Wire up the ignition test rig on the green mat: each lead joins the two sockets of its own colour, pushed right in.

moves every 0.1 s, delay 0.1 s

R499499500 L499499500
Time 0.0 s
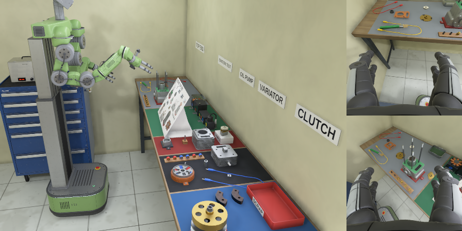C524 R445640785540560570584506446126t518426647i518574647m482574647r482426647e358645723 L367685875578557526529504405126t518574647i518426647m482426647r482574647e320666784

R499497500 L499497500
R499490499e500491500 L499491500e500491500
R498482499e500483500 L499482499e500482500
R498475499e500478500 L499476499e500478500
R498474500e501477500 L498474500e500479501
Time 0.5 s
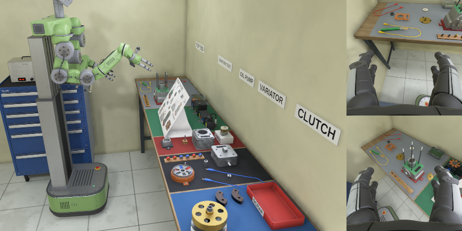C524 R445633785540560570584506446126t518426647i518574647m482574647r482426647e359639723 L367678875578557526530504405126t518574647i518426647m482426647r482574647e320660784

R499476500e501477500 L498476500e500479501
R499478500e500478500 L499478500e500478500
R499479499e499479500 L500479500e500478499
R499483499e498481499 L499483499e500479499
R499492499e498489499 L499492499e500487498
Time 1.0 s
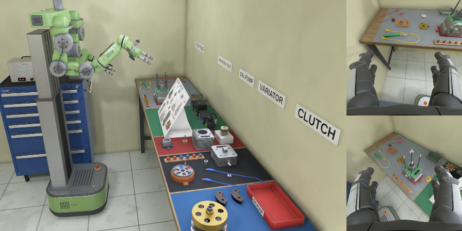C524 R445621785540560570584506446126t518426647i518574647m482574647r482426647e359627723 L367666875578557526529504404126t518574647i518426647m482426647r482574647e320648784

hold
hold
hold
hold
hold
B500498501
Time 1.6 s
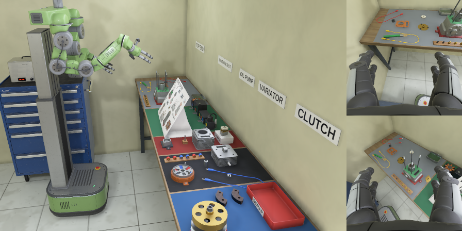C524 R445622785540560570584506446126t518426647i518574647m482574647r482426647e358626723 L367666875578557526529504405126t518574647i518426647m482426647r482574647e320647784

B501494503
B502490506
B502485508
B502480511
B503475514
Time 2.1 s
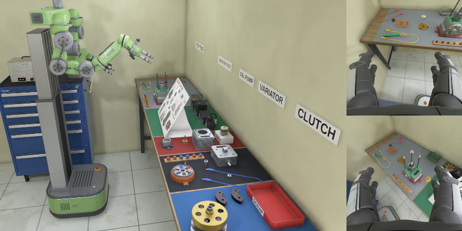C524 R446622783538560570586506448126t518426647i518574647m482574647r482426647e361626718 L366666871577557528532504405126t518574647i518426647m482426647r482574647e321647778

B505470516
B505466518
B506462520
B506459523
L499499499 B507455525
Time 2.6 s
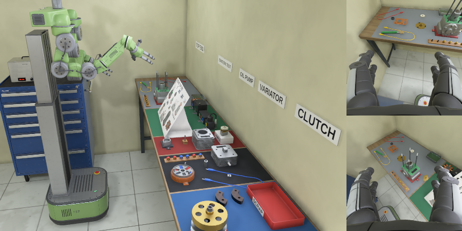C524 R450621774533560573589506455126t518426647i518574647m482574647r482426647e369626704 L363666857575557533539504408126t518574647i518426647m482426647r482574647e325647761

B507452527
B508448528
B509445530
B510442531
B510440533
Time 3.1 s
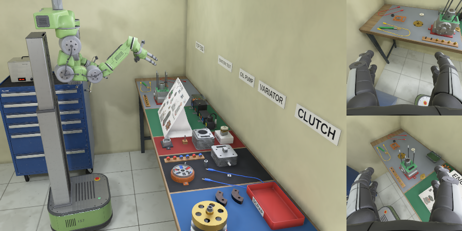C524 R456621762525560576593506465126t518426647i518574647m482574647r482426647e384626684 L361666835571557541548504413126t518574647i518426647m482426647r482574647e334647736

B510438534
B510436535
B511434536
B511433537
B511433537
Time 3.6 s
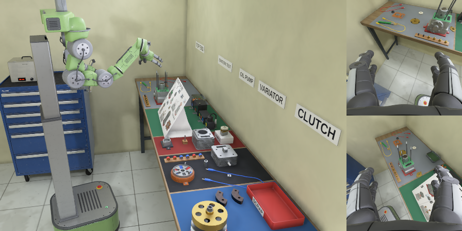C524 R467621747513560579598506479126t518426647i518574647m482574647r482426647e404626661 L362666805564557551561504421126t518574647i518426647m482426647r482574647e348647706

B511432537
B511431538
B511431538
B512432537
B512433537
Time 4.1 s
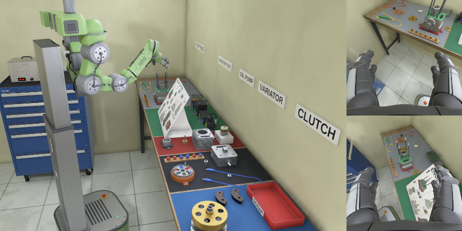C524 R478621735503560580599506492126t518426647i518574647m482574647r482426647e429626641 L367666779557557559570504429126t518574647i518426647m482426647r482574647e367647677

B511434536
B510435535
B510437534
B510440534
B510442532
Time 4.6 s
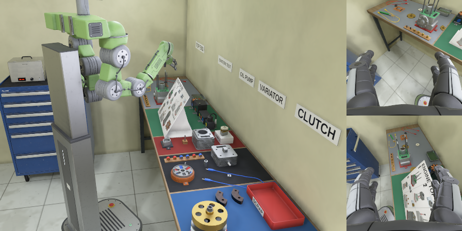C524 R491621725492560580600506505126t518426647i518574647m482574647r482426647e455626625 L375666754548557566579504439126t518574647i518426647m482426647r482574647e389647652

B509445530
B508447529
B507450528
B507453525
B507457523
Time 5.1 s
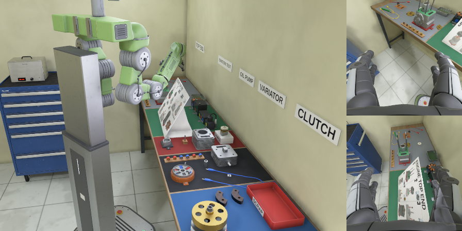C524 R502621718484560579599506516126t518426647i518574647m482574647r482426647e478626614 L384666734541557571585504448126t518574647i518426647m482426647r482574647e409647634

B506462521
B505466519
B504470517
B504474514
R497499500 B503479512
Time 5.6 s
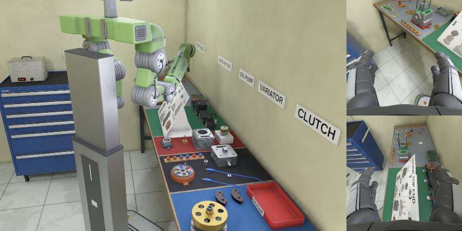C524 R510622714478560577597506522126t518426647i518574647m482574647r482426647e492626609 L391666722536557574589504454126t518574647i518426647m482426647r482574647e422647624

B502483509
B501488507
B501493504
hold
hold
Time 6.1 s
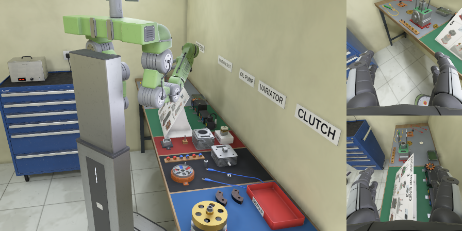C524 R512621713477559577597506525126t518426647i518574647m482574647r482426647e497626608 L393666718534557574590504456126t518574647i518426647m482426647r482574647e427647621

hold
hold
hold
hold
R505505495495499503500t500503500i500497500m500497500r500503500
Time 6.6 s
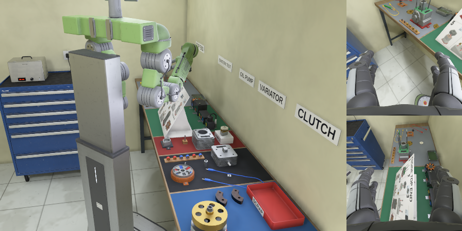C524 R512621713477560577597506524126t518426647i518574647m482574647r482426647e497626608 L392666719534557574590504456126t518574647i518426647m482426647r482574647e426647622

R510511493490499507500t500509500i500491500m500491500r500509500e511495509
R514517491485498510500t500512500i500488500m500488500r500512500e515492515
R518522489481498511500t500510500i500489500m500489500r500511500
R520524487479498512500t500507500i500489500m500489500r500511500
R519526486478498513500t500505500i500489500m500489500r500511500
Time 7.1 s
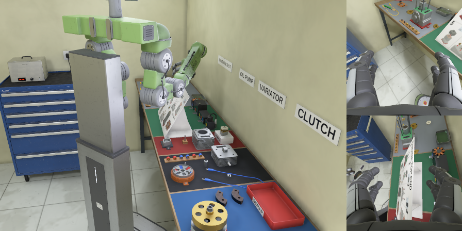C524 R520632708462573556593531522102t518440647i518559647m482559647r482441647e505620614 L393666719534557574590504456126t518574647i518426647m482426647r482574647e427647621

R515525488480498511500t500505500i500489500m500489500r500511500
R510526491483498509500t500506500i500489500m500489500r500511500
R501526497489499506500t500507500i500489500m500489500r500511500
R493524503494500503500t500508500i500489500m500489500r500511500
R488521506t500509500i500489500m500489500r500511500
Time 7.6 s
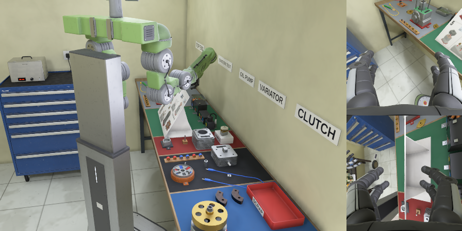C524 R523646705449578535586550514076t518450647i518542647m482542647r482458647e511614621 L393666719534557574590504456126t518574647i518426647m482426647r482574647e427647622

R487518506t500509500i500488500m500488500r500512500
R487517506500500499500t500509500i500489500m500489500r500511500
R488516507t500509500i500494500m500494500r500506500
R490515506t500512499i500496499m500496499r500504499
R492513505t500512499i500496499m500496499r500504499
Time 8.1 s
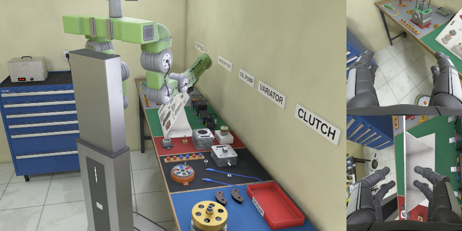C524 R517656709449579535586550514048t518465647i518529647m482529647r482471647e509619622 L392666719534557574590504456126t518574647i518426647m482426647r482574647e427647622

R494507502t500512500i500491500m500491500r500509500
R497501500t500512500i500490500m500490500r500510500
Rt500504500i500495500m500495500r500505500
Rt500505500i500496500m500496500r500504500
Rt500505499i500492498m500492498r500508498
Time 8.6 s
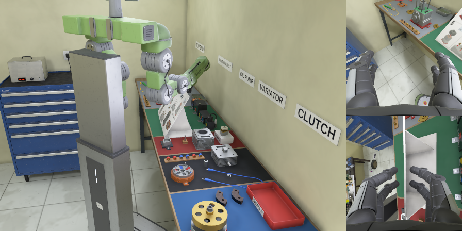C524 R515658710449579535586549514025t518479646i518520647m482520647r482480647e508620622 L392666719534557574590504456126t518574647i518426647m482426647r482574647e427647622

Rt500502500i500498500m500498500r500502500
Rt500505499i500492498m500492498r500508498
Rt500501501i500499501m500499501r500501501
Rt500504501i500497501m500497501r500503501
Rt500504501i500497501m500497501r500502501
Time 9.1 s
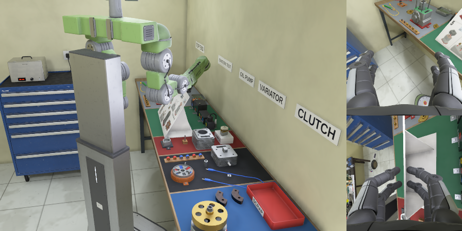C524 R515658710449579535586549514013t518485647i518514646m482514646r482486646e508620622 L393666719534557574590504456126t518574647i518426647m482426647r482574647e427647622

Rt500505500i500496500m500496500r500504500
Rt500506500i500495500m500495500r500505500
Rt500506500i500495500m500495500r500505500
Rt500506500i500498500m500495500r500505500
Rt500501499i500498499m500498499r500501499
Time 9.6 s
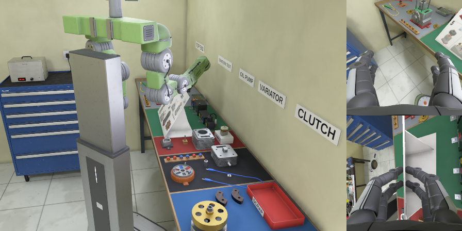C524 R515658710449579535586549514001t518493647i518509647m482509647r482492647e508620622 L393666719534557574590504456126t518574647i518426647m482426647r482574647e427647622

Rt500509495i500486493m500487493r500512494
Rt500517490i500475486m500476486r500523486
Rt500522487i500469480m500469480r500530481
Rt500521488i500470481m500470481r500529482
Ri500470482m500471482
R500497499r500528483
R500495499
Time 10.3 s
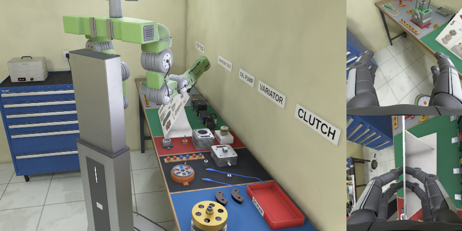C524 R515658710449579535586549514000t518494646i518507646m482507646r482494645e508620622 L393666719534557574590504456126t518574647i518426647m482426647r482574647e427647622

R499494499
R499494499
hold
R500497498
hold
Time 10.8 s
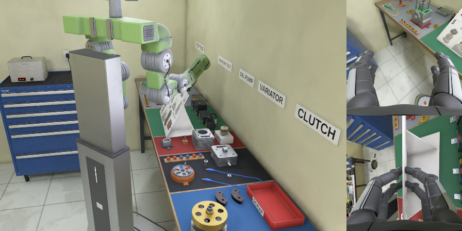C524 R515656710449579535586549514000t518494646i518507646m482507646r482494645e508620622 L393666719534557574590504456126t518574647i518426647m482426647r482574647e427647622

hold
R500498499500500501500
hold
R498494499
R495486498
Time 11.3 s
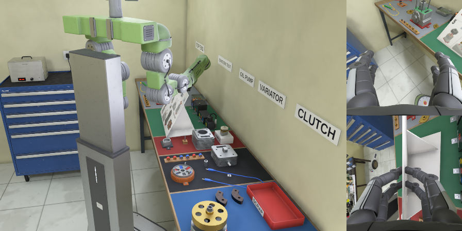C524 R515655710449578535586550514000t518494646i518507646m482507646r482494645e508619622 L393666719534557574590504456126t518574647i518426647m482426647r482574647e427647622

R493479497
R493476497
R492475497500501500500
R493474498
R493473499499502500500
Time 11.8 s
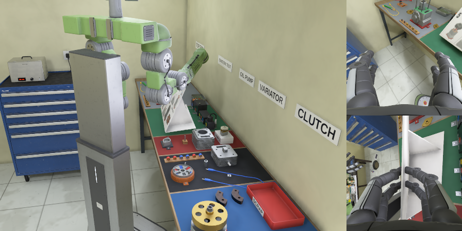C524 R512643709450579536586549513000t518494646i518507646m482507646r482494645e506614622 L393666719534557574590504456126t518574647i518426647m482426647r482574647e427647622

R492472500499504500500
R493471501499507500500e496496501 Le500499500
R494470503500511500500e497503503 Le500498500
R495470504500514500500e496500501
R495470505500516500500e495500503 Le500499500
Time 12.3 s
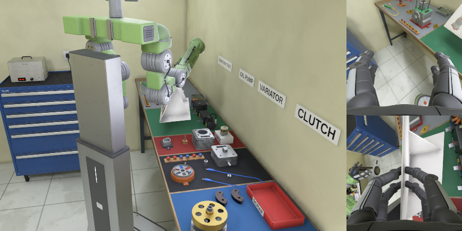C524 R509628711457580542587549498000t518494646i518507645m482507646r482494645e504611622 L393666719534557574590504456126t518574647i518426647m482426647r482574647e427646621

R496471506500517500500e495500504 Le500498500
R496472506501517501500
R496475505501514501500
R497482503501511501500
R498488501501507501500
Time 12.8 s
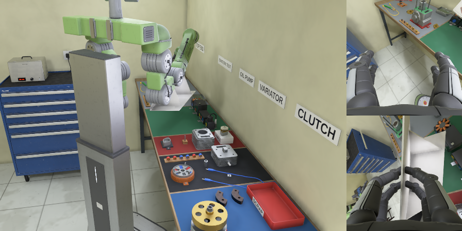C524 R507615715469579553583549474000t518494646i518507646m482507645r482494646e501610623 L392666719534557574590504456126t518574647i518426647m482426647r482574647e427646621

R499494500
R500497499500501500500
Re501507504 Le499505500
Re502507504 Le499504500
hold
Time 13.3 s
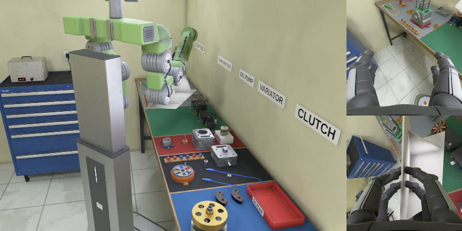C524 R507614715471579554582550472000t518494646i518507646m482507645r482494646e501611624 L393666719534557574590504456126t518574647i518426647m482426647r482574647e427647622

hold
hold
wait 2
R499498497
Ri500472483
hold
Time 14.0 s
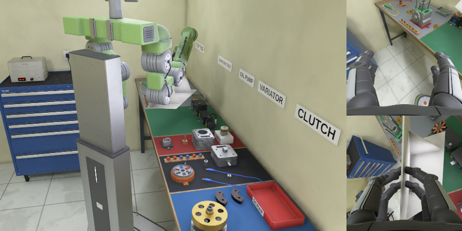C524 R507614715471579554582550472000t518494646i518507646m482507645r482494646e501611624 L393666719534557574590504456126t518574647i518426647m482426647r482574647e427647622

hold
B500503501
B499510504
B497520509
B495530514
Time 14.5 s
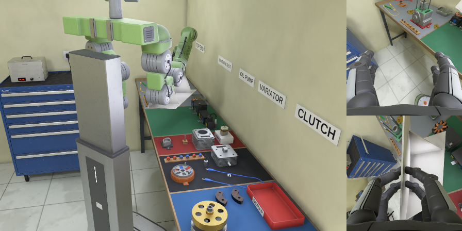C524 R505614716470579554582550473000t518494646i518507646m482507645r482494646e497611627 L390665719533557575590504457126t518574647i518426647m482426647r482574647e423647623

B494540518
B493548522
B493553524
B492556526
B491558526
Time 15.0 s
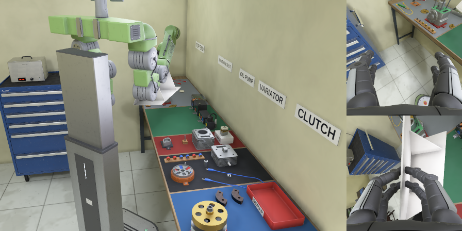C524 R468614736466579551584550480000t518494646i518507645m482507645r482494646e471611644 L354666728527557577593504465126t518574647i518426647m482426647r482574647e397647635

B491558526
B492555525
B493550523
B494544520
B495536516
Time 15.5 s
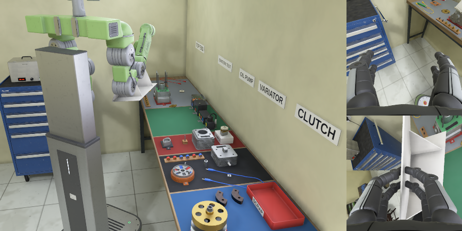C524 R432614750462579548586549487000t518494646i518507645m482507645r482494646e441611661 L319666734521557579596503472126t518574647i518426647m482426647r482574647e368647644

B496526512
B497516508
B499507503
B502504501
B506508503
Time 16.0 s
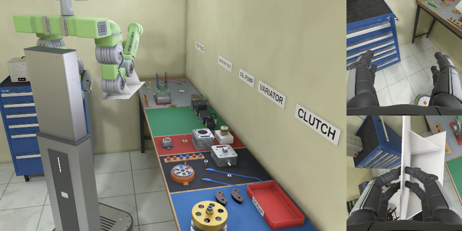C524 R418614755460579547586550490000t518494646i518507645m482507645r482494646e432611665 L306666734518557580597504475126t518574647i518426647m482426647r482574647e360646647

B511516506
B515523508
B518530509
B521536511
B524541513
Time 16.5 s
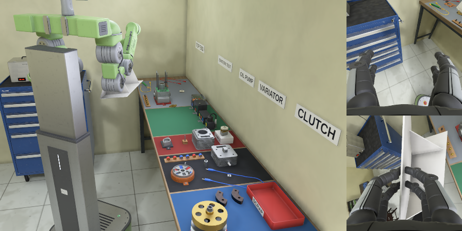C524 R406614769459579546586550492000t518494646i518507645m482507645r482494646e422611680 L294666746515557580598504479126t518574647i518426647m482426647r482574647e350647660

B526545515
B529549516
B531553517
B533556518
B535558519
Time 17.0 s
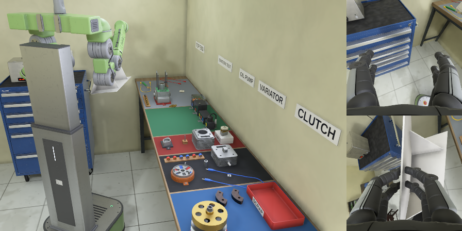C524 R382614793456579543587550497000t518494646i518507645m482507645r482494646e400611709 L271665764511557581599504484126t518574647i518426647m482426647r482574647e329647684

B536560519
B536562520
B537563520
B537561520
B536560519
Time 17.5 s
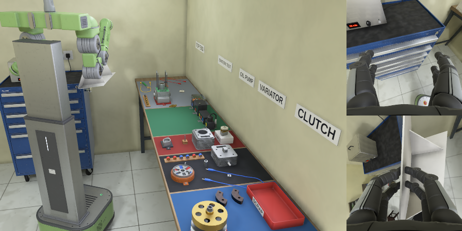C524 R346614826453579540587550504000t518494646i518507645m482507645r482494646e371611742 L238666788505557582600504491126t518574647i518426647m482426647r482574647e302647712

B534559519
B533556518
B532553517
Rt500522487i500472484m500472483r500529482 B529549516
B526545515
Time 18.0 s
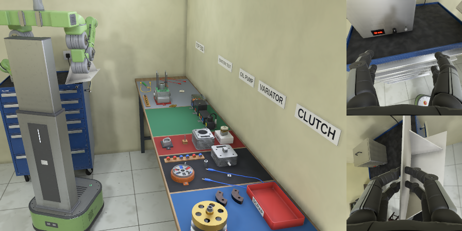C524 R311614852451579537586550509000t518494646i518507645m482507645r482494646e343611770 L206666807499558582600504498126t518574647i518426647m482426647r482574647e276647736

B524540513
B521535511
B518529509
B514523508
B510516506
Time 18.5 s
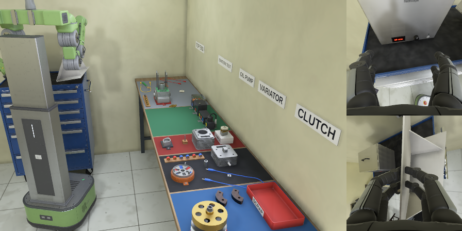C524 R288614868449579534586550513000t518494646i518507646m482507645r482494646e325611785 L185666818496558582600504503126t518574647i518426647m482426647r482574647e260647749

B506510503
hold
hold
hold
hold
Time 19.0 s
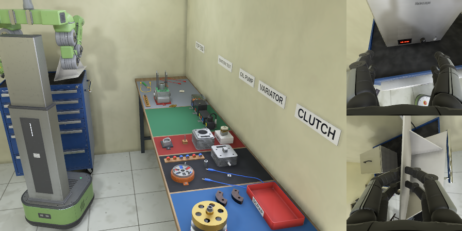C524 R284614870449579534586550514000t518494646i518507646m482507645r482494646e322611788 L182666820495557582600504503126t518574647i518426647m482426647r482574647e258647751

hold
hold
hold
hold
hold
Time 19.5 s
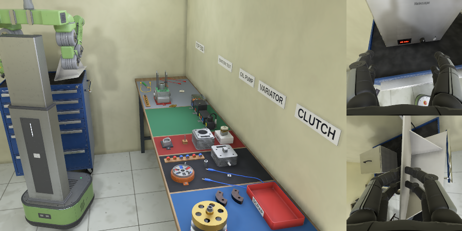C524 R284614871449579534586550514000t518494646i518507646m482507645r482494646e322611788 L181666820495558582600504503126t518574647i518426647m482426647r482574647e257647750

hold
R494502501500499503500
R485507504500498506500
R480511506500497507500
R480513506500498506500
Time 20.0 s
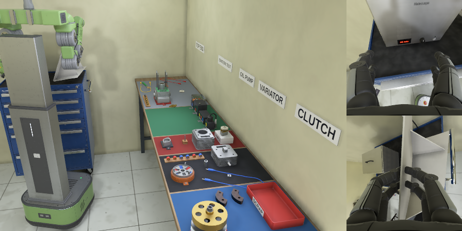C524 R280616872444576533583554516000t518494646i518507646m482507645r482494646e321613789 L182666820495557582600504503126t518574647i518426647m482426647r482574647e257647750

R485516504501498505500
R491517501501499504500
R496517499500499503500
R499515498
R500508499
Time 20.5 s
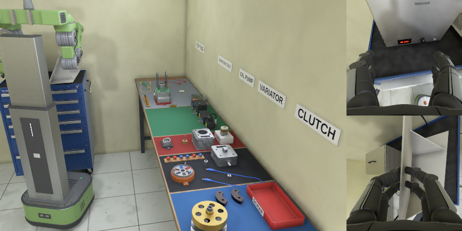C524 R274626874438572531578560518000t518494646i518507646m482507645r482494646e321619788 L181666820495557582600504503126t518574647i518426647m482426647r482574647e257647751

hold
hold
hold
hold
R501500498
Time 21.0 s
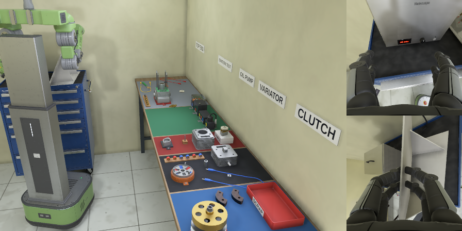C524 R273627875438572531578560518000t518494646i518507646m482507645r482494646e321619788 L181666820495557582600504503126t518574647i518426647m482426647r482574647e257647750

R501502498
R501503498
R501503498
R501503499
R500502499
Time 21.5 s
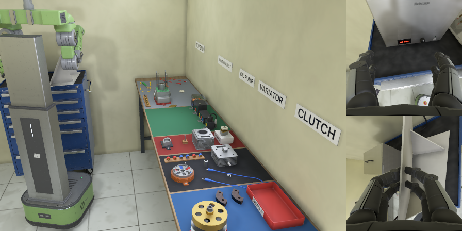C524 R274629874438572531578560518000t518494646i518507646m482507645r482494646e321621787 L182666820495557582600504503126t518574647i518426647m482426647r482574647e257647750

R500502499
R500502498
R501503498
R501503498
R500503499
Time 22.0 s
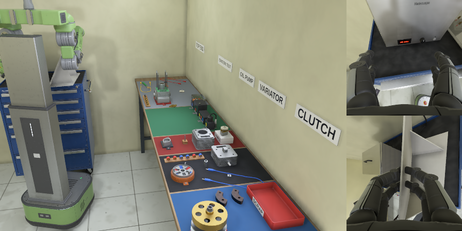C524 R274631874438572531578560518000t518494646i518507646m482506645r482494646e321622787 L182666820495557582600504503126t518574647i518426647m482426647r482574647e257647750

R500503499
R500504499
R500504498
R500499499500500500500m500473485r500530481
hold
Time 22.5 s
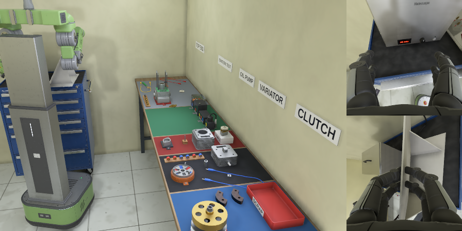C524 R274632874438572531578560518000t518494646i518507646m482506645r482494646e321622787 L181666820495557582600504503126t518574647i518426647m482426647r482574647e257647750

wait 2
R501499498
hold
R500500498t500519489i500476487m500476487r500526485
R500500498501500500500t500508496i500489496m500490496r500512495
Rt500499500i500500501m500500501r500500501
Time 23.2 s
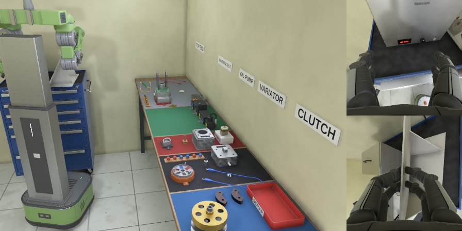C524 R274632874438572531578560518000t518494646i518507646m482506645r482493646e321622787 L181666820495557582600504503126t518574647i518426647m482426647r482574647e257647750

Rt500499500i500501500m500501500r500499500
Rt500499499i500502499m500502499r500499499
Rt500499499i500502499m500502499r500499498
Rt500496500i500505500m500505500r500497499
Rt500490500i500509501m500510501r500490500
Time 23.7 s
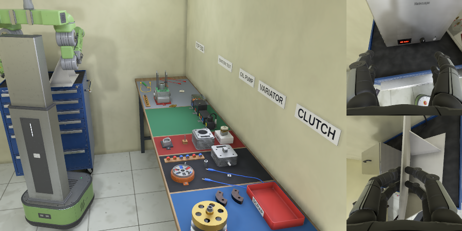C524 R273632874438572531578560518003t518490646i518510646m482509645r482490646e321622786 L181666820495557582600504503126t518574647i518426647m482426647r482574647e257647750

Rr500489500
Ri500506500r500493501
R501498499r500498501
R504493498t500494500i500507500m500507500r500495500
R509486497t500489500i500512500m500512500r500490500
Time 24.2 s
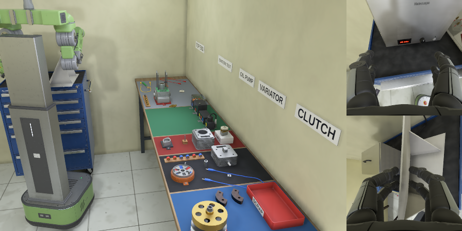C524 R274632874438572531578560518022t518481646i518519646m482518646r482480647e321622786 L182666820495557582600504503126t518574647i518426647m482426647r482574647e257647750

R512482496t500485500i500516500m500516500r500485500
R513480495t500486500i500515500m500515500r500486500
R513478495r500490500
R513477494i500505500
R511476493
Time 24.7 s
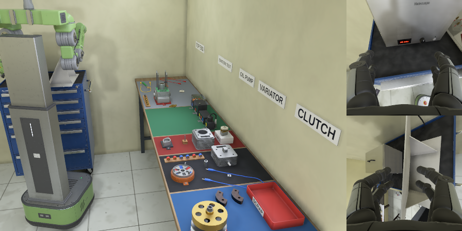C524 R280621872438571532578560518059t518462646i518537647m482537646r482463646e324616787 L182666820495557582600504503126t518574647i518426647m482426647r482574647e257647750

R510474492
R509473490e503488503
R508472489e503490504
R507476491e503491504
R506481493e502492504
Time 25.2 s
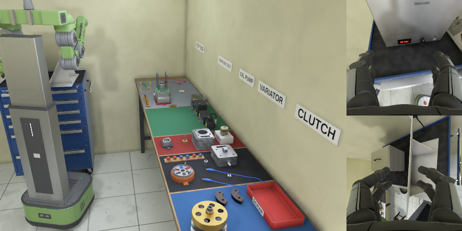C524 R285607868438571532578560518060t518462646i518538646m482538646r482462646e326610788 L182666820495557582600504503126t518574647i518426647m482426647r482574647e257647750

R503489495e501495503
R501495497
hold
hold
hold
hold
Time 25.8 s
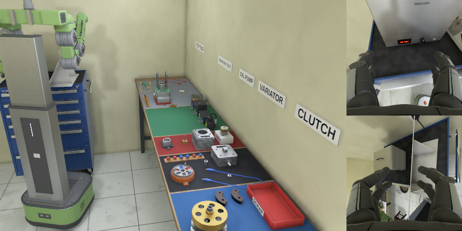C524 R286604867438572532578560518060t518462646i518538647m482538646r482462647e326609788 L182666820495557582600504503126t518574647i518426647m482426647r482574647e257647750

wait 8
Rt500496501i500504501m500504501r500496501
Rt500486504i500514503m500514503r500486503
Rt500474502i500526502m500526502r500474502
Rt500470499i500530499m500530499r500470499
Ri500522497m500522497r500478497
Rt500489497
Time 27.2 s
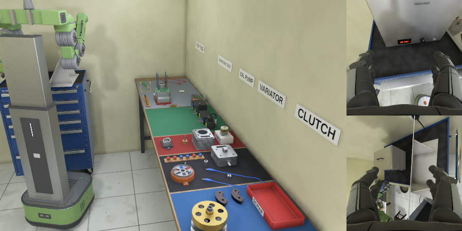C524 R286604867438572532578560518126t518428647i518571647m482571647r482429647e326609788 L182666820495557582600504503126t518574647i518426647m482426647r482574647e257647750

Rt500496499
Rt500499500
Ri500501500m500501500
Rt500503500i500498500m500498500r500502500 L500499499t500498500i500502500m500502500r500498500
Rt500509500i500492500m500492500r500507500 L499493501499501505500t500493500i500507500m500507500r500493500
Rt500512500i500488500m500488500r500512500 L498485504497503512500t500488500i500512500m500512500r500488500
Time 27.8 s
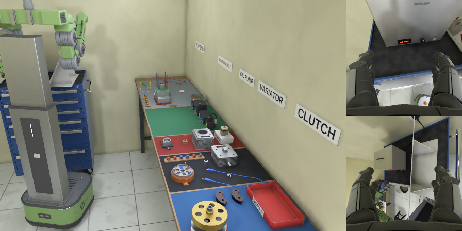C524 R286604867438572532578560518126t518427647i518572647m482572647r482428647e326609788 L181666820495558582600505503126t518573647i518427647m482427647r482573647e257647750

Rt500511500i500489500m500488500r500511500 L497477507495506519500t500489500i500511500m500511500r500489500
Rt500508500i500489500m500489500r500511500 L495472509494508524500t500491500i500511500m500511500r500489500
Rt500506500i500489500m500488500r500511500 L494468511492508526500t500494500i500511500m500511500r500489500
Rt500505500i500489500m500488500r500511500 L494467512491508527500t500496500i500511500m500511500r500489500
Rt500506499i500489499m500488499r500511499 L494467511490509527500t500495500i500511500m500511500r500489500
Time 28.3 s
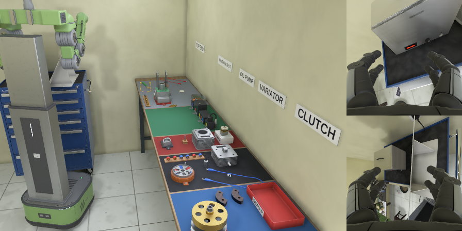C524 R286604867438572532578560518095t518443647i518554647m482553647r482446647e326609788 L179652825480562576590543488095t518557647i518446647m482446647r482554647e251648745

Rt500507500i500489496m500488494r500511496 L494468511490509527500t500493499i500511496m500511496r500489496
Rt500508500i500488491m500489490r500512491 L493469511489509526500t500492500i500511492m500511492r500489492e470508508
Rt500508499i500493493m500495493r500507493 L493469511488509526500t500491500i500507494m500507494r500493494e469506514
Rt500509495i500496493m500497494r500504493 L496469511487510525500t500491496i500505493m500505493r500495493e470502516
Rt500509491 L500470512487511524500t500491492e474498519
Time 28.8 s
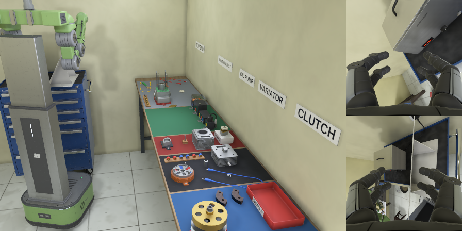C524 R286604867438572532578560518065t518456645i518537638m482537637r482463638e326609788 L175633832460562568550577460066t518544646i518462639m482462639r482538639e236650750

Rt500507494i500499500m500498500r500501500 L508472513487514522500t500493492e478496521
Rt500507500i500490497m500491498r500510497 L518473515486517520500t500495494
Rt500500499i500500499m500501500r500500499 L530477517487520517500t500497501i500506498m500506498r500494498
Rt500502498i500498499m500499499r500502499 L539481518489523513500t500502502i500500499m500500499r500500499
Rt500498497i500505501m500505501r500495501 L545484518492525510500t500500498i500500499m500500499r500500499
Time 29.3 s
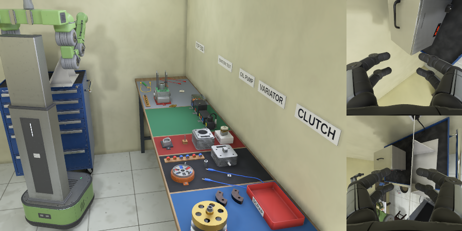C524 R286604867438572532578560518052t518464640i518532635m482533636r482468635e326609788 L184621840459562567508575435054t518536639i518466635m482466635r482534635e228645760

Rt500500497 L548485518493525509500i500497501m500497501r500503501
Rm500502500 L549486518495525508500
Ri500501500r500499500 L549486519497526508500e500492517
L548486519498526509500e501495521
L548487519499526510500e503495521
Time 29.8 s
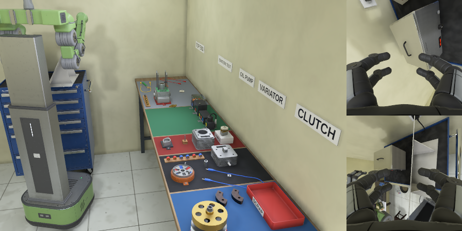C524 R286604867438572532578560518056t518464636i518536636m482536636r482464636e326609788 L211613851481564574463566434056t518536636i518464636m482464636r482536636e228641769

L547487520501526510500e504495520
L547486520502526510500
L546486519504524511500
L543487518505523510500
L534490514505519508500
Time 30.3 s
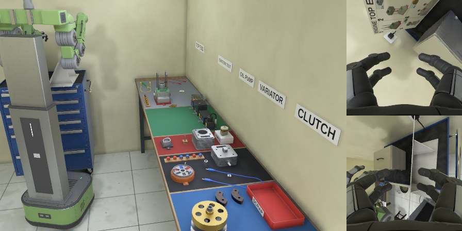C524 R286604867438572532578560518056t518464636i518536636m482536636r482464636e326609788 L237606862504560580426555462056t518536636i518464636m482464636r482536636e231638780

L524492510504513506500
L513495505503507503500
L505498501
hold
hold
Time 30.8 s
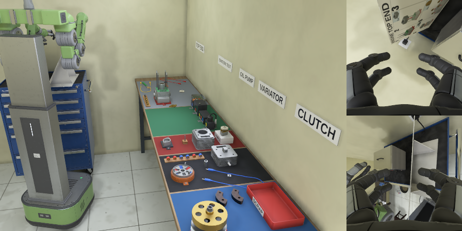C524 R286604867438572532578560518056t518464636i518536636m482536636r482464636e326609788 L246604866513557581417551478056t518536636i518464636m482464636r482536636e233638783

hold
hold
hold
L500499498
R500500499
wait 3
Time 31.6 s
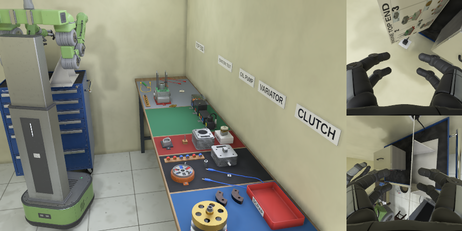C524 R286604867438572532578560518056t518464636i518536636m482536636r482464636e326609788 L246604866513557581417551478056t518536636i518464636m482464636r482536636e233638783

B500495496
B501484487
B502471477
R509499498 B503460468
B503451460
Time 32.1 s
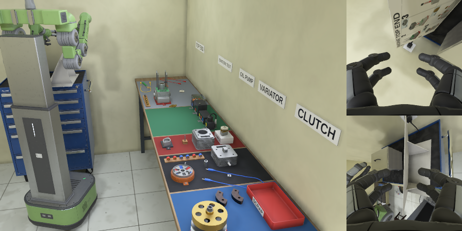C524 R309604865441572536580559512056t518464636i518536636m482536636r482464636e341609784 L269604866520557580416551484056t518536636i518464636m482464636r482536636e247638784

B503445456
B503444455
L496499497500500500500 B503446456
B503451460
B503459467
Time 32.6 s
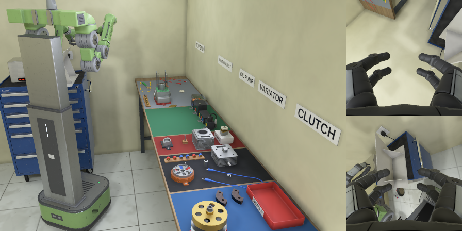C524 R358604854446571545580560501056t518464636i518536636m482536636r482464636e377609768 L318604861531557576414550497056t518536636i518464636m482464636r482536636e285638784

B502470475
B501483485
B501494494
B505499496
B510500491
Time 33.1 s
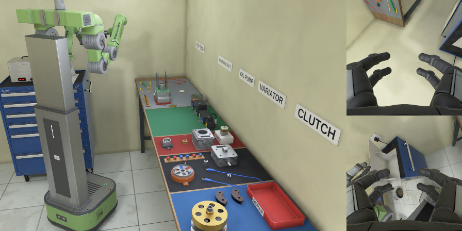C524 R372604849449571548580560496056t518464636i518536636m482536636r482464636e388609763 L333603859535557575414551502056t518536636i518464636m482464636r482536636e297638783

B517498484
B523496477
B529494471
B534493466
B539492462
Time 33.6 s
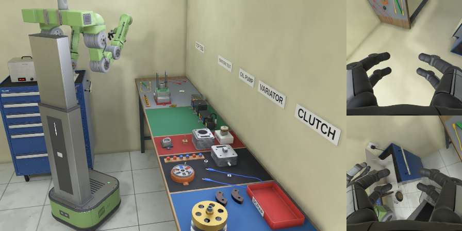C524 R391604855453572552579560489056t518464636i518536636m482536636r482464636e399609768 L353604869542557571414551510056t518536636i518464636m482464636r482536636e311638797

B543492458
B547491454
B550490450
B553489448
B555489446
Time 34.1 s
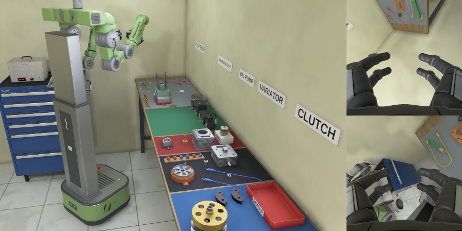C524 R434604863465572560576560473056t518464636i518536636m482536636r482464636e423609774 L399604883555557561418551526056t518536636i518464636m482464636r482536636e340638818

B556489444
B556488443
B556488444
B555489445
B554489447
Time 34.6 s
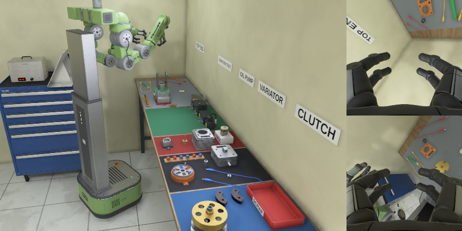C524 R477604861477572566569560459056t518464636i518536636m482536636r482464636e451609776 L447604887565557550424551541056t518536636i518464636m482464636r482536636e380638836

B552489449
B549490452
B545491455
B541492459
B537493463
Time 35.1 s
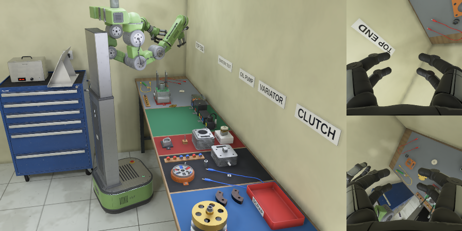C524 R516604851488572569561560448056t518464636i518536636m482536636r482464636e475609773 L491604883573557537433551554056t518536636i518464636m482464636r482536636e416638845

B532495468
B527496473
B521496479
B515497485
B509499492
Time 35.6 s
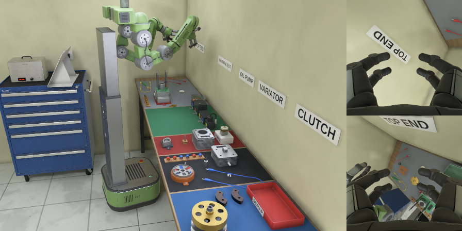C524 R535604844495572570556560442056t518464636i518536636m482536636r482464636e487609769 L513604878576557530438551560056t518536636i518464636m482464636r482536636e435638847

B503501497
B500505498
B501513497
B502522495
B503531493
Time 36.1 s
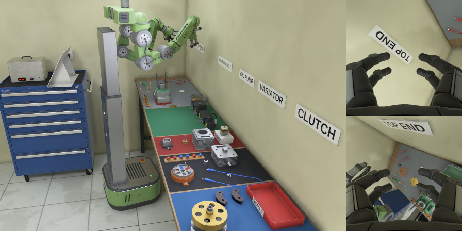C524 R534603845496571570555560442056t518464636i518536636m482536636r482464636e486609773 L513603879577557530439550561056t518536636i518464636m482464636r482536636e435638851

B504538490
B505544489
B505549488
B505554487
B506558485
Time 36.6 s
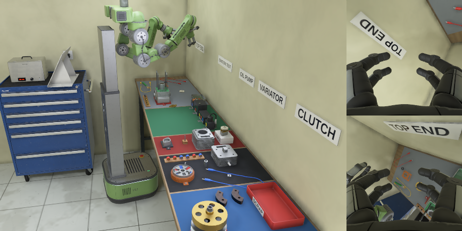C524 R531604866499572570552560439056t518464636i518536636m482536636r482464636e479609794 L511604901578557526442551564056t518536636i518464636m482464636r482536636e431638874

B506560485
B506561485
B506562485
B507561485
B506558485
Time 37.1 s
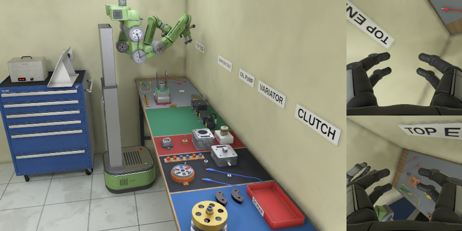C524 R526604894504572570548560436056t518464636i518536636m482536636r482464636e471609822 L508604930580557521446551567056t518536636i518464636m482464636r482536636e428638905

B506554486
B505550488
B504544489
B503537491
B503530492
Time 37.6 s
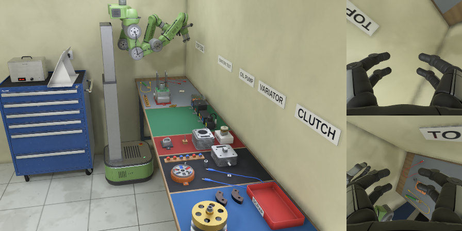C524 R524604911506572569546560434056t518464636i518536636m482536636r482464636e465609844 L508604948580557518449551569056t518536636i518464636m482464636r482536636e426638929

B503523494
B502515496
hold
hold
hold
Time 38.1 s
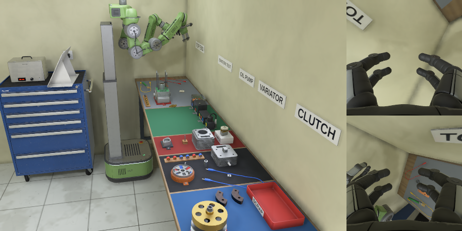C524 R524604916507572569545560434056t518464636i518536636m482536636r482464636e464609850 L508604954581557517449551570056t518536636i518464636m482464636r482536636e426638936

hold
hold
hold
hold
hold
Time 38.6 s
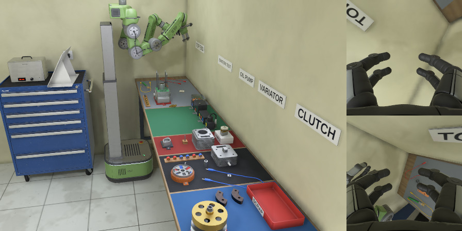C524 R524604916507572569545560434056t518464636i518536636m482536636r482464636e465609850 L508604953581557517450551570056t518536636i518464636m482464636r482536636e426638936

hold
hold
R498505497498496495500t500501498i500498497m500498497r500502497 L502509498505504503500t500498498i500502497m500502497r500498497
R498512497496491489500t500505495i500493495m500495495r500508495 L505521499509508506500t500495494i500508494m500508494r500492494
R498520498494487484500i500495495r500505495 L508533500513512508500t500495495i500505495m500505495r500495495
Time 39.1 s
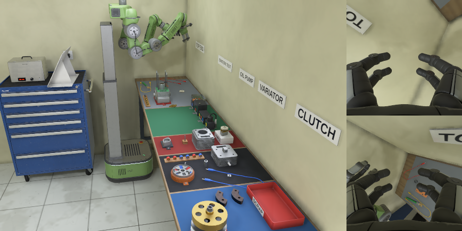C524 R524606915508573568554554435051t518466634i518533633m482533633r482467633e464611851 L509608953579559516452544576051t518533634i518467633m482467633r482533633e426640936

R497525498492484480500t500503497i500496497m500496498r500504497 L511540500516515510500i500504497m500504497r500496497
R496526497491482478500t500501499i500497499m500496499r500502499 L512543500518517511500i500504499m500504499r500496499
R496527496490481479500t500501500i500496500m500495500r500504500 L512544499519518511500i500504500m500504500r500496500
R496528495490480479500t500502500 L513545499518519511500t500498500
R495529495489480480500t500503500m500498500 L513545499517519512500t500497500
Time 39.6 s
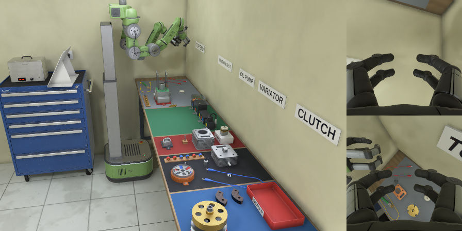C524 R523621914517579559587516453041t518470631i518527631m482527631r482473631e460622852 L516632953571569513475507596041t518530631i518473631m482473631r482527631e424648935

R495529495489480480500t500504500e493526502 L514544500517520511500t500498500e501504500
R496530495489480481500t500503499i500496499m500496499r500504499 L514543500516521511500t500496499i500504498m500504498r500496498
R495530495488479482500t500502500i500500499m500500499r500500499 L513544500515521511500t500498500i500501500m500501500r500499500
R495530495487479482500i500501500r500499500 L512545500513520512500i500499500m500499500r500501500
R495531494487479482500m500502500 L510546500511518514500i500498501m500498501r500502501
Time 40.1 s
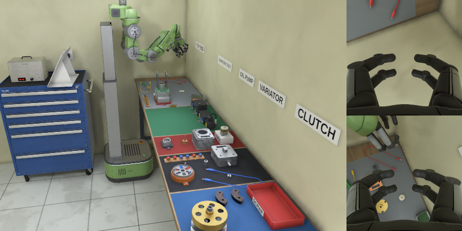C524 R521638911525584548597476491035t518474631i518525630m482525630r482475630e454636852 L524657953559580510514478596035t518526630i518475630m482475630r482525630e425652935

R496531493486479483500 L508545500508517515500
R496531493486478484500 L506545500506515516500
R496532493486478484500 L504544500504513516500
R496532493485478485500 L502543500502511517500
R496532492484479485500 L500542501500509517500
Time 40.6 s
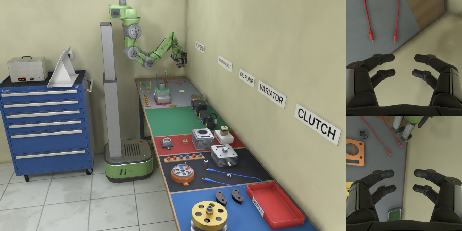C524 R519655907533587537580453538036t518474631i518526631m482526630r482474631e447648850 L527683953534594506547478586036t518526631i518474631m482474631r482526631e434651936

R497531492485479486500 L500541501499508517500
R497528492486480488500 L500539500499508517500
R498522493488485491500 L499532500499506514500
R498515495491490494500 L499523500499504510500
R498507497496495497500 L499512500499502506500
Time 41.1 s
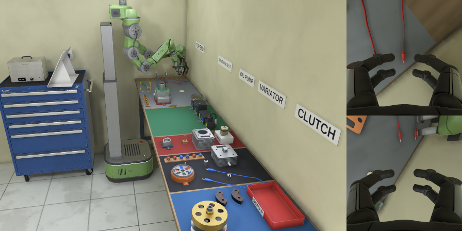C524 R519669903540587528554453570036t518474631i518526631m482526630r482474631e440654847 L527702953507600502561494579036t518526631i518474631m482474631r482526631e446646939

R498502499499498499500 L499504499
hold
hold
hold
R500499499
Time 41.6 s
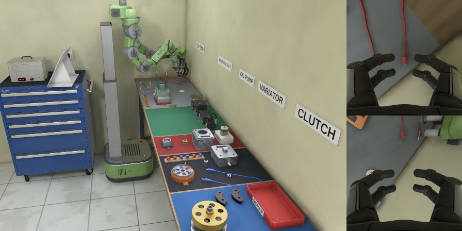C524 R518670903540587528552453572036t518474631i518526631m482526630r482474631e440655847 L526703953505600501562496579036t518526631i518474631m482474631r482526631e447646939

hold
hold
L499498500
hold
hold
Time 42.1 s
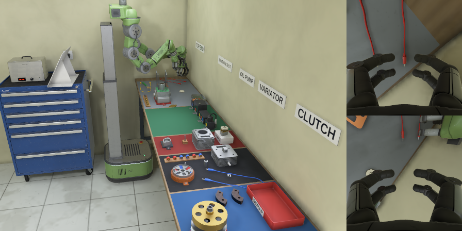C524 R519670903540587528552453572036t518474631i518526631m482526630r482474631e440655847 L526703953505600501562496579036t518526631i518474631m482474631r482526631e447646939

hold
L498510501500499500500t500494500i500505500m500505500r500495500
L497522502500497500500
L497526502500497500500i500505500m500505500r500495500
L498524502500498500500t500498500i500503500m500503500r500497500
L498522501t500499499i500505498m500505498r500495498
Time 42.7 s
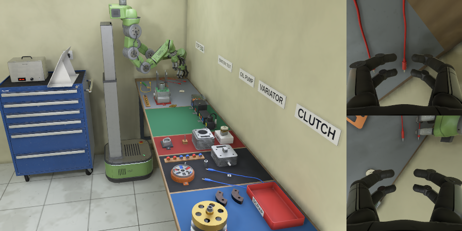C524 R519670903540587528552453572036t518474631i518526631m482526630r482474631e440655847 L526712954505600501559496581026t518521631i518479631m482479631r482521631e447647939

L498517499t500501500i500501500m500501500r500499500
L498510499t500500499i500504499m500504499r500496499
L499504499t500494497i500510496m500510496r500490496
Lt500499501i500499502m500499501r500501501
Li500495503
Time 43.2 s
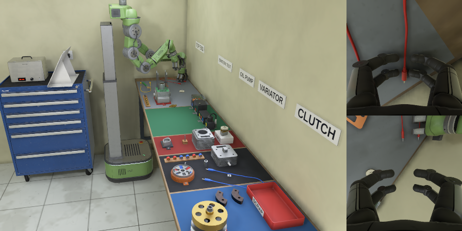C524 R518670903540587528552453572036t518474631i518526631m482526630r482474631e440655847 L526719954505600501559496581014t518517629i518487628m482487628r482514628e447648939

Lt500503502i500492504
Li500492503
Lt500502501i500493503
Lt500496501i500500502m500502500r500497500
Lt500494500i500503501m500505500r500495500
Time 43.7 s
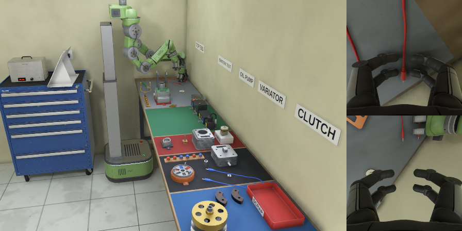C524 R519670903540587528552453572036t518474631i518526631m482526630r482474631e440655847 L526718955505600501559496581021t518519631i518482630m482482631r482519631e447647939

Li500504501r500495500
Lt500496500i500504501m500505500r500495500
Li500504501m500505500r500495500
Lt500498500i500504501m500505500r500495500
Lt500497500i500504501m500499500r500499500
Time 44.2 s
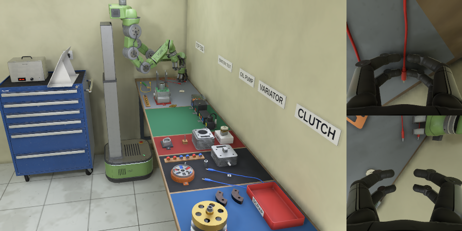C524 R519670903540587528552453572036t518474631i518526631m482526630r482474631e440655847 L526718954505600501559496581008t518512630i518487630m482488631r482512631e447648939

Lt500497500i500504501m500499500r500500499
Lt500496500i500504501
Lt500496500i500504501
Li500504501
Lt500496500i500504501
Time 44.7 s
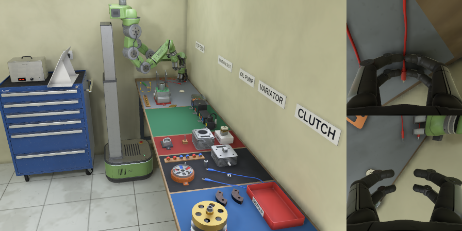C524 R519670903540587528552453572036t518474631i518526631m482526630r482474631e440655847 L526718954505600501559496581000t518507631i518492630m482487631r482513631e447648939

Li500505500
Lt500500499i500501500m500501500
Lt500495496i500509494m500510495r500490495
Lt500490492i500517488m500518489r500483489
L499499500t500486489i500522484m500522485r500478485
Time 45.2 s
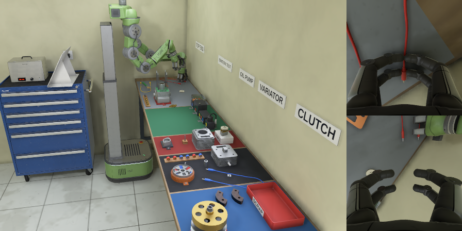C524 R519670903540587528552453572036t518474631i518526631m482526630r482474631e440655847 L526718954505600501559496581000t518507630i518493629m482489630r482511630e447648939

L499489500t500486490i500521485r500480486
L498476500t500487491i500520486m500520487r500480487
L496466500500500499500
L492462501501500497500
L483460504503500493500
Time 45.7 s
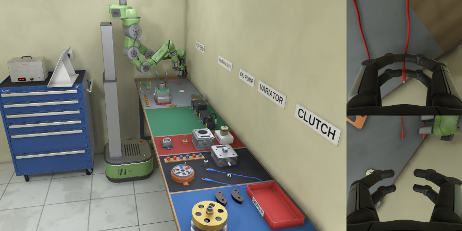C524 R519670903540587528552453572036t518474631i518526631m482526630r482474631e440655847 L524706955507600502559494581000t519506630i518494629m482489629r482510629e444648939

L474459508505500490500
L468458510506500488500
R498500502 L464458511506500486500
R497502512500500501500 L463459512506500486500
R496505524500500502500 L463459512507499486500
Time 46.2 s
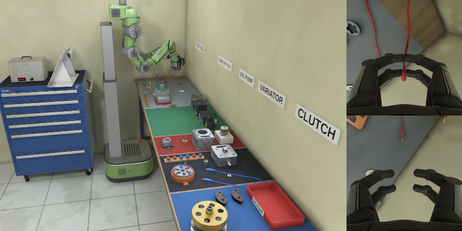C524 R518670905540588528552454571036t518474631i518526631m482526630r482474631e440654848 L508683961531594512554473579000t519506630i518494629m482489629r482510629e420654935

R495509536500499504500 L464460512507499486500
R493512543499499506500 L464460512507500485500
R492517545498499508500e508493515 L466461512507500486500e464506488
R493523544496499509500 L468464511506500487500
R494530537492500512500 L475472508505500490500
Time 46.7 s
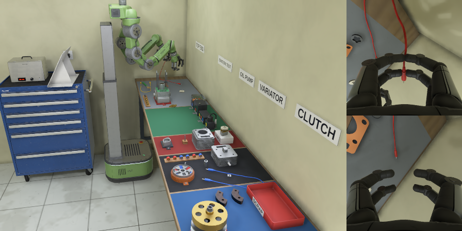C524 R515679927528593525556463574036t518474631i518526631m482526630r482474631e448649860 L491662968555581522544450575000t519506630i518494629m482489629r482510629e399656930

R495535530490500513500 L483480505504500493500
R497540520489500513500e522486531 L491490503e494499496
R498542512488500513500 L497496500
R499536505489500511500 Lt500486490
R499526500492500508500
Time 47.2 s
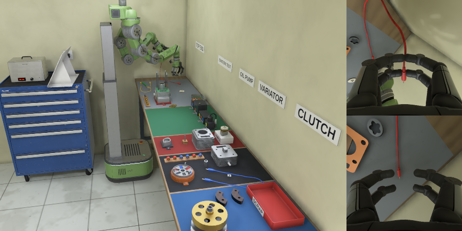C524 R513700938505600504562494578036t518474631i518526631m482526630r482474631e459639877 L487657970559577525540445573000t519506630i518494629m482489629r482510629e395656927

R499514498496500505500
L498499498
hold
hold
hold
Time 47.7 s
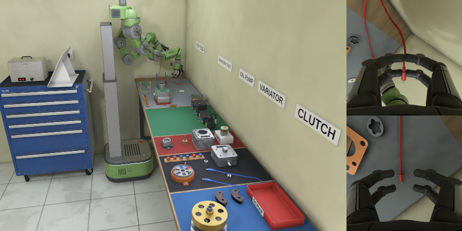C524 R513704937500600500562500578036t518474631i518526631m482526630r482474631e462637879 L486656970559577525540445573000t519506630i518494629m482489629r482510629e395656927

hold
hold
hold
hold
R497510494500498500500t500504500i500497500m500498501r500503500
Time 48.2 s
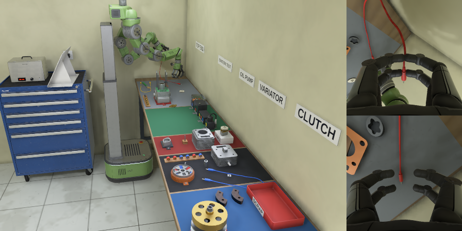C524 R513704937500600500562500578036t518474631i518526631m482526630r482474631e462637879 L487657970559577525540445573000t519506630i518494629m482489629r482510629e395656927

R496520491500496500500t500506500i500495500m500495501r500505500
R496525491i500495500m500495500r500505500
R498523494500498500500i500496500m500495500r500504500
R499521497t500499499i500497499m500497498r500503499
R499517499t500504496i500490495m500490495r500510495
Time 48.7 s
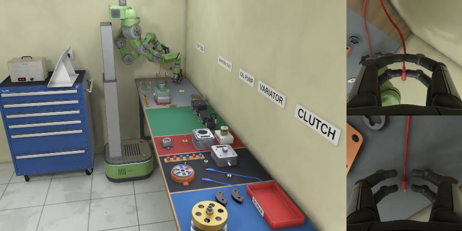C524 R512716934500600500559501581025t518480631i518520630m482520631r482480630e461640878 L487657970559577525540445573000t519506630i518494629m482489629r482510629e395656927

R499510499t500499500i500499500m500499500r500501500
R499503499t500504499i500493498m500493498r500507498
Rt500499502i500504503m500504503r500496503
hold
hold
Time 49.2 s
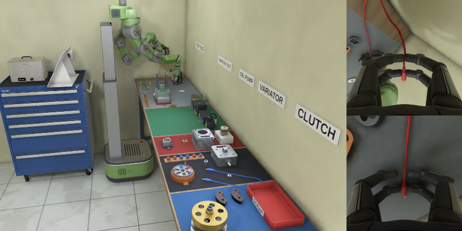C524 R512719934500600500559500581020t518481630i518517630m482517630r482483630e462640878 L487657970559577525540445573000t519506630i518494629m482489629r482510629e395656927

R499500499
Rt500504500i500497500m500497500r500503500
Rt500506500i500495500m500495500r500505500
Rt500506500
Rt500504500i500495500m500495500r500505500
Ri500495500m500495500r500505500
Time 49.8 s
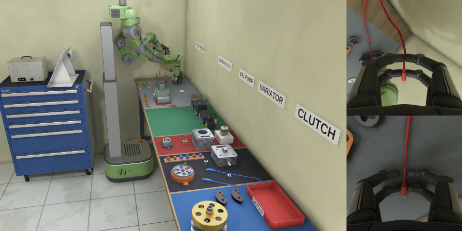C524 R512718935500600500559500581012t518487630i518514630m482514630r482486630e462640878 L487657970559577525540445573000t519506630i518494629m482489629r482510629e395656927

Rt500502500i500495500m500495500r500505500
Rt500503500i500495500m500501500r500499500
Rt500504500i500495500m500501500r500499500
Rt500504500i500495500
Rt500504500i500495500
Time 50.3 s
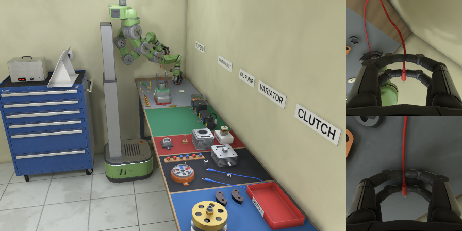C524 R512718935500600500559500581001t518491631i518508631m482513631r482487631e462640878 L487657970559577525540445573000t519506630i518494629m482489629r482510629e395656927

Rt500504500i500495500
Rt500505500i500497500
Rt500505496i500491495m500492496r500509496
Rt500510492i500483488m500483490r500517490
R499500498t500515488i500476482m500478485r500522485 L500500499
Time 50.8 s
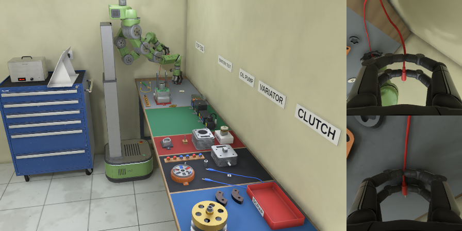C524 R512718935500600500559500581000t518492631i518507631m482512630r482488630e462640878 L486657970559577525540445573000t519506630i518494629m482489629r482510629e395656927

R499489498t500514489i500477483m500479486 L504499501499500502500
R499476499m500480487 L507498502497499503500
R499465499502499498500i500478484r500520487 L509497501496498503500
R499458499504498497500 L510495498495496502500
R499453499507495493500 L508492494494494500500
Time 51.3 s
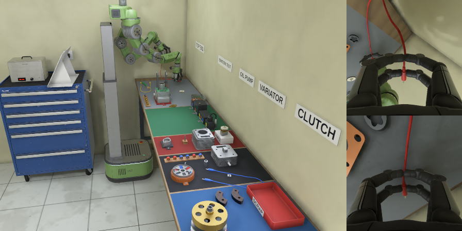C524 R512708934502600502558497582000t518493630i518506630m482510629r482489629e459641875 L490656971556580522541450577000t519506630i518494629m482489629r482510629e402654931

R498449498511491488500 L506491491493492497500
R497447497515489484500 L505491489492491495500
R498446496516489481500 L505491488492490494500
R499446491514489480500 L506490488492490494500
R499448485511488479500 L507491488492490495500
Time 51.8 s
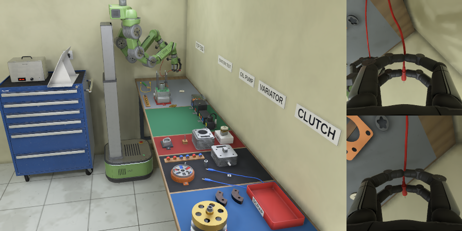C524 R512680934526593527538464585000t518493630i518506631m482510629r482489629e446649861 L494652966558579520524460589000t519506630i518494629m482489629r482510629e404652932

R500454475506489479500 L507491488491491495500
R501461466502490480500r500521487 L507491489491491495500
R501468458498492482500 L507490488491491494500
R500474453495494484500 L507490488491491494500
R500479450492495485500 L506490488491491495500
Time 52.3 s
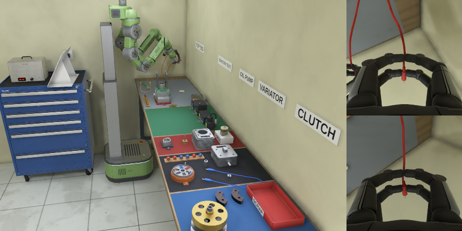C524 R513658918551577539506452587000t518493630i518506631m482510629r482489629e436655847 L498647960562577517505475597000t519506630i518494630m482489629r482510629e405651932

R500484449491496487500 L506490489491491495500
R500487448490497488500 L506490489491491495500
R501487448489497489500 L505490489491491494500
R501487448488497489500 L501491488492492493500
R501487448489497489500 L496493489494493491500
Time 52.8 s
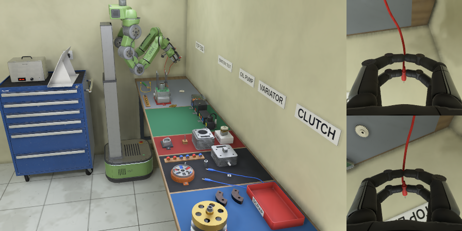C524 R513649890565570531489469594000t518493630i518506631m482510629r482489629e425657836 L502642954566573515486492599000t519506630i518494629m482489629r482510629e406650931

R500487448489498489500 L490495490496495490500
R500487448488498490500 L485497492498497490500
R500488451488498491500 L484499494500499492500
R500489456490498491500t500514490 L486500496501500493500
R501492465492499493500e480496499 L489500497501500495500
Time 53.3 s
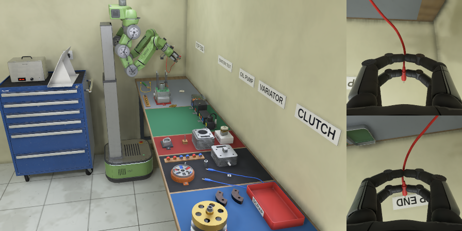C524 R514642862576562521480491598000t519493630i518506631m482510629r482489629e413657831 L496640949576562516479500598000t519506630i518494629m482489629r482510629e391653928

R501495475494500495500e484493500 L492500498501500496500e485503497
R501496487 L496500499e493504499
Le498502500
hold
hold
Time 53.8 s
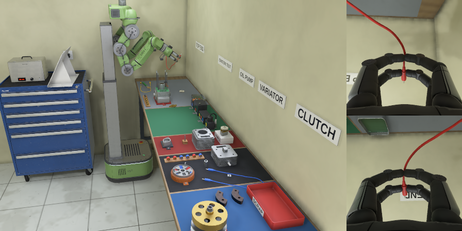C524 R514640853579559518479499598000t519493630i518506631m482510629r482489629e409655831 L494640949580558517479500598000t519506630i518494630m482489629r482510629e387654928

L499500500
R499500500
hold
L499500500
hold
L499500500
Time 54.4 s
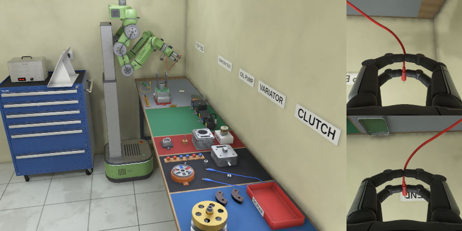C524 R514640854579559517479499598000t519493630i518506631m482510629r482489629e409655831 L493640949579558517479500598000t519506630i518494630m482489629r482510629e386654928

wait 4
B500499500
B500497499
B500495498
B500493498
B499492497
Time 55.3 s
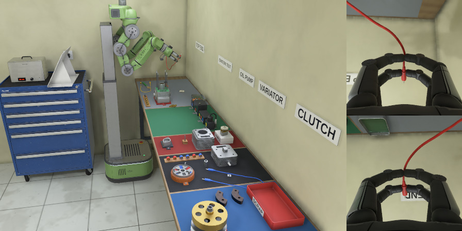C524 R514640852579559517479500598000t519493630i518506631m482510629r482489629e409655829 L494640948579558517479500598000t519506630i518494630m482489629r482510629e387654926

B499491497
B500491497
B500490497
R500500500499500500500 B499490496
B499490496
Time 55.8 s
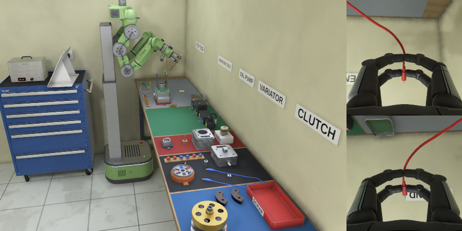C524 R515640845579559516480500598000t519493631i518506631m482510629r482489629e409655824 L495640941580558516480500598000t519506630i518494630m482489629r482510629e388654921

B500490497
R499499500 B500491497
B500492497
B499493497
Li500520485 B499493498
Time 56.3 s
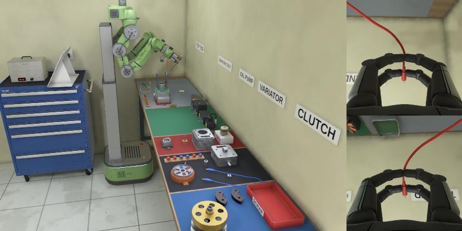C524 R515640839580559515482500598000t519493631i518506631m482510629r482489629e410655819 L497640935580558515482500598000t519506630i518494630m482489629r482510629e390654916

B500495498
B500497499
hold
B500499500
B500498499
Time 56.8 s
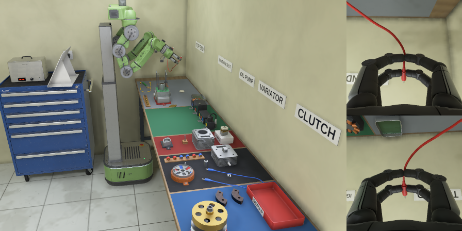C524 R515640836580559514482500598000t519493631i518506631m482510629r482489629e410655817 L498640932580558514482500598000t519506630i518494630m482489629r482510629e390654915

B500496499
B500495498
B500494498
B500492497
B499491497
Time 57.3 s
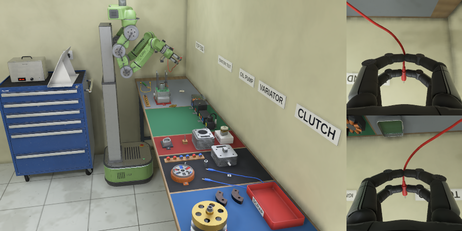C524 R515640833580559514483500598000t519493631i518506631m482510629r482489629e410655814 L498640930580558514483500599000t519506630i518494630m482489629r482510629e391654912

B499491497
B500490497
B500490496
B499490496
B499490497
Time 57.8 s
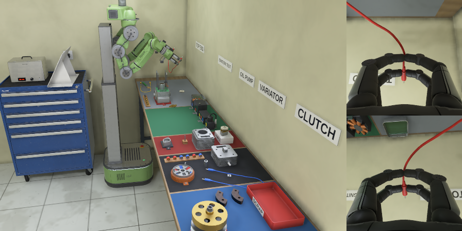C524 R516640826580559513484500599000t519493631i518506631m482510629r482489629e410655809 L500640923580558513484500599000t519506630i518494630m482489629r482510629e392654906

B500490497
B500492497
B500493497
B500494498
B500495499
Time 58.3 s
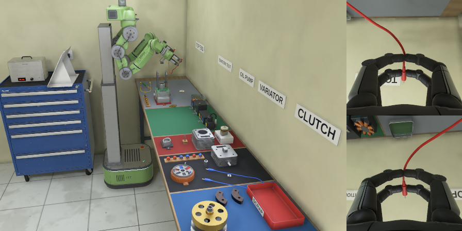C524 R516640820580559512485500599000t519493631i518506631m482510629r482489629e410655804 L501640917580558512485500599000t519506630i518494630m482489629r482510629e393654902

B499497499
hold
B500496498
B500489496
B499480493
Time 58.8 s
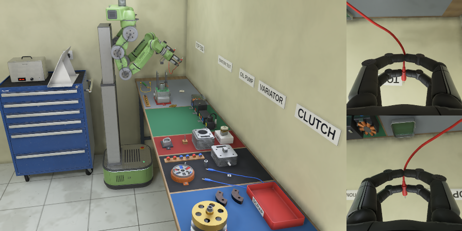C524 R516640818580559511486501599000t519493631i518506631m482510629r482489629e410655802 L502640914580558511486501599000t519506630i518494630m482489629r482510629e394654899

B498472491
B498463488
B498455485
B497449482
L500499499500499500500 B496445481
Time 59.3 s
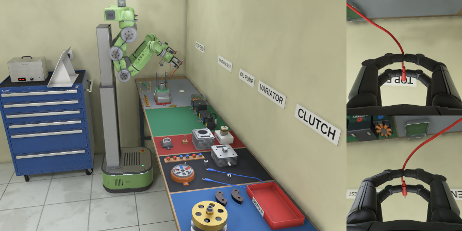C524 R516640794580559508490500600000t519493631i518506631m482510629r482489629e409655780 L506640891581558508490500600000t519506630i518494630m482489629r482510629e398654879

L499500500 B496442480
B496439479
B496437478
L499499499 B496437478
B496439478
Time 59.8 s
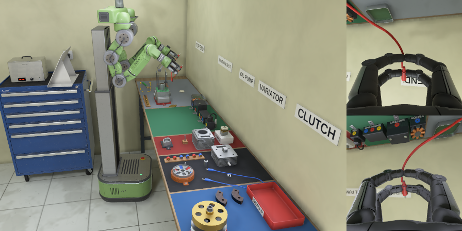C524 R513640752581559501498500600000t519493631i518506631m482510629r482489629e406655746 L511640850581558502497501600000t519506630i518494630m482489629r482510629e402654845

B496442479
B497446481
B497451483
B498458486
B498465488
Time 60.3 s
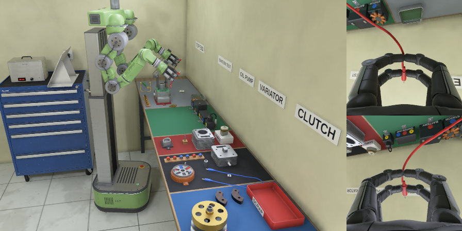C524 R508640713581559496505500600000t519493631i518506631m482510629r482489629e400655717 L513640811581558496504500600000t519506630i518494630m482489629r482510629e404654817

B499473491
B499482493
B500491497
hold
hold
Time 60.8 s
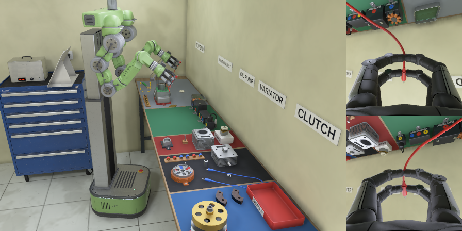C524 R505640699581559494508500600000t519493631i518506631m482510629r482489629e399655709 L513640797581558494507500600000t519506630i518494630m482489629r482510629e404654808

hold
hold
hold
R500501498 L499501496500500501500
R505508502499498504500 L499509492498499505500
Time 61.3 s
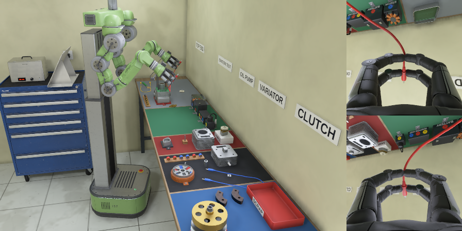C524 R505640701581559494508500600000t519493631i518506631m482510629r482489629e399655709 L513640798581559494507500600000t519506630i518494630m482489629r482510629e404654808

R512517508498497508500 L500520487496498509500
R520527513498495511500 L501532481494497514500
R525535516497494514500 L501540476493496518500
R526539516497493516500 L500544473493495520500
R525540514498493516500 L500544471493494521500
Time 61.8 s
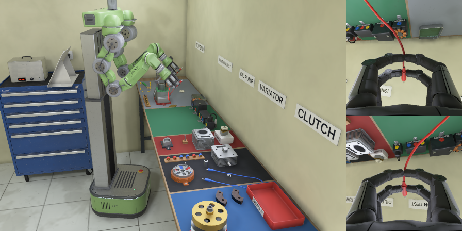C524 R514654706568573497499505600000t519493631i518506631m482510629r482489629e413655708 L512656788565575492500510599000t519506630i518494630m482489629r482510629e411652808

R522540512498494516500 L500542472493494520500
R519540511498494516500 L500539474494495519500
R516540510499495515500 L499530480495496515500
R515540508499496515500 L499520487497497510500
R512539507499496515500 L499510494498498505500
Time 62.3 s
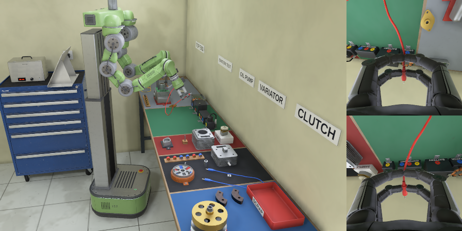C524 R526679712541591501486505599000t519493631i518506631m482510629r482489629e430653709 L512678774537592490484517597000t519506630i518494630m482489629r482510629e422651805

R510539506499497515500 L498503498
R508539504499498515500
R508538503499499514500 L499499500500501500500
R507537502499499514500
R506536501499499513500
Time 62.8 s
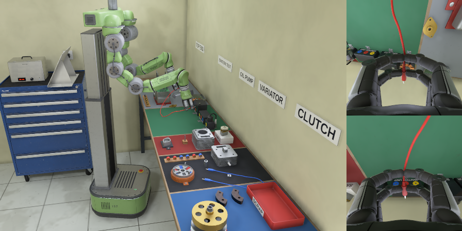C524 R531699715516599501482502598000t519493631i518506631m482510629r482489629e446650710 L512679774536593489484518597000t519506630i518494630m482489629r482510629e423651805

R505530501500500511500
R503523501500500508500
R501513500499500504500
R499504500
R498500501500500500500
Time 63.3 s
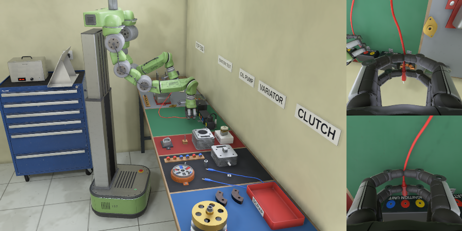C524 R533712715500600500481500598000t519493631i518506631m482510629r482489629e455647710 L512679774535593489484518597000t519506630i518494630m482489629r482510629e423651805

hold
R499499500
hold
hold
hold
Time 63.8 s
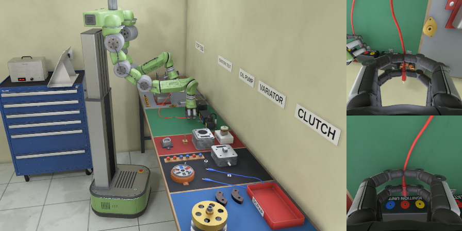C524 R532712715500600500481500598000t519493631i518506631m482510629r482489629e455647710 L512679774535593489484518597000t519506630i518494630m482489629r482510629e423651805

hold
R503501501500503500500
R507502503500505499500
R509501503
R509500503500501500500
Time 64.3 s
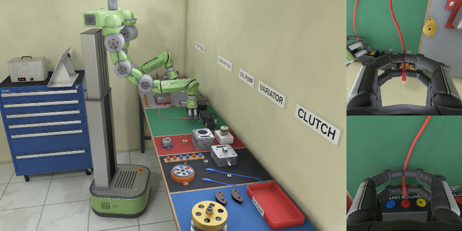C524 R535713716501600500485500599000t519493631i518506631m482510629r482489629e458646711 L512679774536593489484518597000t519506630i518494630m482489629r482510629e423651805

R509499502
R508499502
R507499502
R506498502
R506499501
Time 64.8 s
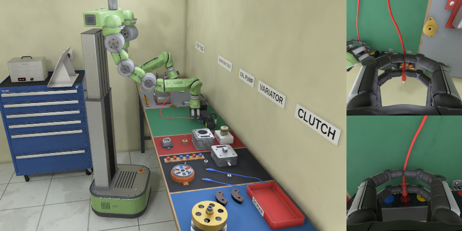C524 R540713717500600500485500599000t519493631i518506631m482510629r482489629e463643711 L512679774536593489484518597000t519506630i518494630m482489629r482510629e423651805

R507499502
R509498502
R510498502
R512498503
R513498503
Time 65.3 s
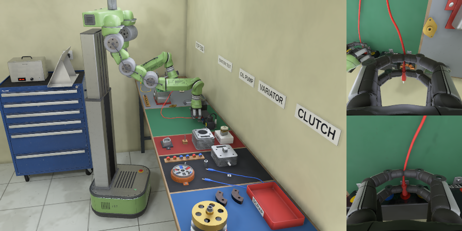C524 R543713717500600500485500599000t519493631i518506631m482510629r482489629e467640712 L511678774536593489484518597000t519506630i518494630m482489629r482510629e423651805

hold
hold
hold
R503498501
R497499500r500520487
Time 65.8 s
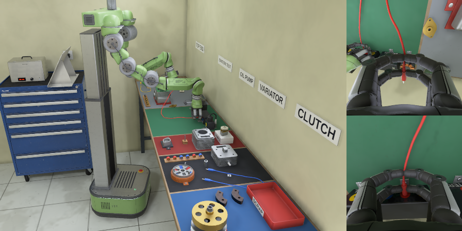C524 R543713717501600500485500599000t519493631i518506631m482510629r482489629e467641712 L511678774536593489484518597000t519506630i518494630m482489629r482510629e423651805

R497500500t500508493i500485489m500486492r500514492
Rt500497498i500501497m500499498r500502498
R498499500t500489500i500512500m500508501r500492501
Rt500488500i500514500m500510501r500491501
Rt500490501i500513501m500510502r500491501
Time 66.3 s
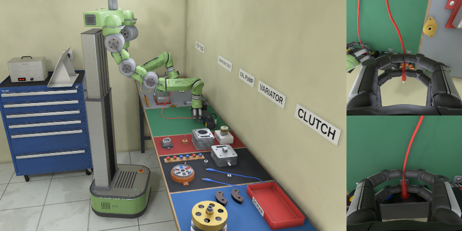C524 R542713717500600500485500599015t519484630i518514630m482516630r482484630e465642712 L512679774536593489484518597000t519506630i518494630m482489629r482510629e423651805

Rt500496500i500506500m500504501r500496500
Ri500501500r500499500
R499497500t500499500i500501500m500501500r500499500
R498488500t500494500i500506500m500506500r500494500
R498476500t500489501i500512500m500512500r500488500
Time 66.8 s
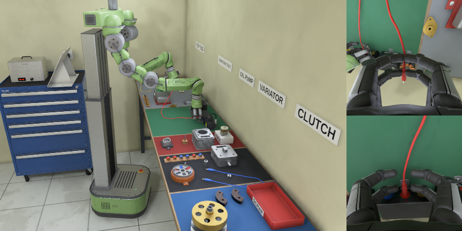C524 R542709717501600500485500599031t519476630i518523630m482523631r482477630e465642712 L512679774535593489484518597000t519506630i518494630m482489629r482510629e423651805

R499466500500501498500t500486506i500515506m500514506r500486506e496499500
R499460500501501495500m500510505e492502499 L499500498
R499456500502502488500i500506504 L503501489500500501500
R499453500502503480500m500502501r500498501 L508504479499500502500
R496451499503504475500 L513509469499500504500
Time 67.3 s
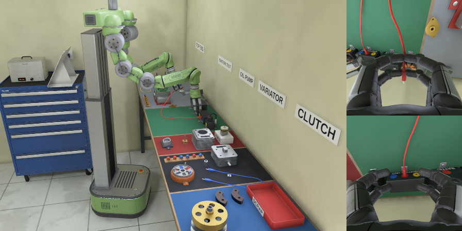C524 R543689717519598501489501599056t519464636i518536636m482535636r482464636e456645711 L514680769534593488484518597000t519506630i518494630m482489629r482510629e426650803

R492450498503504474500 L517514463499500506500
R484453493503504475500 L519520464501500507500
R475457489502505478500 L519527469502500509500
R466462486501505481500 L517533476502500510500
R461467484501505485500 L515536484503500511500
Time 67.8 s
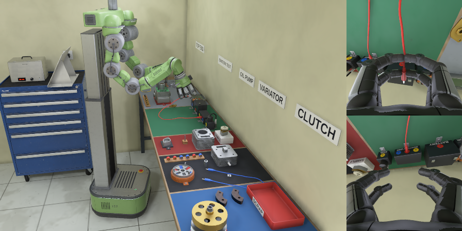C524 R534665713558581501497500600056t519464636i518536636m482536636r482464636e430653709 L523693752519598491481513597000t519506630i518494630m482489629r482510629e444647793

R457472483500504488500 L512537493504500511500
R457475482500504489500 L510537498505500510500
R459477483500504490500e456505498 L508532501504500508500e515496493
R462479484500504492500 L506523502503500506500
R470483488500503494500 L503513502502500504500
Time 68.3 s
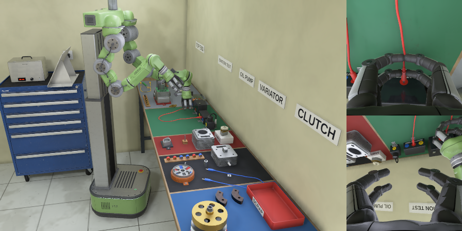C524 R512651704573568497505500600056t519464636i518536636m482536636r482464636e405655708 L528711750501600499480501598000t519506630i518494630m482489629r482510629e459644786

R479488492500502495500 L501504501
R488494496 L499502501
hold
hold
hold
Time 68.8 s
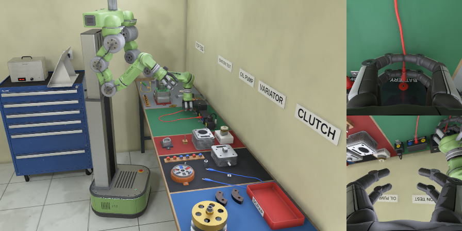C524 R507647702576565496506499600056t519464636i518536636m482536636r482464636e399655709 L528712750500600500480500598000t519506630i518494630m482489629r482510629e460644785

hold
hold
R499500501 L499498501
hold
hold
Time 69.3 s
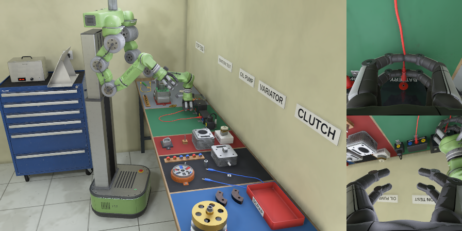C524 R507648702576565496506500600056t519464636i518536636m482536636r482464636e399655709 L529712750500600500480500598000t519506630i518494630m482489629r482510629e460644785

hold
R499499501 L504501502501502498500
L508502504501503495500
L508501503
L506500503
L507499502
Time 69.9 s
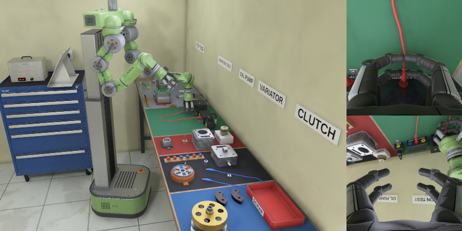C524 R507647702576565496506500600056t519464636i518536636m482536636r482464636e399655709 L532712751505600501483500599000t519506630i518494630m482489629r482510629e461644785

L507499502
L510499503
L511499504
L512498504
L513498504
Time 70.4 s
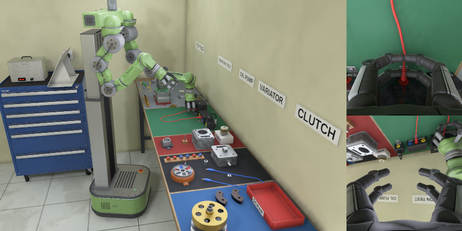C524 R506647702576565496506499600056t519464636i518536636m482536636r482464636e399655709 L534713752504600501483500599000t519506630i518494630m482489629r482510629e464642785

L510499503
R502501502
hold
hold
L503499502
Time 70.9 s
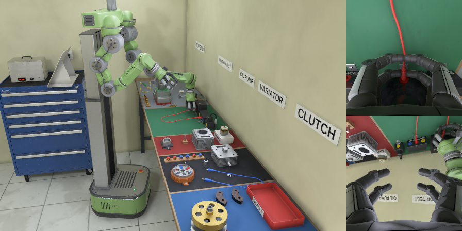C524 R506647702576565496506499600056t519464636i518536636m482536636r482464636e399655709 L535713752505600501483500599000t519506630i518494630m482489629r482510629e464642785

L498498501t499487491
L497499501t499493494i500513491m500514492r500486492
Lt500505499i500499498m500502498r500499498
L498499501t500513501i500488500m500493501r500508501
Lt500513501i500485501m500491501r500510501
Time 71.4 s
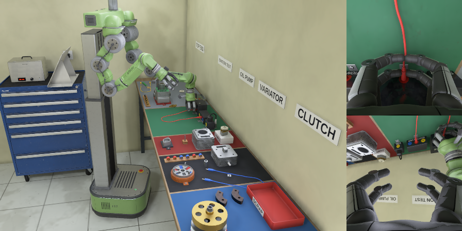C524 R507648702576565496506500600056t519464636i518536636m482536636r482464636e399655709 L535712752505600501483500598010t519514630i518488629m482486630r482514629e462643785

Lt500510501m500491501r500510501
Lt500503501i500495501m500496501r500504501
Lm500499500
R499498501499499500500 L499498501t500501500i500499500m500499500r500501500
R499494500495496499500 L499488501t500506500i500493500m500494500r500506500
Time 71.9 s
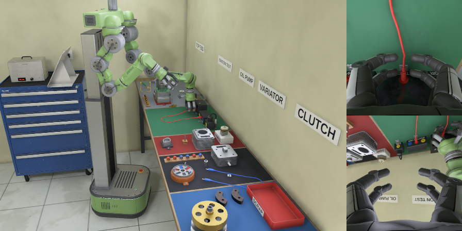C524 R507647702576565496505501600056t519464636i518536636m482536636r482464636e399655709 L535712752505600501483500598025t518521631i518480631m482479631r482521631e462643785

R499488500490493499500 L499476500t500512501i500488500m500488500r500512500
R499482501485489499500e506499499 L499466500500499498500t500513504i500485505m500486505r500514505e497498501
R499477501482485498500e513499499 L499460500498498496500
R499475501480483498500e517500499 L499456500494494491500i500494504
R500474501478484498500e520499499 L500453499491490485500
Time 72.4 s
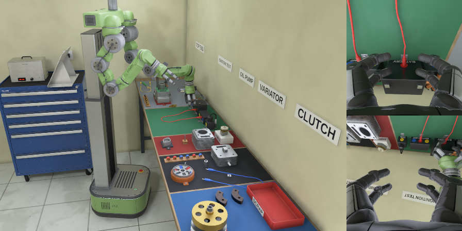C524 R507638702579562495484528595056t519464636i518536636m482536636r482464636e404655708 L535694751512599497479506598054t518535635i518464635m482465635r482535635e458642787

R500475501479485499500 L500451499488488481500
R500477502481486499500 L500450498486487480500
R499481502485489499500 L501450498484487480500
R499487501490493499500 L501450499483487480500t500501501
R500493500495497499500e504498500 L499450505483486481500e476511512
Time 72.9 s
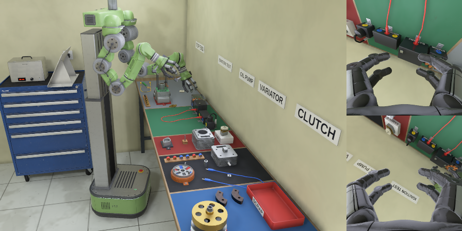C524 R507627703581559494465555575056t519464636i518536636m482536636r482464636e413653708 L536667750549585479465541584055t518535635i518464636m482464636r482535635e443646794

L495451511483485483500
R499499501500500500500 L491455520484485487500
L487459528486485491500
L484465535488484494500
L482470539490484496500
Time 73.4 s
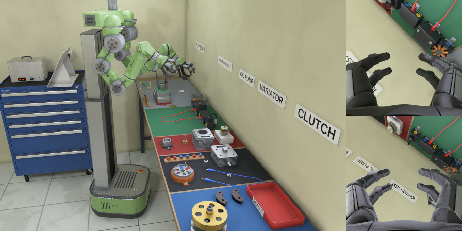C524 R508626703581559494464556574056t519464636i518536636m482536636r482464636e413652708 L532643762572565475456569557056t518536636i518464636m482464636r482535635e431649801

R499500500 L481474541491484498500
L480477543492485500500
L480479544493485500500
L480480544493485500500
L481481541493486499500e485497503
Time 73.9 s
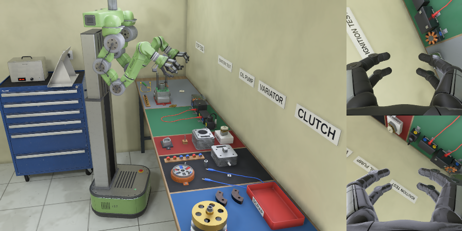C524 R508626703581559494464556575056t519464636i518536636m482536636r482464636e413653708 L522631785578561486445577532056t518536636i518464636m482464636r482535635e420647806

L483483538494487499500e488497502
L486486530496490499500e491497500
L490491521497493499500e494497500
L495496511498496500500e497498500
Le500499500
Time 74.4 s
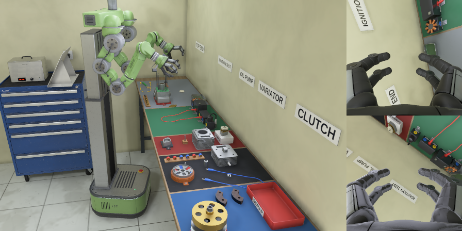C524 R507626703581559494464556575056t519464636i518536636m482536636r482464636e413652708 L516624800581559494443580516056t518536636i518464636m482464636r482535635e415645807

hold
hold
hold
L499499500
B500501502
B501503508
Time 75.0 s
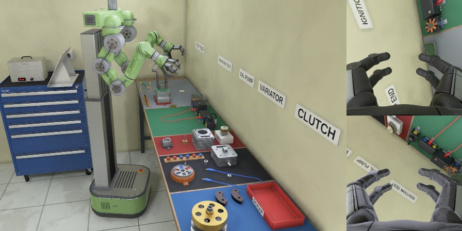C524 R508626703581559494464556574056t519464636i518536636m482536636r482464636e413652708 L516624800580559494442580516056t518536636i518464636m482464636r482535635e415645807

B503507518
B504510528
B505514537
B506517545
B507520553
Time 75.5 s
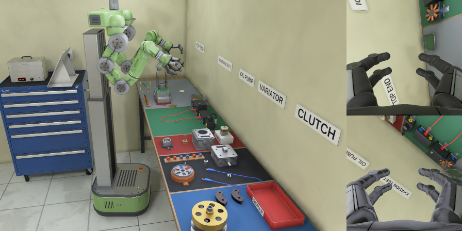C524 R516626721581559504456556570056t519464636i518536636m482536636r482464636e421652716 L513624819581559504441580510056t518536636i518464636m482464636r482535635e412645815

B508522560
B508524566
B508526571
B509527575
B510528578
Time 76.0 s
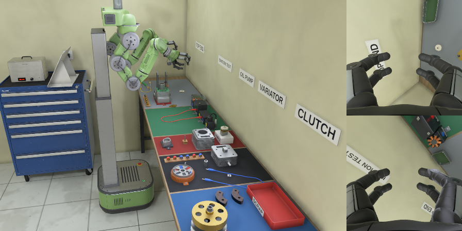C524 R526626766577559524440556557056t519464636i518536636m482536636r482464636e435652737 L499624860577559524440580495056t518536636i518464636m482464636r482535635e402645830

B510530581
B510531582
B510530581
B509529579
B509528577
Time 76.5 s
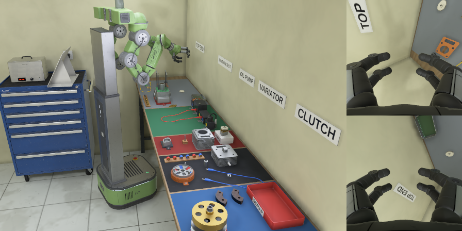C524 R523627822567559546426556536056t519464636i518536636m482536636r482464636e445652766 L469624903566559546445580477056t518536636i518464636m482464636r482535635e386645845

B509527574
B508525569
B507523563
B507521556
B507518548
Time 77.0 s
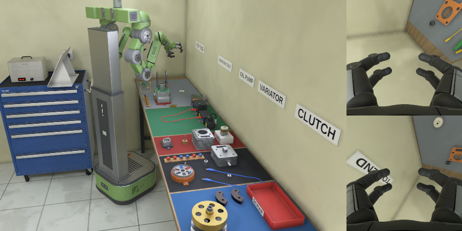C524 R507626865553559561419556516056t519464636i518536636m482536636r482464636e446652792 L435624930553559561452580464056t518536636i518464636m482464636r482535635e369645853

B506515541
B504511532
B503508523
B502505514
hold
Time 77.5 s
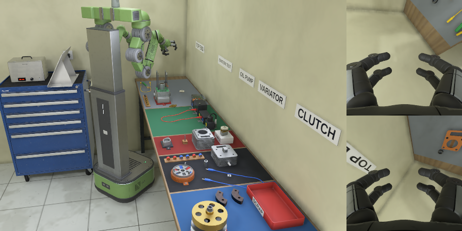C524 R497626882546559567418557507056t519464636i518536636m482536636r482464636e445652803 L418624939546559566457580458056t518536636i518464636m482464636r482535635e361645855

hold
hold
hold
hold
hold
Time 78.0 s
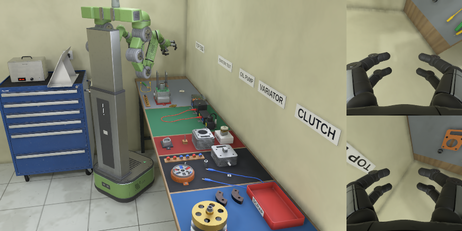C524 R498626882546559567418556507056t519464636i518536636m482536636r482464636e445652803 L418624938546559566457580459056t518536636i518464636m482464636r482535635e361645855

R494509503498500502500t500503496i500496495m500496495r500504495 L502510500498500501500t500497497i500504495m500504495r500496495
R488520505496499505500t500505495i500495495m500491495r500510495 L506522499495500503500t500495495i500505495m500505495r500495495
R484530508494498507500t500505495i500495496m500496496r500505496 L509533498492500504500i500505496
R481536511492498509500i500496498m500497498r500503498 L511541498490500505500i500504499m500504499r500496499
R478541512491498510500i500496499m500497499r500503499 L512545499489500506500t500499499i500504500m500505500r500495500
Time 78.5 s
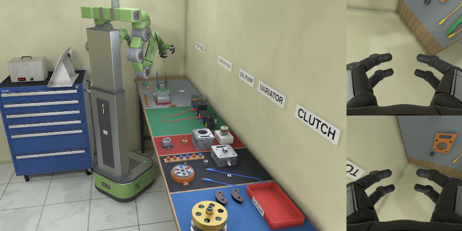C524 R491639886539568562412548501045t519469631i518530631m482529631r482471631e444653801 L422638938542569559452572450045t518531631i518469631m482470631r482530631e361646855

R476542512491497511500t500501500i500496500 L511546499488500507500t500499500i500504500
R476543513491497511500t500502500 L510547499488500507500t500498500
R477542513491498511500t500503500 L509546499487500507500t500497500
R478540511492498510500t500503499i500498499m500498499r500502499 L507544498487500508500i500502499m500502499r500498499
R480536510493497509500t500506498i500493497m500493497r500507497 L506544498487500509500t500495499i500506498m500506498r500494498
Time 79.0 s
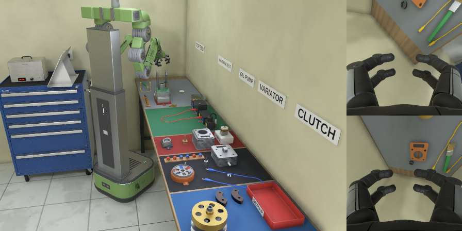C524 R478662892521584550405530491038t519472630i518526630m482526630r482474630e444653801 L427664937531586542443552436039t518528631i518473631m482474631r482526631e364646859

R484528508495498508500t500501500i500498500m500499500r500502500 L505544499487500509500t500499499i500502499m500501499r500499499
R489519505496499506500t500500501i500501501m500501501r500498501 L504543499487500509500t500499500i500499500m500498500r500502500e514502517
R494509502 L503542499486500509500m500497501r500503501e515502518
R498502500m500502501 L502542499486500509500i500498501r500502501e516500520
L500541499486500510500e516499521
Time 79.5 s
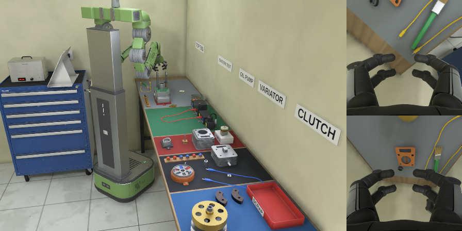C524 R473672895513588546403521488035t519474631i518525630m482525630r482474630e444654803 L429688937514597518437523426035t518526631i518474630m482475630r482525630e372647869

Ri500501500 L499538499487500510500e517499521
L499531499489500508500e515499519
L500523499492500506500
L500512499495500503500
L499504499
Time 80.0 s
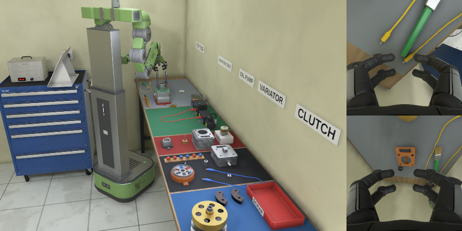C524 R473672895513588546403521488036t519474631i518526630m482526631r482474630e444654802 L429703936500600500435500424036t518526631i518474631m482474631r482526630e379646877

L499500499
hold
hold
hold
hold
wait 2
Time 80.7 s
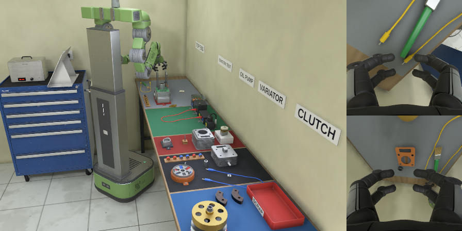C524 R473672895513588546403521488036t519474631i518526630m482526631r482474630e444654802 L429704936500600500435500424036t518526631i518474631m482474631r482526630e379646877

R500499499 L500500498
hold
hold
hold
L499501499497500496500t500498500i500502500m500502500r500498500
L498503498493500491500t500494498i500507497m500507497r500493497
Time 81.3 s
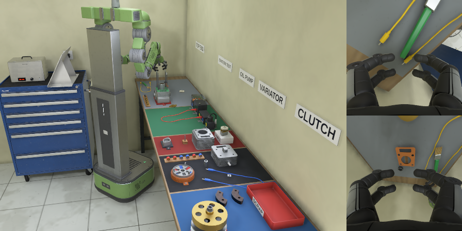C524 R473671895513588546403521488036t519474631i518526630m482526631r482474630e444654803 L429704936501600499435500424036t518526631i518474631m482474631r482526630e378646877

L496505498489499486500t500498499i500502499m500502499r500498499
L495506498486499483500t500495498i500507497m500507497r500493497
L495506498486498482500t500501502i500498502m500498502r500502502
L496507498487498484500t500501502i500498502
L497513498491499489500
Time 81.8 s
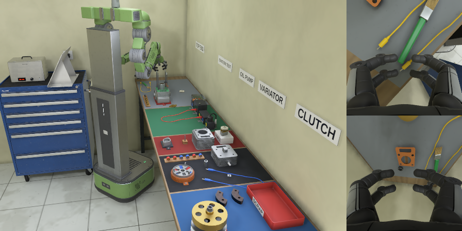C524 R473671895513588546403521488036t519474631i518526630m482526631r482474630e444654803 L428707934528593477437500423026t518521630i518479630m482479629r482521629e374647881

L499517498496500494500t500501500
L500518498
L500515499t500496500i500503500m500503500r500497500
L499508499t500491500i500509500m500509500r500491500
L499502499t500498499i500502499m500502499r500498499
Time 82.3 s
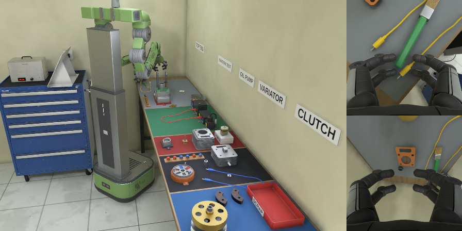C524 R473671895513588546403521488036t519474631i518526630m482526631r482474630e444654803 L428715934535589471437500423026t518521631i518478631m482478631r482522631e374649882

L499500499500500500500t500495497i500509496m500509496r500491496
Lt500491494i500515491m500515491r500485491
Lt500486493i500520488m500520488r500480488
Lt500490495i500514492m500515491r500485491
Lt500494498i500509497m500516492r500483491
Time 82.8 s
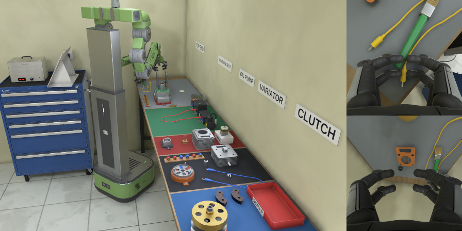C524 R473671895513588546403521488036t519474631i518526630m482526631r482474630e444654803 L427716934535589471437500423000t518508625i518495623m482488627r482513627e374649882

Lt500498500i500504500m500511495r500488494
Lt500502502i500499502m500505499r500493498
L500499500501501500500t500504505i500493506m500499504r500500503
L500498502503505502500t500504504
L499498503505509504500
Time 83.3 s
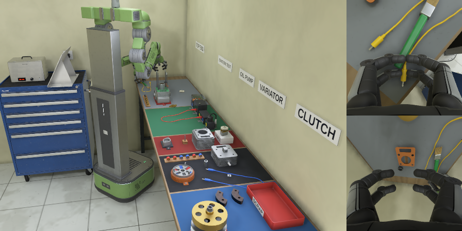C524 R473671895513588546403521488036t519474631i518526630m482526631r482474630e444654803 L427715934534590472436501424002t519510629i518492628m482488630r482513630e374649882

L498498505507514506500r500499501
L497497508509519507500
L496497510510522508500m500500499
L496497511510523507500r500499499
L495498512510523506500m500500499r500500499
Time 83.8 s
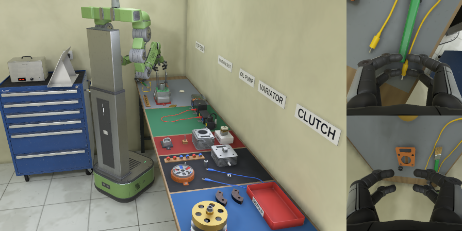C524 R473671895513588546403521488036t519474631i518526630m482526631r482474630e444654803 L425715939515596478414502448008t519512630i518489631m482488631r482512631e379648886

L495498514510522504500
L495498514509521503500
L495498513508518503500
L496501511506513503500
L497504510504509502500
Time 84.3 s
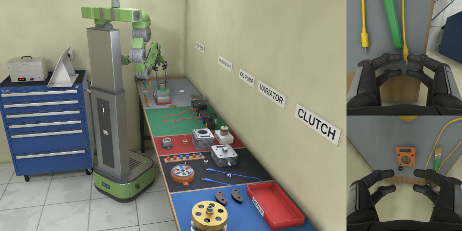C524 R473671895513588546403521488036t519474631i518526630m482526631r482474630e444654803 L423714947502600491401501484008t519512630i518489631m482488630r482512631e381649887

L498507508503505501500
L498507507t500503500i500497500m500497500r500503500
L499504504t500507500i500492500m500493500r500507500
L499501500501499500500r500507500
hold
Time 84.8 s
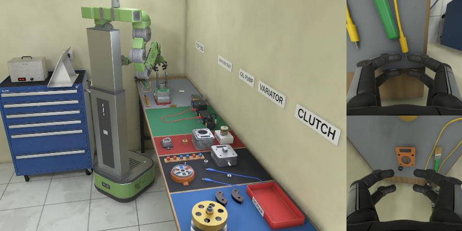C524 R473671895513588546403521488036t519474631i518526630m482526631r482474630e444654803 L422717951500600494400500490017t519517631i518484631m482484630r482516631e381649889

hold
hold
L500499499
L501495497502500500500
L501491494503500500500
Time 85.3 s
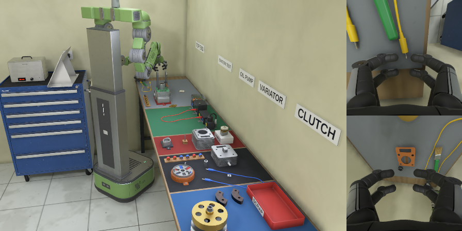C524 R473671895513588546403521488036t519474631i518526630m482526631r482474630e444654803 L422716950500600497401500490023t519519630i518481631m482481630r482520631e381649887

L500490493503500500500
L500490493503500501500
L500494495502500501500
L500497498
hold
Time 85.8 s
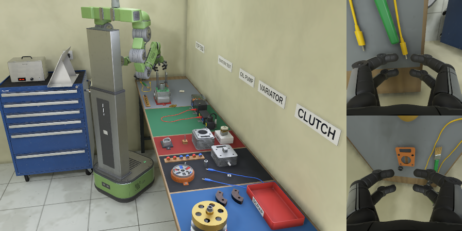C524 R473671895513588546403521488036t519474631i518526630m482526631r482474630e444654803 L422713948500600500401500490023t519519630i518481631m482481630r482520631e380650884

hold
hold
hold
L502500489501495500500
L505501479501489500500
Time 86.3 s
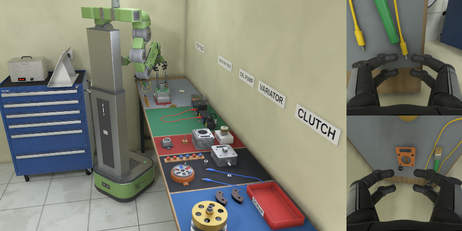C524 R473671895513588546403521488036t519474631i518526630m482526631r482474630e444654803 L423713947500600500401500487023t519519630i518481631m482481630r482520631e379650882

L507502472500485500500
L507504472500484500500e495505484
Re500500501 L505510480500488500500e496507489
L502515490
L500513496499498500500
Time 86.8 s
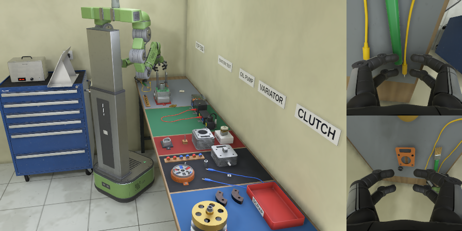C524 R473671895513588546403521487036t519474631i518526630m482526631r482474630e444654803 L426716936500600501406501465020t519519630i518484627m482481630r482520631e377652876

R500500500 Li500496505
Li500495507
Li500493509
Li500492510
Li500491510
L496508497499501501500i500490511
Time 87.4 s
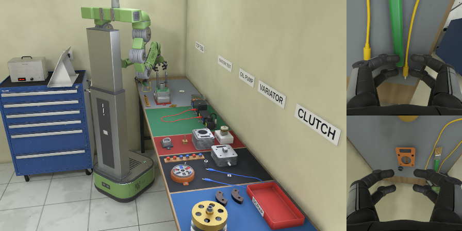C524 R473671895513588546403521488036t519474631i518526630m482526631r482474630e444654803 L426716936501600501407501464019t519519630i518485626m482481630r482520631e377652876

L496504498494501500500i500489511
L496500499489501498500i500488511
L496500501485501496500i500489510
L497502503484501495500i500489508
L498504504485500495500
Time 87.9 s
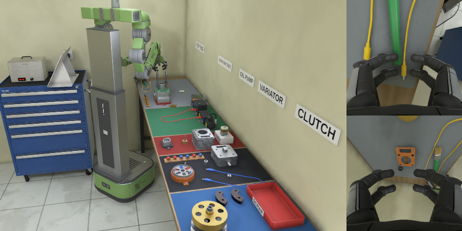C524 R473671895513588546403521488036t519474631i518526630m482526631r482474630e444654803 L425715936508598480406501465023t519519630i518480633m482481630r482520631e379649884

L498506503488500496500t500497500i500502502m500503500r500497500
Lt500495500i500507499m500505500r500495500
Li500507498r500495500
Lt500497500m500505500r500495500
Lt500497500
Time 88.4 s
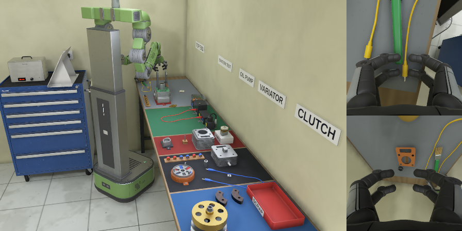C524 R473672895513588546403521488036t519474631i518526630m482526631r482474630e444654803 L425716937512595470406500465011t519514630i518487630m482486630r482514631e380648889

Lt500501499i500502499m500502499r500498499
Lt500496497i500510495m500509495r500491495
Lt500492494i500516491m500515491r500485491
L499500501t500490495i500515492m500515491r500484491
L498499505501501500500t500502503i500492504m500499501r500501501
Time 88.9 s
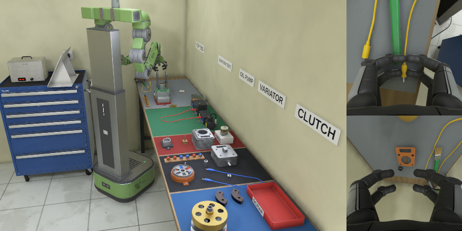C524 R473671895513588546403521488036t519474631i518526630m482526631r482474630e444654802 L425716937511595470406500465000t519509627i518497626m482489629r482512629e380648889

L496499510502502500500i500491505m500499502r500501502
L495499513503503500500
L495499513504503501500
L496500511506503501500
L497500510508503502500
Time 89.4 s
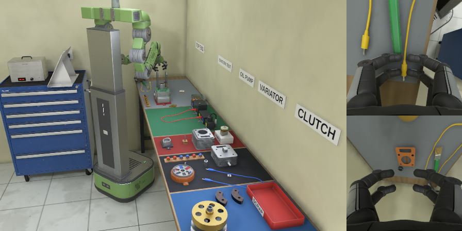C524 R473672895513588546403521488036t519474631i518526630m482526631r482474630e444654802 L423716944509597477405501470007t519512630i518488630m482487631r482513631e381647891

L497501508511504504500
L497502508514504505500
L497503506514504504500r500499499
L498502505511503504500t500503500i500498500m500498499r500501499
L499501503506502502500t500508500i500492500m500492499r500508499
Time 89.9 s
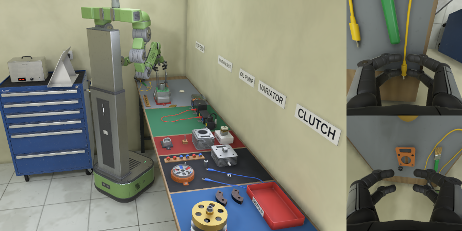C524 R473671895513588546403521488036t519474631i518526630m482526631r482474630e444654802 L421718949501600497403500476009t519513630i518488631m482487631r482513631e380651885

Li500493500m500492499
Lm500495500r500505500
L500499499t500501500
hold
L500499498
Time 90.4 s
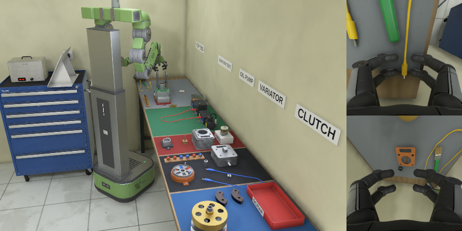C524 R473672895513588546403521488036t519474631i518526630m482526631r482474630e444654802 L421718949501600498403500477023t519520630i518481631m482480630r482520630e380651885

L501499495501500501500
L501500492502500501500
L501501494
L500503497
hold
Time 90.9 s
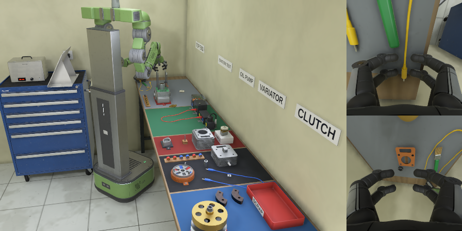C524 R473671895513588546403521488036t519474631i518526630m482526631r482474630e444654802 L422718947500600500403500477022t519519630i518481630m482480630r482520630e379652883

hold
Lt500497500i500502500m500502500r500498500
Lt500494500i500505500m500505500r500495500
hold
Li500505500m500504500r500495500
Lt500498500i500504500m500504500r500496500
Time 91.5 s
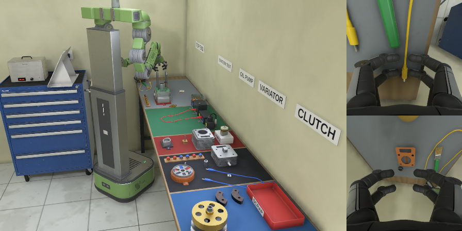C524 R473672895513588546403521488036t519474631i518526630m482526631r482474630e444654803 L422718947500600500403500477012t519514630i518486630m482485630r482515630e379652883

Li500504501m500504501r500496501
Lt500497501i500504501m500504501r500496501
Lt500497500i500505500m500499500r500501500
Lt500496500i500505500m500499500r500501500
Lt500496500i500505500
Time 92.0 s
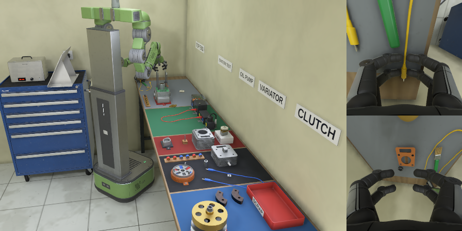C524 R473671895513588546403521488036t519474631i518526630m482526631r482474630e444654802 L422718947500600500403500477002t519510630i518492630m482487630r482513630e379652883

Lt500496500i500505500
Lt500496500i500505500
Lt500496500i500506500
Lt500495497i500509495m500508496r500492496
Lt500489492i500517488m500517490r500483490
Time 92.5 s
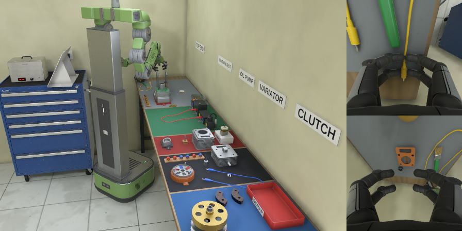C524 R473671895513588546403521488036t519474631i518526630m482526631r482474630e444654802 L422718947500600500403500477000t519508632i518494632m482487630r482512630e379652883

Lt500485488i500523481m500522485r500478485
R498500501 L499500499i500522483r500480487
R493501509499499501500 L499491499m500520487
R486503518 L499481499
R479505528499499502500 L498474500501500500500
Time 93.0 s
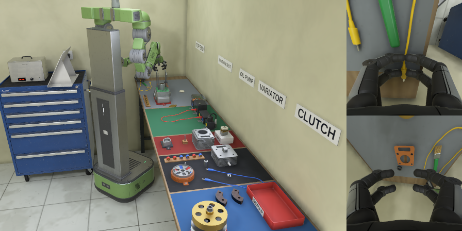C524 R470672899512589545403520487036t519474631i518526630m482526631r482474630e445654806 L422714947500600500403500477000t519507630i518494631m482489629r482510629e379651882

R474507536498498503500 L497470500502500499500
R471508540497498504500 L493466500504500498500
R471510541497498504500 L489464501506500497500
R472514539495498503500 L483463503510500496500
R473519536492498503500e499494523 L478462504513500495500e484506479
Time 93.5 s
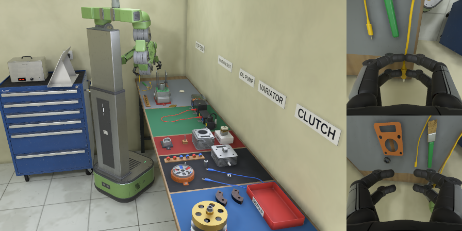C524 R456678921505592539402513482036t519474631i518526630m482526631r482474630e446651826 L417696948505599511403507478000t519507630i518494631m482489629r482510629e374649877

R476526531489498503500 L477464503514500494500
R481532526485499503500 L480469503513500495500
R487537518483499502500 L485476503510500496500
R492540511482499501500 L490484502506500498500
R497535505484499501500 L495491501503500499500
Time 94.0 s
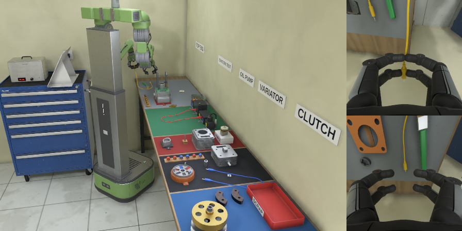C524 R447697933501599512402503478036t519474631i518526630m482526631r482474630e445642849 L408681951514594531404520481000t519507630i518494631m482489629r482510629e368651868

R500525500488500500500
R501513497494500500500
R500504497
R500500498500500500500
hold
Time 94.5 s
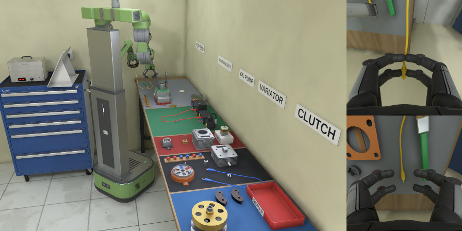C524 R447704933500600500402500478036t519474631i518526630m482526631r482474630e445639856 L408681951514594531404521481000t519507630i518494631m482489629r482510629e367651867

hold
hold
hold
hold
L501499497
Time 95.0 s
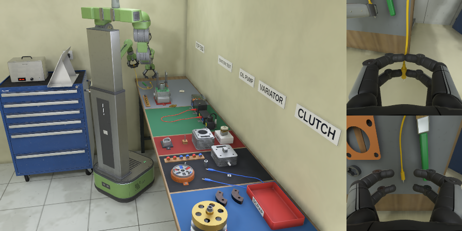C524 R447704933500600500402500478036t519474631i518526630m482526631r482474630e445639856 L408681951514594531404521481000t519507630i518494631m482489629r482510629e367651867

R501499497
hold
hold
R500499499
hold
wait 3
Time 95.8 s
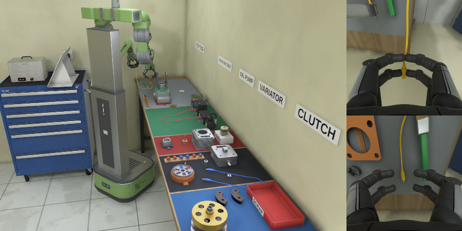C524 R447704933500600500402500478036t519474631i518526630m482526631r482474630e445639856 L408681951514594531404521481000t519507630i518495631m482489629r482510629e367651867

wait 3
R503510499500497500500t500505500i500496500m500495500r500504500
R505521499501494500500i500495500r500505500
R505524498501494500500t500505500i500495500m500495500r500505500
R503523499i500496500m500497500r500504500
R501521498500498500500
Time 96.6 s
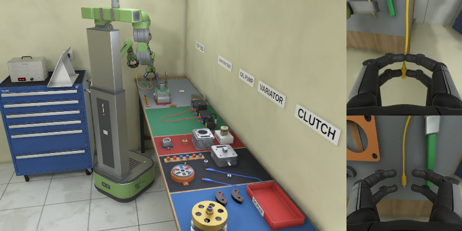C524 R449712933500600500404500471026t519479631i518521630m482521631r482479630e446641856 L408681951514594531404521481000t519507630i518495631m482489629r482510629e367651867

R501516499t500500499i500495498m500494498r500505498
R500510499501500500500t499500500i500499500m500499500r500501500
R500503499t500502499i500495498m500495498r500505498
Rt500501501i500502501m500502501r500498501
R500500498r500498501
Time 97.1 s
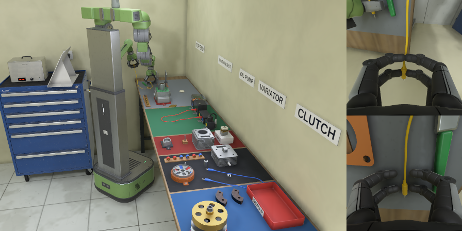C524 R449719933500600500405500470020t518481630i518517629m482517629r482483629e446642857 L408681951514594531404521481000t519507630i518495631m482489629r482510629e367651867

hold
Rm500502501
Rt500503501i500498501m500498501r500502501
Rt500505500i500496500m500496500r500505500
Rm500495500
Rt500504500i500495500m500495500r500505500
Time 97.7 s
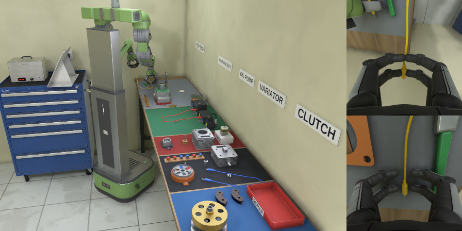C524 R449718933500600501405500470015t519485630i518516630m482515630r482485630e446642856 L408681951514594531404521481000t519507630i518495631m482489629r482510629e367651867

Ri500496500m500495500r500505500
Rt500502500i500496500m500495500r500505500
Rt500503500i500496500m500500501r500500501
Rt500503500i500496500m500501500r500499500
R500501498t500504501i500496501
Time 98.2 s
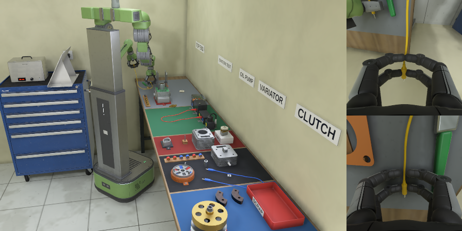C524 R449718933500600501405500470006t519489630i518511630m482512631r482487631e446642856 L408681951514594531404521481000t519507630i518495631m482489629r482510629e367651867

Rt500504500i500496500
Rt500504500i500495500
Rt500504500i500495500
Rt500504500i500495500
Rt500502498i500495497m500495498r500505498
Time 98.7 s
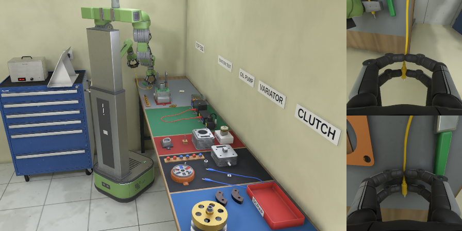C524 R449718933500600501405500470000t519493631i518508631m482513631r482486631e446641857 L408681951514594531404521481000t519507630i518495631m482489629r482510629e367651867

Rt500508494i500486491m500486493r500514493
Rt500513489i500479484m500480487r500521487
R500499498t500514489i500478484m500480486r500521486
R500489496t500514490 L502496494501502500500
R501476495 L503493489502504500500
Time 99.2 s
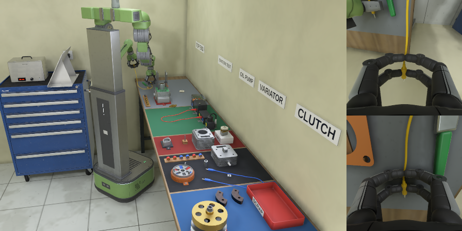C524 R449718933500600500405500470000t519494630i518506630m482510629r482489629e446642856 L408681951514594531404521481000t519507630i518495631m482489629r482510629e367651867

R503466490502502500500m500480487 L505491485502506500500
R505460485505505500500 L506489482503507500500
R509458478509509500500 L507486479504509500500
R513458472513512500500 L508484478505511500500
R514458468515513500500 L509481479507512500500
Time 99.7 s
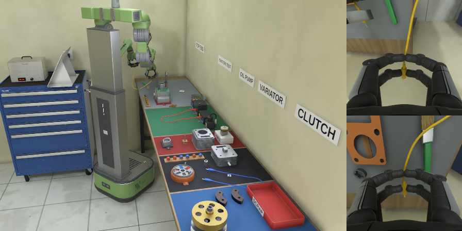C524 R451698926501599511402503480000t519494630i518506630m482510629r482489629e447646839 L411675942519592535402521495000t519507630i518495631m482489629r482510629e364651860

R515458467515514500500 L508479481508513500500
R517459468515514500500 L506478486510513500500
R519461469515514500500 L505478490511512500500
R522463470514515500500 L504478494511511499500
R525464470513515499500 L503478497512511499500
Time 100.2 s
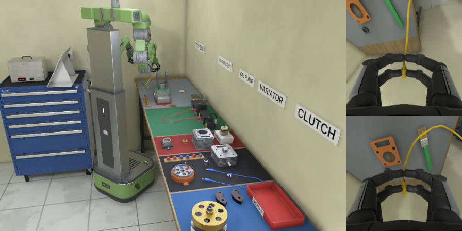C524 R462674908509591540401505510000t519494630i518506630m482510629r482489629e446649813 L415662935529584546405520524000t519507630i518495631m482489629r482510629e360652853

R528465471513514497500 L502478498513510500500
R530466471513514496500 L502478498513510500500
R533469472513514496500 L502477499513510500500
R534470473513514496500 L502478499513509500500
R535471473513514496500 L502479499513508501500
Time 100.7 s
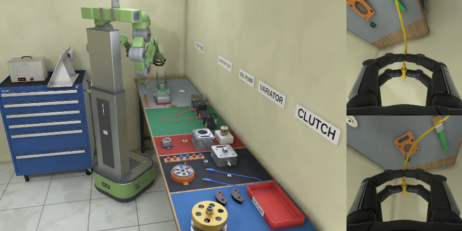C524 R477658894525579556406506534000t519494630i518506630m482510629r482489629e442649796 L416651935539572557411513544000t519507630i518495631m482489629r482510629e357653849

R535471474513513495500 L502481499512507501500
R533473476513512495500 L502484499511506501500
R530475478513510496500 L502486500509505501500
R523481482510508498500 L501489500507503501500
R516486488507506498500 L501492500505502500500
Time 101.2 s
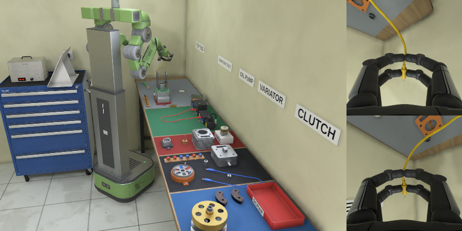C524 R495643881542562566416501553000t519494630i518506630m482510629r482489629e435650788 L418642935545561566417502555000t519507630i518495631m482489629r482510629e355655848

R509493494 L500496500
R503498498501501499500
hold
hold
hold
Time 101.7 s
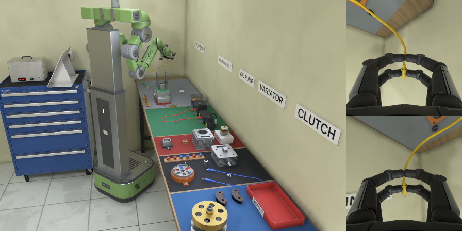C524 R498640879546559567418500557000t519494630i518506630m482510629r482489629e434650787 L418640935545559567417500556000t519507630i518495631m482489629r482510629e355655847

hold
R499500500
L499500500
hold
R499500500
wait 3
B500498497
B499494489
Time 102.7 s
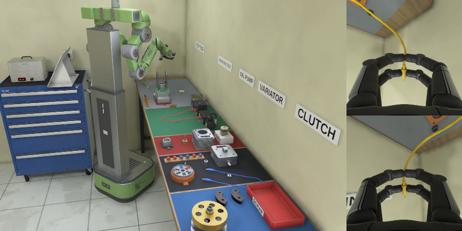C524 R498640879546559566418500557000t519494630i518506630m482510629r482489629e434650787 L418640935546559567417500556000t519507630i518495631m482489629r482510629e355655847

B498488476
R502500498 B497482463
B497477452
B496472443
B494467435
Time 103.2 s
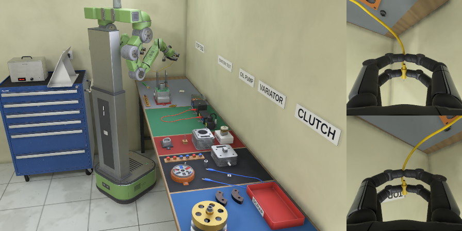C524 R511640860554559560426500567000t519494630i518506630m482510629r482489629e437650774 L439640925554559561425500566000t519507630i518495631m482489629r482510629e368655845

B493465429
B493463425
L498499498 B493463423
B493463424
B494464427
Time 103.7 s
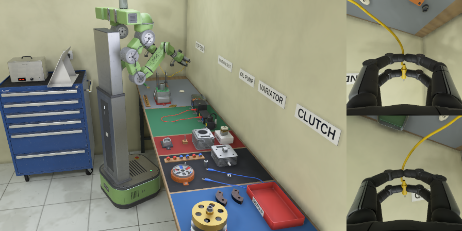C524 R533641810568559543447500585000t519494630i518506630m482510629r482489629e437650748 L481640892568559544446500584000t519507630i518495631m482489629r482510629e390655835

B494466432
B495470439
B496474447
B497479457
L498500503500501500500 B497485469
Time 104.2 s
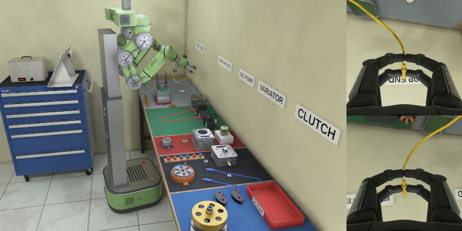C524 R540641765576559527468500595000t519494630i518506630m482510629r482489629e433650728 L508640857576559527467500594000t519507630i518495631m482489629r482510629e406655824

B498491482
B499496493
B497492498
B492481496
B487468492
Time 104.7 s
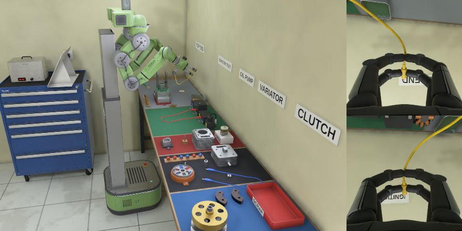C524 R539640754578559522473501596000t519494630i518506630m482510629r482489629e431650721 L512641848578559522472500596000t519507630i518495631m482489629r482510629e408655818

B482458489
B478450488
B476445487
B475443486
B475444485
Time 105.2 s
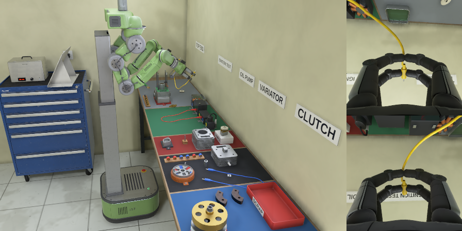C524 R534641720579559519477500597000t519494630i518506630m482510629r482489629e424650691 L511640815579559519477499597000t519507630i518495631m482489629r482510629e406655789

B476446486
B479452488
B483460490
B487470492
B492481495
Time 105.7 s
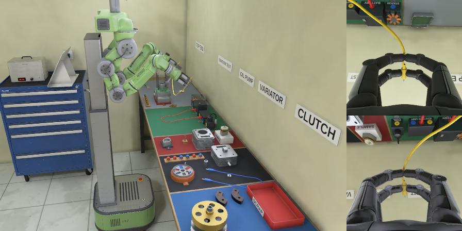C524 R527640685580559515481499598000t519494630i518506630m482510629r482489629e417650665 L509640780579559516481499598000t519507630i518495631m482489629r482510629e403655763

hold
hold
hold
hold
hold
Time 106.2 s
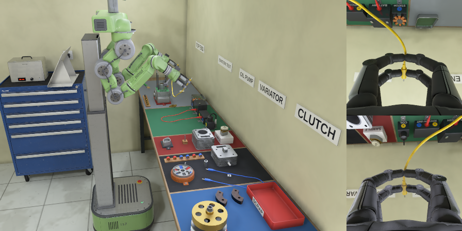C524 R527640685580559515481500598000t519494630i518506630m482510629r482489629e417650663 L509641781579559515481500598000t519507630i518495631m482489629r482510629e403655762

hold
hold
hold
hold
hold
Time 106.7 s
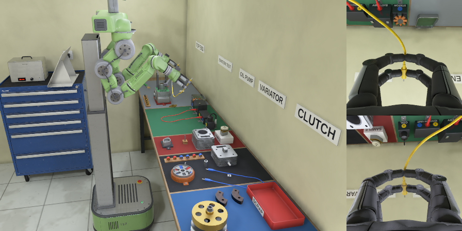C524 R527641683580559515482500598000t519494630i518506630m482510629r482489629e417650663 L509640779579559515481499598000t519507630i518495631m482489629r482510629e403655761

hold
hold
hold
R503511499499500505500 L502507492499500503500
R506525501498500510500 L505517484497501507500
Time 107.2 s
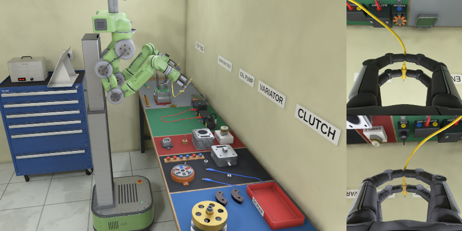C524 R527641684579559515482500598000t519494630i518506630m482510629r482489629e418650663 L509641779579559515481500598000t519507630i518495631m482489629r482510629e403655762

R510537502497500515500 L508526477495501511500
R513544503496500518500 L510532472494501513500
R513547503495500519500 L512535469493502514500
R512548503495499519500 L512536468493502515500
R511547502496499518500 L511536468493502516500
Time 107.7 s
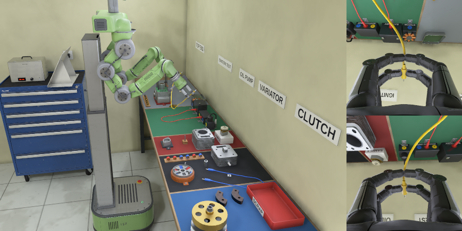C524 R532664685557581510481501598000t519494630i518506630m482510629r482489629e432650666 L514657765564576507483505598000t519507630i518495631m482489629r482510629e412654764

R509545501497500518500 L510535468493502515500
R508544502497500517500 L510533470493502514500
R508542502497500516500 L509531473493501513500
R507541502496500515500 L507523479495501510500
R506541501496500515500 L504516485496501507500
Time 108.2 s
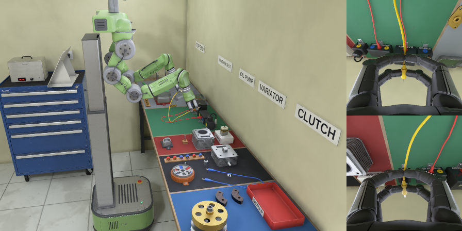C524 R537689686528596505481500598000t519494630i518506630m482510629r482489629e448649669 L519676749542591496483512598000t519507630i518495631m482489629r482510629e425652762

R506540502497500515500 L501507492
R505538501498500514500
R504532501498500511500 L499499500500501500500
R503525501498500508500
R502514501499500505500
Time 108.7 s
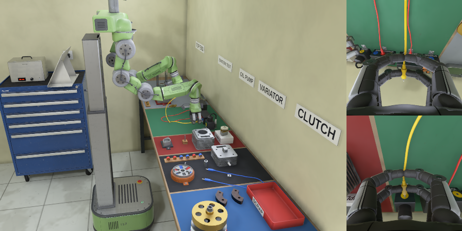C524 R540709686503600500481500598000t519494630i518506630m482510629r482489629e463648672 L520679746537593494483513598000t519507630i518495631m482489629r482510629e427652762

R500505500
R499500500
hold
hold
hold
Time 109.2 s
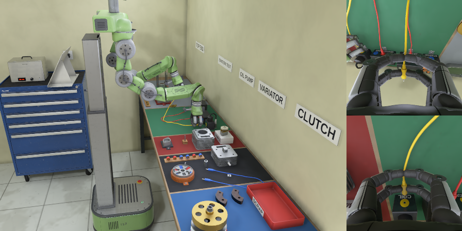C524 R540712686500600500481500598000t519494630i518506630m482510629r482489629e465648672 L520679746537593494483513598000t519507630i518495631m482489629r482510629e427652762

R504500501500502498500
R508501502501503496500
R510500503
R509500502500501499500
R508499502
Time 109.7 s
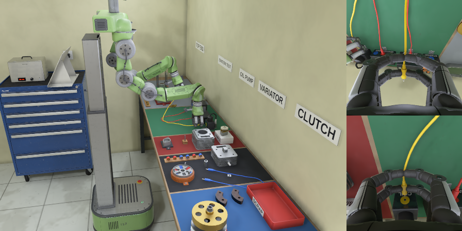C524 R544713687503600501483500599000t519494630i518506630m482510629r482489629e467648673 L520679746537593494483513598000t519507630i518495631m482489629r482510629e427652762

R507499502
R507499502
R507499502
R509498503
R511498503
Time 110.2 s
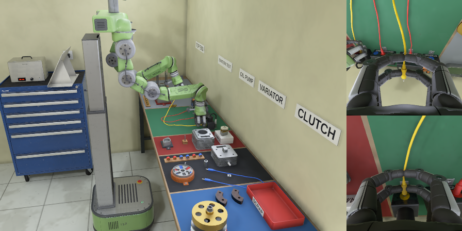C524 R548713688503600500484500599000t519494630i518506630m482510629r482489629e471646673 L519679746537593494483513598000t519507630i518495631m482489629r482510629e427652762

R512498503
R513498503
hold
hold
hold
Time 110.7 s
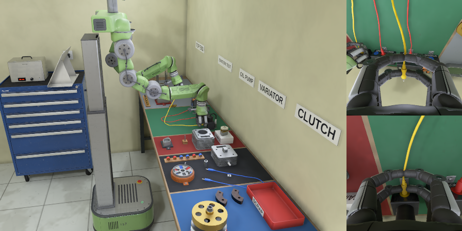C524 R549713688503600500484500599000t519494630i518506630m482510629r482489629e473646674 L519679745537592494483513598000t519507630i518495631m482489629r482510629e427652762

R503498501
R497498500
R497499500t500508493i500486490m500487491r500514491
Rt500496498i500501498m500499498r500502498
Rt500488500i500512500m500508501r500493501 L497499500
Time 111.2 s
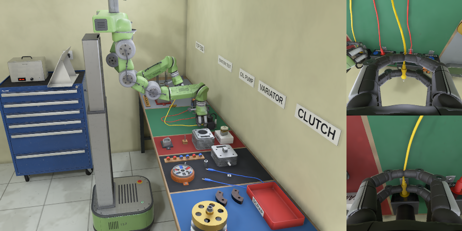C524 R549713688503600500484500599000t519493630i518506630m482510629r482489629e471646673 L520679746537593494483513598000t519507630i518495631m482489629r482510629e427652762

Rt500487501i500515502m500510502r500492502
Rt500490501i500514502m500510502r500492501
Rt500497501i500506501m500505501
Ri500501500m500501500r500499500
R499498500t500499500i500500499m500501500r500499500 L500500498
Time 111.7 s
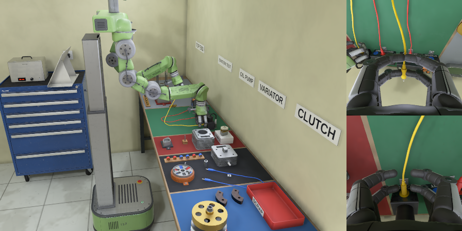C524 R549713688503600500484500599025t519480631i518521631m482520631r482480631e471646673 L520679746537593494483513598000t519507630i518495631m482489629r482510629e426652762

R498488500t500494500i500506500m500506500r500494500 L503502490499500501500
R498476500t500488500i500512500m500512500r500488500 L506504480499500503500
R499467500500500498500t500486504i500515505m500514505r500486505 L510509471498500504500
R499461499501500496500e494496499 L514515466497501506500
R499456500503500489500i500506504r500494504 L515523468495501508500
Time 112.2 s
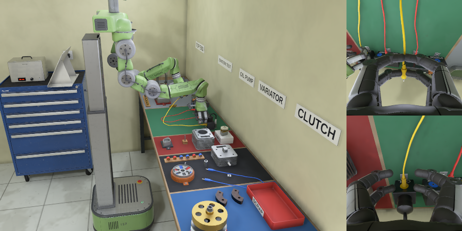C524 R549699688507600501484500599053t519465634i518534634m482534635r482466634e469644673 L524684734531595491483515597000t519507630i518495631m482489629r482510629e435650758

R499452500504499482500t500499501 L515528473494501508500
R497450500504499477500 L513533482494501509500
R493449499505500475500 L511535490494501509500
R485451498505500475500 L509536497493501509500
R478453496504500477500t500500501 L508535501493502508500
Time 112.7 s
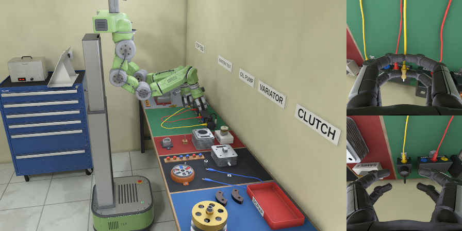C524 R548675688542590508483500599056t519465635i518536636m482535636r482464636e448648669 L531700724515597482481520596000t519507630i518495631m482489629r482510629e448649755

R471457495504499480500 L507529503494501506500
R466461494503499482500 L506522503496500505500
R465465494503500484500 L502513502498500503500
R466470494502500487500e457503490 L500505501e503499501
R472477495502500490500
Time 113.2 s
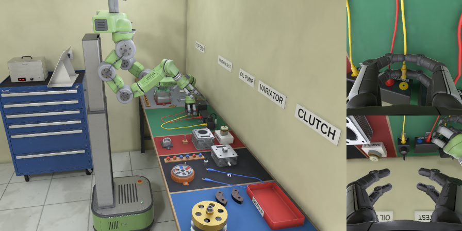C524 R533653685570571513482500598056t519465636i518536636m482535636r482464636e422650664 L533712725504597475480526595000t519507630i518495631m482489629r482510629e455648756

R481484497501500493500
R490492499
hold
hold
hold
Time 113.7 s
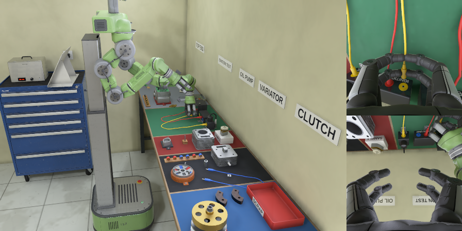C524 R526648684575564513482500598056t519465636i518536636m482535636r482464636e416650662 L534712725505597475480526595000t519507630i518495631m482489629r482510629e455648756

R498499500
hold
L498498500
L498498500
hold
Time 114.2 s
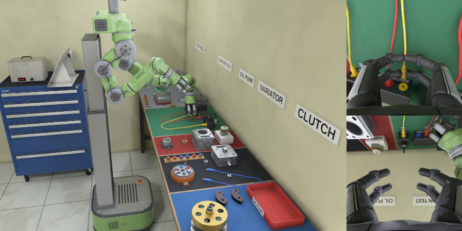C524 R526648684575565513482500598056t519465636i518536636m482535636r482464636e416650662 L533712725505597475480526595000t519507630i518495631m482489629r482510629e454649756

hold
L503499501500501499500
L506499502500502499500
L508499503
L508500503
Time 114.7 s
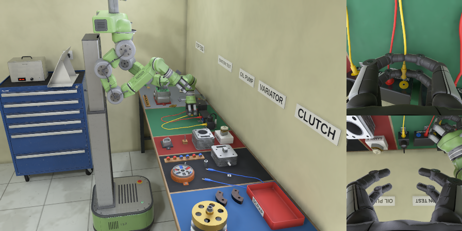C524 R526648684575565513482500598056t519465636i518536636m482535636r482464636e416650662 L536712725505597475482526595000t519507630i518495631m482489629r482510629e457648756

L507499502
L506499501
L506500502
L507499502500500499500
L508498502
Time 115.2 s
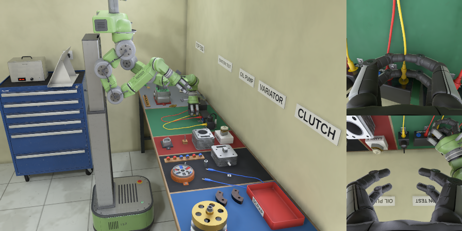C524 R526648684575564513482500598056t519465636i518536636m482535636r482464636e416650662 L539712726505597475482526595000t519507630i518495631m482489629r482510629e460646756

L511498503
L511498503m500520487
L512497503r500480487
hold
hold
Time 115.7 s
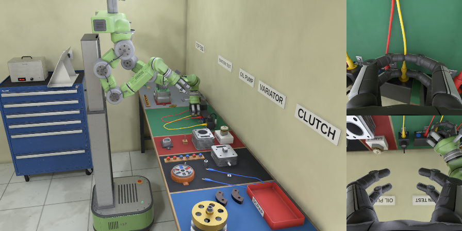C524 R525647684575564513482500598056t519465636i518536636m482535636r482464636e416650662 L542712727505597475483526595000t519507630i518495631m482489629r482510629e463645756

L507498502
hold
L506498502
L502498501
L497498500
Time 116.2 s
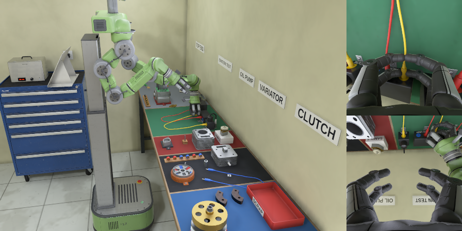C524 R525647684575564513482500598056t519465636i518536636m482535636r482464636e416650662 L542712727506597475483526595000t519507630i518495631m482489629r482510630e463645756

L497498500t500492493i500514489m500514491r500486491
Lt500504499i500499497m500502498r500499498
Lt500512501i500487500m500493501r500508501
Lt500513501i500485500m500491501r500510501
Li500487501m500491501r500509501
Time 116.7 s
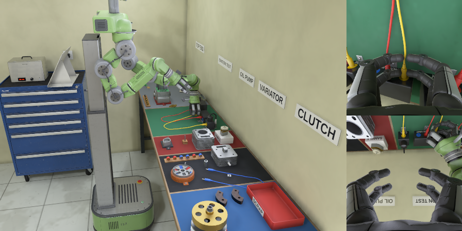C524 R526648684575565513482500598056t519465636i518536636m482535636r482464636e416650662 L541712727506597475483526595015t519517630i518486630m482484630r482516630e462645756

Lt500503501i500494501m500496501r500504501
Lt499500500r500501500
R499500501501500500500 L499498500t500501500i500499500m500499500r500501500
R499500501505504501500 L498487500t500507500i500494500m500494500r500506500
R498499501510509502500 L498475500t500512500i500488500m500488500r500512500
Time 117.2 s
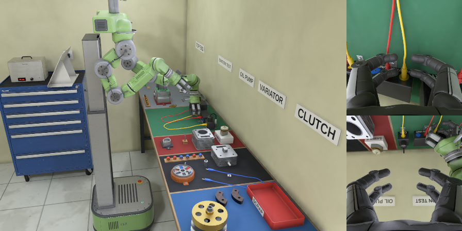C524 R526648684575565514484497599056t519465636i518536636m482535636r482464636e416650662 L541710726506597475482526595027t519522631i518478631m482479631r482522631e461645756

R498498502516514503500 L499465500500498499500t500514505i500486505m500485505r500514505e498496500
R499498503520517503500 L499459499500495497500m500489505e495497500
R500498503522518504500 L500456498501488493500i500494504r500506504e486501499
R500498503522519504500 L500456498501480488500
R499498503522519504500 L499458499499476486500
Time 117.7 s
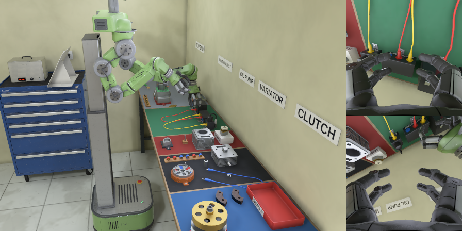C524 R526647686575564514516462591056t519465636i518536636m482535636r482464636e415647662 L542688726521595478469528591055t519536636i518464636m482464636r482536636e455645755

R499497503522519504500e504500500 L498458502498475485500
R501497503523519505500e508504502 L493459510497475485500
R502497502523519505500e508504502 L487462519496475486500
R502496501522519504500 L481466529495476487500
R501496501522519504500 L477470536495477489500
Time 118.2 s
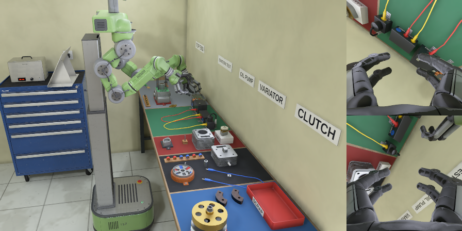C524 R528646687575564514547433557056t519465636i518536636m482535636r482464636e418648662 L538667734553584489441546566056t519536636i518464636m482464636r482536636e438649758

R501496501522519505500 L474475541495479491500
R501496501523520505500 L472479543495481492500
R502496500523520504500 L472482543496483493500
R502496499522519504500 L473483543496484494500
R503495498522519504500 L473483544495484493500
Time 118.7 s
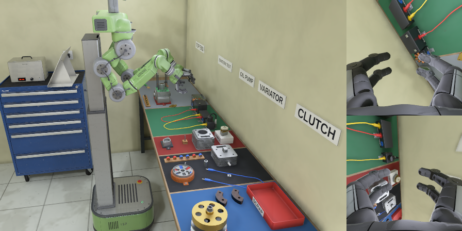C524 R529644687575565514565424499056t519465636i518536636m482535636r482464636e419646663 L523654759567574503430562536056t519536636i518464636m482464636r482536636e419651763

R503496498522519504500e504499502 L473483543495484492500
R502497497521518504500 L474484541495485493500
R502497497519517504500 L477485538495487493500
R502497498515514503500 L482488530496490494500
R501498498511509502500 L487492521497493496500
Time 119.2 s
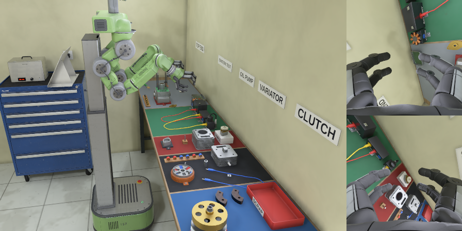C524 R530642686575565514563436457056t519465636i518536636m482535636r482464636e421644664 L512646778574566512433573514056t519536636i518464636m482464636r482536636e405651762

R501499499506505501500 L493496511499496498500
hold
hold
hold
hold
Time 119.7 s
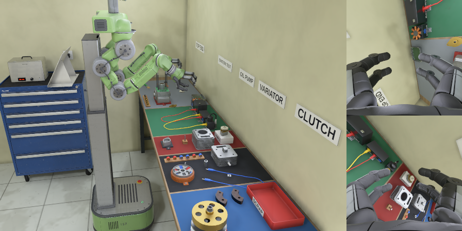C524 R531642685575565514562439451056t519465636i518536636m482535636r482464636e421644664 L511645781575565514434574511056t519536636i518464636m482464636r482536636e403650761

R499499499
L500500500
L501501500
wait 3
B500498499
B501493497
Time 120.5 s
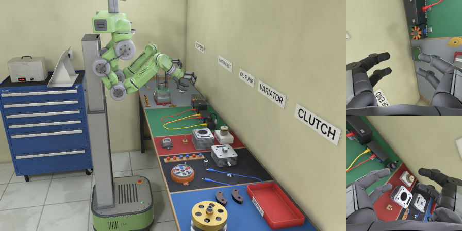C524 R531642685575565514562439451056t519465636i518536636m482535636r482464636e421644663 L511645781575565514434574511056t519536636i518464636m482464636r482536636e403651761

B502486493
B503478490
L501499495 B505470486
R501501495 B506463483
B506458480
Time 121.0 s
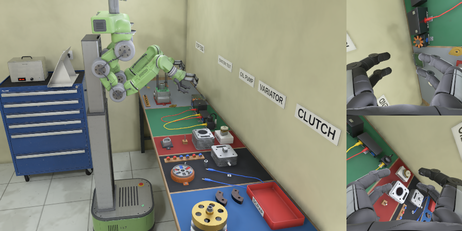C524 R534642668576565510559438448056t519465636i518536636m482535636r482464636e423644650 L518645764576565510435574514056t519536636i518464636m482464636r482536636e410651749

B506452478
B507447476
B508443473
B508440472
B508438471
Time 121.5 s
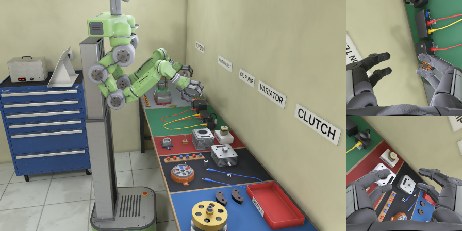C524 R537642627576565503554438443056t519465636i518536636m482535636r482464636e426644621 L531645725576565503436574520056t519536636i518464636m482464636r482536636e422651720

B508436470
B509435469
B509435469
B508436470
B508438471
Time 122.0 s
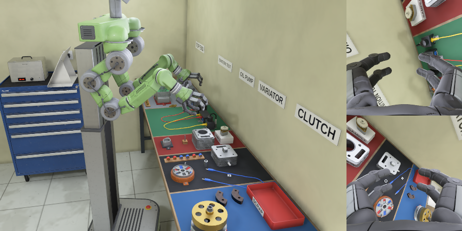C524 R537642578576565495548439437056t519465636i518536636m482535636r482464636e425644585 L542645676576565495439574528056t519536636i518464636m482464636r482536636e433651684

B508441473
B507445474
B507449476
B507454479
B506460482
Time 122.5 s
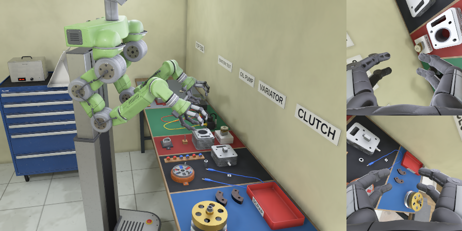C524 R532642538575565488541439433056t519465636i518536636m482535636r482464636e422644556 L546645634575565488442574533056t519536636i518464636m482464636r482536636e438651653

B504467484
B504474487
B503481491
B502489495
hold
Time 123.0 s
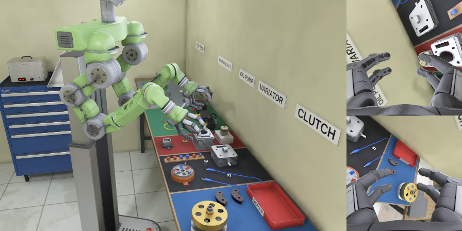C524 R529642520575565484538439431056t519465636i518536636m482535636r482464636e419644543 L547645616575565484443574536056t519536636i518464636m482464636r482536636e440651640

hold
hold
hold
hold
hold
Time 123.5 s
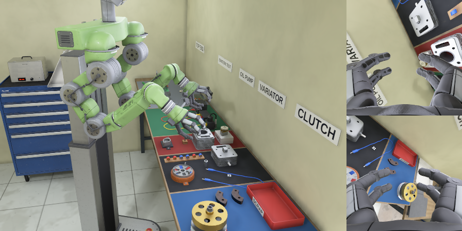C524 R529642521575565484538438431056t519465636i518536636m482535636r482464636e419644543 L547645617575565484443574536056t519536636i518464636m482464636r482536636e440651640

R505504504505503501500t500502497i500496496m500497496r500503496e507502498 Lt500498497i500503495m500503495r500497495
R511509511511507502500t500505495i500495495m500496495r500505495e516504495 Lt500491495i500509495m500509495r500491495
R517514518517511504500t500504495i500495496m500496496r500505496e523502495 Lt500488496i500512496m500512496r500488496
R521517522521513505500i500496498m500496498r500504498 Li500511498m500511498r500489498
R524519524522515506500i500496499m500496499r500504499 Li500506499m500506499r500494499
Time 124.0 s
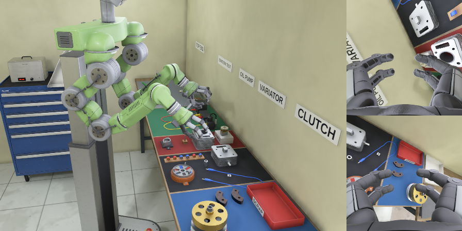C524 R536648528569571489529458414046t519469631i518531631m482531631r482469631e428645541 L547645617575565484443574536034t519525631i518475631m482475631r482525631e440651640

R523521523522517507500t500501500i500495500m500495500r500505500 Li500505500m500505500r500494500
R522524522521517508500t500502500 Lt500494499i500505500m500505500r500495500
R520529520520517510500t500503500i500498500m500498500r500502500 Lt500495498i500505498m500505498r500495498
R518535517517517513500 Lt500500499i500502500m500502500r500498500
R514540514513516516500t500504499i500495498m500496498r500504498 Lt500501500r500499500
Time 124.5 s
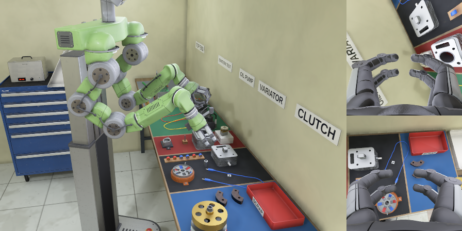C524 R548664539553585498502496400039t519472631i518526631m482526631r482474631e444641540 L547645617575565484443574536022t519520630i518482630m482482630r482518630e440651640

R510543510510513517500t500502500i500500499m500500499r500500499 Lt500496499i500508497m500508497r500492497
R507543506507511517500i500497499m500497499r500503499 Lt500498500i500501500m500501500r500500501
R504543503504509517500i500502501m500502501r500498501 Lt500497499i500504498m500504498r500496498
R502543502502507517500 Lt500500501i500496502m500496502r500504502
R500542500501507517500 Lr500503501
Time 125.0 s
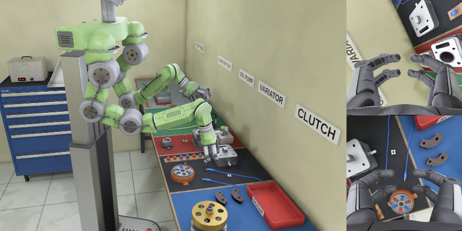C524 R551688542523597501481505402035t519474631i518525630m482525630r482475630e461638541 L547645617575565484443574536016t519517629i518485629m482485629r482515629e440651640

R499539499500506516500
R498532499500504514500
R498524500500503510500
R499513500500502505500
R499505500
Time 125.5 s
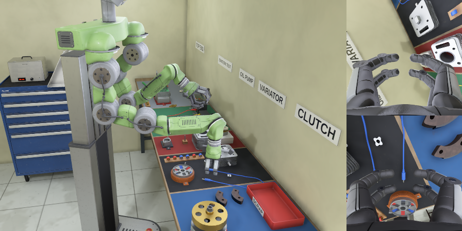C524 R550704542500600500473500404036t519474631i518526631m482526631r482474631e473636541 L548645617575565484443574536020t519518630i518482631m482482631r482518631e440651640

hold
hold
R499498500500500500500
hold
hold
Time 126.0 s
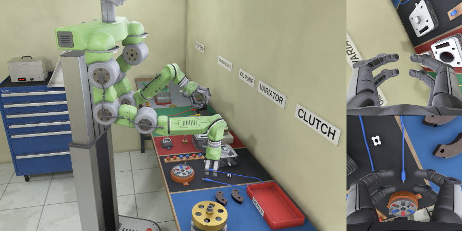C524 R550704542500600500473500404036t519474631i518526631m482526631r482474631e473636541 L547645617575565484443574536020t519518630i518482631m482482631r482518631e440651640

R500511501t500504500i500497500m500497500r500503500
R501521502500501500500t500506500i500495500m500495500r500505500
R501525502i500495500m500495500r500505500
R501523501499501499500t500503500i500496500m500496500r500504500
R499521500t500499499i500498499m500498499r500502499
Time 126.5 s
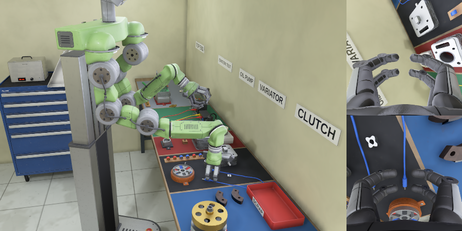C524 R551714543500600500472500404025t519480631i518521631m482521631r482479631e475639541 L547645617575565484443574536020t519518630i518482631m482482631r482518631e440651640

R499517500500500499500t500504498i500491496m500491496r500509496
R499510500t500499500i500499500m500499500r500501500
Rt500504499i500493498m500493498r500507498
R499500500t500499501i500504502m500503502r500497502
Rt500499502
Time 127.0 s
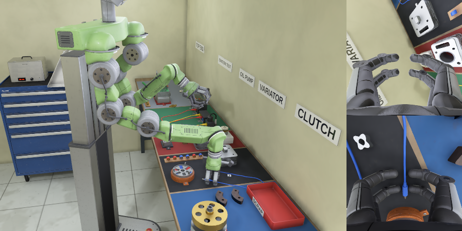C524 R551719543500600500472500404017t519482629i518515629m482515629r482485629e476640541 L547645617575565484443574536020t519518630i518482631m482482631r482518631e440651640

hold
Rm500503501r500496501
Rt500503501i500498501m500499501r500501501
Rt500505501i500496501m500496501r500504501
Rt500505500i500495500
Rt500504500i500495500m500495500r500505500
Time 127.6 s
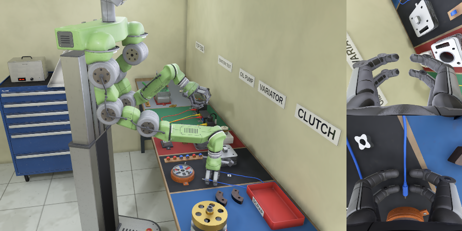C524 R551718543501600500472500404016t519485631i518516631m482516631r482484631e476640541 L547645617575565484443574536020t519518630i518482631m482482631r482518631e440651640

Rt500503500i500495500m500495500r500505500
Rt500503500i500495500m500495500r500505500
Rt500503500i500495500m500500501r500502500
Rt500503500i500495500m500501500r500499500
Rt500504500i500495500
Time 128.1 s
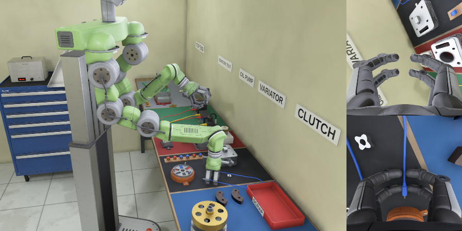C524 R552718543500600500472500404004t519490631i518509631m482513631r482488631e476640541 L547645617575565484443574536020t519518630i518482631m482482631r482518631e440651640

Rt500504500i500495500
Rt500504500i500495500
Rt500504500i500494500
Rt500502498i500495497m500496498r500504498
Rt500508494i500487491m500487493r500513493
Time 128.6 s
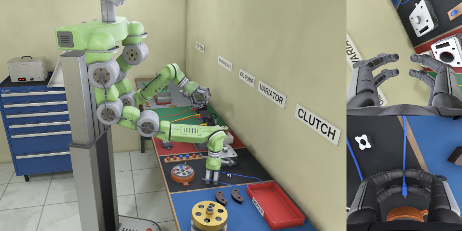C524 R552718543501600500472500404000t519492632i518507632m482513630r482487630e476640541 L547645617575565484443574536020t519518630i518482631m482482631r482518631e440651640

Rt500513489i500479484m500480487r500520487
Rt500515489i500478483m500480486r500521486
R498499499t500514490m500481487r500520487 L499500498t500496500i500503500m500503500r500497500
R500489499i500479485m500481488 L500505490500500503500t500494500i500505500m500505500r500495500
R503477499 L501511479500501506500i500505500m500505500r500495500
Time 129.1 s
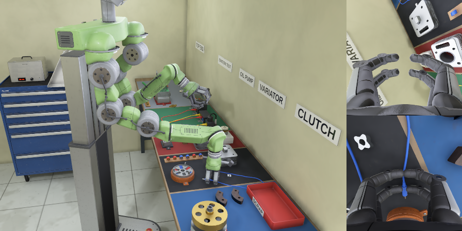C524 R551718543500600500472500404000t519493630i518506630m482510629r482489629e475640541 L548646616574565484443574536016t519516630i518483631m482483631r482517631e441650640

R507468496500498499500 L503518468499502509500t500496500i500505500m500505500r500495500
R512465491500495498500 L505522460499502511500i500504500m500504500r500496500
R522466483499489495500 L505524455499502512500t500499498i500505497m500505497r500495497
R530470475498484493500 L505525454499502512500t500500501i500502500m500502500r500499500
R534473470496481492500e517495490 L505527454499502513500t500498499i500505498m500505498r500495498
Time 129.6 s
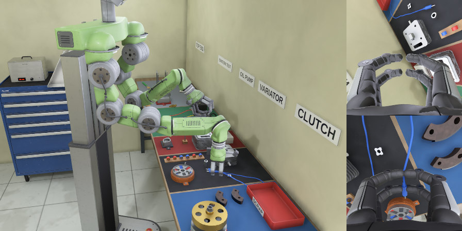C524 R559701537506600499483500401000t519493630i518506630m482510629r482489629e479634539 L550657596560578482431562537004t519511629i518490629m482490629r482509629e455649636

R536474470495480491500 L505528456499503514500t500494497i500510495m500510495r500490495
R536475470495480490500 L504529460500503515500t500499500i500499501m500499501r500501501
R535474470495480490500 L504532464502502516500
R533475471494480491500 L503536468504501517500t500502502
R531477473493482492500 L502539474505501518500
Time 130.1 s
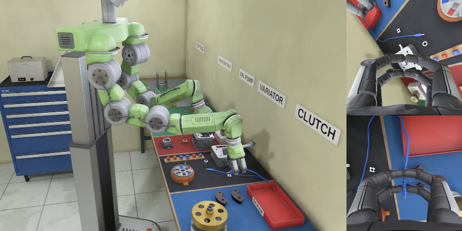C524 R579688520523597496520491402000t519493630i518506630m482510629r482489629e489629532 L552675574536592483418540541001t519509630i518492630m482491630r482509630e472645624

R524483478494486493500 L502541481507501519500
R516488486496490495500 L501541488509501519500
R507493493 L500534495509500516500
R501496499499499499500 L499525500507500512500
L498514501504500507500
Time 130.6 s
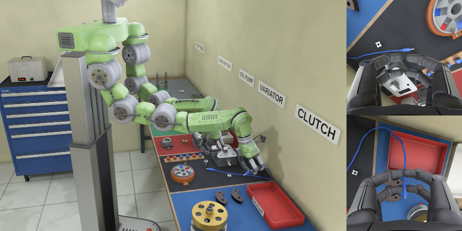C524 R590681511532595494537482409000t519493630i518506630m482510629r482489629e493627529 L552696566504600498411505544003t519510631i518490630m482490630r482510630e487639612

L498505502
hold
hold
L499499500
hold
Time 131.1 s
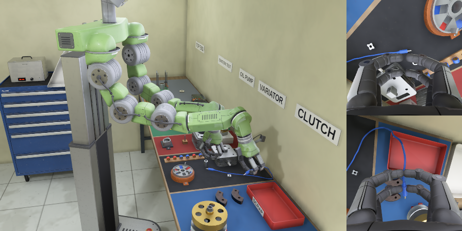C524 R589681512532594493537481409000t519493630i518506630m482510629r482489629e493627529 L552698567500600500411500545003t519510631i518490630m482490630r482510630e488639612

hold
hold
L499499502
R498498502
L498499502
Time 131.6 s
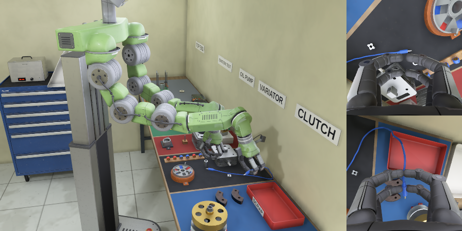C524 R589681512532594493537481409000t519493630i518506630m482510629r482489629e493627529 L552698567500600500411500545003t519510631i518490630m482490630r482510630e488639612

hold
hold
hold
L501505500500494500500
L502511499500487500500
L504516498500481500500
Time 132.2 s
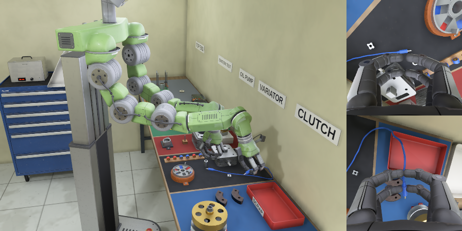C524 R589681512532594493537481409000t519493630i518506630m482510629r482489629e493627529 L552701567500600500407500536003t519510631i518490630m482490630r482510630e489639611

L504519498500479500500
L504519499500482500500
L502517499499487499500
L500515500499493499500
L499514501
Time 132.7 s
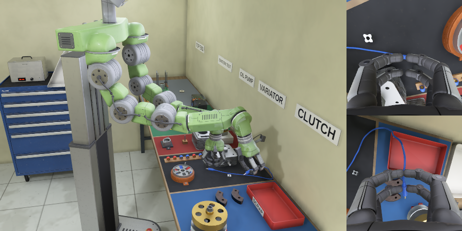C524 R589681512532594493537481409000t519493630i518506630m482510629r482489629e493627530 L554710566500600500400500509003t519510631i518490630m482490630r482510630e491641610

L499513501
L499512501500500500500
L499511501
L499509500
L497505496500502499500
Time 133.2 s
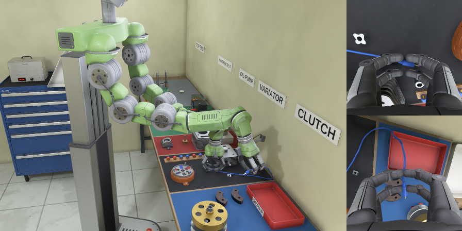C524 R589681512532594493537481409000t519493630i518506630m482510629r482489629e493627529 L554717566499600500400499508003t519510631i518490630m482490630r482510630e492642610

L495501491500505499500
L494499489500509500500
L494499488500511500500
L493499488500513500500
L493499488500513500500
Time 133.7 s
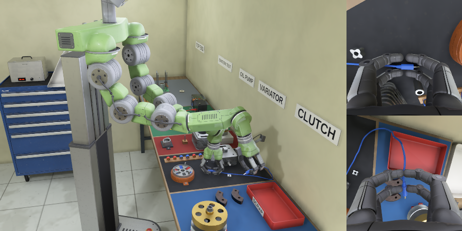C524 R589681512532594493537481409000t519493630i518506630m482510629r482489629e493627530 L552718560500600500403500522003t519510631i518490630m482490630r482510630e491642607

L494497488499513500500
L495494490499511500500t500503500i500497500m500497500r500503500
L497485496500503500500t500508500i500492500m500492500r500508500
L499476500500495500500t500513500i500486500m500486500r500513500
L501476500500487500500t500513501i500486500m500486500r500514500
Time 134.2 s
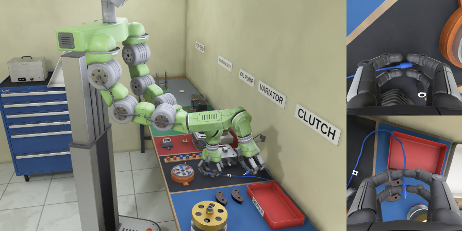C524 R589681512532594494537481409000t519493630i518506630m482510629r482489629e493627529 L550713555500600500407500537013t519515631i518486630m482486630r482514630e491640605

L502482500500480500500
L502489499500475500500r500505500
Rr500520488 L502494499500472500500t500501499
L503496498500471500500
L503497499500471500500
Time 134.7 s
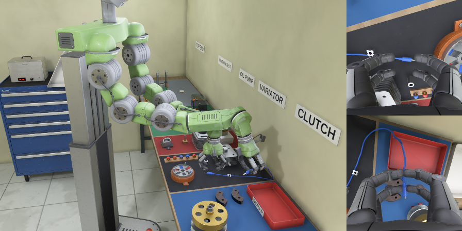C524 R589681512532594493537481409000t519493630i518506630m482510629r482489629e493627529 L551706555500600500400500495036t519526631i518474631m482474630r482526630e492636604

L503496500500471500500
L502496500500471500500
Rm500480487 L502496501500471500500
L502496502500472500500
L502496502500471500500
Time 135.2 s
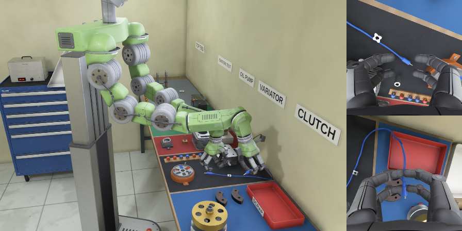C524 R589681512532594493537481409000t519493630i518506630m482511629r482490629e493627530 L553705554500600500417500444036t519526630i518474631m482474630r482526630e494632603

L501496502500471500500
L501496502500472500500
L501496502500475500500
L500497502500480500500
L499498502500485500500
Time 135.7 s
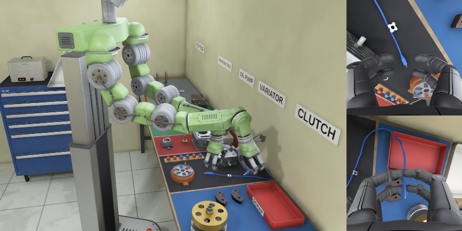C524 R589681512532594494537481409000t519493630i518506630m482511629r482490629e493627529 L554703555500600500455500411036t519526630i518474631m482474630r482526630e495629603

L499498501500492500500
L499499501500497500500
hold
hold
hold
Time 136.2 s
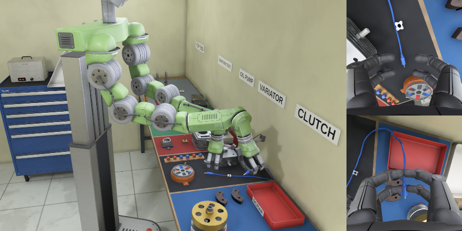C524 R589681512532594494537481409000t519493630i518506630m482511629r482490629e493627530 L555703555500600500465500406036t519526630i518474631m482474630r482526630e495629603

L500510503500496499500t500494500i500505500m500505500r500495500
L500522505500492499500
L500526505500493500500i500505500m500505500r500495500
L500524503500495500500t500501499i500502499m500502499r500498499
L500522502t500497498i500509496m500509496r500492496
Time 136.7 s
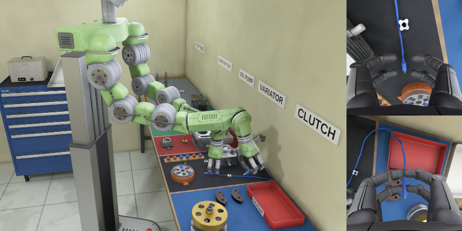C524 R589681512532594493537481409000t519493630i518506630m482511629r482490629e493627530 L555715556500600501475500403026t519521630i518479630m482479630r482520630e496632603

L499518501t500499500i500502500m500502500r500499500
L499510501t500497499i500506498m500506498r500493498
L499503501t500500501i500497502m500497502r500502502
hold
Lt500501502
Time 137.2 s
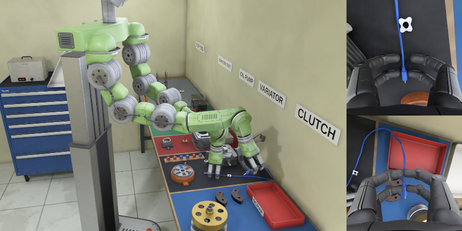C524 R589681512532594493537481409000t519493631i518506630m482511629r482490629e493627530 L555718556500600500475500403020t519518629i518482629m482482629r482517629e497633602

Lt500502502r500503501
L498501501i500498501m500499501r500502501
Lt500497501i500502501m500502501r500498501
Lt500495501i500504501m500504501r500496501
Lr500496500
L498502501500500500500t500496500i500505500m500505500r500495500
Li500505500m500505500r500495500
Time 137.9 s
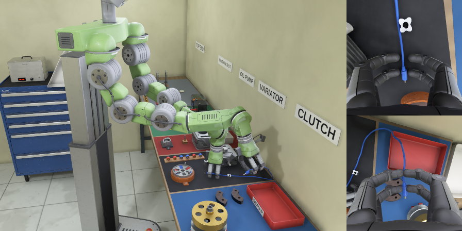C524 R589681512532594493537481409000t519493631i518506630m482511629r482490629e493627530 L555718556500600500475500403014t519514631i518484631m482484631r482515630e497633602

Lt500498500i500505500m500505500r500495500
Lt500497500i500505500m500505500r500495500
Lt500497500i500505500m500499500r500501500
Lt500496500i500505500
Lt500496500i500505500
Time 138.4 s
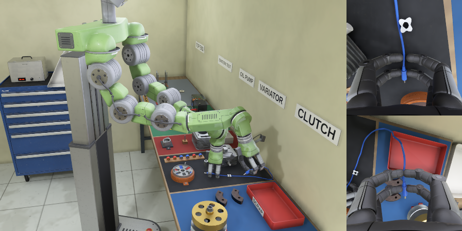C524 R589681512532594493537481409000t519493631i518506630m482511629r482490629e493627529 L555718556500600500475500403003t519510630i518491630m482487630r482512630e497633602

L498501502t500496500i500505500
Lt500496500i500505500
Lt500500499i500501499
Lt500495496i500509494m500509496r500491496
Lt500489492i500517488m500517490r500483490
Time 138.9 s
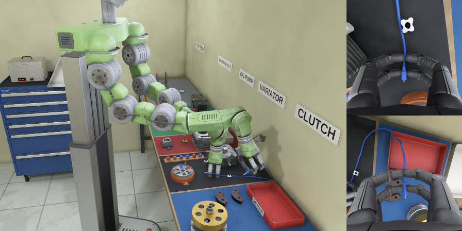C524 R589681512532594493537481409000t519493631i518505630m482511629r482490629e493627529 L555718556501600500475500403000t519508631i518493631m482487630r482513630e497633602

Lt500486490i500522484m500521486r500479486
R498498501500499499500 L498499501
R497493501498496498500 L499488500m500519488r500481488
R495486501496493498500 L500476500
R493479501495489497500 L500466500
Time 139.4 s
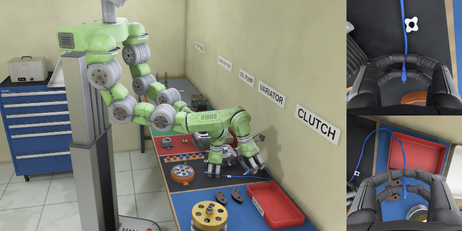C524 R589678512534594493541478412000t519493631i518505630m482511629r482490629e491628530 L556714556501600500475500403000t519507630i518494630m482489629r482510629e496632603

R492474501493486495500 L500462501t500487491
R491470501491484495500 L501458501499504499500
R491468501491483495500 L502455504498509497500
R491467501490483495500 L503453509497516493500
R490468501489483495500 L503452514497523490500
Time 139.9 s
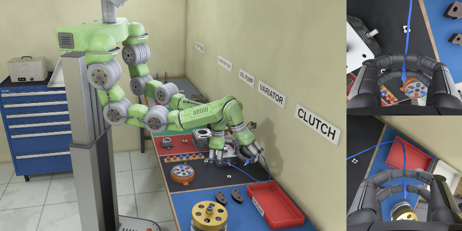C524 R585664512544589490560463429000t519493631i518505630m482511629r482490629e483630531 L557693557504600497466499406000t519507630i518495630m482489629r482510629e492626607

R490468501489483495500 L502452516497526488500
R489470501488483496500 L501453516498527487500
R488472501488483496500 L501453516499527486500
R487475501488484496500 L501454517500527486500
R485479501487484496500 L500458517502526486500
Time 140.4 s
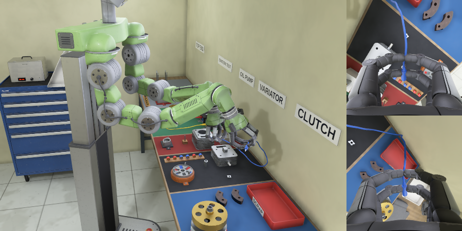C524 R580648512555582488574445462000t519493631i518505630m482511629r482490629e477632532 L559667565524596485426509433000t519507630i518495630m482489629r482510629e481626618

R483483503487484497500 L498464517504526486500
R482487504487484498500 L496470517506525486500
R480490504486484498500 L494476518508525486500
R478494504486484499500 L492483519510525486500
R477496505486484499500 L491489519512524486500
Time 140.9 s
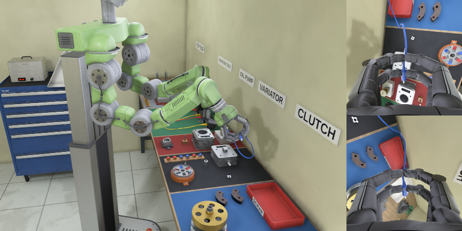C524 R571640513563576485577436501000t519493631i518505630m482510629r482490629e467637534 L558650574540589478410536477000t519507630i518495630m482489629r482510629e472629625

R476499506486485499500 L491493519513524487500
R475501506486485500500 L491495519514523488500
R475501505486485500500 L490496519515523487500
R475501505485485500500 L490496520516523487500
R475501505485485500500 L491497521516522488500
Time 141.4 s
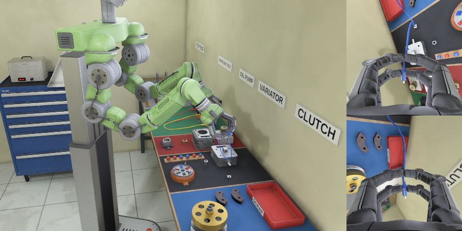C524 R558640516568571485570441539000t519493631i518505630m482510629r482490629e454644536 L554647584553582479422557527000t519507630i518495630m482489629r482510629e462636631

R476501505485485500500 L491497521517522488500
R476501504485486500500 L492496521517521487500
R476501503485486500500 L492496522518521487500
R476501503484486500500 L492496523519520488500
R476500504484486499500 L493496522519520488500
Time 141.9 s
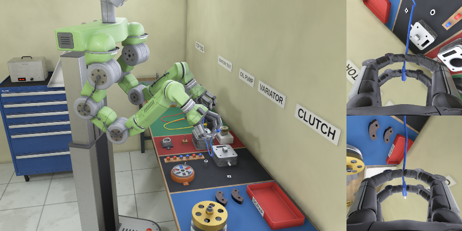C524 R544641519573566484553459574000t519493631i518505630m482510629r482490629e440649539 L550645597565574481460554574000t519507630i518495630m482489629r482510629e452642637

R476500504484486499500t500515489 L494496522520520488500
R476500503484487500500 L493496523520519488500
R477500503484487500500 L494495523521518488500
R478500503484487500500i500478484r500520487 L495495523521518488500
R480500502485489500500 L495495522521517489500
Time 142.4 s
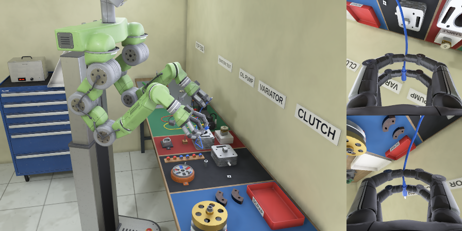C524 R533641521577562484533482593000t519493631i518506630m482511629r482490629e426652542 L547642608573566482497530595000t519507630i518495630m482489629r482510629e442647641

R483499502488491500500 L495496520520515490500
R487499502491493500500 L497496516516511492500
R492499501494496500500 L498497511511507494500
R496500500497498500500 L499499506506504497500
L500500502502501499500
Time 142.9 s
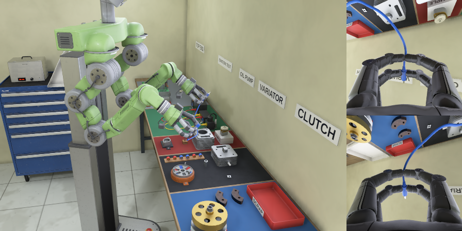C524 R526640521579559484520500598000t519493631i518505630m482511629r482490629e418653543 L546640617579559483521500598000t519507630i518495630m482489629r482510629e435649640

R500500500
hold
hold
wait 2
R500500499 L500500500
hold
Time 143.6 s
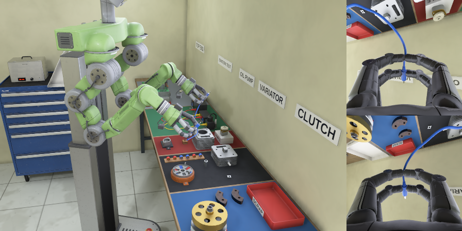C524 R526640521579559484520500598000t519493631i518505630m482511629r482490629e418653543 L546640617579559483521500598000t519507630i518495630m482489629r482510629e436649641

hold
hold
B499502501
B498508504
B496516509
R499499504499500500500 B493525514
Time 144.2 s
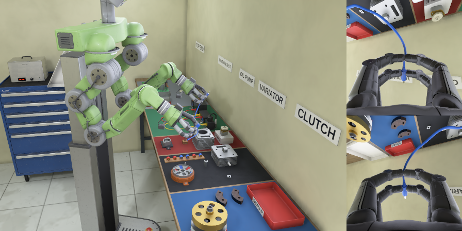C524 R527641524580559485519499598000t519493631i518505630m482511629r482490629e419653546 L546640621579559485519499598000t519507630i518495630m482489629r482510629e435649644

B490533519
B488540522
B487546526
B485551529
B483555532
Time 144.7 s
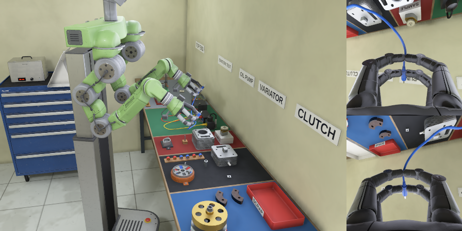C524 R530640559581559492510500599000t519493631i518505630m482511629r482490629e421653569 L540640656581559491511500599000t519507630i518495630m482489629r482510629e428649668

B482559534
B481561535
B480563536
B480563536
B481562536
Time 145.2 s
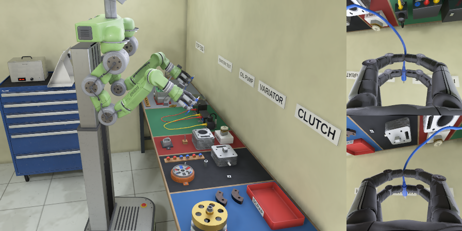C524 R529641608581559502497500600000t519493631i518505630m482511629r482490629e419653604 L527640705581559502498500600000t519507630i518494630m482489629r482510629e413649702

B482560534
B483557532
B484552530
B486547527
B488541524
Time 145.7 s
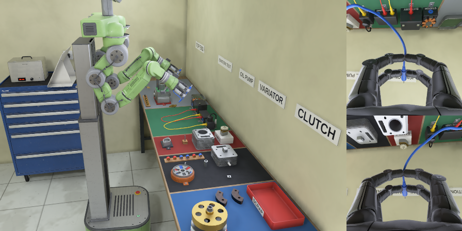C524 R522640655580558512485500599000t519493631i518505630m482511629r482490629e414653634 L507640752580559512485500599000t519507630i518494630m482489629r482510629e397649731

B490534520
B492526515
B494519510
B497511506
hold
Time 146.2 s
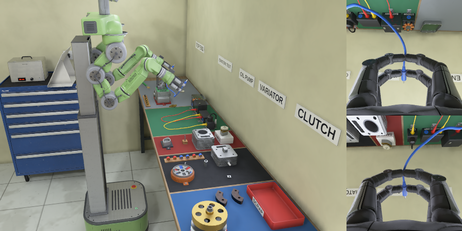C524 R518640670580558516480500598000t519493631i518505630m482511629r482490629e411653647 L499640766580559516481500598000t519507630i518494630m482489629r482510629e388649744

hold
hold
hold
hold
hold
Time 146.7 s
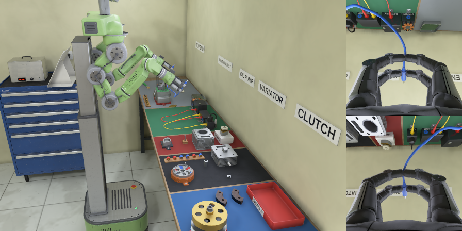C524 R519641669579559516480500598000t519493631i518505630m482511629r482490629e411653647 L500640765579559516480500598000t519507630i518495630m482489629r482510629e388649743

hold
hold
hold
hold
R502508507500500503500 L505509502499500504500
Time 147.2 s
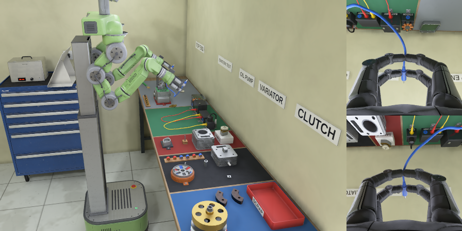C524 R518640670579559516480500598000t519493631i518505630m482511629r482490629e411653647 L499640766579559516481500598000t519507630i518495630m482489629r482510629e388649743

R504517516500499507500 L511519505499500508500
R507525524499499512500 L517530508498500512500
R509531530499499514500 L522536510497500514500
R509535533500499515500 L523540511497500516500
R509536533500498516500 L521541510497499516500
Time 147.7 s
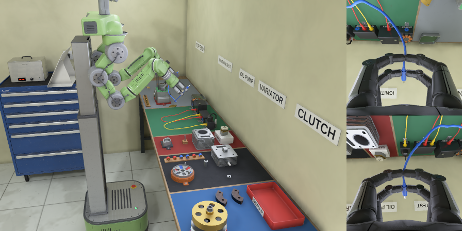C524 R522655683565574516479496598000t519493631i518505630m482511629r482490629e422652649 L508657770564575513481499598000t519507630i518494630m482489629r482510629e403648746

R509536533499498517500 L518541508497499516500
R509535533500498516500 L516540507497500516500
R508533531500499515500 L514540506497500515500
R507530528500499514500 L512540505497500515500
R505523522500499511500 L510539504497500515500
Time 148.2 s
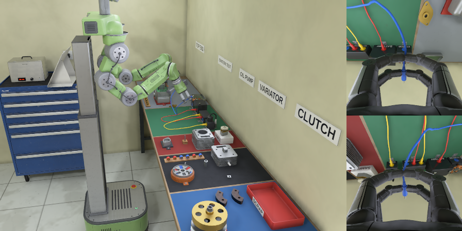C524 R527675700541590517479491597000t519493631i518505630m482511629r482490629e439649657 L517680773539592509480499598000t519507630i518494630m482489629r482510629e421647751

R503516515500499507500 L509538503497500514500
R501508507 L508537502496500514500
R499502501 L506536501496500514500
L505536501497500513500
L505535500497500512500
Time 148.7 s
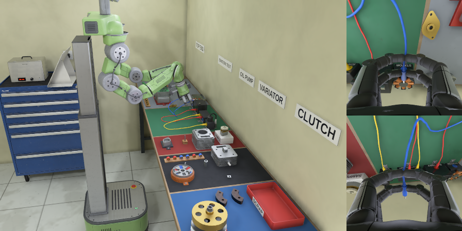C524 R528679704535592517479490597000t519493631i518505630m482511629r482490629e442649659 L521702775513599503480500598000t519507630i518494630m482489629r482510629e438645755

R499499499500500501500 L505529500497500510500
L504522501498500508500
L502512501
L500504500500500501500
L498500499
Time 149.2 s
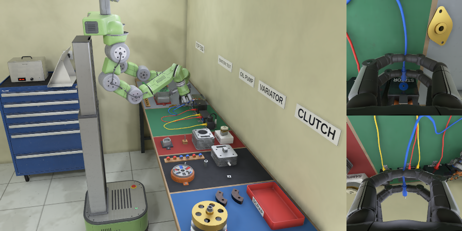C524 R528679704534593517479490597000t519493631i518505630m482511629r482490629e443649659 L523712775500600500480500598000t519507630i518495630m482489629r482510629e448643757

hold
hold
hold
L502500501501502497500
L505501502502503495500
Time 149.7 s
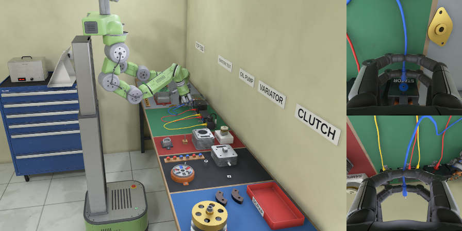C524 R528679704534593517479490597000t519493631i518505630m482511629r482490629e443649659 L524712775503600501482500598000t519507630i518495630m482489629r482510629e447643757

L505501501
L506499501500501498500
L506499501
L506500501500500500500
L507499501
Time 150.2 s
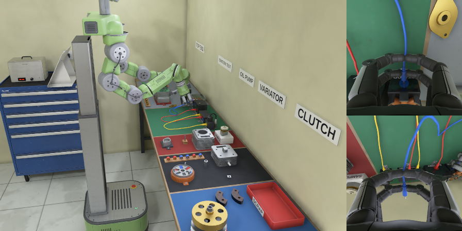C524 R528679704534592517479490597000t519493631i518505630m482511629r482490629e443649659 L527713776505600501484500599000t519507630i518494630m482489629r482510629e449643757

L507499501
L509498501
L510498502
L511497502m500520488
L513497502
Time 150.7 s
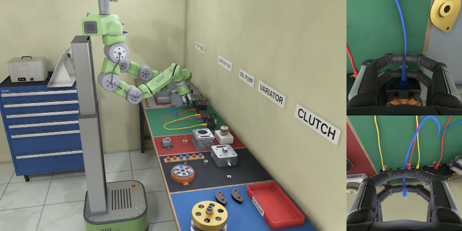C524 R527679704534592517479490597000t519493631i518505630m482511629r482490629e443649660 L529713777504600501484500599000t519507630i518495630m482489629r482510629e453642758

hold
hold
hold
hold
L502498500
L498498499i500520485m500519488
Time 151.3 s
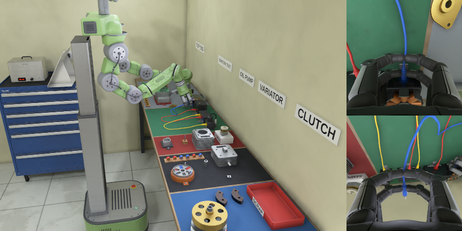C524 R527679704534592517479490597000t519493631i518505630m482511629r482490629e443649660 L530713777505600501484500599000t519507630i518495630m482489629r482510629e453641758

L497499499t500492494i500513490m500513492r500487492
Lt500504498i500498497m500501498r500499498
Lt500512500i500487500m500492501r500508501
Lt500513502i500485502m500491502r500509502
Lt500510503i500487503m500491502r500509502
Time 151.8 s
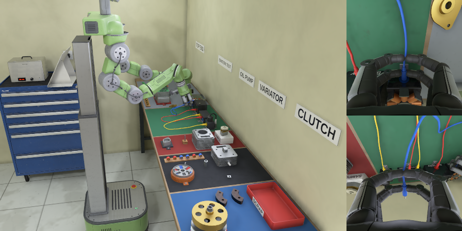C524 R528679704534593517479490597000t519493631i518505630m482511629r482490629e443649659 L530713777505600501483500599010t519514629i518488629m482486629r482514629e452642758

Lt500503501i500494501m500496501r500504501
Li500499500m500499500
R500501500 L499498500t499500500i500499500r500501500
R505509501499500503500 L499488500t500506500i500494500m500494500r500506500
R509518502498499507500 L499477499t500511500i500488500m500488500r500512500
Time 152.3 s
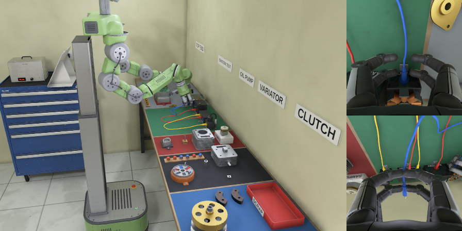C524 R529681704532593517479490597000t519493631i518505630m482511629r482490629e444648660 L530711777505600501483500599027t518522631i518478631m482479631r482522631e452641758

R511526502499499510500 L499468499500500499500t500514505i500486505m500485505r500514505
R511532502501499511500 L500463499501500496500r500511505
R510535502503499512500 L500457500503500490500i500494504
R508534501504498512500e514498503 L499453499504500484500e474508493
R507533501505498511500 L497452498505500479500
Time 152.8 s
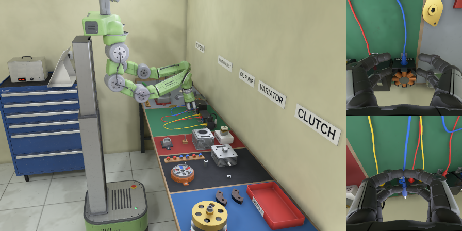C524 R534697706513597519479484597000t519493631i518505630m482511629r482490629e456647663 L531693777516599504483499599055t518536636i518465636m482464636r482536636e443641756

R507533501504499511500 L494451497505499476500
R507527501503499510500 L487452495505499477500
R505521500503499507500 L478456493505500479500
R503512500502499503500 L470462489504500482500
R500504500501500501500 L464466487502500485500
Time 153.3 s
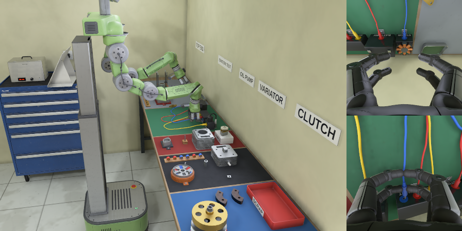C524 R537712706495597525481474595000t519493631i518505630m482511629r482490629e468645665 L523665774556582513481498598055t518536636i518464636m482464636r482536636e419647750

L460470485502500487500
L459473485501500489500
L461476486501500490500
L465479487501500491500
R500500500 L473484489501500493500
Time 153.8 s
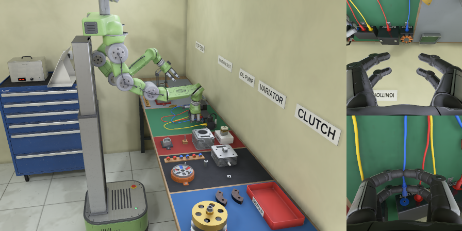C524 R537712707495596526481474595000t519493631i518505630m482511629r482490629e468645665 L504652767571569514481499598055t518536636i518464636m482464636r482536636e393648744

L481489493501500495500
L490494496500500498500
L496498499
hold
hold
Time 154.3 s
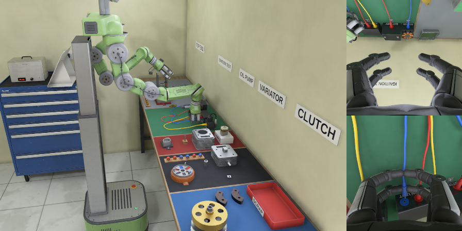C524 R537712707495596526481474595000t519493631i518505630m482511629r482490629e468645665 L498647765575565515481500598055t518536636i518464636m482464636r482536636e386647743

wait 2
R499499499
R499499499 L498500499
R499499499
hold
L499499499
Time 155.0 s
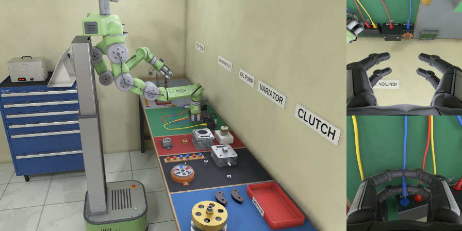C524 R537712706495596526481474595000t519493631i518505630m482511629r482490629e468645665 L497648765575565515481500598055t518536636i518464636m482464636r482536636e386647743

hold
R500500500500501499500
R503501501500504499500
R505502502500505499500
R505501502
R505499502
R506499501
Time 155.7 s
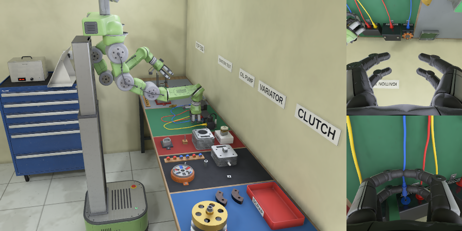C524 R540713707497597526485474595000t519493631i518505630m482511629r482490629e469644666 L497648765575565515481500598055t518536636i518464636m482464636r482536636e386647743

R507499501
R507499501
R508498501500500499500
R511498502
R512499502
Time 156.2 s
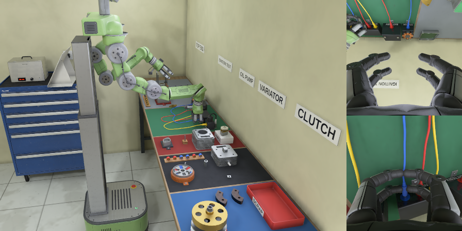C524 R543713708497597526485474595000t519493631i518505630m482511629r482490629e473642667 L497647765575565515481500598055t518536636i518464636m482464636r482536636e386647743

R513497502
R514497503m500480488
hold
hold
hold
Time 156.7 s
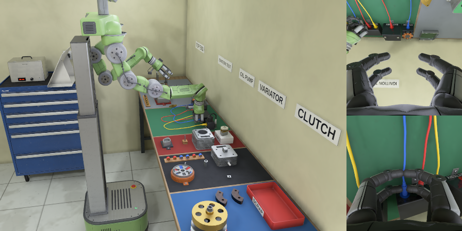C524 R544713708498597525485475595000t519493631i518505630m482511629r482490628e475642667 L496647764575565515481500598055t518536636i518464636m482464636r482536636e386647743

hold
R503499500
R497499499r500519488
R497499499t500509492i500486490m500486492r500513492
Rt500497497i500502497m500499498r500501498
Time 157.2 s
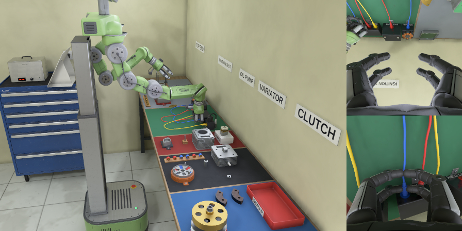C524 R544713708498597526485474595000t519493631i518505630m482511629r482490629e473643667 L498648765575565515481500598055t518536636i518464636m482464636r482536636e386647743

Rt500489500i500513500m500508501r500492501
Rt500488500i500515501m500509501r500491501
Ri500513502m500509502r500491502
Rt500497500i500506501m500504501r500496501
Ri500501500
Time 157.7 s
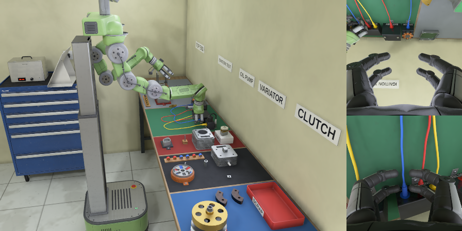C524 R544713708498597526485474595024t519480630i518519630m482520630r482480630e473642667 L497647765575565515481500598055t518536636i518464636m482464636r482536636e386647743

R499498500t500499500i500501500m500501500r500499500 L501500500
R498488500t500493501i500506500m500506500r500494500e499502500 L511499502499500503500
R498477500t500488500i500512500m500512500r500488500 L523498505498500507500
R499467499500501499500t500486505i500514505m500514505r500486505 L536497509498499511500e567500514
R500461500501503498500 L542493513497498514500
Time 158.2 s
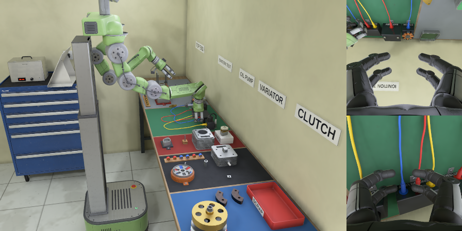C524 R543706708499597526485474595041t519471631i518528631m482528631r482472631e471642666 L504648766570570514481500598055t518536636i518464636m482464636r482536636e403647746

R500456501502506494500i500506504r500494504 L536483522497496513500
R499452501503510490500 L521473531498494510500
R497449502505513486500 L503466535499492505500
R497447502506514485500 L489464537500490501500e520482513
R498447502507514485500 L483464536501490499500e516489514
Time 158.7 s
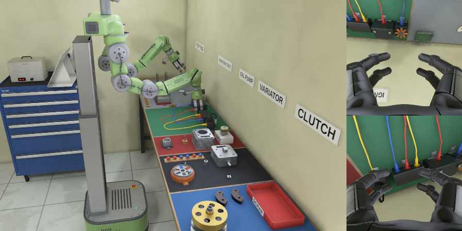C524 R545681709520593529497471596055t519464636i518536636m482535636r482464636e460642663 L517636781554582517470500596055t518536636i518464636m482464636r482536636e427634754

R500448503508514485500 L484465536501490499500e516489515
R501450503510514485500 L486466537501490499500e515486516
R502450502510514485500 L487466537501490499500e514485517
R501450501511513485500 L486466536501490498500e513483518
R500449500512513486500e491504499 L484466535501490498500e510481518
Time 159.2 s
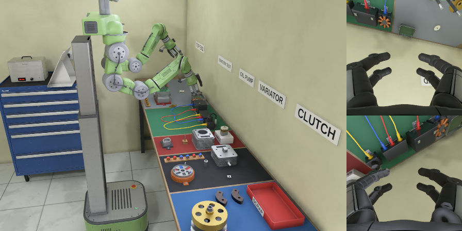C524 R546653710553578534511454588056t519464636i518536636m482535636r482464636e450643662 L509617802552581528453500588055t518536636i518464636m482464636r482536636e435626763

R498449496513514488500 L484467534501490498500e510481519
R496450491514515490500 L486469531502491498500e509482518
R494453483515516494500 L489476524502494498500
R493455476516517497500 L492484516501496499500
R491462468517518501500 L496491507
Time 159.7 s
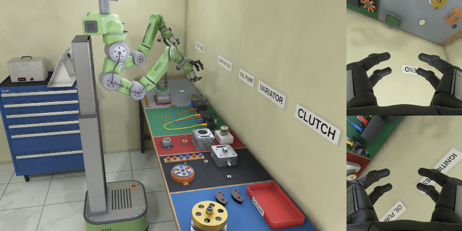C524 R545626705575558532523431569056t519464636i518536636m482535636r482464636e446641660 L503602819550578536441501581055t518536636i518464636m482464636r482536636e438617771

R489466462517519505500e500491495 L498496501501499500500e502499501
R488470458517520507500 L499498498
R488472458517520507500
R489474460516519506500e505489494
R490476463514517505500e510492496
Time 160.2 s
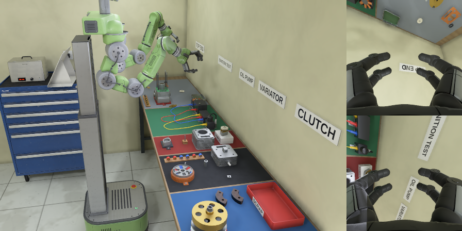C524 R539609685580555523548418531056t519464636i518536636m482535636r482464636e446636656 L502601820550578537440500580055t518536636i518464636m482464636r482536636e438617771

R492481471511514504500e510494497
R495487480508510502500e508495498
R497493489504505501500
hold
hold
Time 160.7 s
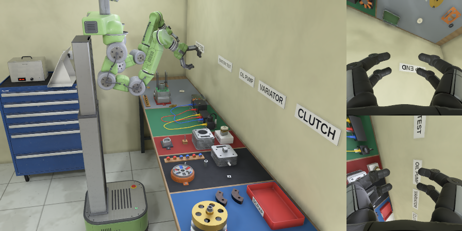C524 R536601673581556516555417508056t519464636i518536636m482535636r482464636e449633655 L503601820550578538440500580055t518536636i518464636m482464636r482536636e438617771

hold
Rt500498502i500502502m500502502r500498502
Rt500489507i500510507m500511507r500490507
Rt500479511i500524511m500524511r500476511
Rt500470509i500527509m500528509r500473509
Rt500474503i500523504m500523504r500477504
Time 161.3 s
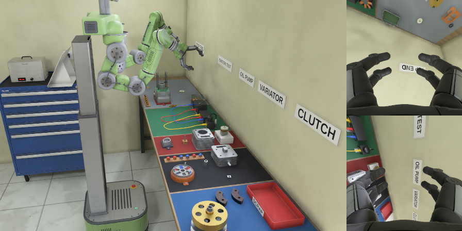C524 R536601674581556516556417508110t519437647i518563647m482563647r482437647e449633655 L502601820550578538440500580055t518536636i518464636m482464636r482536636e438617771

Rt500484500i500516500m500516500r500485500
hold
hold
Rr500499500
hold
B499501503
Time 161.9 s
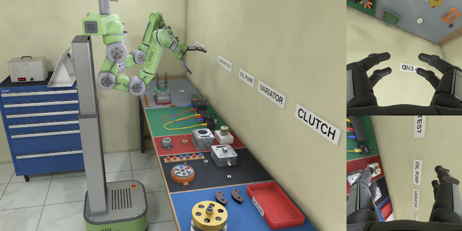C524 R536601674581556516555417508126t519426647i518575646m482575646r482426646e449633655 L502601820550578538440500580055t518536636i518464636m482464636r482536636e438617771

B494504510
B487507521
B481511532
B475514543
B469518552
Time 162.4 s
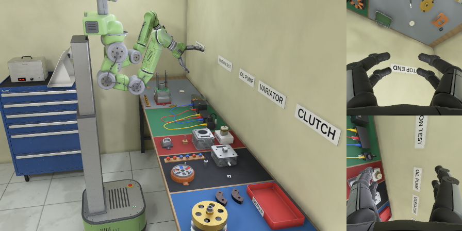C524 R530602689579556524555417513126t519426647i518575646m482575646r482426647e444633663 L483601831546578542433499574055t518536636i518464636m482464636r482536636e422617777

B463520561
B460522567
B457523572
B455523576
B453524579
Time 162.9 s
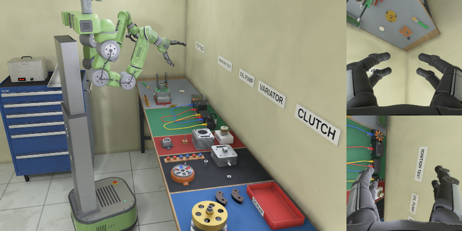C524 R502601730571556543549417527126t519426647i518575646m482575646r482426647e426633682 L420601855534578552416500554055t518536636i518464636m482464636r482536636e376617787

B452524579
B453524577
B455523575
R501500497 B459522570
B463521563
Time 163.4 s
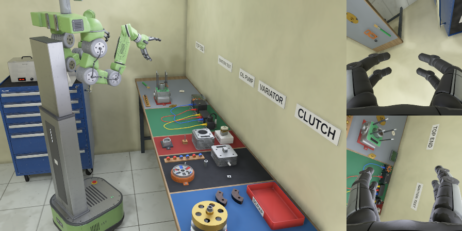C524 R459601763556556561539417540126t519426647i518575646m482575646r482426647e401633697 L345601861518578560404500528055t518536636i518464636m482464636r482536636e323617783

B467519556
B472515548
B478512538
B484509527
B490506516
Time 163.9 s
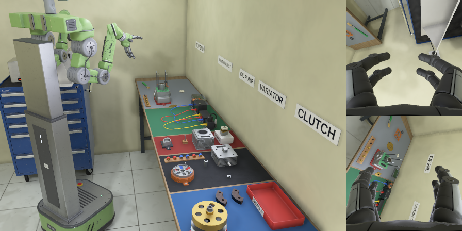C524 R432601777545556570532417546126t519426647i518575646m482575646r482426647e385634702 L303601854508578562401500512055t518536636i518464636m482464636r482536636e294617775

B497503507
B503508508
B507518517
B511529528
B514539537
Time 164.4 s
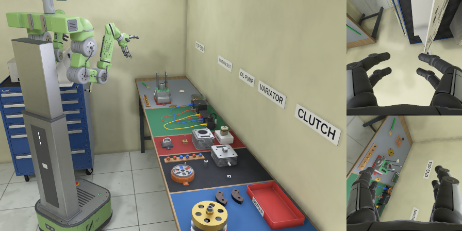C524 R425602788540556573530417547126t519426647i518575646m482575646r482426647e379634711 L292600857503578563400499506055t518536636i518464636m482464636r482536636e284617779

B516547545
B517553551
L496500499500500499500 B518556554
L501498496 B519556555
B518554553
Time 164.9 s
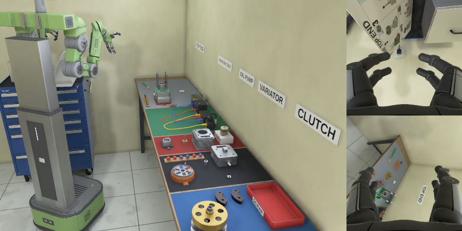C524 R381601829526556578520417552126t519426647i518575646m482575646r482426647e354634744 L237602873492578562401500487055t518536636i518464636m482464636r482536636e248617792

B516550548
B514543542
B512535535
B509525525
B505514513
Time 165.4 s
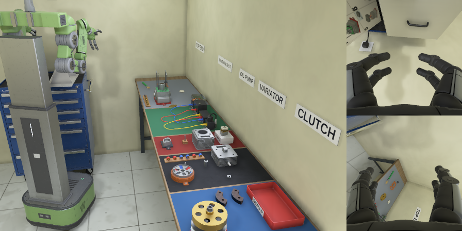C524 R344601854515556581512417555126t519426647i518575646m482575646r482426647e331634765 L195602876484579560404501473055t518536636i518464636m482464636r482536636e219617797

hold
hold
hold
hold
hold
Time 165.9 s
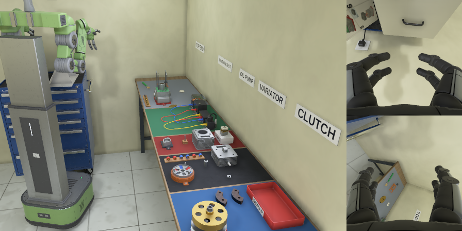C524 R345601854514556582512417555126t519426647i518575646m482575646r482426647e330634766 L197600874483578560404500472055t518536636i518464636m482464636r482536636e217617798

hold
hold
hold
hold
hold
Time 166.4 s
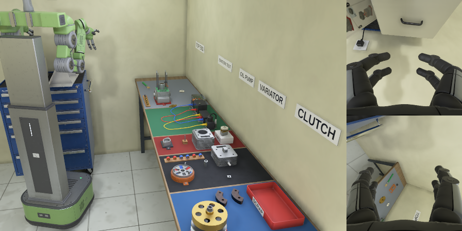C524 R343601855514556582512417555126t519426647i518575646m482575646r482426647e329634767 L194601875483578560404500472055t518536636i518464636m482464636r482536636e217617798

R495500499499502506500t500505500i500494500m500494500r500505500e499497505
R485501501497504512500t500511500i500489500m500489500r500511500e498495510
R477502504495505517500t500511500i500488500m500488500r500512500e497490511 Le500500502
R473503505493507521500t500509500i500489500m500489500r500511500
R470503504492508524500t500506500i500489500m500488500r500511500e495487512
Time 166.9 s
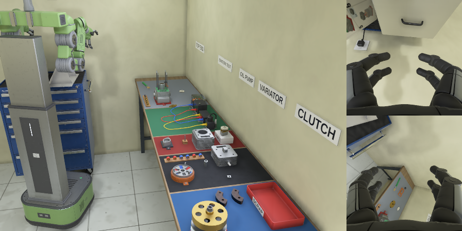C524 R335602856506564577536427558107t519438647i518561647m482561647r482439647e328629770 L195601875483578560404500472055t518536636i518464636m482464636r482536636e217617798

R470504503491509524500t500506500i500489500m500488500r500511500
R471503504491510524500t500506500i500489500m500489500r500511500e496488513
R471504504490510524500t500507500i500489500m500488500r500511500
R472505504490511524500t500507500i500488500m500488500r500511500e497490512
R471505504489511523500t500508500i500488500m500488500r500512500e497492512
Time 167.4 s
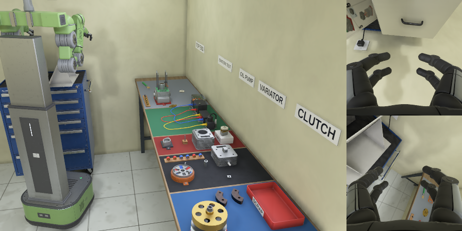C524 R318606859488575565573462557079t519449647i518544647m482543647r482456647e326623776 L195601875483578560404500472055t518536636i518464636m482464636r482536636e217617798

R471505505488511523500t500509500i500488500m500488500r500512500
R471506505487512522500t500509500i500488500m500489500r500512500e497493512
R472507504487512521500t500509500i500495500m500495500r500505500e497498515
R472507505486512521500t500510500i500495500m500495500r500505500e497497513 Le500500502
R472507505485512521500t500512500
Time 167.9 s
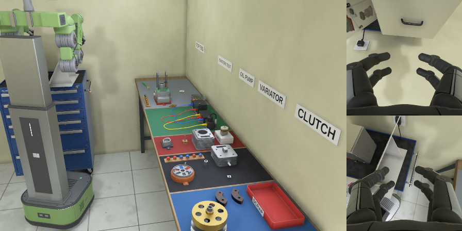C524 R301609862469580551590508542052t519463647i518531647m482530647r482469647e324619782 L195601875483578560404500472055t518536636i518464636m482464636r482536636e217617798

R472507504485512520500t500503499i500493499m500493499r500508499
R474508503485511518500t500511497i500481495m500482495r500519495
R476507503486510516500t500504499i500496499m500497499r500504499
R481505502489508513500t500502500i500505501m500505501r500495501
R486504501492506509500t500498501r500490502
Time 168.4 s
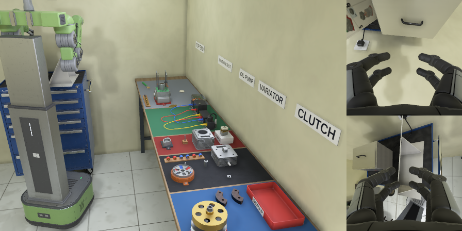C524 R287613865452579537588545517033t519473646i518522645m482522645r482478645e322616785 L195601875483578560404500472055t518536636i518464636m482464636r482536636e217617798

R493502500495504505500
R498500499
hold
Rm500501500
hold
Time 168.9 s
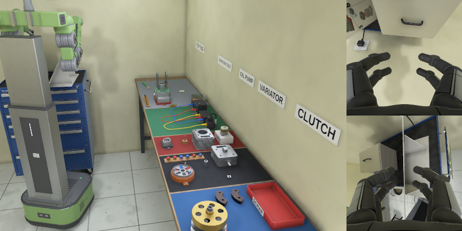C524 R285614865450579536586549512040t519472646i518528647m482527646r482473646e322615785 L195601875483578560404500472055t518536636i518464636m482464636r482536636e217617798

hold
R497506501t500504500i500495500m500495500r500504500e499507503
R492513504e497511504
R489516506t500504500i500495500r500504500
R488516507t500504500i500495500m500495500r500504500
R489517507501500501500t499500500i500499500m500499500r500501500e496506499
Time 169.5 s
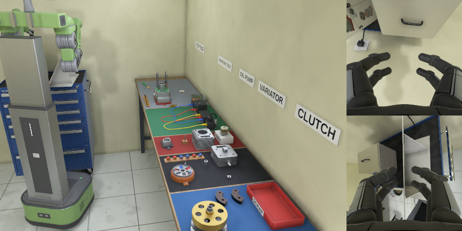C524 R281620868450579535586549512030t519476646i518523647m482523646r482476646e320620786 L195601875483578560404500472055t518536636i518464636m482464636r482536636e217617798

R489517506t500506499i500491498m500491498r500509498e497506499
R489517505t500501500i500499500m500499500r500501500e496509503 Le500500500
R489517506t500505499i500492498m500493498r500507498
R491515506t500512496i500483494m500483494r500517494
R492512505t500500501i500503501m500502501r500498501
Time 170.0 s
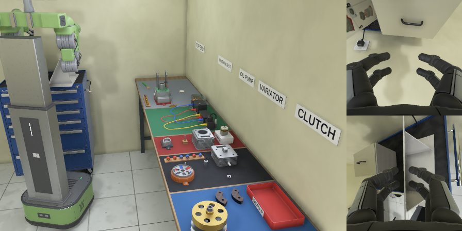C524 R274630873449579536586550512012t518484645i518512644m482513644r482486644e318624787 L195601875483578560404500472055t518536636i518464636m482464636r482536636e217617798

R496506502500499500500
Ri500512504m500511504
R501499498i500505501 L501499498
Rt500503500i500497500m500498500r500502500
Rt500505500i500494500m500495500r500504500
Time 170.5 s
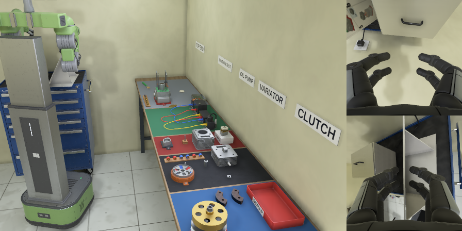C524 R273632873449579535586550513023t518481647i518520647m482519647r482480646e317624787 L195601875483578560404500472055t518536636i518464636m482464636r482536636e217617798

Rt500505500m500495500r500504500
Rt500505500i500495500m500495500r500504500
Rt500505500i500494500m500495500r500504500
Rt500505500i500494500m500495500r500504500
Rt500505500i500494500m500495500r500504500
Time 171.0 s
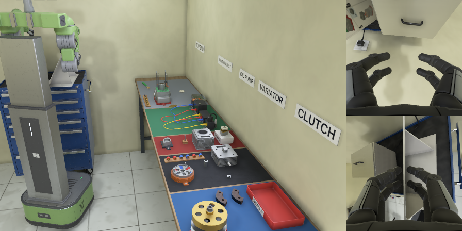C524 R273632873449579535586550513007t518489647i518512647m482512647r482486646e317624787 L195601875483578560404500472055t518536636i518464636m482464636r482536636e217617798

Rt500505500i500494500m500494500r500504500
Rt500505500i500499500m500494500r500504501
Rt500500499m500499499r500504500
Rt500500499i500500499m500500499r500505500
Rt500507497i500491496m500491496r500506497
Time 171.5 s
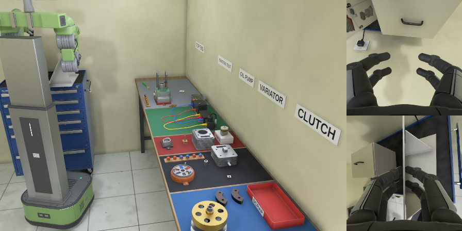C524 R273632873449579535586550513001t518492647i518509648m482508647r482491647e317624787 L195601875483578560404500472055t518536636i518464636m482464636r482536636e217617798

Rt500516493i500479490m500479490r500517491
Rt500522488i500469482m500469482r500527483
Rt500523486i500467479m500467479r500529481
R502499498t500523487i500468480m500468480r500529482
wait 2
R502495499500500502500
R504491500500499504500
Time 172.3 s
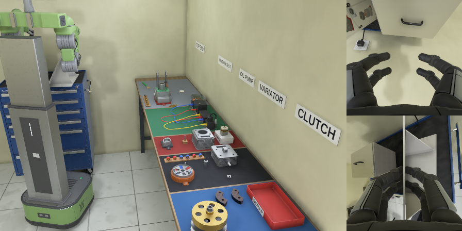C524 R273632873449578535585550513000t518494646i518507646m482506646r482493646e317624787 L195601875483578560404500472055t518536636i518464636m482464636r482536636e217617798

R504488500500498504500
R504487500500497505500
R505485500500497505500
R505485499500497505500
R506485498500498505500
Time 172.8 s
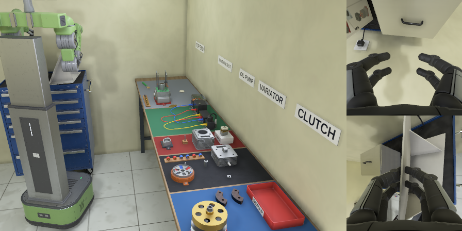C524 R275625874441574532580557517000t518494647i518506646m482506646r482493646e320621789 L195601875483578560404500472055t518536636i518464636m482464636r482536636e217617798

R508483498500499504500
R510481496500499502500
R512481494500499501500
R512481494
R511483494
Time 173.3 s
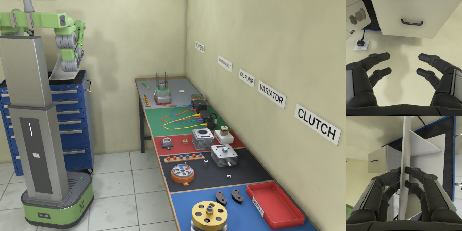C524 R280615872438572532578560519000t518494647i518506646m482506646r482493646e323616790 L195601875483578560404500472055t518536636i518464636m482464636r482536636e217617798

R507489496
R503495498
hold
R501499498
hold
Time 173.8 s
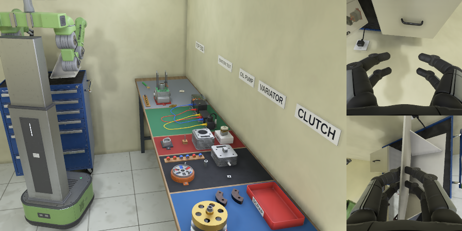C524 R281614872438572531578560519000t518494647i518506646m482506646r482493646e323614790 L195601875483578560404500472055t518536636i518464636m482464636r482536636e217617798

hold
hold
R501499498500500501500
B499499500
B496494498
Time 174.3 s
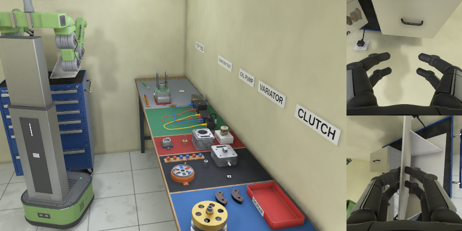C524 R281614872438571531578560519000t518494647i518506646m482506646r482493646e324615790 L195601875483578560404500472055t518536636i518464636m482464636r482536636e217617798

B492488495
B487481492
B483474489
B479468487
B475463485
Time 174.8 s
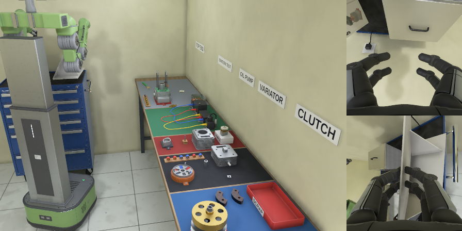C524 R295614862439571533578560516000t518494647i518506646m482506646r482493646e336615779 L209601869485578560403500475055t518536636i518464636m482464636r482536636e229617790

B472458483
Rm500469481r500530481 B469453481
B466450480
B464447479
B462444477
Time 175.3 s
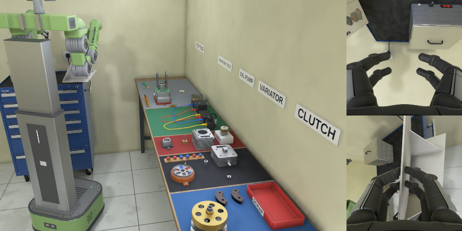C524 R327614839441572538579560510000t518494647i518506646m482506646r482493646e361615752 L241601851489578561402500482055t518536636i518464636m482464636r482536636e255617772

B461442476
B460441476
B460441476
B460441476
B460442476
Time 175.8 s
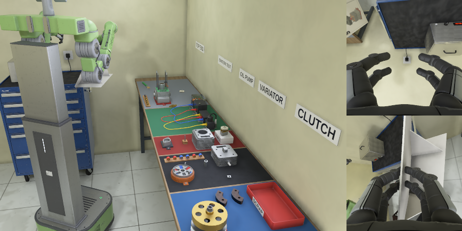C524 R364614806445571543580560503000t518494647i518506646m482506646r482493646e390615718 L280601826495578562400500491055t518536636i518464636m482464636r482536636e286617746

B461444477
B464447478
B466450479
B469453481
B472458483
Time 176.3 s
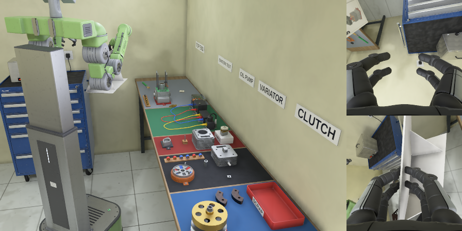C524 R395614774448571547580560497000t518494647i518506646m482506646r482493646e412615684 L312601801500578562400500499055t518536636i518464636m482464636r482536636e312617721

B475463485
B478468487
B483474490
B487480492
B491487494
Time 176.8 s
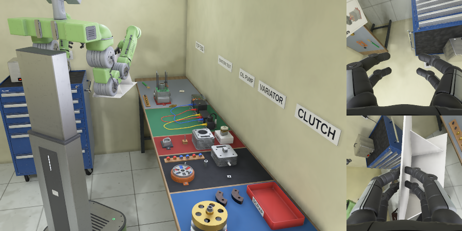C524 R411613754451571550580560493000t518494647i518506646m482506646r482493646e424615664 L331601784503578562400500504055t518536636i518464636m482464636r482536636e326617706

B496493497
B500495499
B502490497
B503479493
B504468489
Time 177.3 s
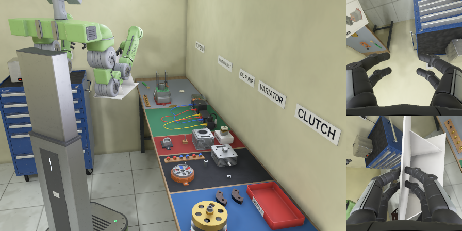C524 R417614752452572550580559491000t518494647i518506646m482506646r482493646e430615660 L337602784505579562400501506055t518536636i518464636m482464636r482536636e332617703

R509497492 B504458485
Rt500524486i500469481m500470482 B505450482
B506444480
B507440480
B507438479
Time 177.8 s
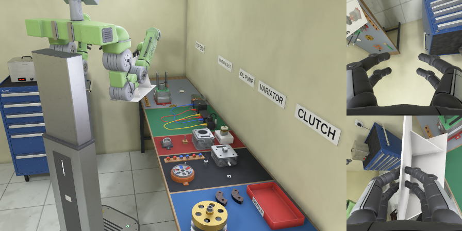C524 R452614736455571554579560487000t518494647i518506646m482506646r482493646e458615644 L374601773508578562401500512055t518536636i518464636m482464636r482536636e363617694

B507438478
B507439478
B507442480
B506447482
B505454484
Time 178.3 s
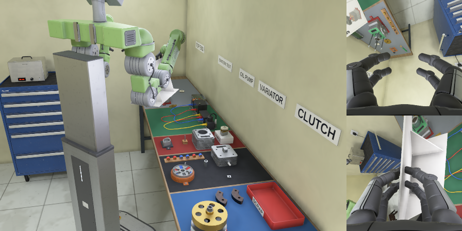C524 R490614716459571557578560481000t518494647i518506646m482506646r482493646e489615624 L415601759512578561402500520055t518536636i518464636m482464636r482536636e398617681

B504462486
B503473490
B502483494
hold
hold
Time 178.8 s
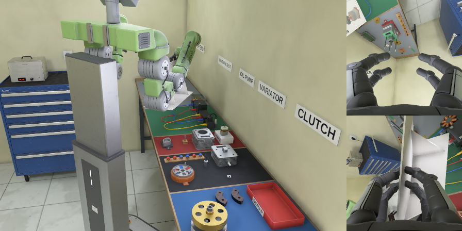C524 R505613707461571558577560478000t518494647i518506646m482506646r482493646e501615615 L432601752514578561403500523055t518536636i518464636m482464636r482536636e412617674

hold
hold
hold
hold
R505503496500496500500
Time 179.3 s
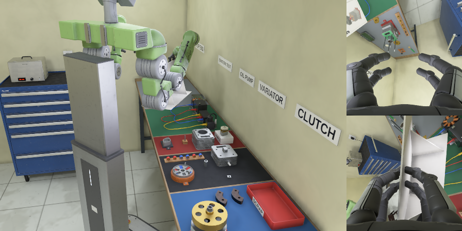C524 R504614708461571558577560478000t518494647i518506646m482506646r482493646e501615615 L430601753515578560403500523055t518536636i518464636m482464636r482536636e412617675

R504509498500491500500
R505514499501487500500
R506517499501485500500
R507519499501483501500
R509520498502482501500
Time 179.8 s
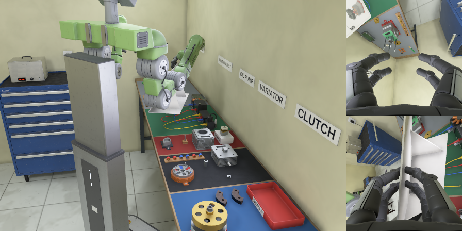C524 R507622707448571547580560498000t518494647i518506646m482506646r482493646e506614618 L430601753515578560403500523055t518536636i518464636m482464636r482536636e412617675

R510521498502484502500
R509524498502487502500
R508526499502491501500
R506526501501494501500
R505525501501496501500
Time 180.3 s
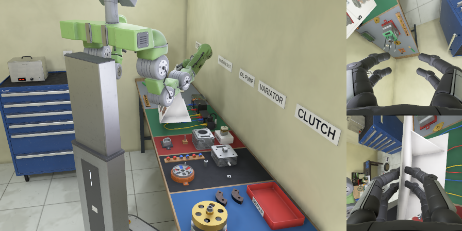C524 R511636707437569537577561517000t518494647i518506646m482506646r482493646e511615622 L431601753515578560403500523055t518536636i518464636m482464636r482536636e412617674

R505524501501497500500
R505524501500498500500
R505523501500499500500
R505521501500499500500
R504517501
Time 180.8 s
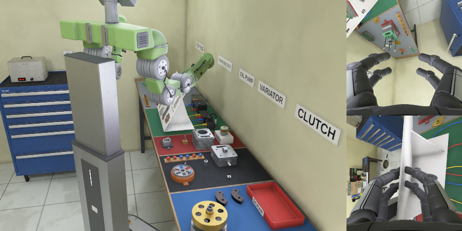C524 R514649709436569534576561521000t518494647i518506646m482506646r482493646e513620624 L431601753515578560403500523055t518536636i518464636m482464636r482536636e412617674

R503510500
R501503498
Re502504503
hold
hold
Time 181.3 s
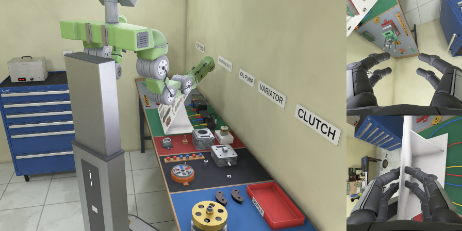C524 R515652709436569534576561521000t518494647i518506646m482506646r482493646e513622624 L431601753515578560403500523055t518536636i518464636m482464636r482536636e412617674

hold
hold
hold
R499499499
Ri500470482m500471483r500530480
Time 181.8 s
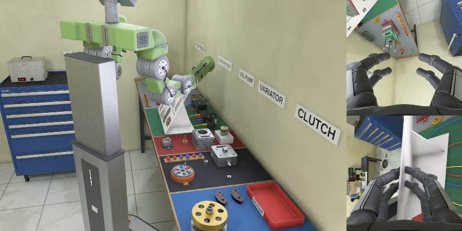C524 R515652709436569534576561521000t518494647i518506646m482506646r482493646e513622624 L431601753515578560403500523055t518536636i518464636m482464636r482536636e412617674

R499499498500499501500
hold
hold
hold
R498500498500500499500
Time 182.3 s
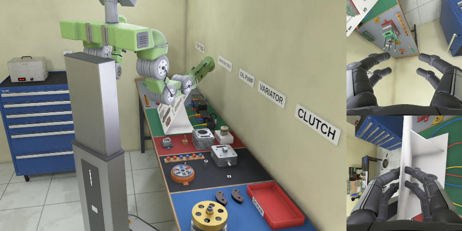C524 R514652709435568533576562521000t518494647i518506646m482506646r482493646e513621624 L431601753515578560403500523055t518536636i518464636m482464636r482536636e412617674

R497501498
R496502498501500499500
R497502498501500498500
R497502498
R497502499500500499500
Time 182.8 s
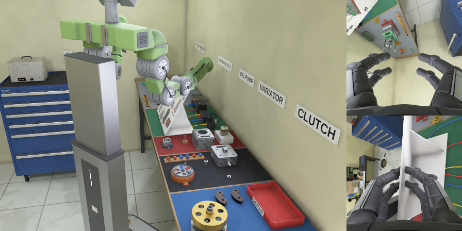C524 R513654709437570534578559522000t518494647i518506646m482506646r482493646e511623623 L431601753515578560403500523055t518536636i518464636m482464636r482536636e412617674

R496502499501500498500
R496502499
R498502498
R500502498500500500500
R500503498
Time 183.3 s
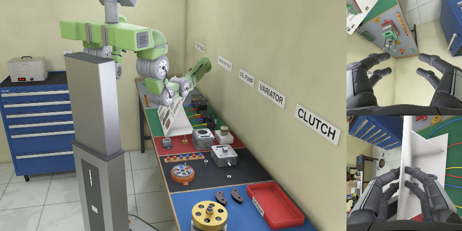C524 R512656710439572534579557522000t518494647i518506646m482506646r482493646e510625623 L431601753515578560403500523055t518536636i518464636m482464636r482536636e412617674

R500499498
hold
hold
R499499499
hold
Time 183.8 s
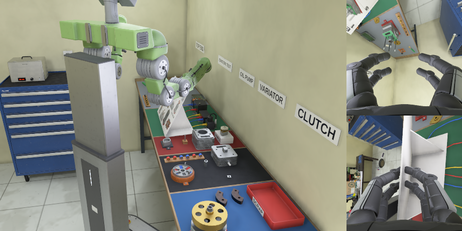C524 R512656710439572534579557522000t518494647i518506646m482506646r482493646e510625623 L431601753515578560403500523055t518536636i518464636m482464636r482536636e412617675

hold
Rt500522487i500472484m500474486r500528482
R500500499t500511495i500487494m500487495r500514493
Rt500499500i500500501m500499500r500500501
Rt500499500i500501500m500501500r500499500
Rt500499500i500502500m500502500r500499500
Rt500499499i500502499m500502499r500499499
Rt500497499i500504500m500504500r500497499
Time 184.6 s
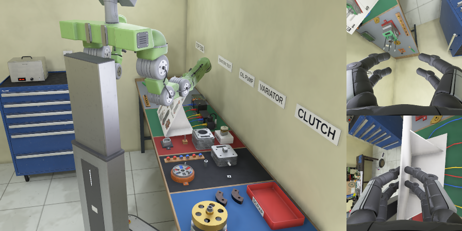C524 R511656710439572534579557522002t518490647i518509647m482508647r482490647e510625623 L431601753515578560403500523055t518536636i518464636m482464636r482536636e412617675

Rt500490499i500509500m500510500r500490499
Rt500487500i500513500m500514500r500486500
Ri500511500
Rm500507500r500495500
Rt500499500r500499500
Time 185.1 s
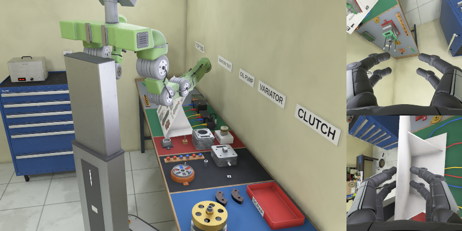C524 R511656710439571534579557522029t518477647i518522647m482522646r482477646e510625623 L431601753515578560403500523055t518536636i518464636m482464636r482536636e412617675

Rt500499500i500502500m500502500
R502493496t500494500i500507500m500507500r500494500
R506485494t500488500i500512500m500512500r500488500
R509480492t500487500i500514500m500514500r500486500
R510478492
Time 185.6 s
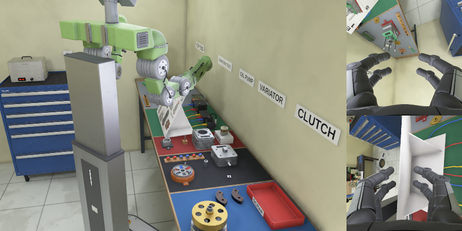C524 R514651708439572534579557522051t518466647i518533647m482533646r482467646e511622622 L431601753515578560403500523055t518536636i518464636m482464636r482536636e412617675

R510477491
R509477490i500502500m500502500
R508475488
R507472485
R505469481
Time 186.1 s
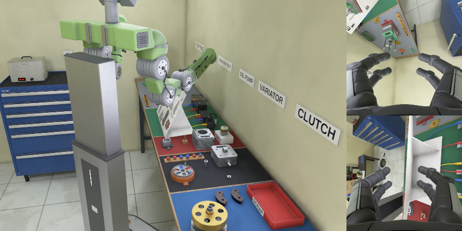C524 R519638703439571535579557522059t518462647i518538647m482538646r482462646e513614620 L431601753515578560403500523055t518536636i518464636m482464636r482536636e412617675

R502468477
R501467476
R501468476e499481489
R500473480
R500480485499500500500
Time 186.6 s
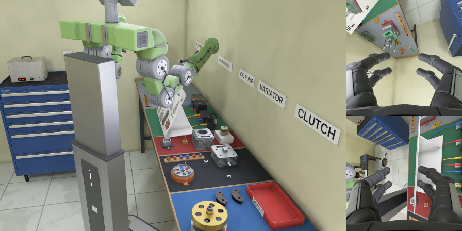C524 R519621691439572535579557522060t518462647i518538647m482538646r482462646e512604613 L431601753515578560403500523055t518536636i518464636m482464636r482536636e412617674

R500488491
R500495496
hold
hold
hold
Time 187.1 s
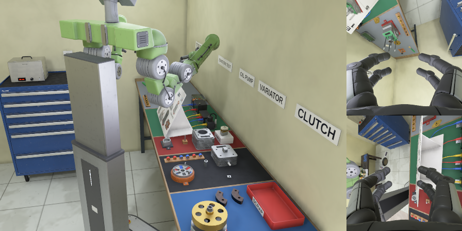C524 R519618689439572534579557521060t518462647i518538647m482538646r482462646e512601612 L431601753515578560403500523055t518536636i518464636m482464636r482536636e412617674

hold
hold
hold
hold
hold
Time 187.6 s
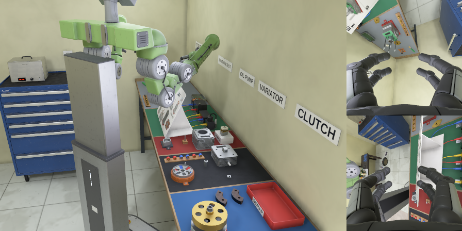C524 R519618689439572534579557521060t518462647i518538647m482538646r482462646e512601612 L431601753515578560403500523055t518536636i518464636m482464636r482536636e412617674

hold
hold
hold
hold
hold
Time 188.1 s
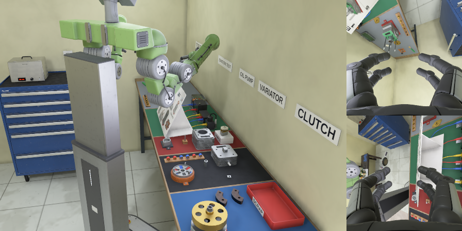C524 R519618689439572534579557521060t518462647i518538647m482538646r482462646e512601612 L431601753515578560403500523055t518536636i518464636m482464636r482536636e412617674

done
